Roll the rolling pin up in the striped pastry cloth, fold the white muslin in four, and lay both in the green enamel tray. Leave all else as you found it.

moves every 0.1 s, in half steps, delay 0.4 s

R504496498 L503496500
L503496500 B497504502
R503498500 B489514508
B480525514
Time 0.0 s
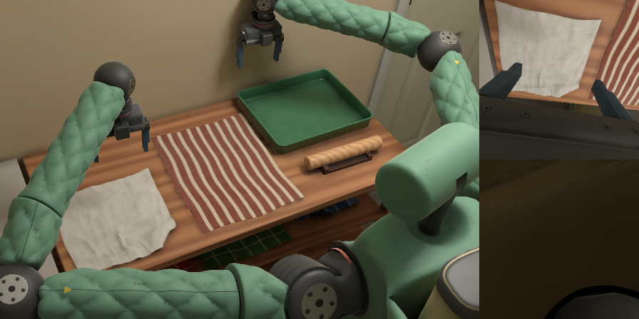C544 R536758618501600501593499537110e658720589 L448753509500600500593500537110e421723388

B472535519
R496490489 B468540521
B467540522
B473533519
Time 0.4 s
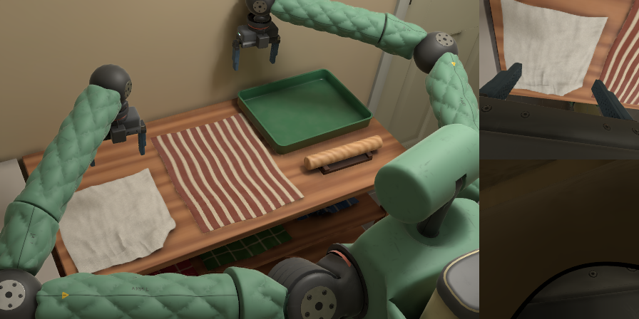C544 R528759611500600500592500539110e650720583 L443753500500600499592501539110e418724377

B481524515
B491512507
hold
hold
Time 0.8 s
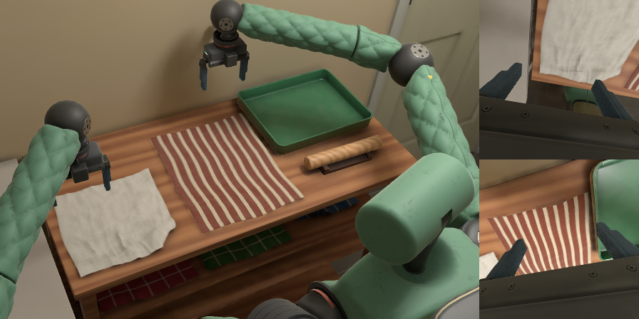C544 R505757584501600501589499545110e630720567 L427753469501600500589499545110e411723347

hold
hold
hold
hold
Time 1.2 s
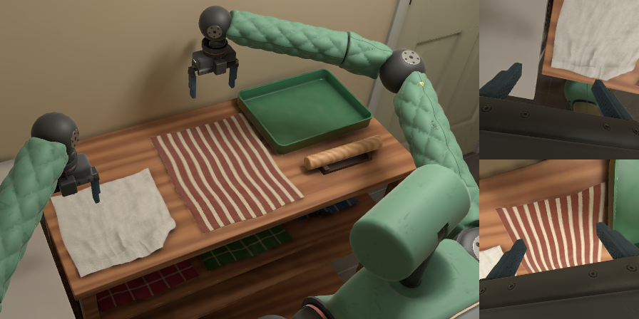C544 R503759582501600500589499546110e627720564 L426753465500600499589500546110e410722342

L504496501
hold
hold
E499500
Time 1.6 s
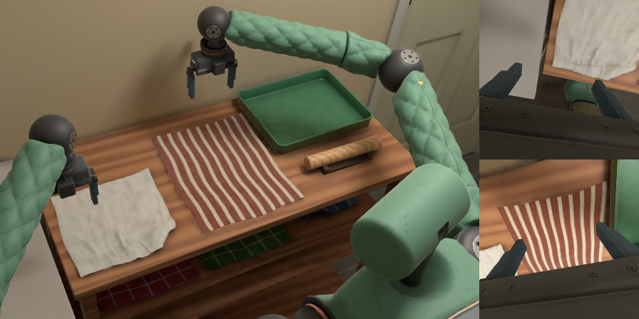C544 R502758580501600501589499546110e626720564 L425753464500600500589500546110e410723341

E485495
E462487
E442481
E441480
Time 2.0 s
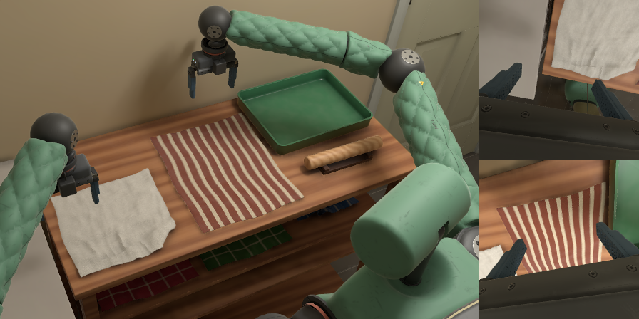C544 R502758581501600501589499546110e627720564 L425753465500600500589500546110e410723342

E459486
hold
hold
hold
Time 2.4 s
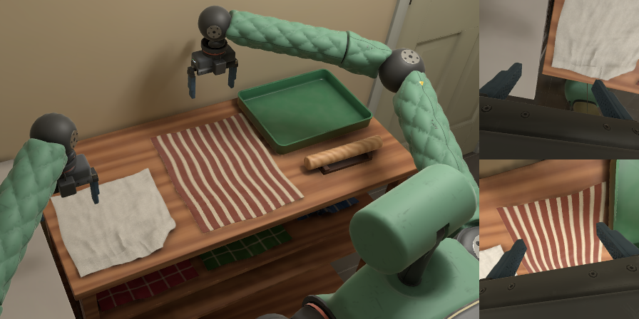C544 R502758581501600501589499546110e627720564 L425753464500600500589500546110e410723342

hold
hold
hold
R537502491500486500497 L524502507500514500493
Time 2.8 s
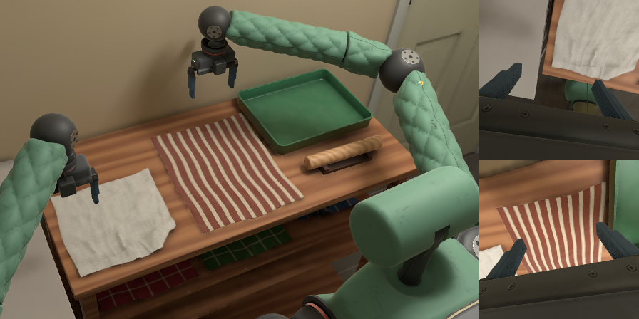C544 R502758581501600501589499546110e627720564 L425753464500600500589500546110e410723342

R573506484500470500493 L545510514500530500485
R593508481499464502500 L555510517500536500500
R590508479499464502497e574518507 L551510515500536500489
R585508479500462500500e571514504 L548512516500536500500
R583506480500462500497 L545512514500534500494
R583508480498462499500 L545512514500536500500e498476531
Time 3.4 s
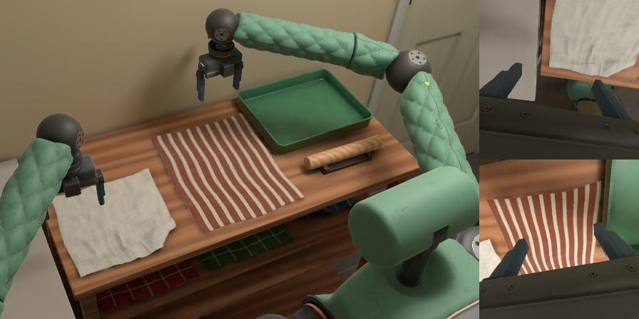C544 R509759579501600501583499555103e635721565 L430755466500600500593500536099e410722344

R584510481498462499497 L548510516500536500493
R584508481500464500500 L547508518500534500500
R582508482500464500497 L544510516500534500494
R580508481500464500500e568516490 L545508514500536500500
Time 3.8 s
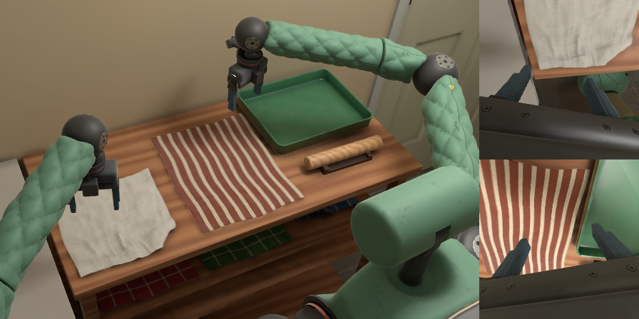C544 R527761575500600501565499576097e653724566 L440758469500600500599500511082e409719348

R580508481498464499497 L543510513501536498493
R582506482498462499500 L545510514501536498500
R582508482500462500497 L545510514500534500494e501478539
R582510482500464500500 L544510516500534500500
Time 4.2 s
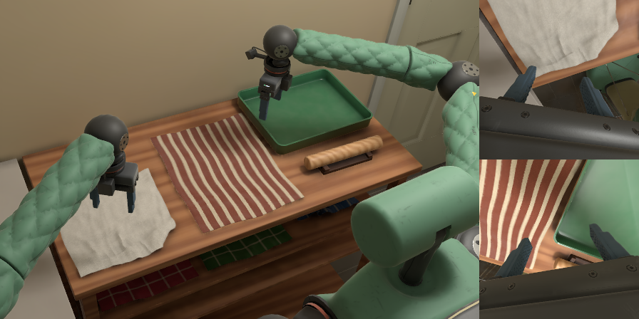C544 R547764571500600501538499592091e674729564 L451761474500600499598500480069e409714356

R582508482500464500497 L547508515500536500493
R583508480500462500500e570512473 L547510515500536500500
R585510479498462499496 L547512515500536500493
R587508480498464499500 L547512515500534500500
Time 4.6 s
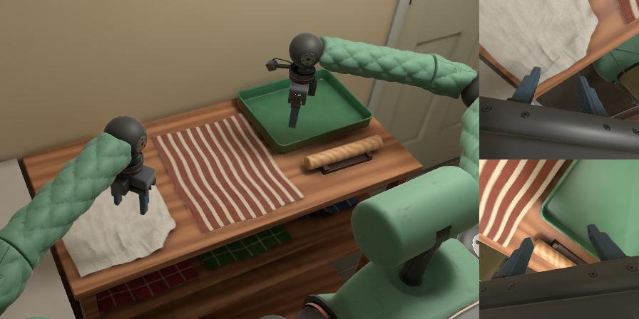C544 R564766567500600501511499599085e691733560 L460764477500600500589500455056e409710362

R584508481500464500497 L547510515502534501493e505482549
R587510480500464500500 L547510515500536500500e505482551
R580508481500468500500 L547510515501534498493e506486554
R548504488500480500500 L548512516501534498500e505486556
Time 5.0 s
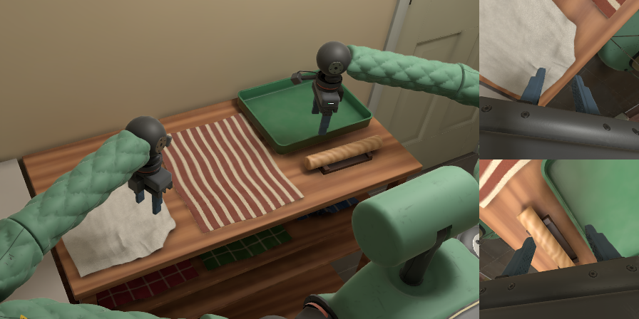C544 R582769563500600500483500599078e708736552 L469767480500600499574500433042e409707371

R516500495 L547512515500534500500
L526508510500522500500
L508502502
hold
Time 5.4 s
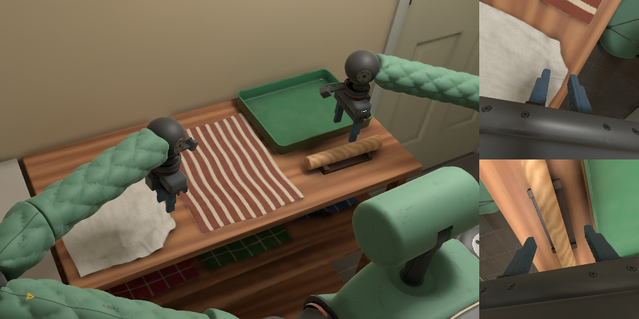C544 R599771559499600500459500591075e723739544 L480769484500600500554500416028e410704380

R500494496
hold
hold
R499496497 L499496497
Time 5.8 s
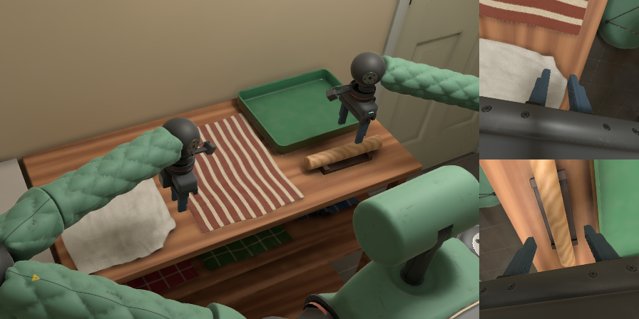C544 R600771559500600500458500591075e723739544 L484771486500600500543500410028e411703385

hold
hold
hold
R499516497
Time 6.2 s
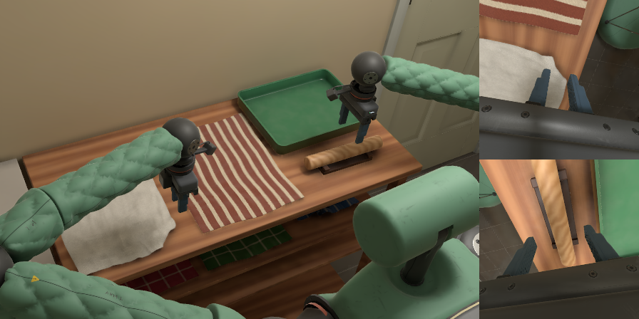C544 R600771559500600500458500591075e723739544 L485771486500600500543500410028e411703384

R498536495500498500500
R497554494
R498560495
R498556495
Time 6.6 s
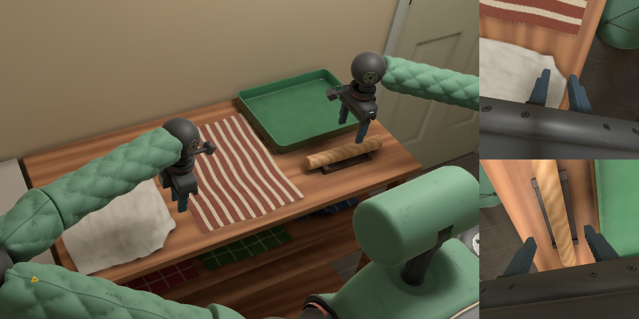C544 R600772559500600500458500591075e723739544 L484771486500600500543500410028e411703384

R500548496
R500540496
R501534498e496510502
R501520498e494502503
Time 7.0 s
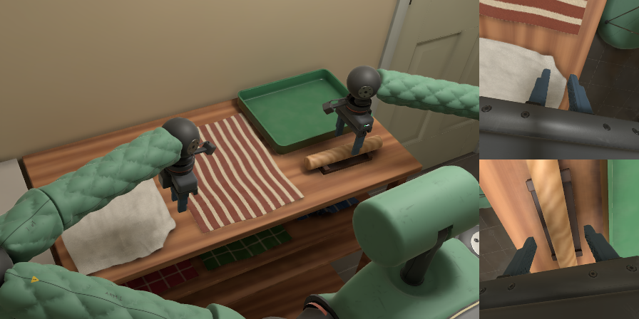C544 R599785558500600500457500590075e724744544 L484771486500600500543500410028e411703384

hold
L499498497
R498494499500500500496
hold
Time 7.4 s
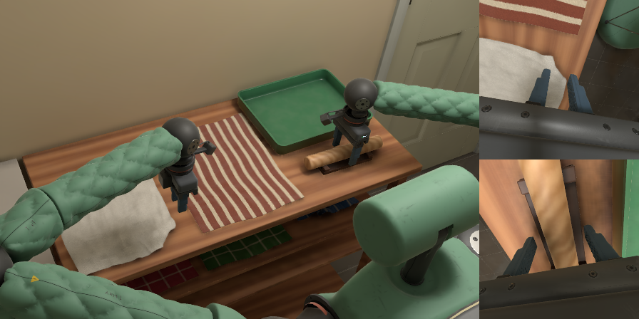C544 R599793558500600500457500590075e724746543 L484771486500600500543500410028e411702384

hold
R501498498500500500496
hold
R499498497500500500496
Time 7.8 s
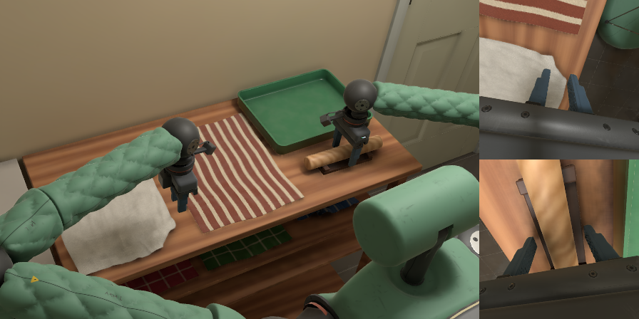C544 R599792558500600500457500590074e724746543 L484771486500600500543500410028e411703384

hold
R501496498500500500496
R501496498
R501496498500500500496
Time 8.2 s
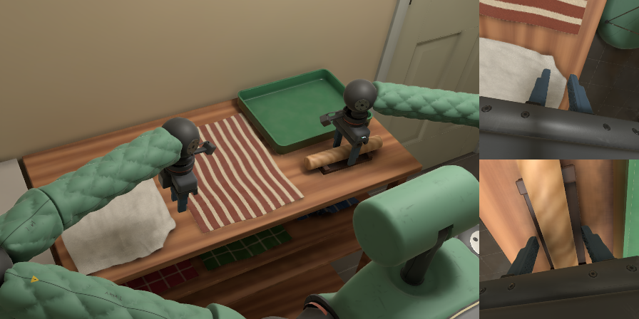C544 R599792558500600500457500590063e724746543 L484771486500600500543500410028e411703384

hold
R499498497501500498496
hold
R501498498502500501496
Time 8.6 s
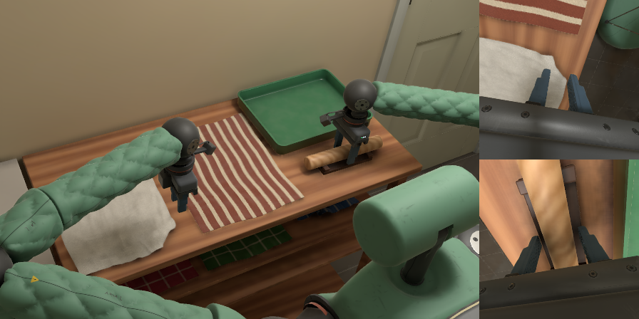C544 R599792558500600499457500590055e724746543 L484771486500600500543500410028e411703384

R501496498
R501496498500500500496
hold
R498498499500500500496
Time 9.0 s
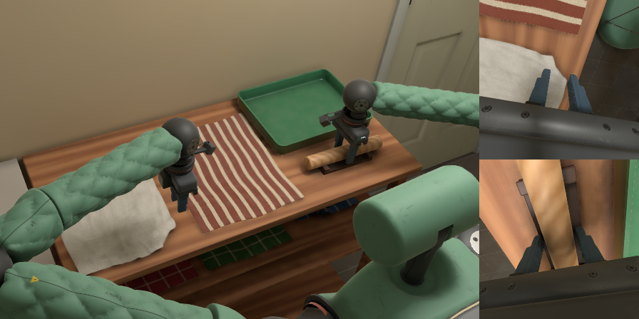C544 R599792558501600500457500590047e724746544 L484771486500600500543500410028e411703384

hold
R501498498500500500496
hold
R501498498
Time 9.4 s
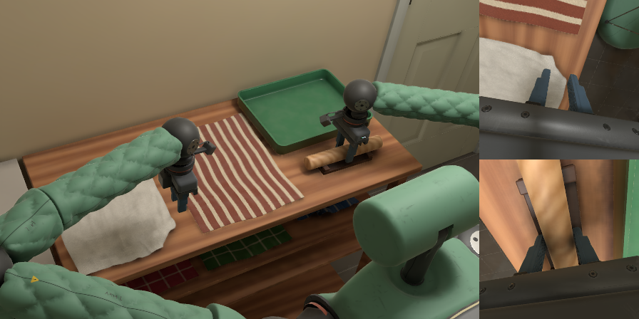C544 R599792558500600500457500590040e724746543 L484771486500600500543500410028e411703384

hold
R499498497500500500506
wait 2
R501470498
R499440497
R493412496
R479402493e468468521
R447428484e440470537
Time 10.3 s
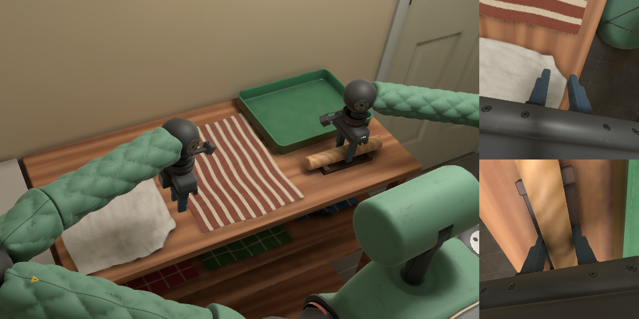C544 R599791558500600500457500590039e724745543 L484771486500600500543500410028e411703384

R415468475e411476551
R397490471
R395498470
R398500470
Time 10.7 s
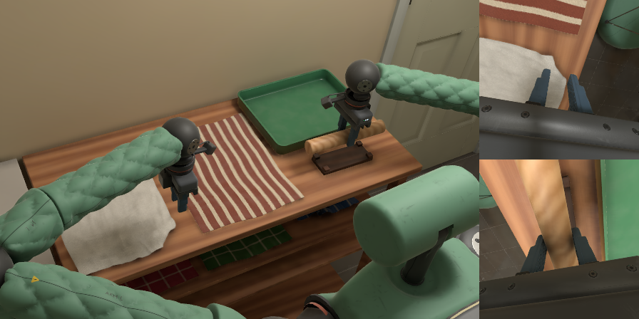C544 R594774557500600500457500590039e718739547 L484771486500600500543500410028e411703384

R398500470e389494543
R398500470e390490536
R398500470e390496532
R399500471e388498527
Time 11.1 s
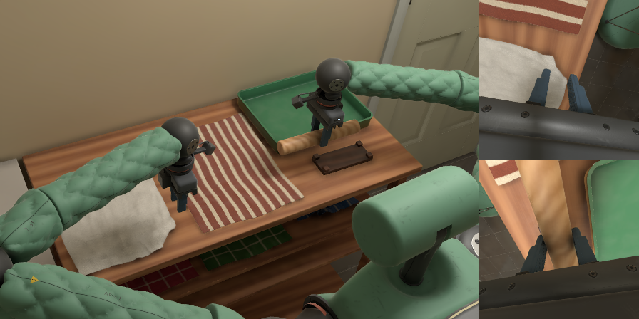C544 R571773551501600500457500590039e696737558 L484771486500600500543500410028e411703384

R401498472e391498521
R399498471e387498517
R398502470e387502512
R400504473e390504507
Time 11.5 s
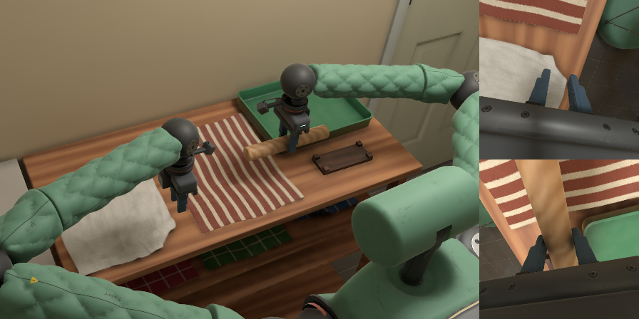C544 R549774545501600500457500590039e672734565 L484771486500600500543500410028e411703384

R409510474e398506502
R435530481e430518502
R465550489e460534502
R489556496e480538503
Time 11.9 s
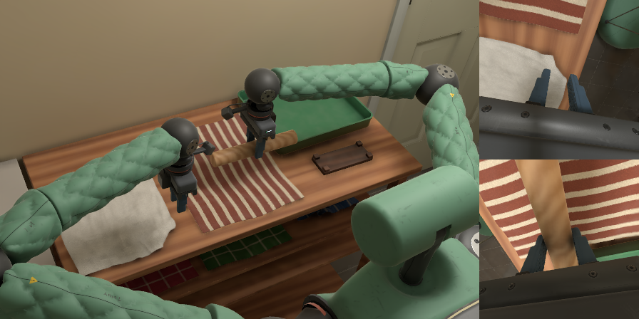C544 R527776539501600500457500590039e648733567 L484771486500600500543500410028e411703384

R499548497e492530502
R503528499
hold
hold
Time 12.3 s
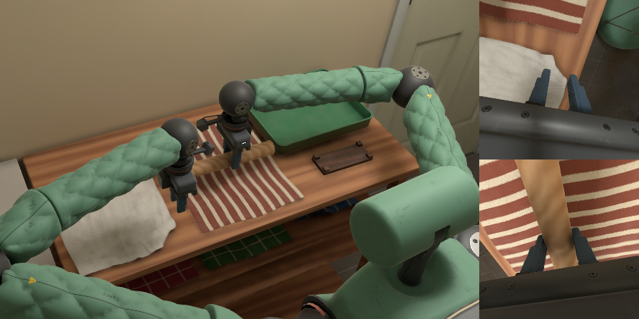C544 R516785536500600500457500590039e638737568 L484771486500600500543500410028e411703384

hold
R503496499
hold
R504496500
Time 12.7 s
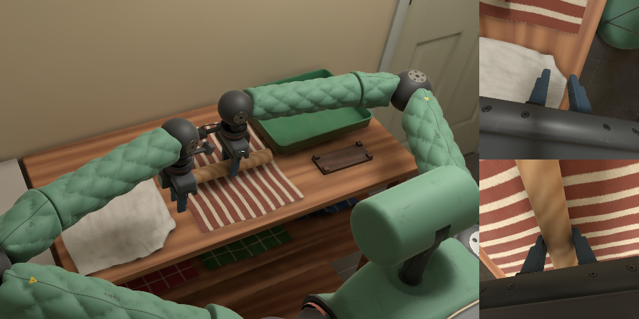C544 R516789536500600500457500590039e638739568 L484771485500600500543500410028e411703384

hold
R505496498
hold
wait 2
R501510498
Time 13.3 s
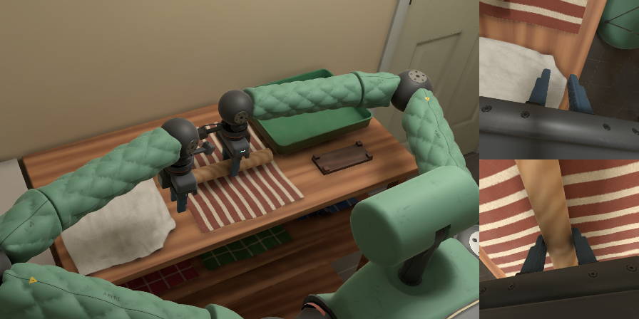C544 R517789536500600500457500590039e639739568 L484771486500600500543500410028e411703384

R501524498
R503528499
R503520499500500500519
R503510499
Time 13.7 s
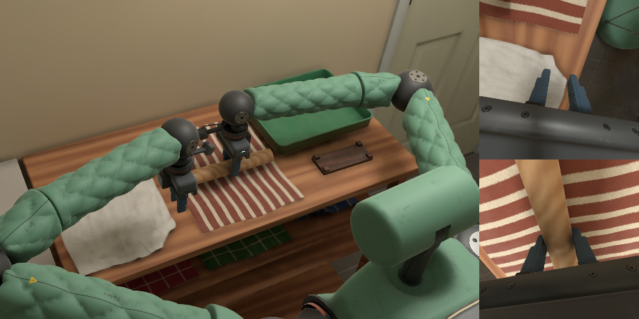C544 R517790536500600500457500590039e639740568 L484771486500600500543500410028e411703384

hold
hold
hold
hold
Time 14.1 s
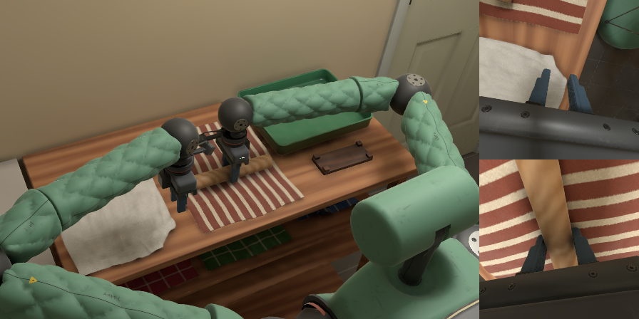C544 R517795536500600500457500590058e639743568 L484771486500600500543500410028e411703384

R503472499
R505446498 L504498500
R514428492 L520506505
R528430484e517466498 L536516509
R553452471 L540518514
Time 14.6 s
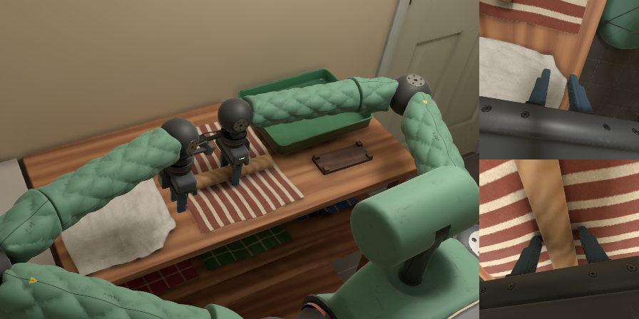C544 R517795536500600500457500590058e639743568 L484771486500600500543500410028e411703384

R575480457500500500496 L540518514e510488552
R584498453 L550522517e512486560
R589504449 L560528520e518488577
R589510449500500500496 L563532522e518494582
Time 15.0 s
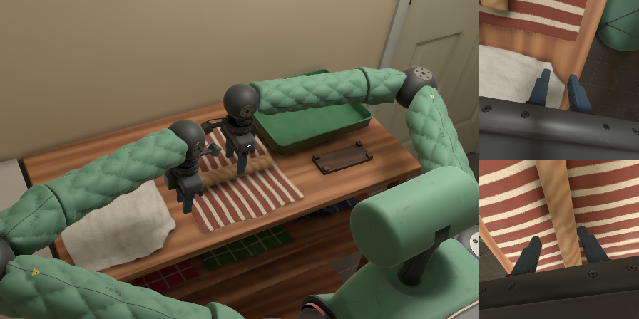C544 R521782534500600500457500590058e641736568 L489774487500600500543500410028e411702388

R583512451 L562528521e520494578
R573512456498500499496 L553524516e517498567
R558508466 L540518511e514502552
R531502481498500499496 L522508506e507502532
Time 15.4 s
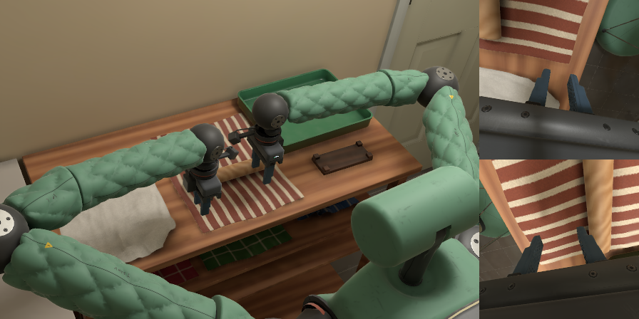C544 R541782522500600501457499590050e658735567 L501780492500600500543500410028e415698404

R509500492
R501498498500500500496
hold
R501498498500500500496 L501498498
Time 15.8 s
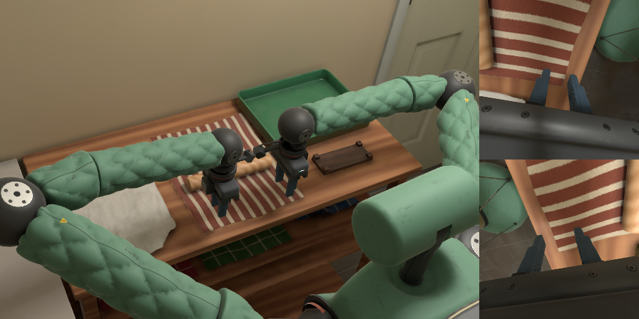C544 R553784515500600500457500590042e667737566 L510785495500600500543500410028e419697414

hold
R501498498500500500496
hold
R501500498 L501500498
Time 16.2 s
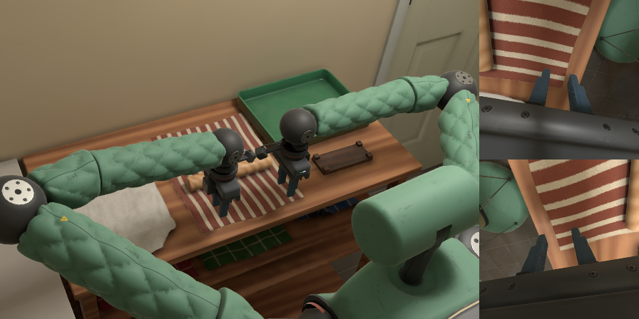C544 R553785515500600500457500590034e668737566 L510785495500600500543500410028e419696414

R501520498 L501520498
R501540498 L504540498
R500550500 L504550498
R500546500500500500497 L503546499e499522522
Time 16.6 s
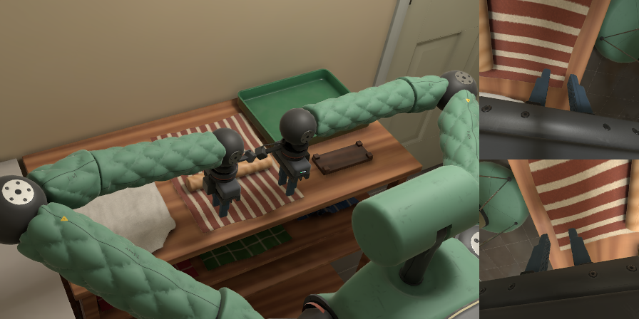C544 R553785515500600500457500590030e667737566 L510785495500600500543500410028e419697414

R501536498 L501536498e499516518
R503524499 L501524498
R503510499
L501508498
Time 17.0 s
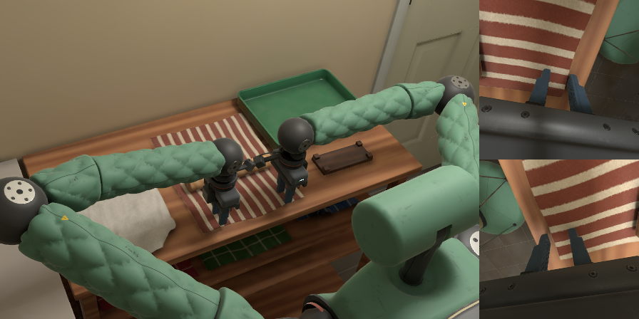C544 R553795515500600500457500590030e667743567 L510795495500600500543500410028e418701418

L501508498
hold
hold
hold
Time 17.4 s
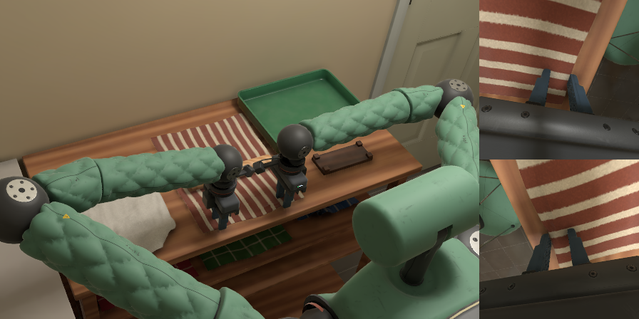C544 R553797515499600500457499590027e667744567 L510797495500600500543500410028e418702419

R502504501498500499496 L500506500500500500496
R501502503 L501504503
R500502504 L500504504
R498502503501500498496 L498502503502500501496
R498502503 L498504503
R499502502500500500496 L498504503500500500496
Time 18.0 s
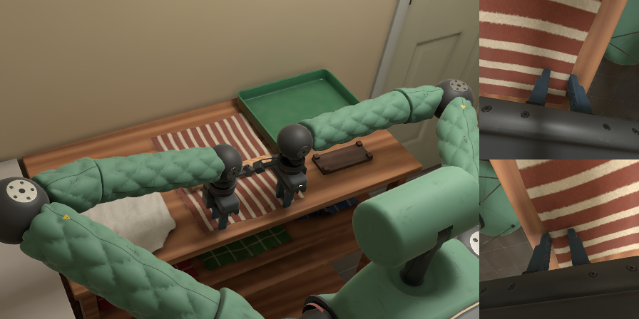C544 R553797515500600500457500590027e667744567 L510797495500600500543500410028e418702419

R500502504 L498504503
R500502504500500500496 L498504503500500500496
R500502504 L498504503
R500502504500502500497 L498504503502500501497
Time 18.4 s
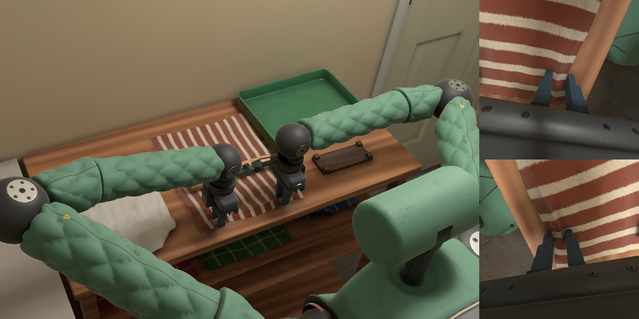C544 R552797517500600500457500590015e667744567 L509797496500600500543500410017e418702419

hold
R500502500500500500497 L499504502500500500497
hold
L500504500500500500497
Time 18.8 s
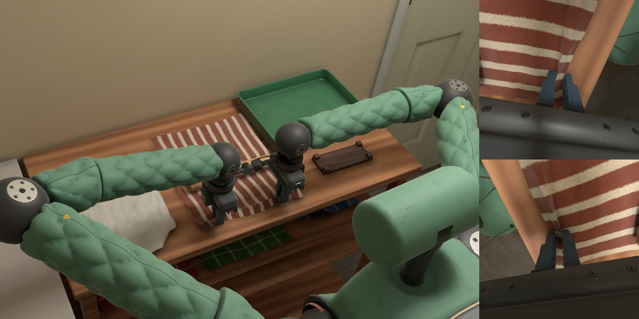C544 R552797518500600500457500590008e667744567 L509797497500600500543500410010e418702419

hold
R503502499501500498497
hold
hold
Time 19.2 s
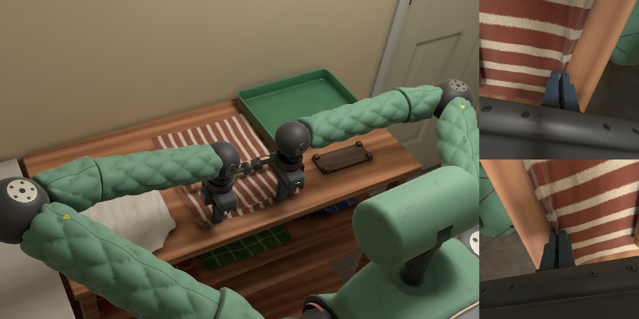C544 R552797518500600500457500590003e667744567 L509797497500600500543500410002e418703419

R503502499500500500506 L501504498500500500506
R499492506 L497492505
R491474520 L489474519
R484454532 L483454534e509486505
R480440539 L478442543e510480506
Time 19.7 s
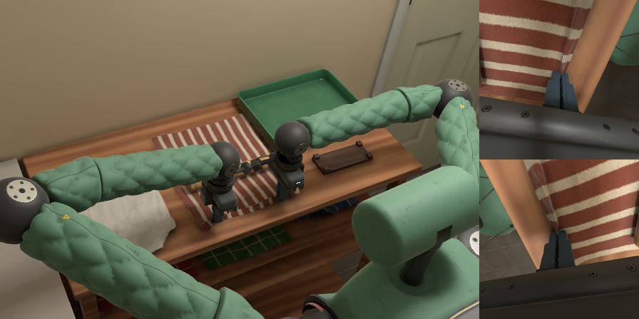C544 R552797518500600500457500590002e667744567 L509797497501600500543500410002e418703419

R477442544 L475442548e510484510
R474448554 L472446558
R469460563e481484501 L470458566
R467472571e483490502 L467472571
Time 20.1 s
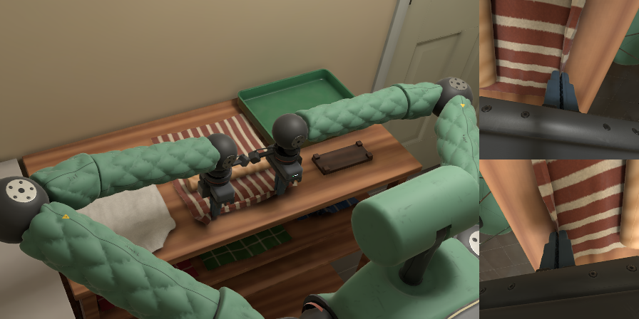C544 R549791523500600500457500590002e666740567 L506791503501600500543499410002e419699418

R469486572e480500503 L468486569
R471496568e482508504 L469498567
R474510559 L474510559
R477522549 L477520549
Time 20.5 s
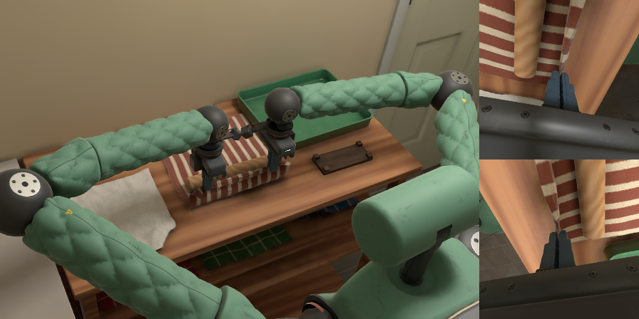C544 R543781535500600500457500590002e663736567 L499781516501600500543499410002e421698422

R482530536 L482528536e509520537
R491538520 L491536520e507518532
R497540510 L497540510
R499540506 L497540505
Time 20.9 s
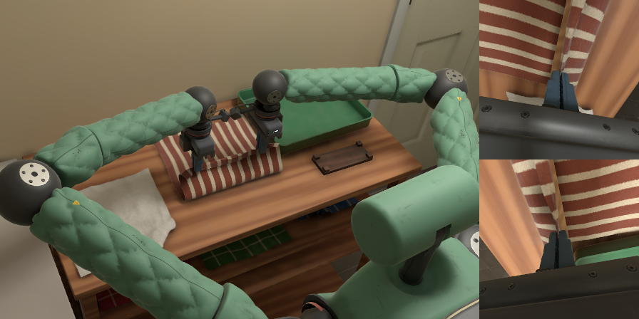C544 R536782550500600500457500590002e660738567 L493782530501600500543499410002e422700429

R499530506500500500519 L497530505502500501520
R499512506 L499512506
R498500503 L500502504
hold
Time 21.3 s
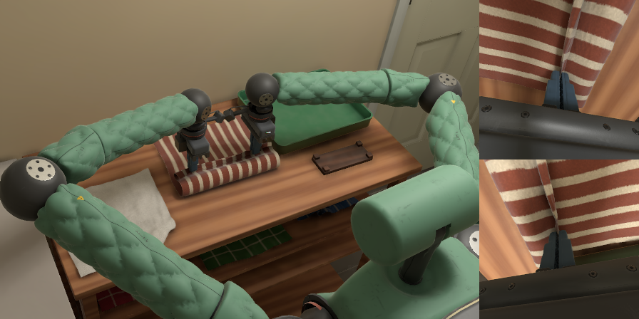C544 R534790554500600500457500590002e659742568 L491791534501600500543500410002e423704432

hold
L501496498
R501484498 L501484498
R500460500 L500460500
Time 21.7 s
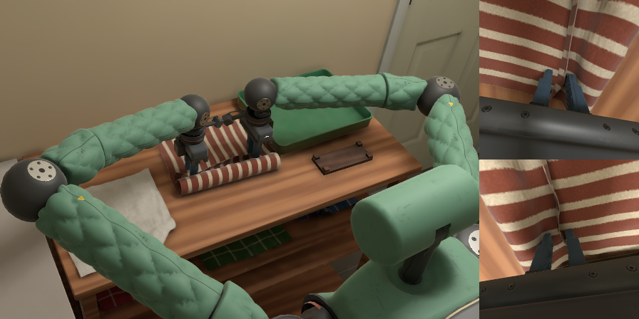C544 R533794556500600500457500590021e659743568 L490794536500600500543500410022e423705433

R506442490e497474498 L506442490e506480497
R514442471 L514442471e504478489
R526458446 L526458446e497482477
R537484422 L535486421e491494472
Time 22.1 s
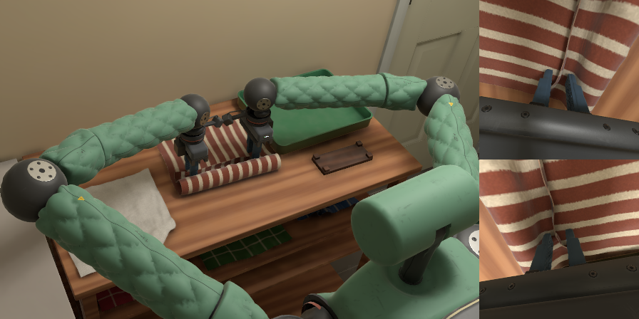C544 R533792556500600500457500590021e658742568 L490792536500600500543500410022e423704432

R539510419 L537510418e489504475
R532530431 L532528431e491514488
R517532466 L516530468
R498522508 L498520508
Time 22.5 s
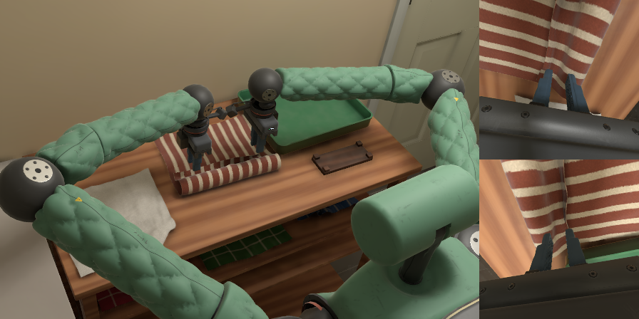C544 R537782548500600500457500590021e662737567 L494782528500600501543501410022e422698425

R483508539 L483506539
R476498551 L478496552
R473500556 L475500557e514510540
R472502558 L474502559e516508541
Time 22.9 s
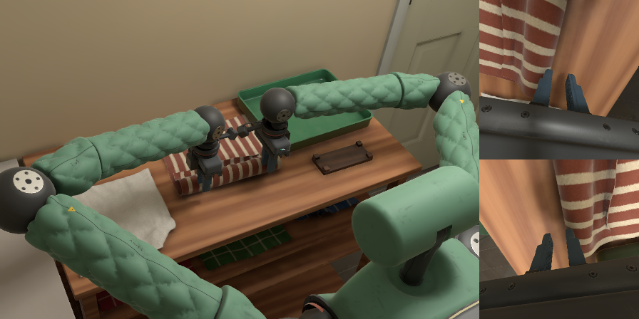C544 R542787537500600500457500590021e664740567 L499788517500600501543501410022e420700423

R475502557 L473502556
R475500557 L473500556
R472498558e473504503 L473496556
R472500558e471500502 L473500556
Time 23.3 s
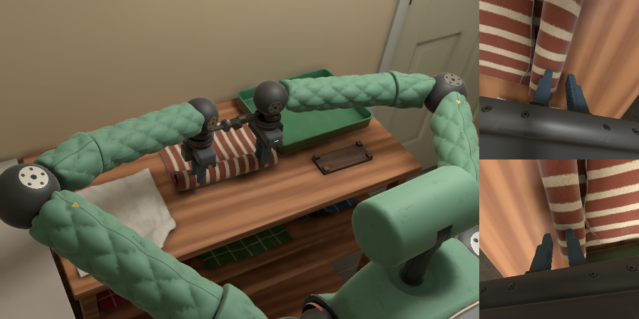C544 R537787548500600500457500590021e660740567 L494787528500600500543500410022e422701429

R472504558 L473504556e518514542
R473506556 L474506554
R480496544 L480496544
R489474524 L490474522
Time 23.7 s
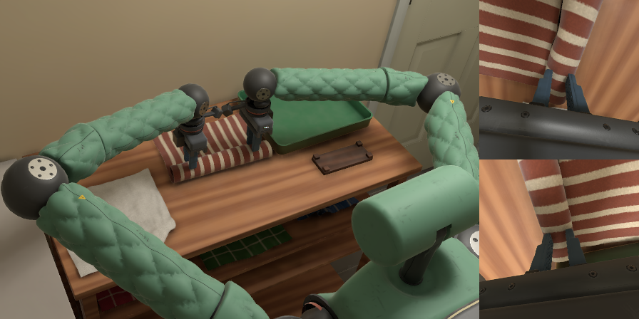C544 R531787560501600500457501590021e656739568 L488787540500600500543500410022e424703435

R497462505 L498464503
R501472498 L501472498
hold
L500500500
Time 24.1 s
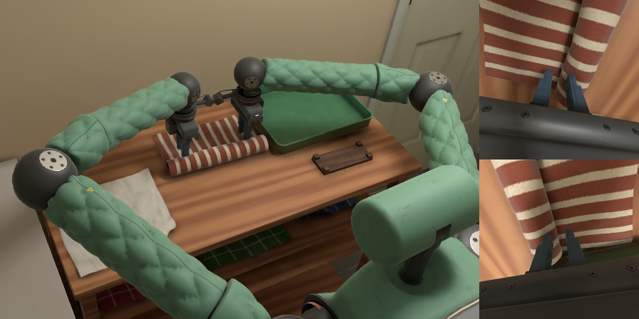C544 R526787571501600499457501590021e652739568 L483787551501600500543499410022e427704440

hold
hold
hold
R500494496 L504494498
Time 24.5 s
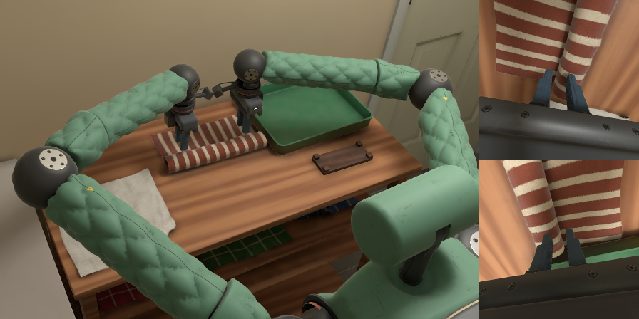C544 R526782571500600500457500590021e652738568 L483782551500600501543500410022e427703439

R500496496
hold
hold
hold
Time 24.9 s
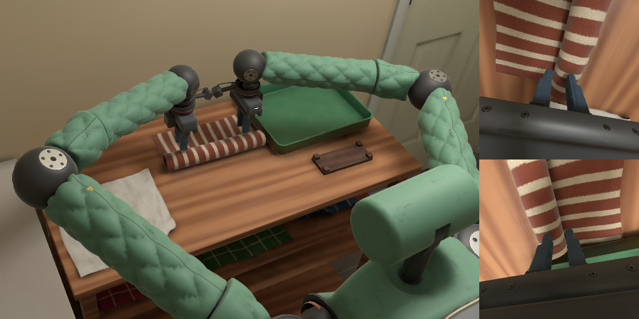C544 R526783572500600500457500590021e652738568 L483783551500600500543500410022e427703439

R513498473 L513498473e500500500
R525500448 L525500448e495496488
R534506432 L534506432e489502480
R533514434 L534514432e488508484
R516524468 L515524465
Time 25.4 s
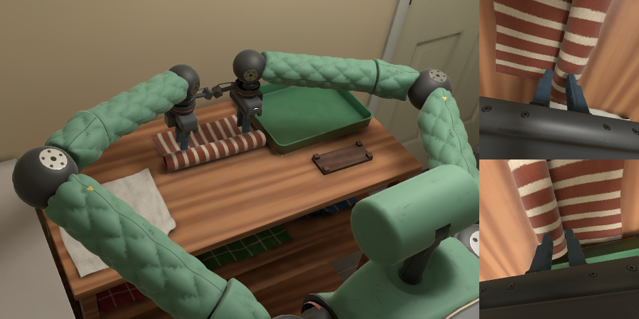C544 R526783571500600500457500590021e652738568 L483783551500600500543500410022e426702438

R494526510 L494526510
R480514539 L482514540
R475496552 L478496552
R476490555 L473490556e519510543
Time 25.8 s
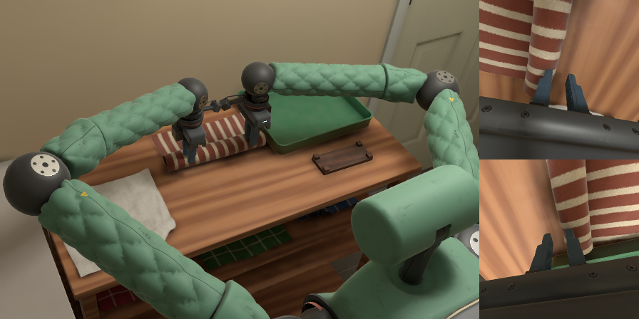C544 R532785558500600501457500590021e658739568 L490785537500600501543501410022e424701433

R475496557 L475496557
R474502559e462506502 L475502557
R476502555e465502501 L474500554
R483488539 L483486539
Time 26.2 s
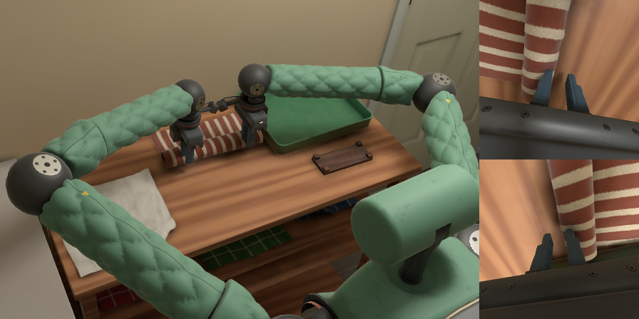C544 R528787566500600500457500590021e653740568 L485787546500600500543500410022e426703438

R492472518 L492470518
R500468504 L500468504
hold
R501494498
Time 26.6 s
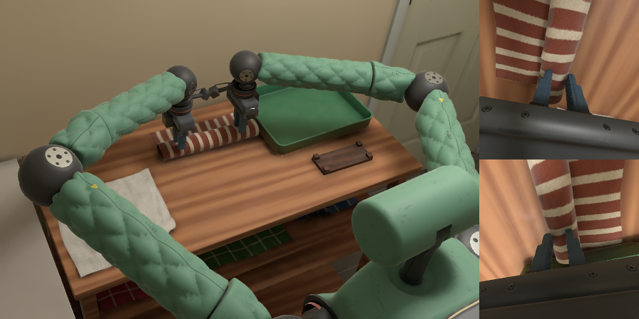C544 R523787578500600500457500590021e648739568 L480787558500600500543500410022e429705445

hold
R500500500
hold
hold
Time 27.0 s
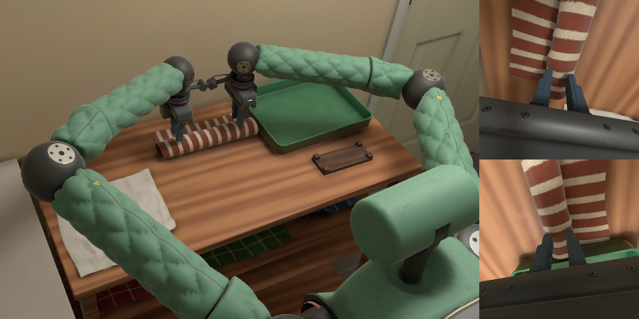C544 R522782579500600500457500590021e647738568 L479783559500600501543500410022e429704444

hold
R503498499
hold
hold
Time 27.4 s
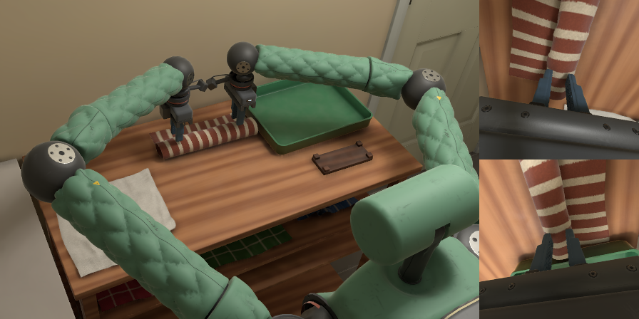C544 R522783580500600500457500590021e647738568 L479783560500600500543500410022e429704444

hold
R512498470 L512498470e498500499
R524500445 L524500445e493496484
R525516443 L528514442500500500500
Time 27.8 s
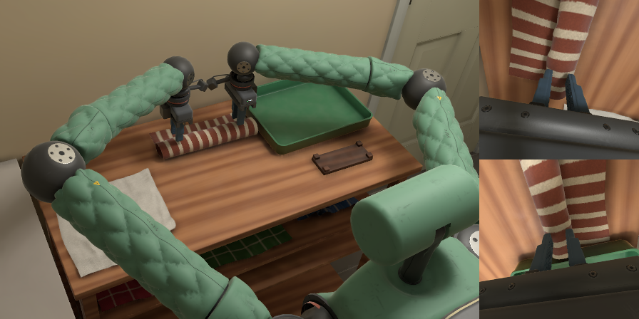C544 R522783580500600500457500590021e647738568 L479783560500600500543500410022e429704444

R518532460 L520532461
R500528500499502502500 L500528500
R483506539 L482508536
R476494555e462500502 L476494555e522514547
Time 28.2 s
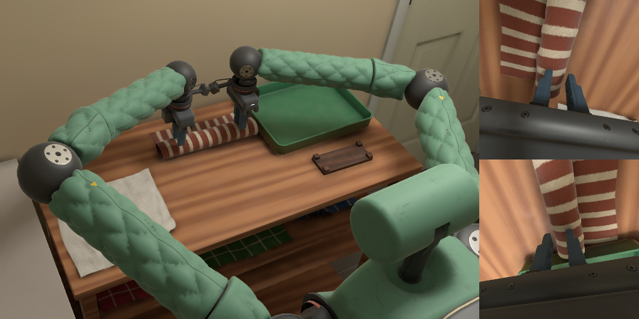C544 R525784573500600500457500590021e652739568 L482783553500600501543501410022e427702440

R474492559e458498501 L474492559e526512551
R472500562e453506501 L472498562e525522553
R472502562503500499500e454508499 L470502561502500501500e523526550
R477500553513500505500e472506500 L475498552512500507500e515514529
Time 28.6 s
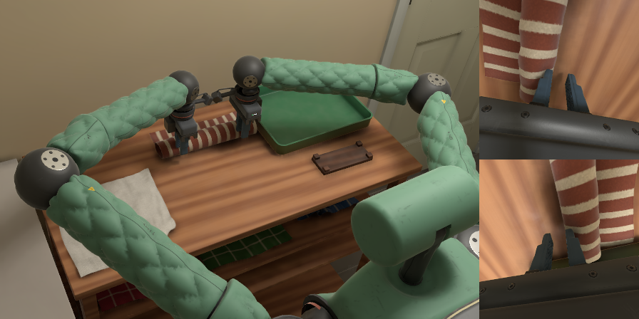C544 R524788575499600500458500591021e650740568 L481787555500600500543500410022e428705443

R480498544524500511500e491502500 L480494544525500512500e506504513
R484490537532500516500 L485490535532500516500
R485492535537500516500 L485490535536500518500
R484494537537500516500 L484492537536500518500
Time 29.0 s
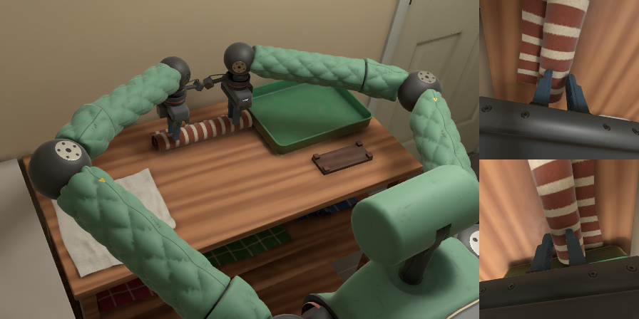C544 R518787588499600502458498591021e643740568 L475787568500600501543501410022e432707450

R483498539533500514500 L484496537535500515500
R482504540525500512500 L483502539526500510500e505508512
R484508537516500509500 L483506534515500506500
R489496528509500505500 L487492527509500505500
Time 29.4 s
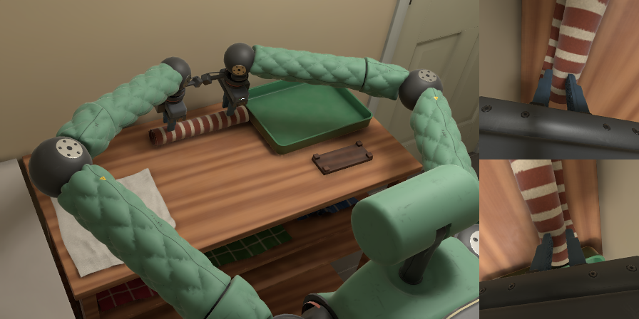C544 R514785596489596524459473587021e646738568 L471785576488596524541527413022e431704448

R497476514 L495474513
R507456488493500496500e485482498 L507456488493500496500
R518446464480500491500e488476498 L518446464480500491500
R522448453473500487500 L522446453473500487500
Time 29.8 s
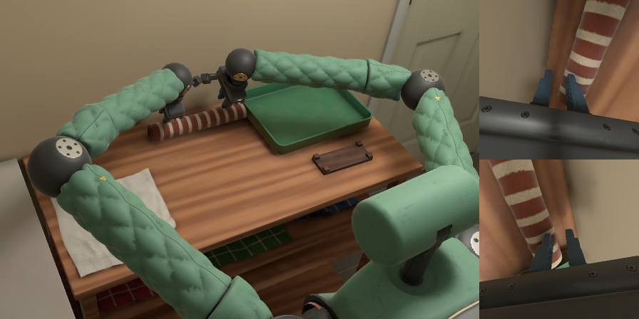C544 R510784604481590539462457582021e646738568 L467785584482590539539543418022e432704448

R520458456473500487500 L523458456471500486500
R511478472482500492500 L514478471480500491500
R503494490
R502498497498500499500
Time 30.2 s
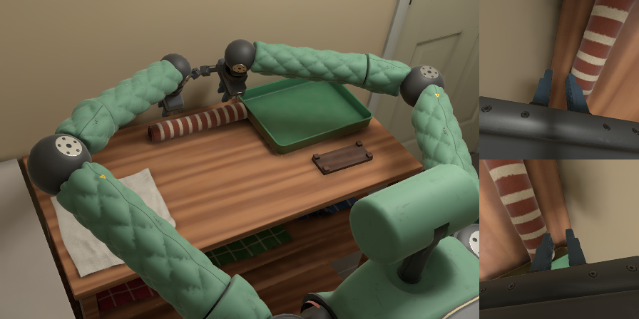C544 R512776601485594531460466585021e645733567 L469776581485594531540534415022e432700446

hold
R499496493500500500503 L498496492500500500503e504506509
R486500467498500499500 L483500465498500499500e487510486
R471502438497500498503 L466504435497500498505e470512460
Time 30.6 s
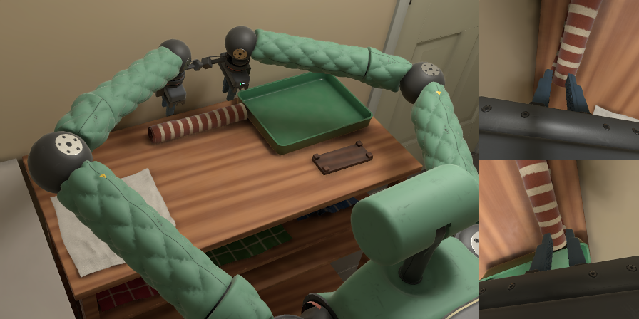C544 R514773596490597521459477588021e644732567 L471773576490597520542522412022e432700447

R460504417495500497500 L452506415495500497500e460514441
R456506411495500497503 L450506410495500497500e459518435
R458508412495500497500 L453508409495500497500e460522433
R460508413495500497500 L453506409494500499505e462520433
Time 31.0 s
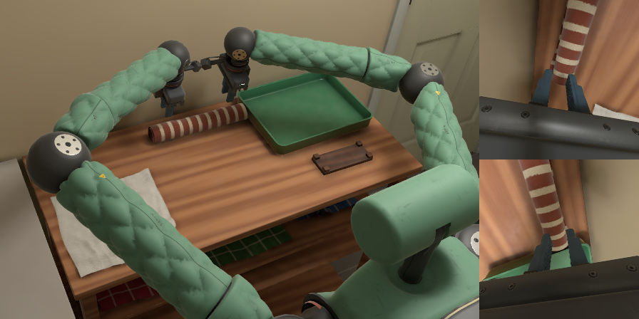C544 R512773592491598519459479589026e641732567 L469773571491598519542521412027e429699440

R461506414494500499500 L453504412494500499500e467518433
R459506410494500499505 L453506409492500498500e468524431
R461506411493500496500 L453508409493502496500e470524428
R459508410493500496500 L453506409495502497504
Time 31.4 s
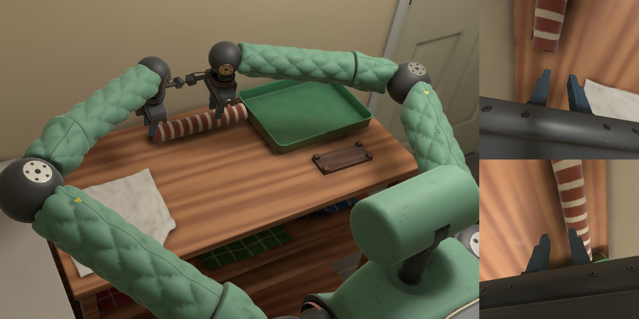C544 R503775573493598516459483589029e632732567 L458775552493598516542517411032e419701422

R459508410494500499500 L453504409494500499500
R461508411494500499505e434508486 L454506407492500498503
R461504414495500497500 L454506410492500498500
R461504414495500497500 L453506409494500499500e485528425
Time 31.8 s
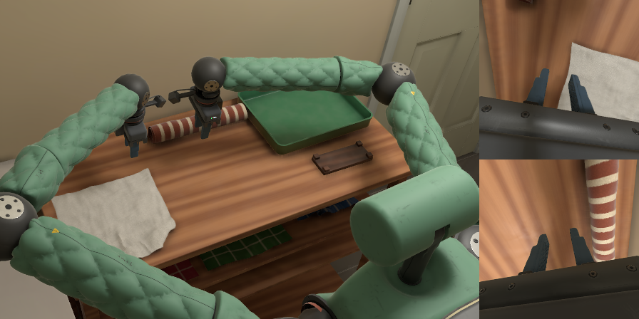C544 R493777554495599511458488590034e619732565 L447777533495599512542513410036e412705403

R461506411494500499500 L453506409495500497500e487530421
R460506413494500499505 L455504410493500496505e490536425
R459506410492500498500 L453506409492500498500e491542426
R461506414493500496500 L454508412494500499500e495542428
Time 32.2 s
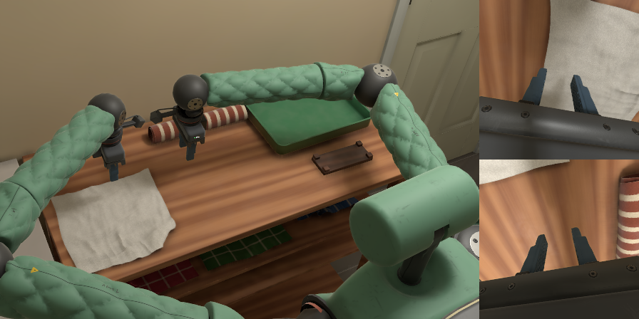C544 R484779535497600508458492590039e606733562 L436779513497600507542508409039e408712384

R463504419495500497500 L456504415494500499500e497538427
R468504427496500500500 L461502423495500497500e501534438
R483502453 L478502453
R497500485498500499503 L496498486497500501503
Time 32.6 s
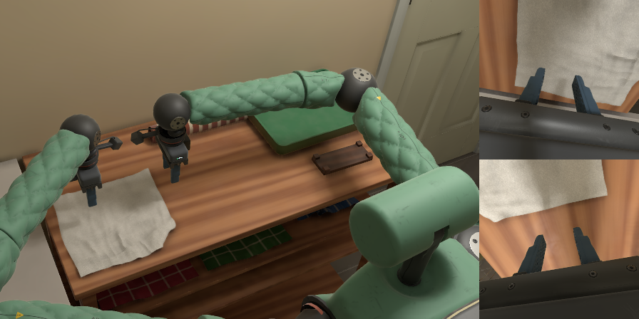C544 R475781516499600503458497591044e593734557 L426781493499600503542503409044e406720365

R503498502 L503496502
R503498502499500502500
R501496498
hold
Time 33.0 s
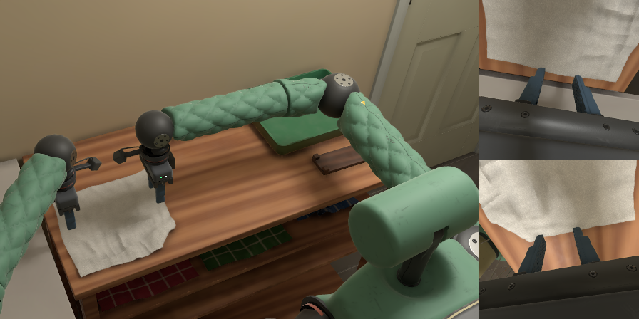C544 R469782504500600501458500591044e586735553 L419783480501600500542500409044e407725355

hold
hold
hold
hold
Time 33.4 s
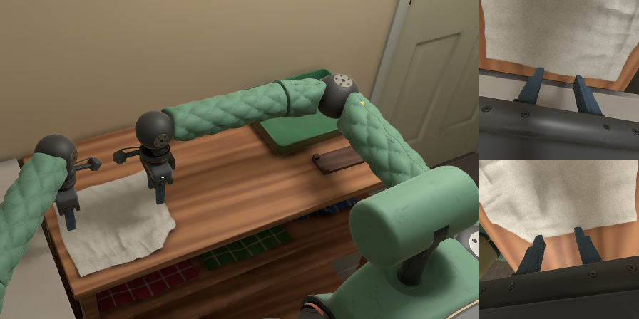C544 R469783504500600500458500591047e585735553 L419783481500600499542500409047e407725355

hold
R503496499 L504496500
hold
hold
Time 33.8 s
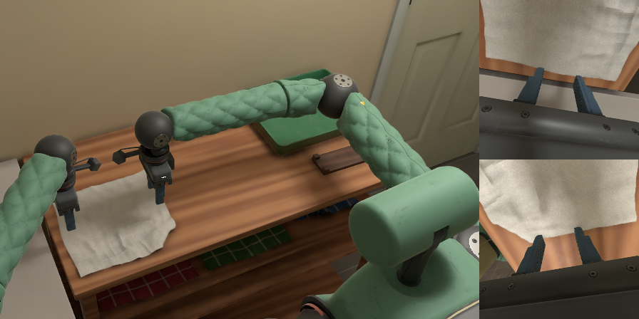C544 R469782504500600500458500591047e585735553 L419782481500600500542500409047e407725355

hold
R503518502 L505516498
R505538503 L508538498502498501500
R505552503500498500500 L508552498
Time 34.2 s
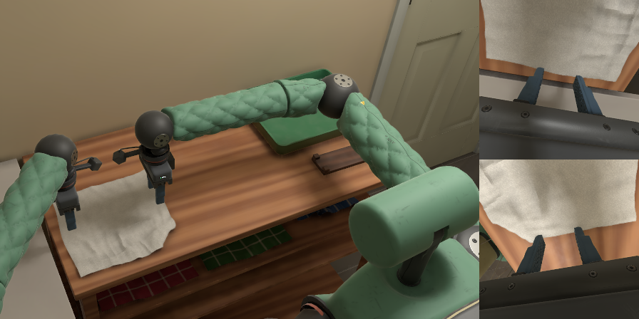C544 R469782504500600500458500591047e585735553 L419782481500600500542500409047e407725355

R503552502 L505552498
R503546499 L504544498e495522509
R503532499 L504530498e496520511
R503516499 L504516498e497510510
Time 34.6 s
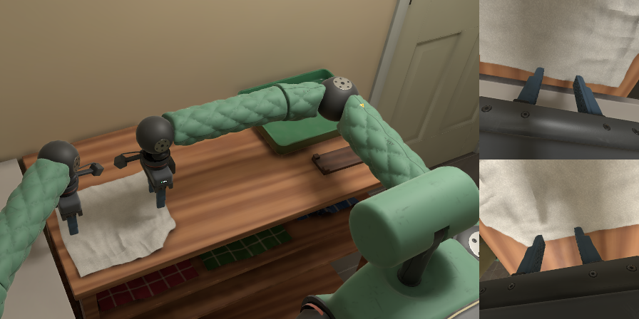C544 R470789505500600500458500591047e586739554 L420790481500600500543500410047e406727355

L504500500500500500500e498502512
R503500499500500500497 L503500499500500500497
L502500501
R501500498500500500496 L502500501500500500496
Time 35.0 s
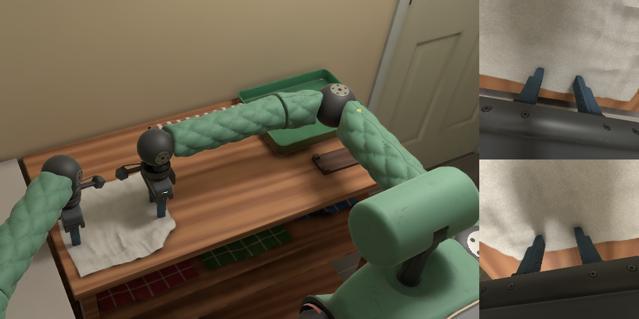C544 R470797505500600500457500590047e586744554 L420797480500600500543500410047e406730355

R501500498500500500496 L503500499500500500496
hold
R504500498498500499496 L503500499500500500496
hold
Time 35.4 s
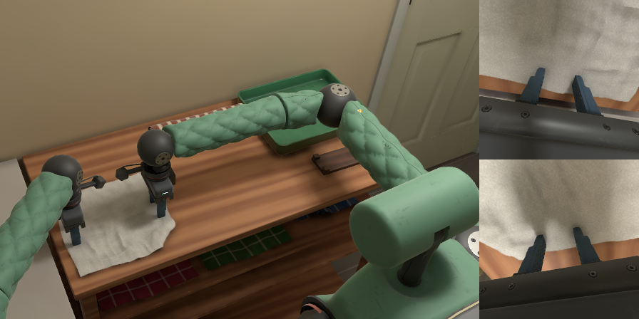C544 R470797505500600500457500590043e586744554 L420797481500600500543500410043e406731355

R503500499500500500496 L503500499500500500496
hold
R503500499500500500496 L503500499500500500496
hold
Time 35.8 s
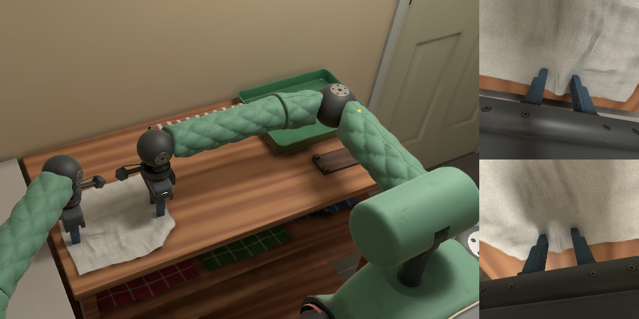C544 R470797505500600500457500590036e586744554 L420797481500600500543500410036e406731356

R503500499500500500496 L503500499500500500496
hold
R503500499500500500496 L503500499500500500496
hold
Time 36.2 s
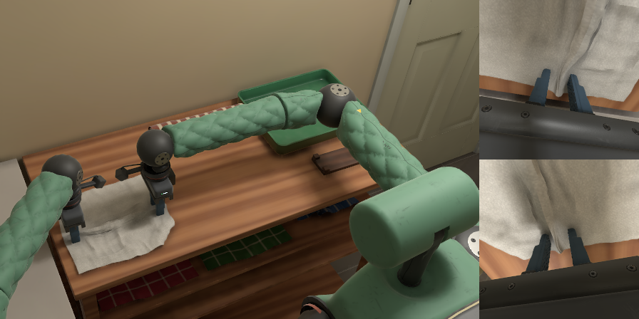C544 R470797505500600500457500590028e586744554 L420797481500600500543500410028e406731356

R503500499500500500496 L503500499500500500496
hold
R503500499500500500496 L503500499500500500496
hold
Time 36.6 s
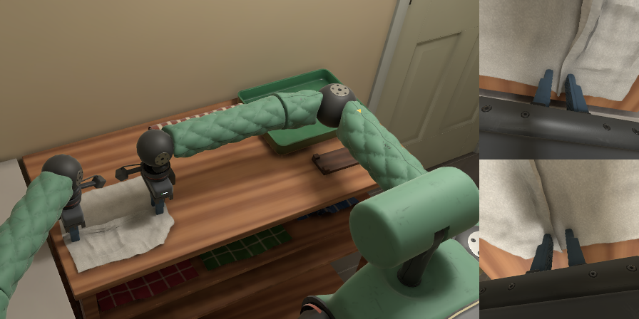C544 R470797505500600501457500590020e586744554 L420797481500600500543500410021e405731356

R503500499499500502497 L503500499500500500497
hold
R503500499500500500497 L503500499500500500497
Re493498496
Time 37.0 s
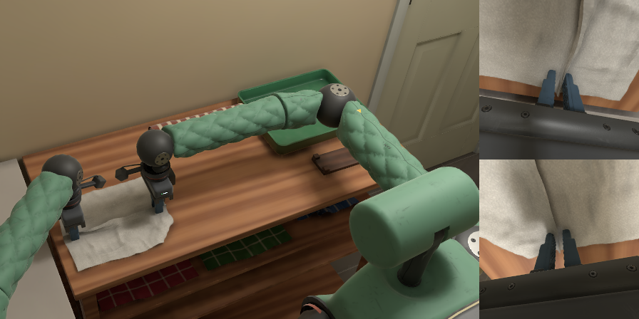C544 R470797505500600501457500590013e586744554 L420797481500600500543500410013e406731356

R501500498500500500497 L501500498500500500497
hold
hold
R503500499
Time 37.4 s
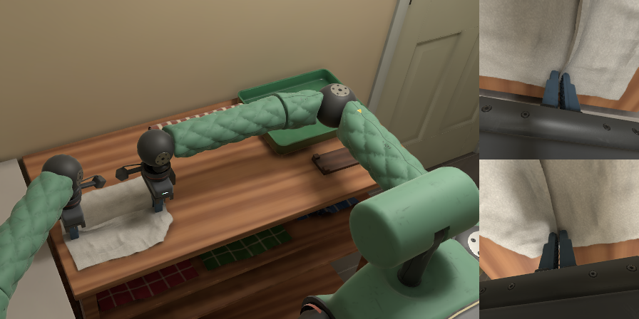C544 R470797505500600500457500590004e586744554 L420797481500600500543500410005e405731356

hold
R503500499500500500506 L503500499500500500506
hold
hold
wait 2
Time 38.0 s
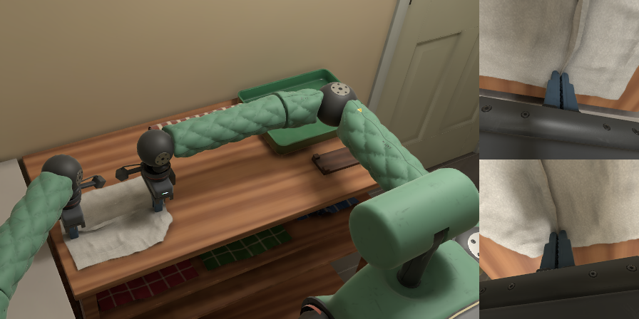C544 R470797505500600500457500590002e586743554 L420797481500600500543500410002e406731356

hold
R507478488 L507478488
R511454476 L513454477
R516430468 L518430469e504492477
R520418465 L520416465e505490480
R518412469 L519412470e504488484
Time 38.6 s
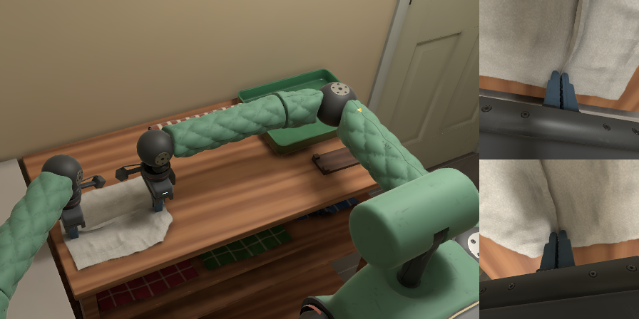C544 R470796504500600500457500590002e586742554 L420796480500600500543500410002e406731355

R512412475 L514410476e503490490
R508410486 L511410485e502484501
R505408491 L507410492e501478510
R506420494 L505420496e501478510
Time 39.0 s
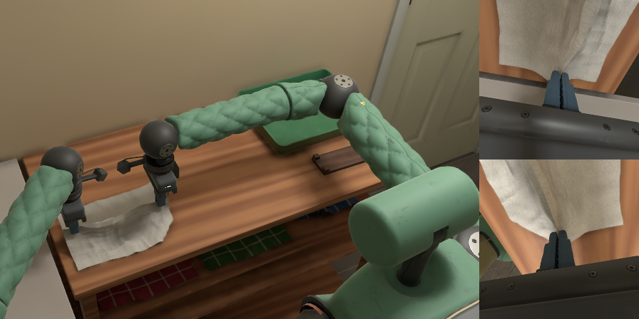C544 R473780497500600501457499590002e586733553 L424780473500600500543501410002e407730348

R505438496 L505436496e501480510
R504460498 L504460498
hold
hold
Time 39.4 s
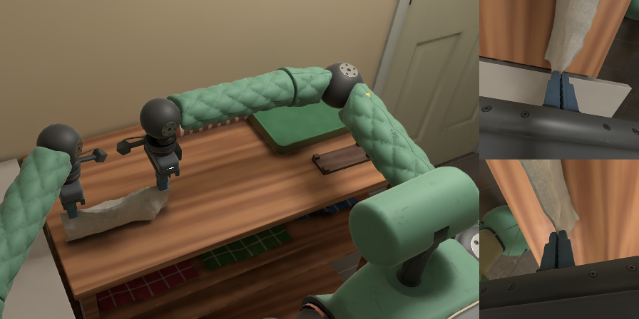C544 R474764495500600500457500590002e586725552 L425764471500600500543500410002e408727348

hold
hold
L504496498
hold
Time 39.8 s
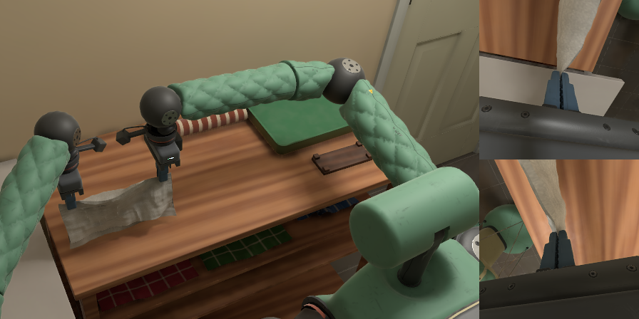C544 R474757495500600500457500590002e585721551 L425758471500600500543500410002e408725348

hold
hold
hold
hold
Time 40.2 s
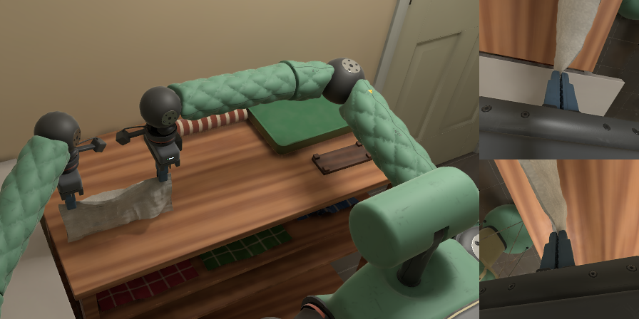C544 R474757495500600500457500590002e586721551 L425757471500600500543500410002e408725348

L503496499
hold
hold
hold
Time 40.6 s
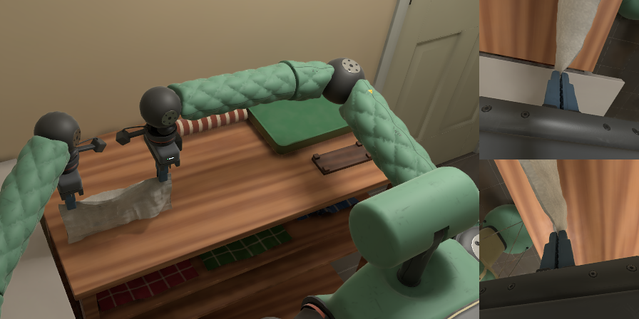C544 R474757495500600500457500590002e586721551 L425758471500600500543500410002e408725348

hold
hold
hold
hold
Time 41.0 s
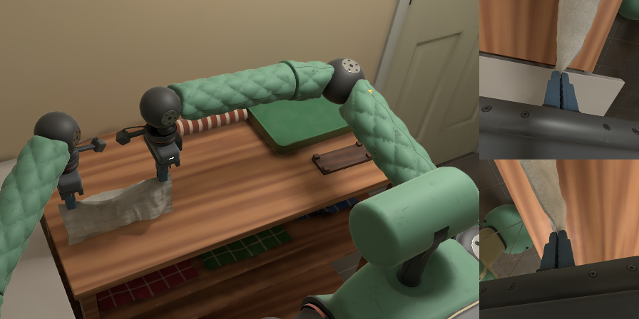C544 R474757495500600500457500590002e586721551 L425758471500600500543500410002e408725348

hold
hold
hold
hold
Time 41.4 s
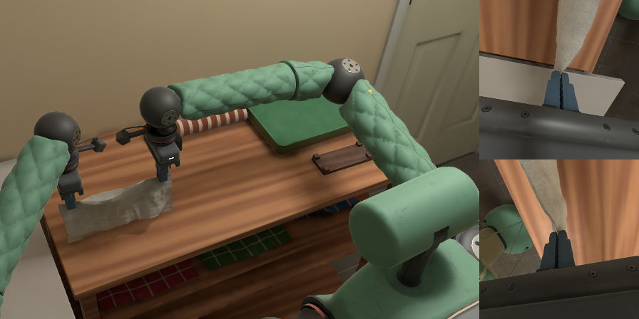C544 R474757495500600500457500590002e586721551 L425758471500600500543500410002e408725348

hold
hold
R494510519 L494510519
R482524540 L484524541
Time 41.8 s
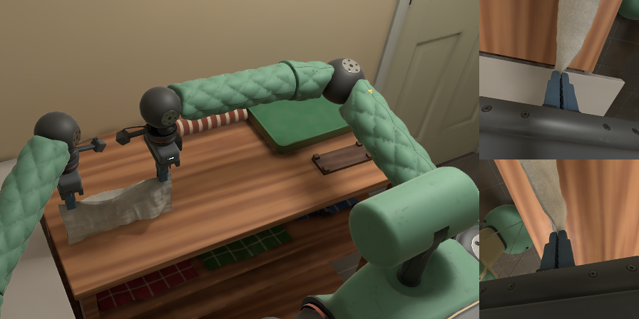C544 R474757495500600500457500590002e586721551 L425758471500600500543500410002e408725348

R475536557 L476536555
R474540561 L474538559
R473542563 L473540563e494484559
R473540560 L473540563e495484562
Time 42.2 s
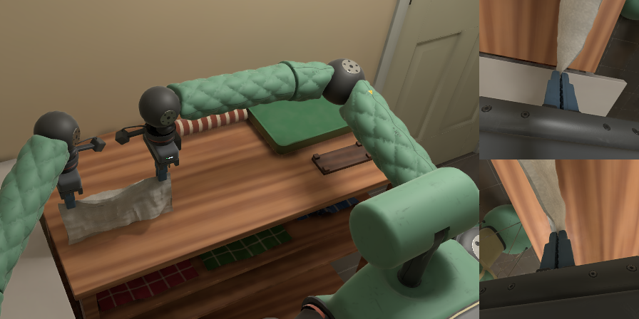C544 R472760499500600500457500590002e585723551 L423760475500600500543500409002e407724352

R473544563 L471544564e495490566
R473548563 L472546562e496496569
R472552562 L473552563e496500571
R473552560 L473552560e497504570
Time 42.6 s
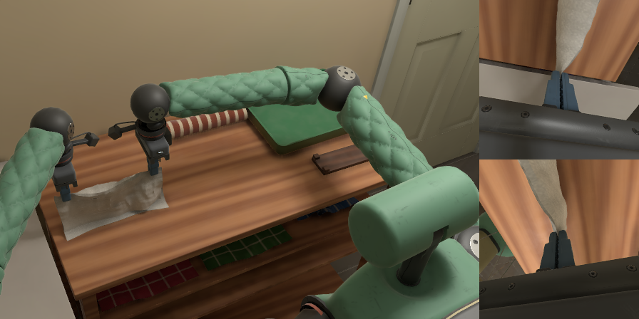C544 R465770512501600500457500590002e585729552 L417770489500600499543499410002e406721363

R474552559 L474550559e499506571
R477548553 L477546553e500508569
R480542548 L480540548e501508567
R483534543 L483534543e501510558
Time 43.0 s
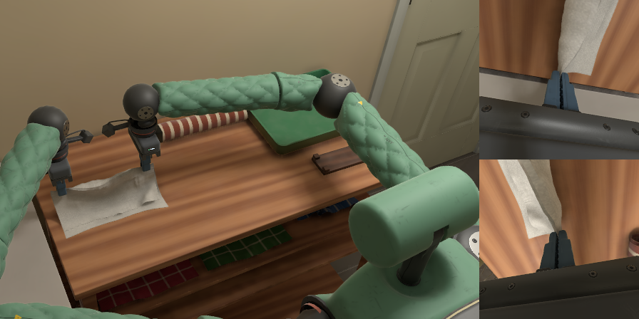C544 R459781526501600500457500590002e583736552 L410782502500600499543499410002e406720376

R486530538 L486530538e502512554
R487524532499500502526 L487524532502500501526e502512549
R491514520 L493512521e502508540
R498502508502500501500 L497500510
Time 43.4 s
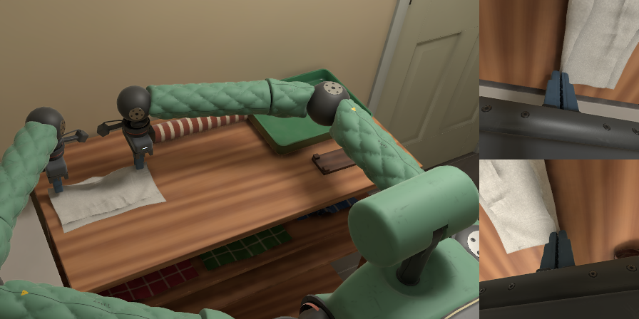C544 R454791537501600500457500590002e580741551 L405791513500600499543499410002e406721387

R501496503
hold
hold
R503494499 L503494499500498500500
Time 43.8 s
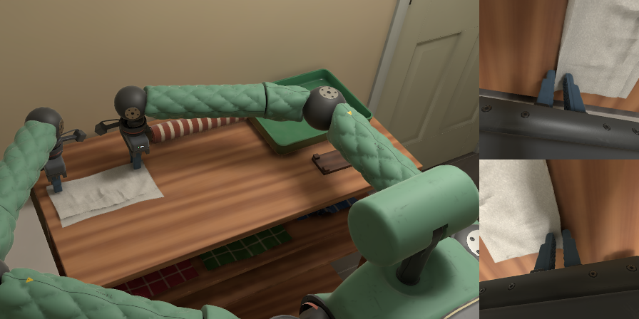C544 R451796543500600500457500590028e578743550 L402795519500600500543500410028e406721392

R503472499500492500500 L503474499501490498500
R504450498497480501503 L503452499503484499500
R502448497497472501500e487486490 L506448494503482499500
R503458499497466501504e487490490 L509460489503482499503
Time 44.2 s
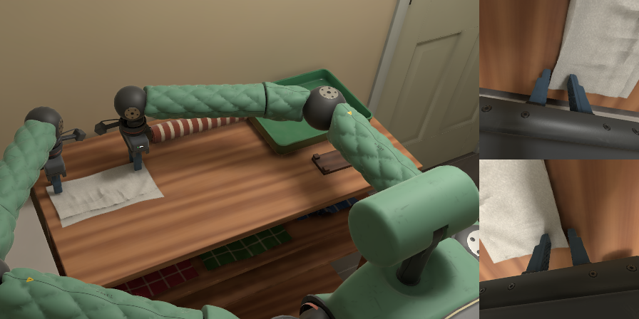C544 R451795543500600500457500590028e578743550 L402795519500600500543500410028e406721392

R503472499497462501500e489498491 L509476484503484499500
R503482499496464502500e488504493 L510486483503486499504
R502486501496468502500e488508493 L512490479503486499500
R503488499499476502500 L515490474503482499503
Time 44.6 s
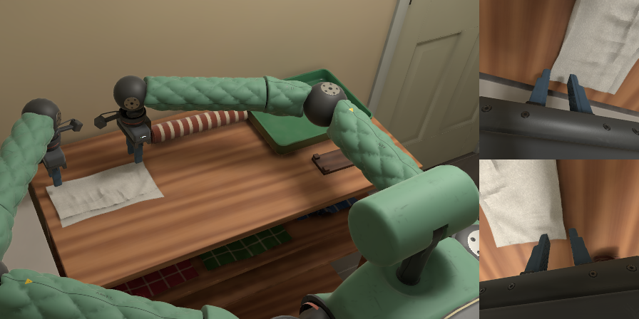C544 R451786542500600499440501580035e578739550 L403786518501600502554502416028e406719390

R503492499500486500500 L521490459503474499500e498504471
R503494499500494500503 L528488447504468498504e498504455
L531488442505464498500
L531488442505464498503
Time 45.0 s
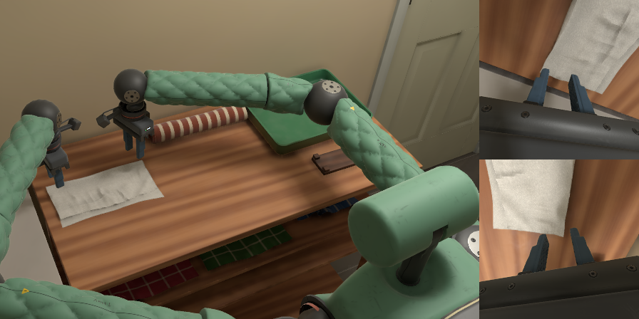C544 R451784543500600496423502564035e578738550 L405785513501600504564503423035e406720384

R503498499500498500500 L529490445504466498500
R501496498500494500506 L525490448504468498500
R501494498499482502500 L522492462504474498500
R501490498496470502500 L519492474504480498503
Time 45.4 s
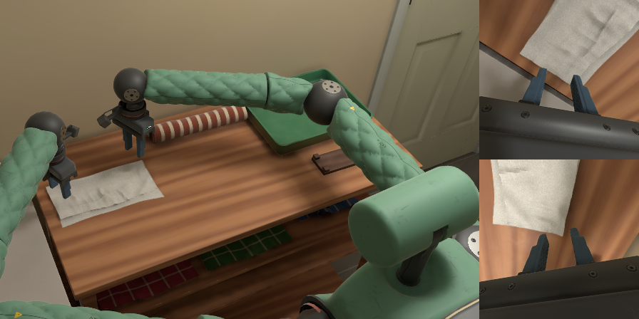C544 R451783543500600496422502562035e578738550 L411783502500600509581505442042e405722370

R499490497497464501500 L519492483503482499500
R494492494497464501504 L520494486503478499500e501498494
R489492491497464501500 L520494489504476498500
R487492490496462502500 L525494493504474498500
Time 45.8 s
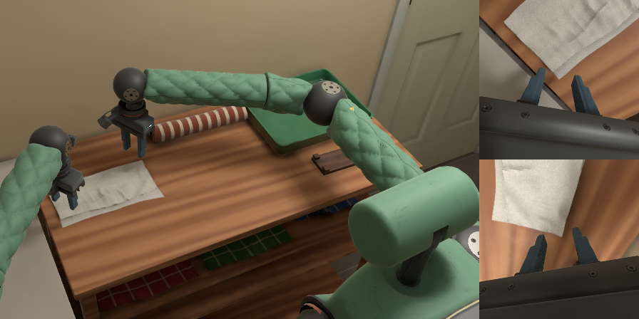C544 R451782542500600495414502551041e578739550 L415782493500599512591505459045e406725361

R484494488496462502500e466508479 L525496500504470498500
R479496488497464501500e460504473 L528496507505468498500
R474496485499464502500e453504469 L533496512505466498500
R471498479498462503500e450506467 L534496517505464498500
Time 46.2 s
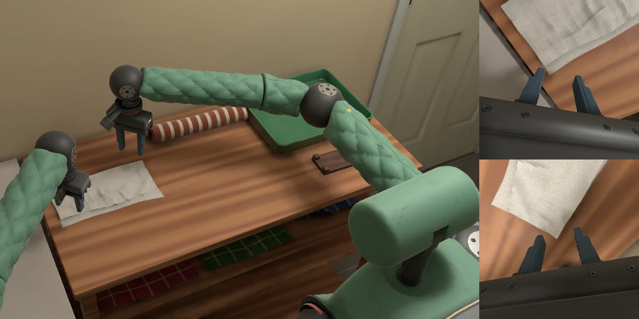C544 R449781541501600493403503526045e575740548 L419781491499599514597505476045e406726357

R469498478496464502500 L537498521505464498500
R465498473497464501500 L541498525505462498500
R462500469499464502500 L543500529505464498500e499478546
R459500463498462503500 L547500536506464497500
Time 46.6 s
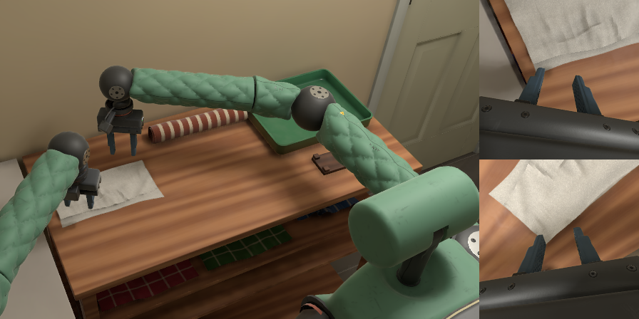C544 R443781538502600491400502498045e568739544 L425781493496598517600504501045e406724359

R461500464496466502500 L547498536506466497500
R462500465497470501500 L543500534505468498500
R479500477499480502500 L528498520503480499500
R496498491
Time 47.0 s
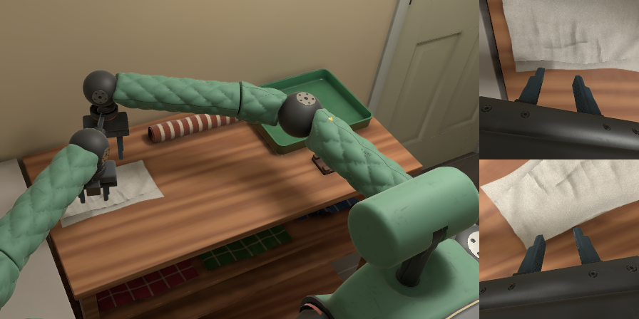C544 R434782532504599490404501471045e559739536 L434782500492598519596502529045e406720367

hold
hold
R509516489 L503516499500500500500
R514538480500498500500 L503536502500498500500e497508517
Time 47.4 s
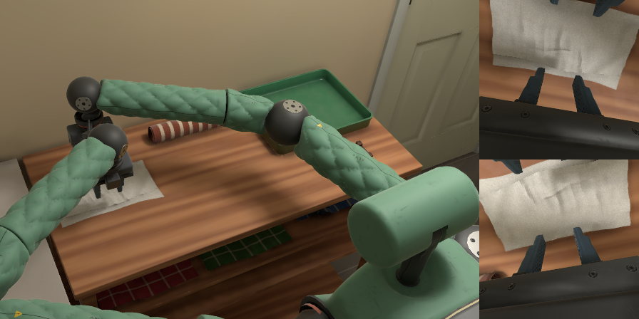C544 R428782527505599489410500457045e553740531 L439782504490597520590500543045e406718374

R515552478 L504552505e496512519
R513550482500498500500 L504552505500498500500e495518520
R509544489 L504546500e496518516
R503530495 L503534499
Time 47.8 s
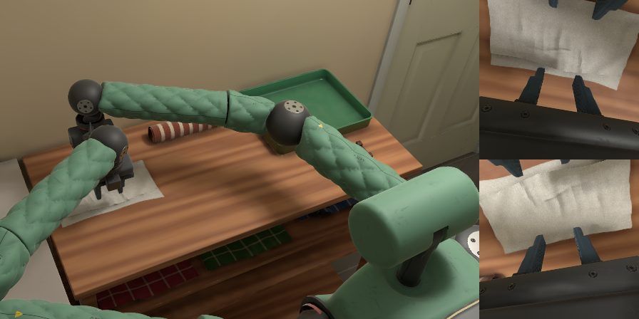C544 R430787525505599489410500456045e554743532 L439786505490597520590500544045e406718374

R503516499 L502516497
hold
R503504499
R503504499500500500496 L502504501500500500496
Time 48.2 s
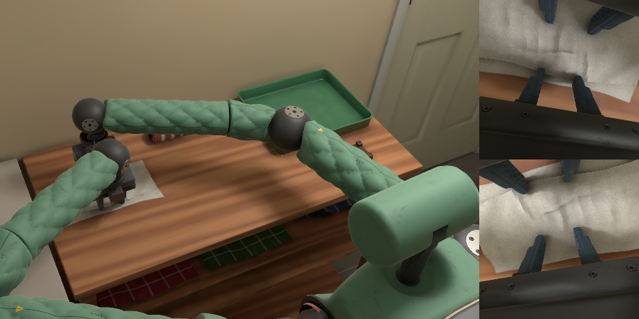C544 R431797523505599489410500456045e555748534 L440797505490598520590500545045e405721376

hold
hold
R503504499500500500496 L500504500500500500496
hold
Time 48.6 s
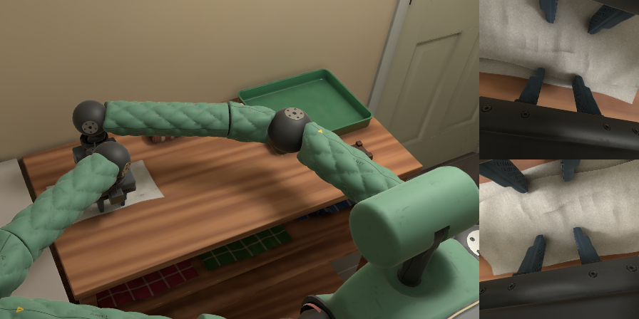C544 R431797523506599490410500455045e555748533 L440797505490597520590500544045e405721376

R501504498497500501496 L501504498500500500496
hold
R503504499500500500496 L503504499500500500496
hold
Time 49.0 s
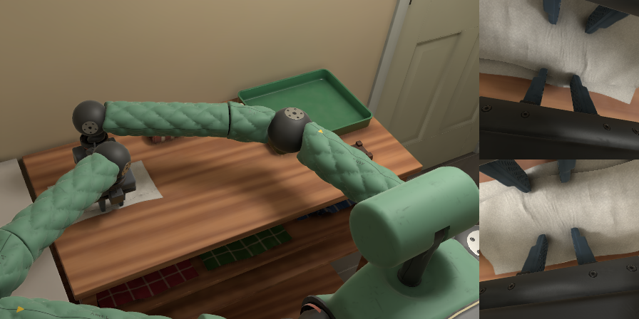C544 R431797523506599490411501455038e555748533 L440797505490597520590500544037e405721376

R503504499500500500496 L501504498500500500496
hold
R503504499499500502496 L503504499500500500496
hold
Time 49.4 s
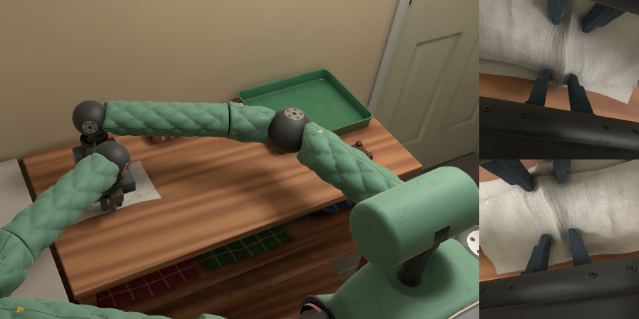C544 R431797523506599490411501455030e555748533 L440797505490597520590500544029e405721376

R503504499498500499496 L503504499500500500496
hold
R502504497500500500496 L501504498500500500496
hold
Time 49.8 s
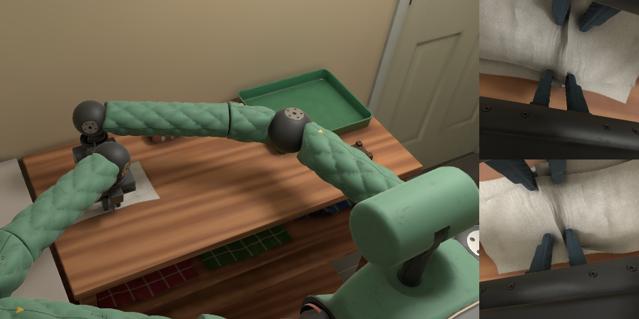C544 R431797523505599490411500455022e555749533 L440797505490597521590500544021e405721376

R503504499499500502496 L501504498500500500496
hold
R503504499500500500497 L502504501498500499497
hold
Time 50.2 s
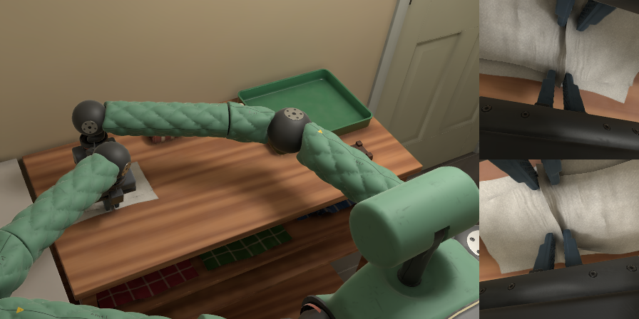C544 R431797523506599490411501455014e555749533 L440797505490597521590500544014e405721376

R501504498500500500497 L503504499500500500497
hold
hold
hold
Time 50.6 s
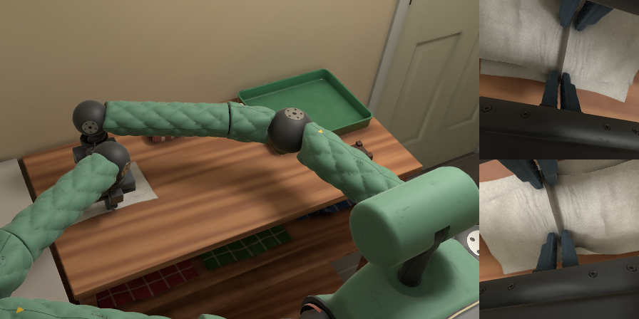C544 R431797523506599490411500455009e555749533 L440797505490597520590500544006e405721377

hold
L501504498500500500506
R504488498e490496490 L501488498e501506507
R504458498e490480490 L503458499e502490504
R503428499e487468486 L503428499e504478500
R504406498499500502497e484460484 L504408498e507470499
R505406496e481460480 L504406498
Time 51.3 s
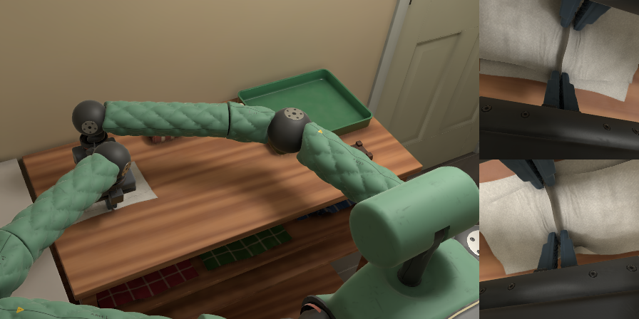C544 R431796523506599490411501455006e555748533 L440796505490597521590500544003e405721376

R503404499e479458477 L503404499
R503410499500500500506e480458475 L502410501
R503418499 L502418501
R503440499 L503440499
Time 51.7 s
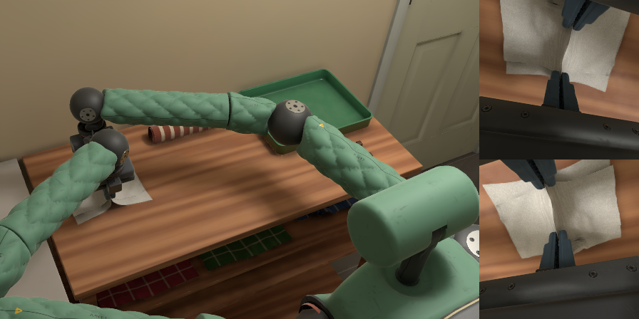C544 R431782522505599489411500455003e555738533 L439782505490597521590500544003e407715374

R504468498 L503468499
hold
hold
hold
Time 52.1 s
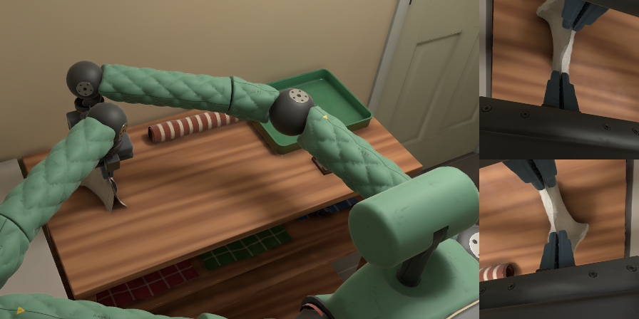C544 R431766523505599489410500455002e554731531 L439766505490597521590500544003e408711373

hold
hold
hold
hold
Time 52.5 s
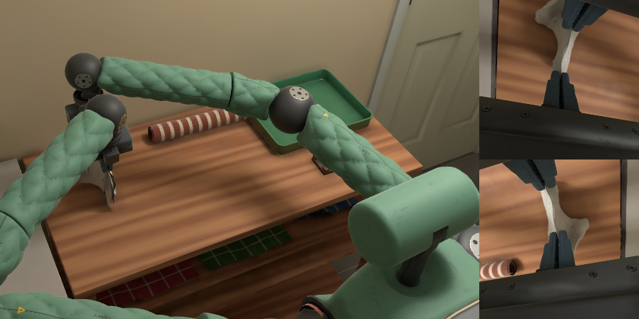C544 R431762522505599489411500455002e553729530 L439762505490597521590500544003e408710373

hold
R503498499
hold
hold
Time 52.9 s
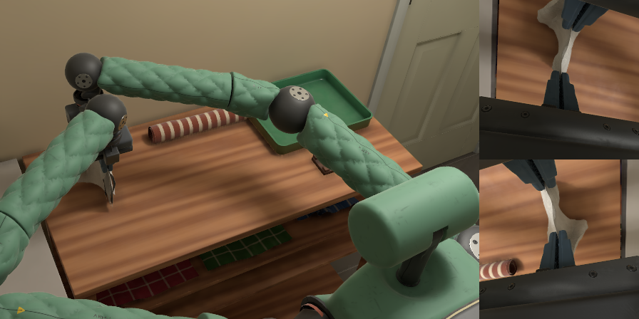C544 R431762522505599489411500455002e554729530 L439762505490597521590500544003e408710373

hold
hold
hold
hold
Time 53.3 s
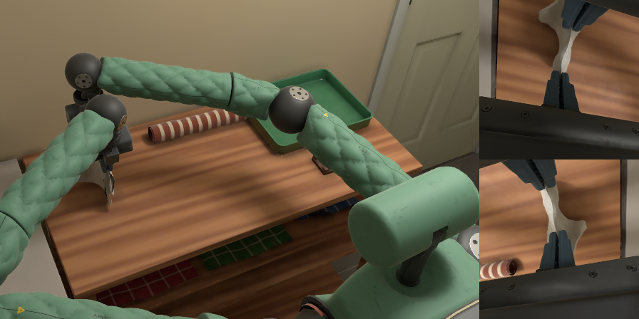C544 R431762522505599489411500455002e554729530 L439762505490597521590500544003e408710373

hold
hold
hold
hold
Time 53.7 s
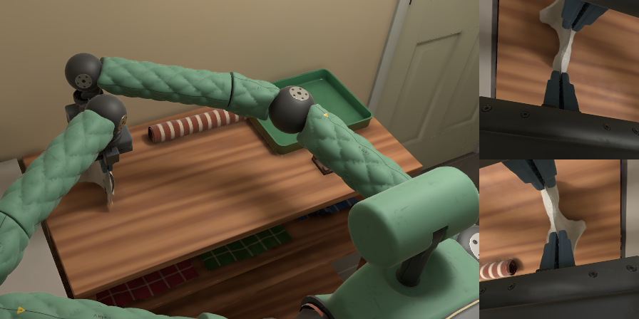C544 R431762522505599489411500455002e554729530 L439762505490597521590500544003e408710373

hold
R536496518 L536496518
R570496539 L570496539e508472567
R592496557 L593496555e514462588
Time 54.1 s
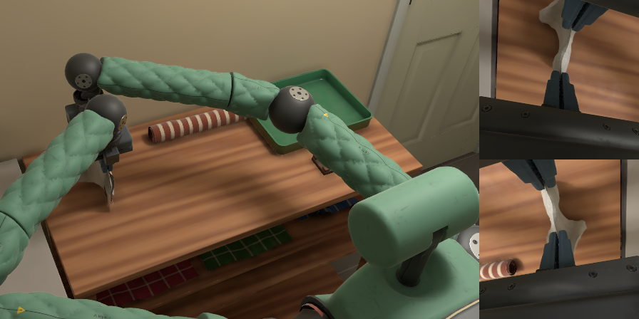C544 R431762522505599489411500455002e554729530 L439762505490597521590500544003e408710373

R596496554 L596494554e518468590
R595498551 L595496551e521472592
R594496553e574512549 L594498553501498498500e525472597
R594496553e575504542 L592498552e529474599
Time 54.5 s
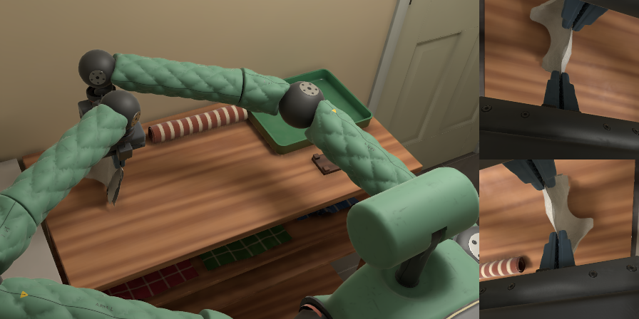C544 R443762530505599489410500455002e565730540 L451762513490597520590500545003e410704385

R596496554e583480540 L596496554500500500500e533474599
R594496553500498500500e581480535 L596496554e536478599
R597494555e581496532 L596496554e541480602
R596498554e577512530 L594496553e543484598
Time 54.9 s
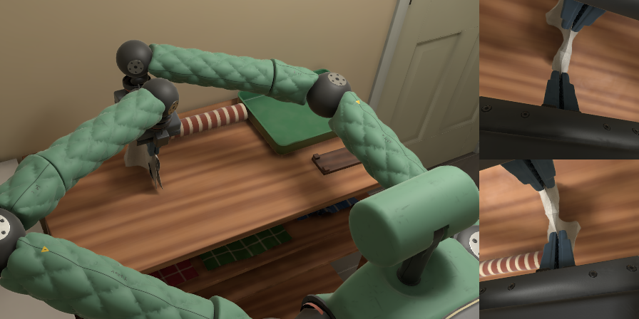C544 R463762541505599489411500455002e584731552 L471762524490597520589500546003e416697404

R593498555e577514527 L594496553e549488597
R593496555e577514523 L593498555e553488597
R596496554e578514521 L596498554e558492597
R594496553e575514517 L594496553e558494593
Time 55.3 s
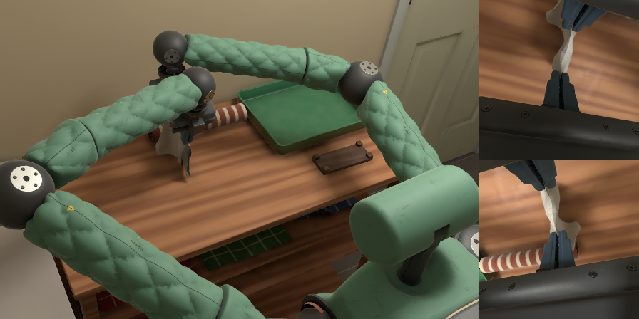C544 R483762553505599490411500455002e605728560 L492762536489597520589501545003e425690424

R596498554e579516515 L597498552e565498597
R597500552e578516512 L597500552e565502592
R596504550e577518509 L596504550e567506589
R597504548e577518507 L597506548e571508586
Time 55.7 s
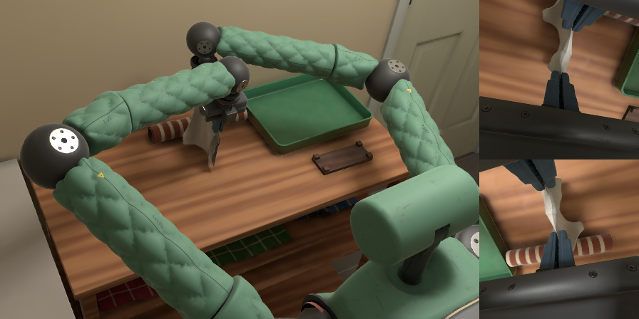C544 R503762566505599489411500455002e624729565 L511762548490597520589500545003e437686442

R593506546e578498500 L595508547e573512583
R592512545e578484496 L590512544e571516577
R588516543e574498496 L586518542e570522574
R580526538e561520498 L580526538e565528569
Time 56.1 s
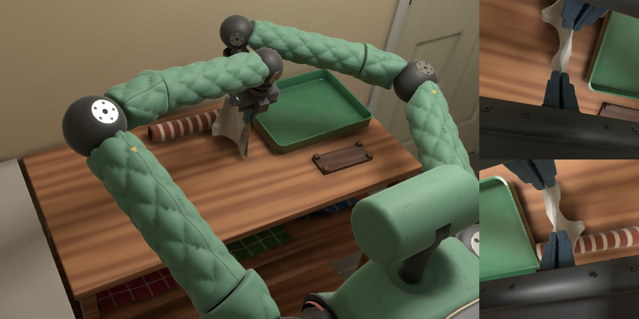C544 R524763577505599489411500455002e644731567 L533763560489597520589501545003e452684460

R572534536e554528498 L573534537e562532565
R568538534e550530496 L568538534501498498500e560534561
R566540530e549530495 L566540530e559538559
R560540527 L559538529e555540554
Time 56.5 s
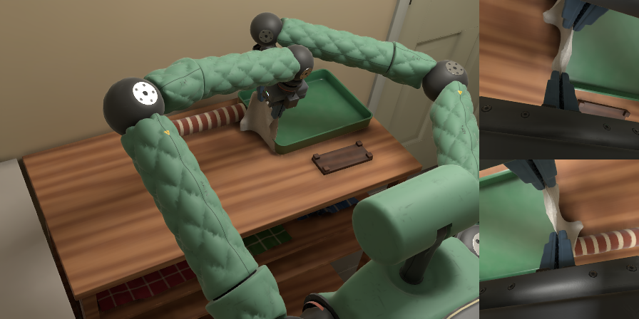C544 R543768587505599489411500455002e662730566 L552768570489597520589501545003e467686474

R556538527 L554540526e554542551
R552540525 L552540522e551542547
R547540522 L547538522e549542544
R545538521 L545540521e550542542
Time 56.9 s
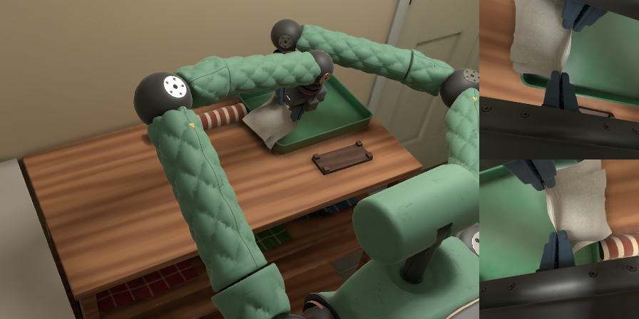C544 R557777594505599489411500455002e675735565 L566777577490598520589500546003e480691485

R544536520 L544538520
R542536519 L545536518
R539532517500500500528 L539532517502500501527
R524518511 L524518511
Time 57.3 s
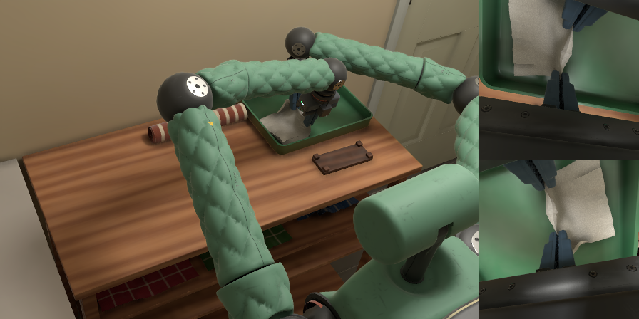C544 R568786600505599489411500455002e684739563 L576786583490598520589500546003e489696492

R511504504 L511504504
hold
hold
hold
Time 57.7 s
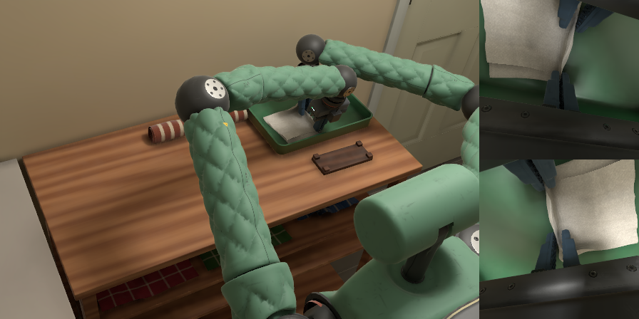C544 R576793604505599489411499454030e689743561 L585793587489597520589501546003e497702498

R500494500 L499494497
R499476502 L499470497
R494458503 L495444493e501486494
R482452508 L486424476e487472483
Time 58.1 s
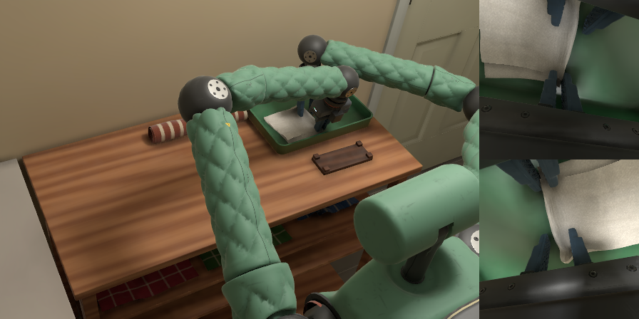C544 R576793604505599489411500454030e690743561 L585794587489597520589500546030e498702498

R470460513 L476416457e471464474
R460486514 L472428452e467468472
R458514513 L473444455e470478476
R474532509 L485470473498500499500e484496491
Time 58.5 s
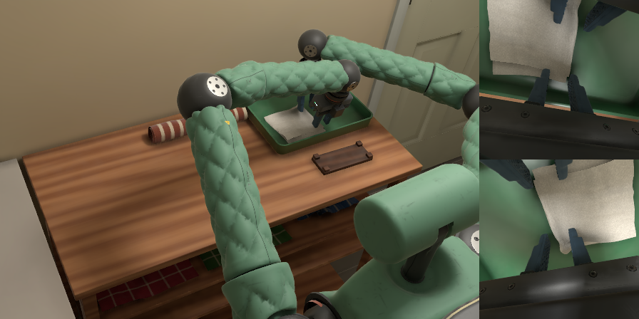C544 R575787606505599489411500455030e687741562 L584784585489597520589500546030e496696495

R491534504
R500532500
R501528498
R498516495
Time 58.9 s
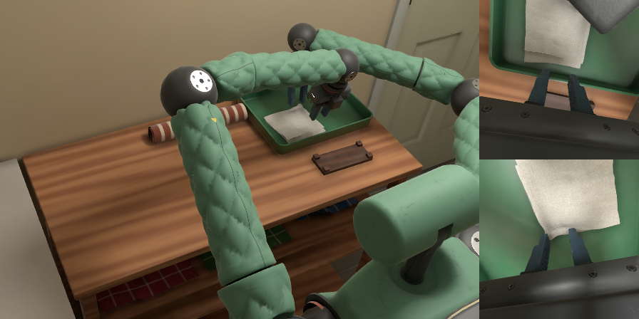C544 R567788609506599489411500454030e680741564 L579772577490597520589500546030e489688488

hold
R499496497
hold
hold
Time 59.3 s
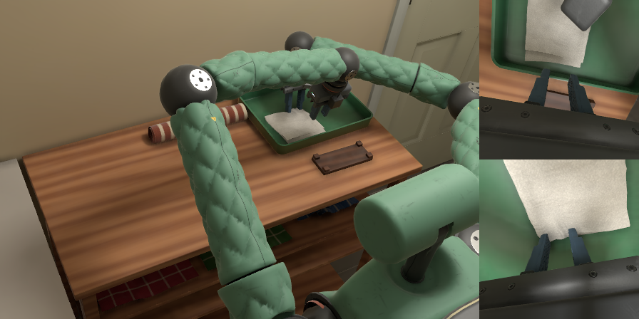C544 R567795609505599489411500455030e680744564 L579772577490597520589500546030e489688488

hold
R498496496e486500504 L498496496
R496494495 L496498495
hold
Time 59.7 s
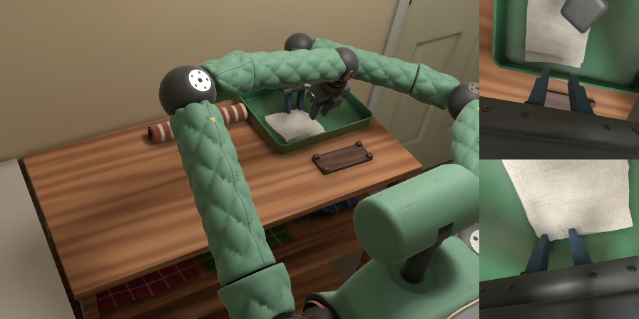C544 R567795609505599489411500454030e680744564 L579772577490597520589500546030e489688488

hold
L499496497
hold
R499484497 L487492486
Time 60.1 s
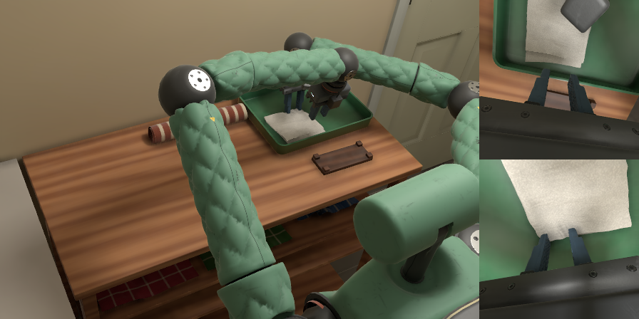C544 R567795609505599489411500454030e680743564 L579772577490597520589500546030e488688488

R499458497 L467488465
R491432495501504498500 L444480445e445492467
R480414491503512499500 L429476430e432488454
R468420487503522499500 L421476425e424490448
R461444485503530499500 L419478424e421496444
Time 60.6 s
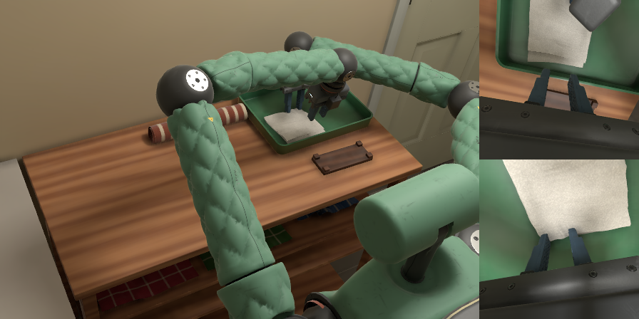C544 R567791609505599489411500454030e680742564 L576772574490597520589500546030e484687486

R456466484503534499500 L418482430496502500500e424500443
R454476483503536499500 L413490435494502499500e422510442
R454480481503536499504 L407492436494500499500e418514438
R454482481503536499500 L405494437493500496500e419522436
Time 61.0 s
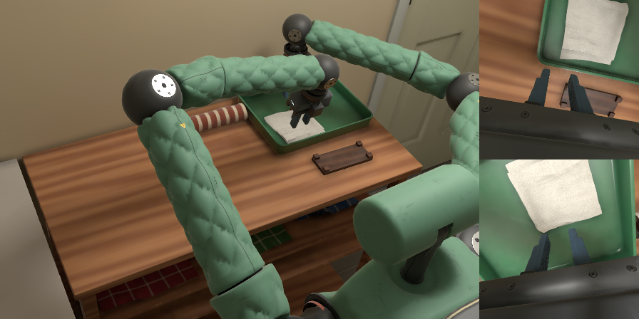C544 R561776607504599490405501468030e675735565 L559767559490597521589499546030e468682472

R455482482503536499506 L405494437493500496500e421524432
R457486483503536499500 L404496439492502498500e426528433
R459492484503534499507 L405496440492502498500e429530430
R460494485503534499500 L405498440492500498500e431532427
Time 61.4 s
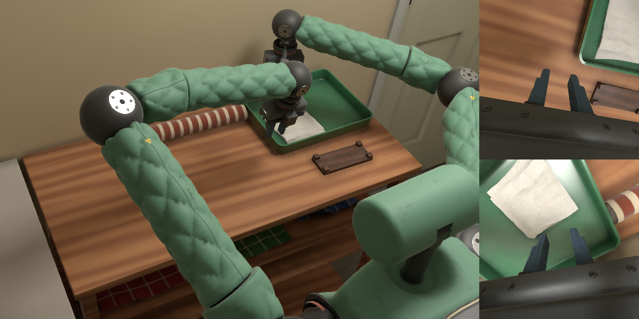C544 R551772603502600491400502495034e668733566 L540766545492598517589500545030e450683457

R460494485501536498509 L405498440493500496500e437534425
R460494485503536499500 L405496440491502495500e440532420
R460496485504536498508 L405496440492502498500
R462494486503534499500e455492502 L407496441492500498500
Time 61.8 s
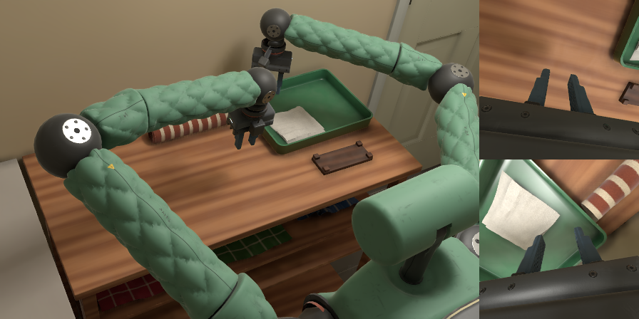C544 R542771600501600493402502521047e662731566 L520766533494599512590500544030e434687439

R460496485503534499508 L405496440492500498500
R460496485503536499500 L407496441493502496500e459536419
R454498483503536499507 L412494444493502496500e466532426
R453498482503534499500 L418494446494500499500e472532431
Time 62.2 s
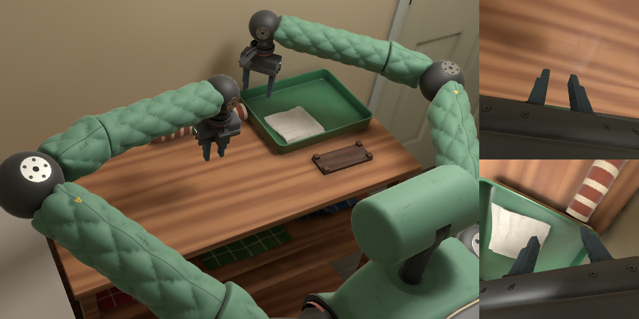C544 R535771598500600494410503543064e657729566 L502765522497600507590500543030e425692424

R441500478503534499503 L439498461494500499500e480528454
R430502474503534499500 L473498482
R420506471503534499500
R410510468503534499500
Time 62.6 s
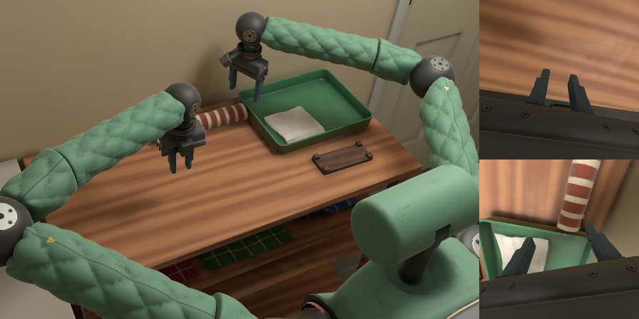C544 R523770594500600497427502568079e647726566 L479765508500600502590499543030e413701400

R412508469503528499500e401502488
R426504472503524499500
R452500480502516501500
R481500489502508501500
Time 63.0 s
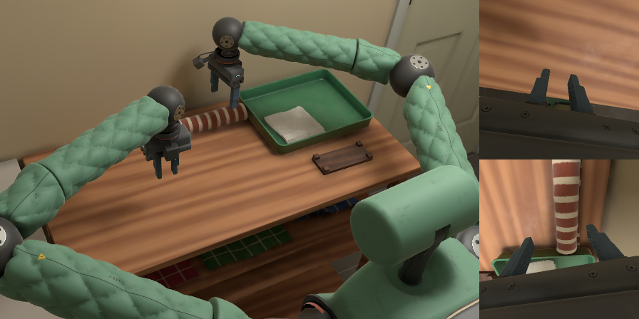C544 R506772588500600499447501585082e630726565 L476765506500600500591500542030e412702397

R501498498
hold
R503496499
hold
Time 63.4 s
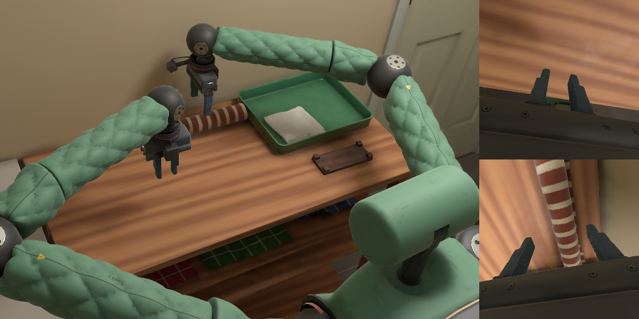C544 R494773584501600500458500591082e619725564 L476765506500600500591500542030e413702397

hold
hold
R504498500
hold
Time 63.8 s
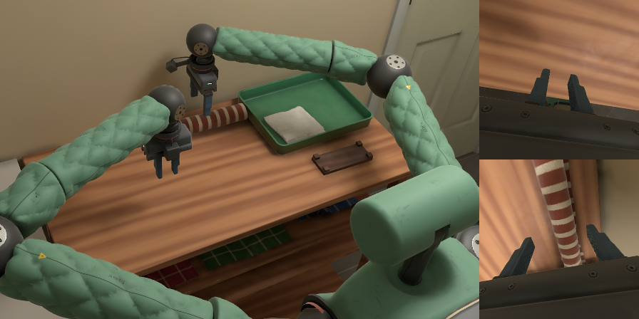C544 R494773584500600500458500591082e619725564 L476765506500600500591500542030e413702397

hold
hold
R502516501
R501536503
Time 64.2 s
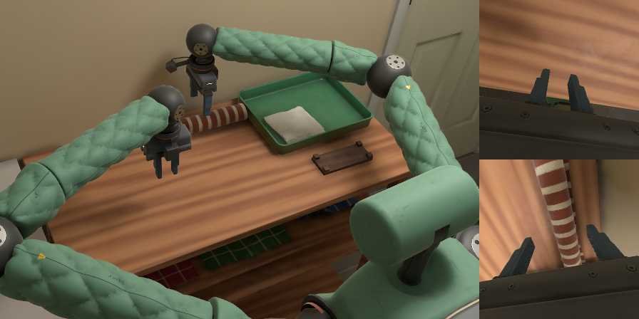C544 R494773584500600500458500591082e619725564 L476765506500600500591500542030e412702397

R500554504
R500558504e485538503
R501554503e486530501
R502546501 L504496498
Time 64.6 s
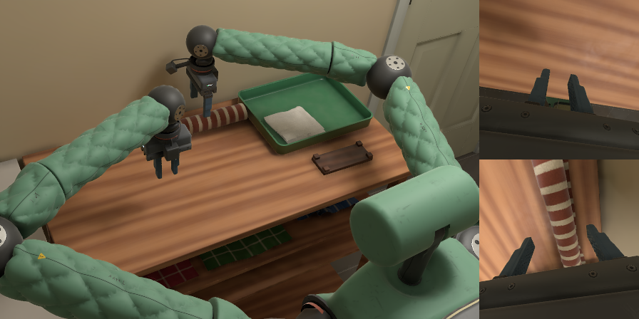C544 R494778585501600500458500591082e619727564 L476765506500600500591500542030e412702397

R501538498
R501532498
R503518499
R503504499
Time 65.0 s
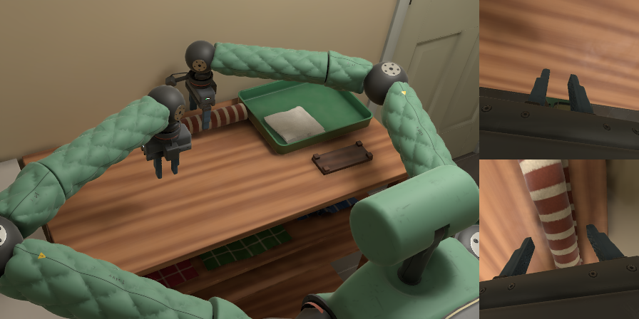C544 R494790585501600500458500591082e619733565 L476765506500600500591500542030e412702397

R503496499
R503496499499498502496
hold
hold
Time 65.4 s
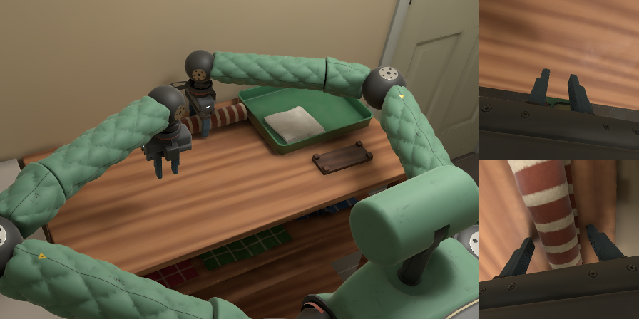C544 R494795585500600500458500591082e619735565 L476765506500600500591500542030e413702397

hold
hold
R501496498500500500496
hold
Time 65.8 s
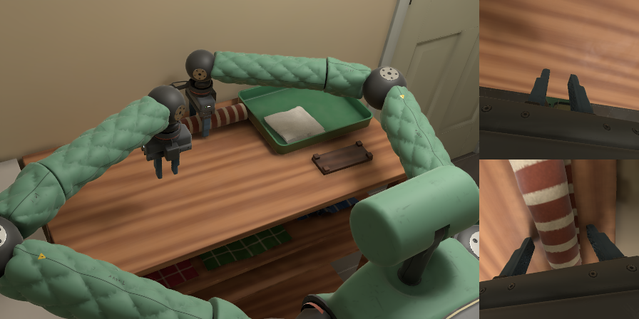C544 R494795585500600500457500590082e619736565 L476765506500600500591500542030e413702397

R503496499500500500496
hold
R503498499502500501496
hold
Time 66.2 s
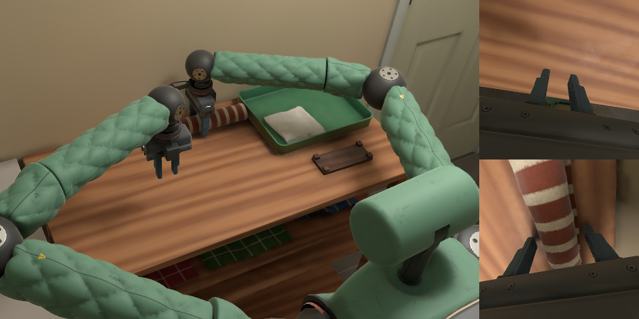C544 R494795585500600500457500590074e619736565 L476765506500600500591500542030e413702397

R503496499500500500496
hold
R503496499500500500496
hold
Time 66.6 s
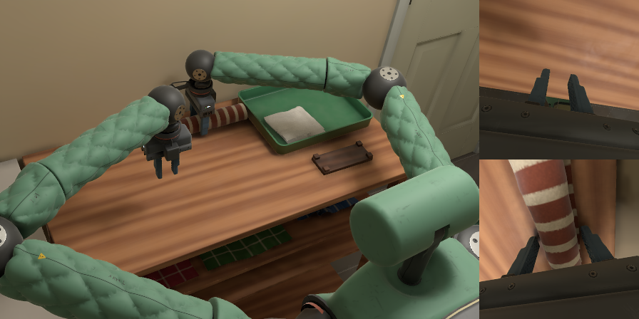C544 R494795585500600500457500590066e619736565 L476765506500600500591500542030e413702397

R504498498500500500496
hold
R501496498500502500496
hold
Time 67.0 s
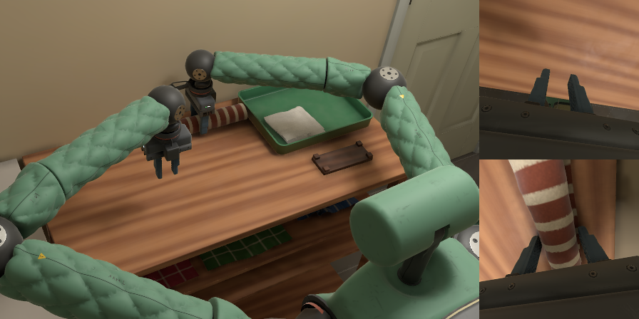C544 R494795586500600500457500590058e619736565 L476765506500600500591500542030e413702397

R503496499500500500496
R503498499
R503498499500500500496
hold
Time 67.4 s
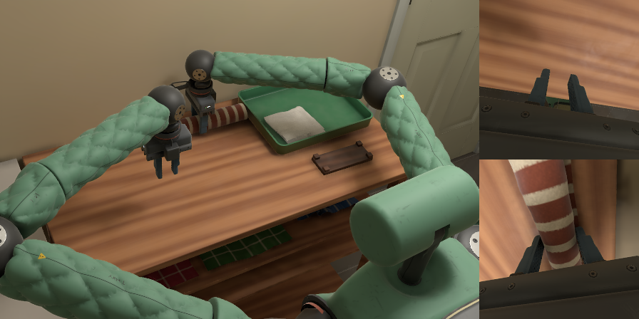C544 R494795585500600500458500591050e619736565 L476765506500600500591500542030e413702397

R503496499500500500496
hold
R501498498501500503496
hold
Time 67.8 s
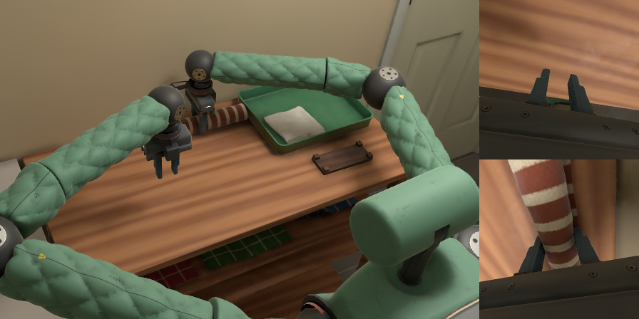C544 R494795585501600500457500591042e619736565 L476765506500600500591500542030e413702397

R503496499500500500500
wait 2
R501468498e489490496
R501436498e485474494
R501410498e483468493
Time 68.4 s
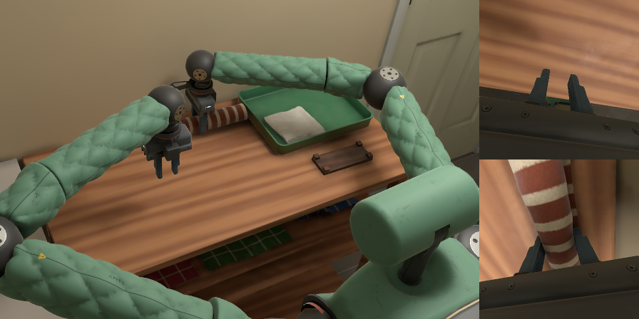C544 R494795585500600500457500590042e619736565 L476765506500600500591500542030e413702397

R502404497e482468492
R499402497e481464489
R499404497e479464488
R501412498e479466488
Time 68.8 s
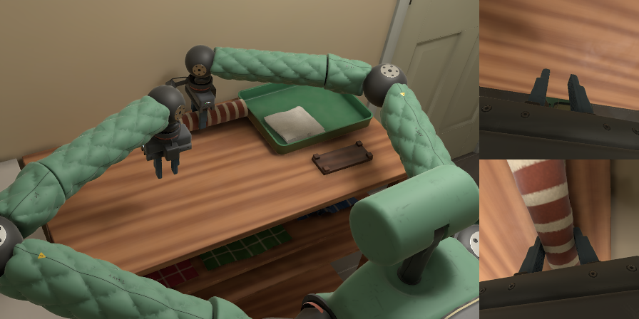C544 R493787585500600500458500591042e619730564 L476765506500600500591500542030e412702397

R503424499
R504456498
R503480499
hold
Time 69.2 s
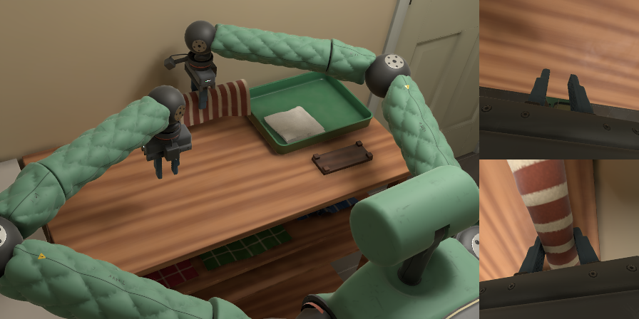C544 R493767585500600500458500591042e618720562 L476765506500600500591500542030e412702397

hold
hold
hold
hold
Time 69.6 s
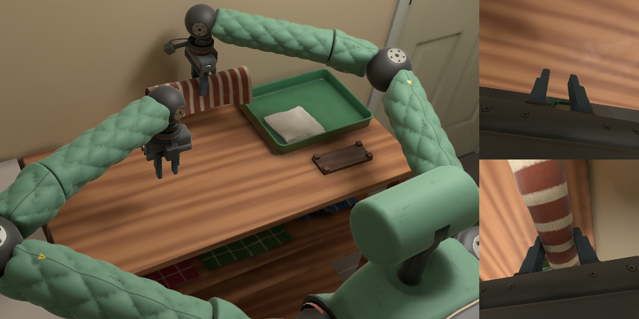C544 R493759585500600500458500591042e617718562 L476765506500600500591500542030e413702397

hold
hold
hold
hold
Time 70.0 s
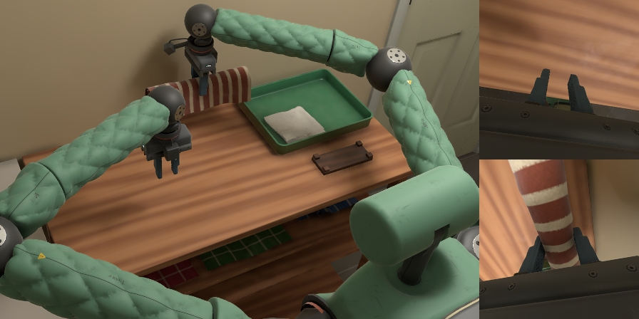C544 R493759585500600500458500591042e617718562 L476765506500600500591500542030e413702397

hold
hold
hold
hold
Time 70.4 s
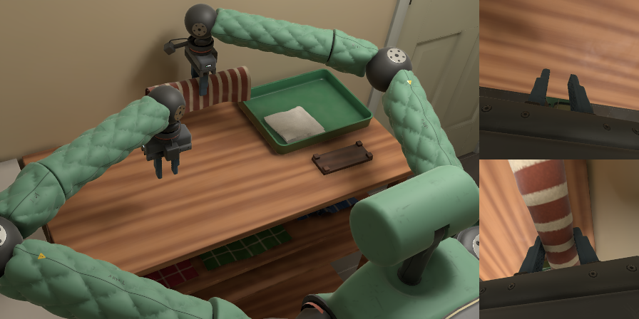C544 R493760585500600500458500591042e617718562 L476765506500600500591500542030e413702397

hold
hold
R532496516
R565496535
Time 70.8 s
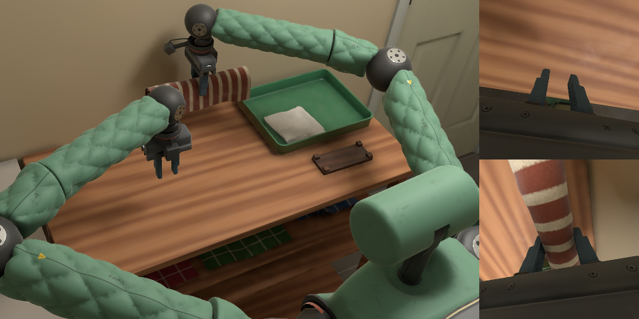C544 R493760585500600500458500591042e617718562 L476765506500600500591500542030e413702397

R588494547499498502500e561512514
R594494549e565508511
R592494548e561510509
R591496547e560516508
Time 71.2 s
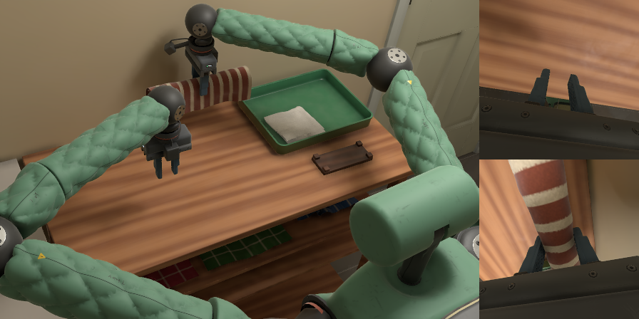C544 R497760587500600500458500591042e623719563 L476765506500600500591500542030e413702397

R590496549501498498500e557512505
R591496550e558514503
R592494548e556514502
R594496549e557514500
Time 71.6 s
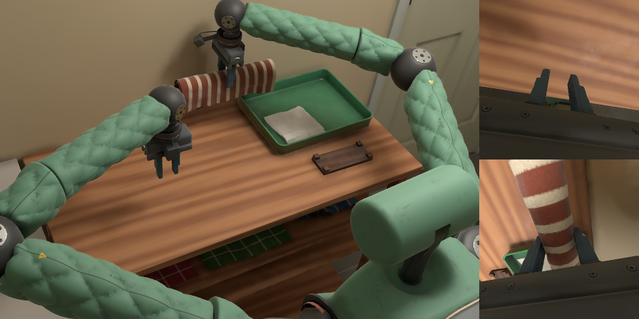C544 R516759598499600500457500590042e640720565 L476765506500600500591500542030e412702396

R593496551500498500500e554514498
R590496549e550512496
R591496550e548516497
R590498549e543516497
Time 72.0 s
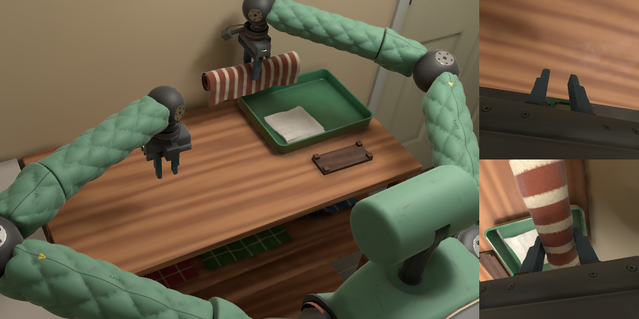C544 R536759609500600500456500590042e656721565 L476765506500600500591500542030e412702396

R579508543500498500500e540516495
R565520532
R538534519
R513540505
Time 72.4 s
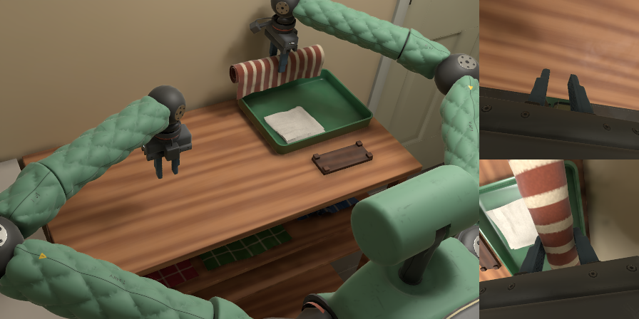C544 R555760620500600500455500589042e670723564 L476765506500600500591500542030e412702396

R499526497
hold
hold
hold
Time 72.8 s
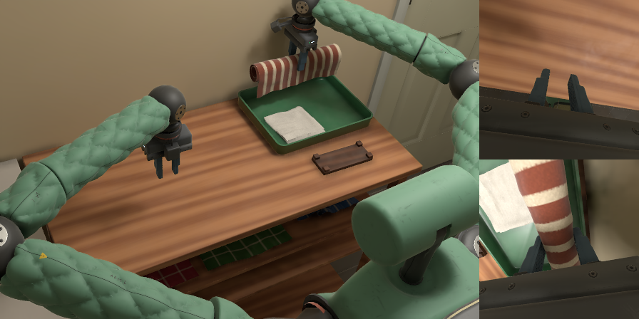C544 R566766626500600500454500589042e676727563 L476765506500600500591500542030e412702396

hold
R501496498
hold
hold
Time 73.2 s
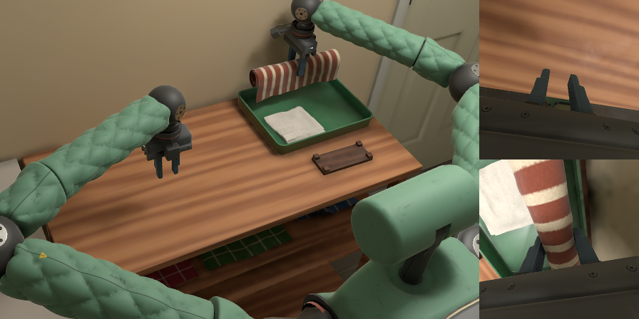C544 R566769626500600500454500589042e676728563 L476765506500600500591500542030e412702396

hold
hold
R501516498
R501540498
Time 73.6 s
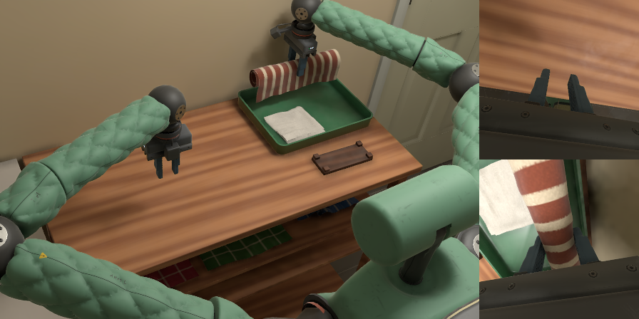C544 R566769626500600500454500589042e676728563 L476765506500600500591500542030e412702397

R502552497e493524505
R502548492e493522505
R506540485e498522503
R511534481e503522502
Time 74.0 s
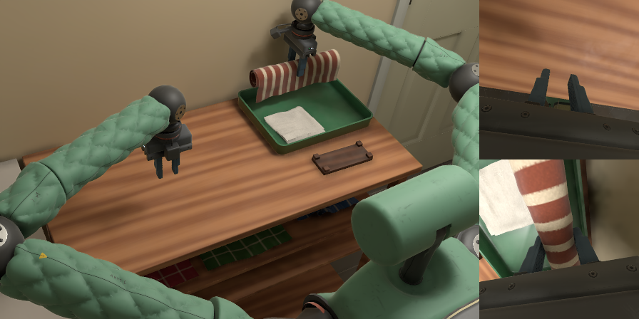C544 R566770626500600500454500589042e676729563 L476765506500600500591500542030e412702396

R512530479e503520502
R509530480e504518500
R506530485
R506526490
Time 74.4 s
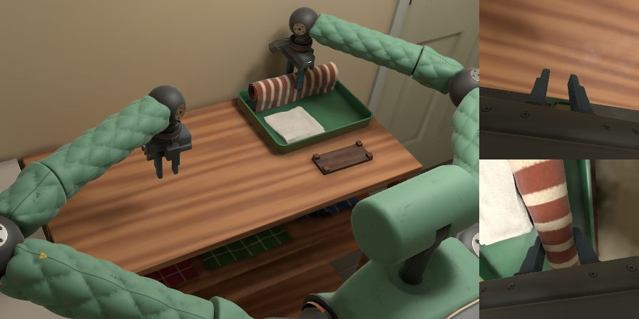C544 R567782624500600500454500589042e679733563 L476765506500600500591500542030e412702396

R504524493
R503522495500500500514
R500514496
hold
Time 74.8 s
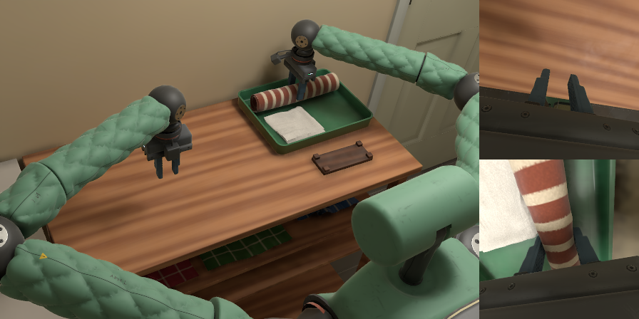C544 R569790621500600500454500589042e682736563 L476765506500600500591500542030e412702396

hold
hold
hold
hold
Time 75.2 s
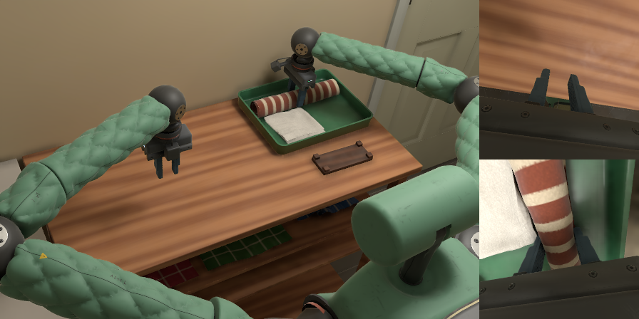C544 R569794620500600500454500589056e683738563 L476765506500600500591500542030e412702396

R501468498
R501440498
R502420497e488474500
R507414492500500500508e492466498
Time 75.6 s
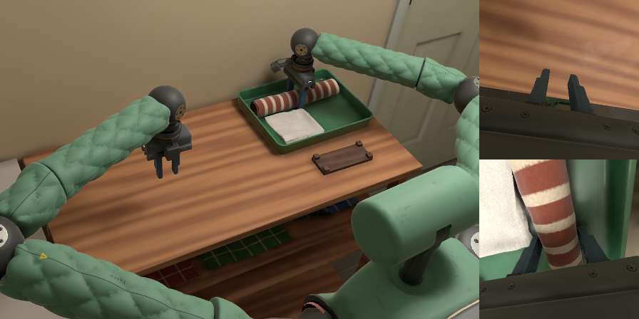C544 R569794620500600500454500589056e683738563 L476765506500600500591500542030e412702397

R520410481
R537414468500500500509
R549418459
R555420455500500500507e543474481
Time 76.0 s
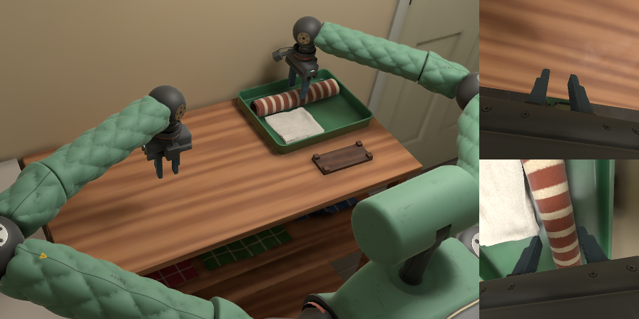C544 R570779620500600500454500589064e683732562 L476765506500600500591500542030e412702397

R550432457
R539444464
R521468480
R507488492
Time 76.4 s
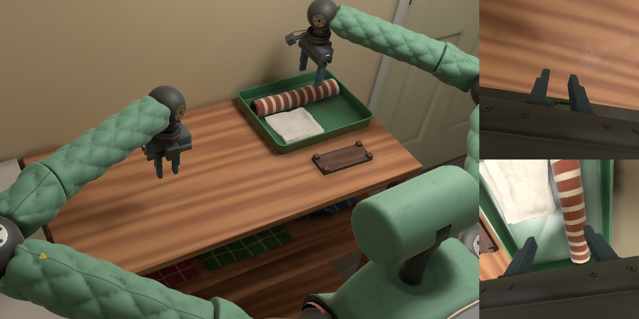C544 R579762612500600500454500589080e693726558 L476765506500600500591500542030e412702396

hold
hold
hold
hold
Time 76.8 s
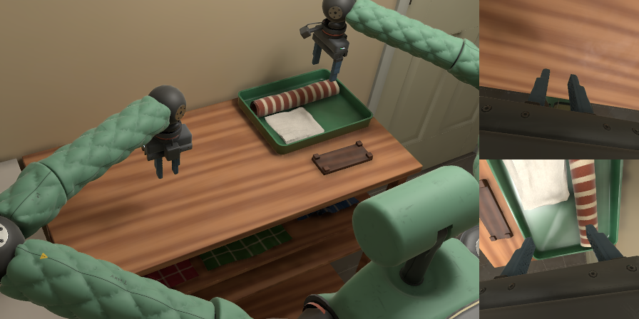C544 R584755607500600500454500589080e697724556 L476765506500600500591500543030e412702397

hold
hold
hold
hold
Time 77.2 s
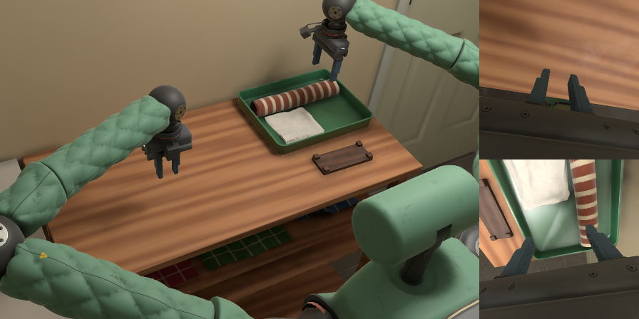C544 R584755607500600500454500589080e698724556 L476765506500600500591500542030e412702397

hold
hold
hold
hold
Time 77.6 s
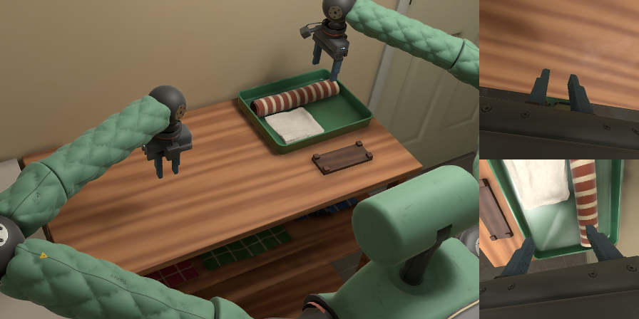C544 R584755607500600500454500589080e698724556 L476765506500600500591500542030e412702397

hold
hold
hold
hold
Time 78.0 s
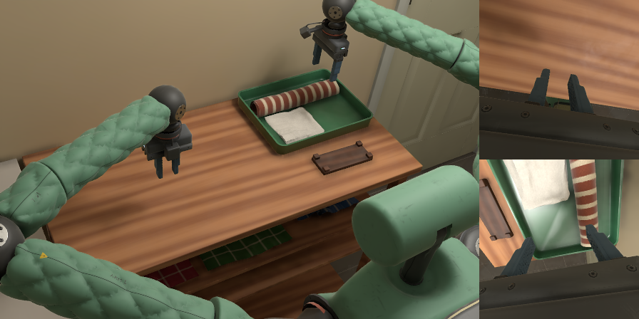C544 R584755607500600500454500589080e698724556 L476765506500600500591500542030e412702397

done
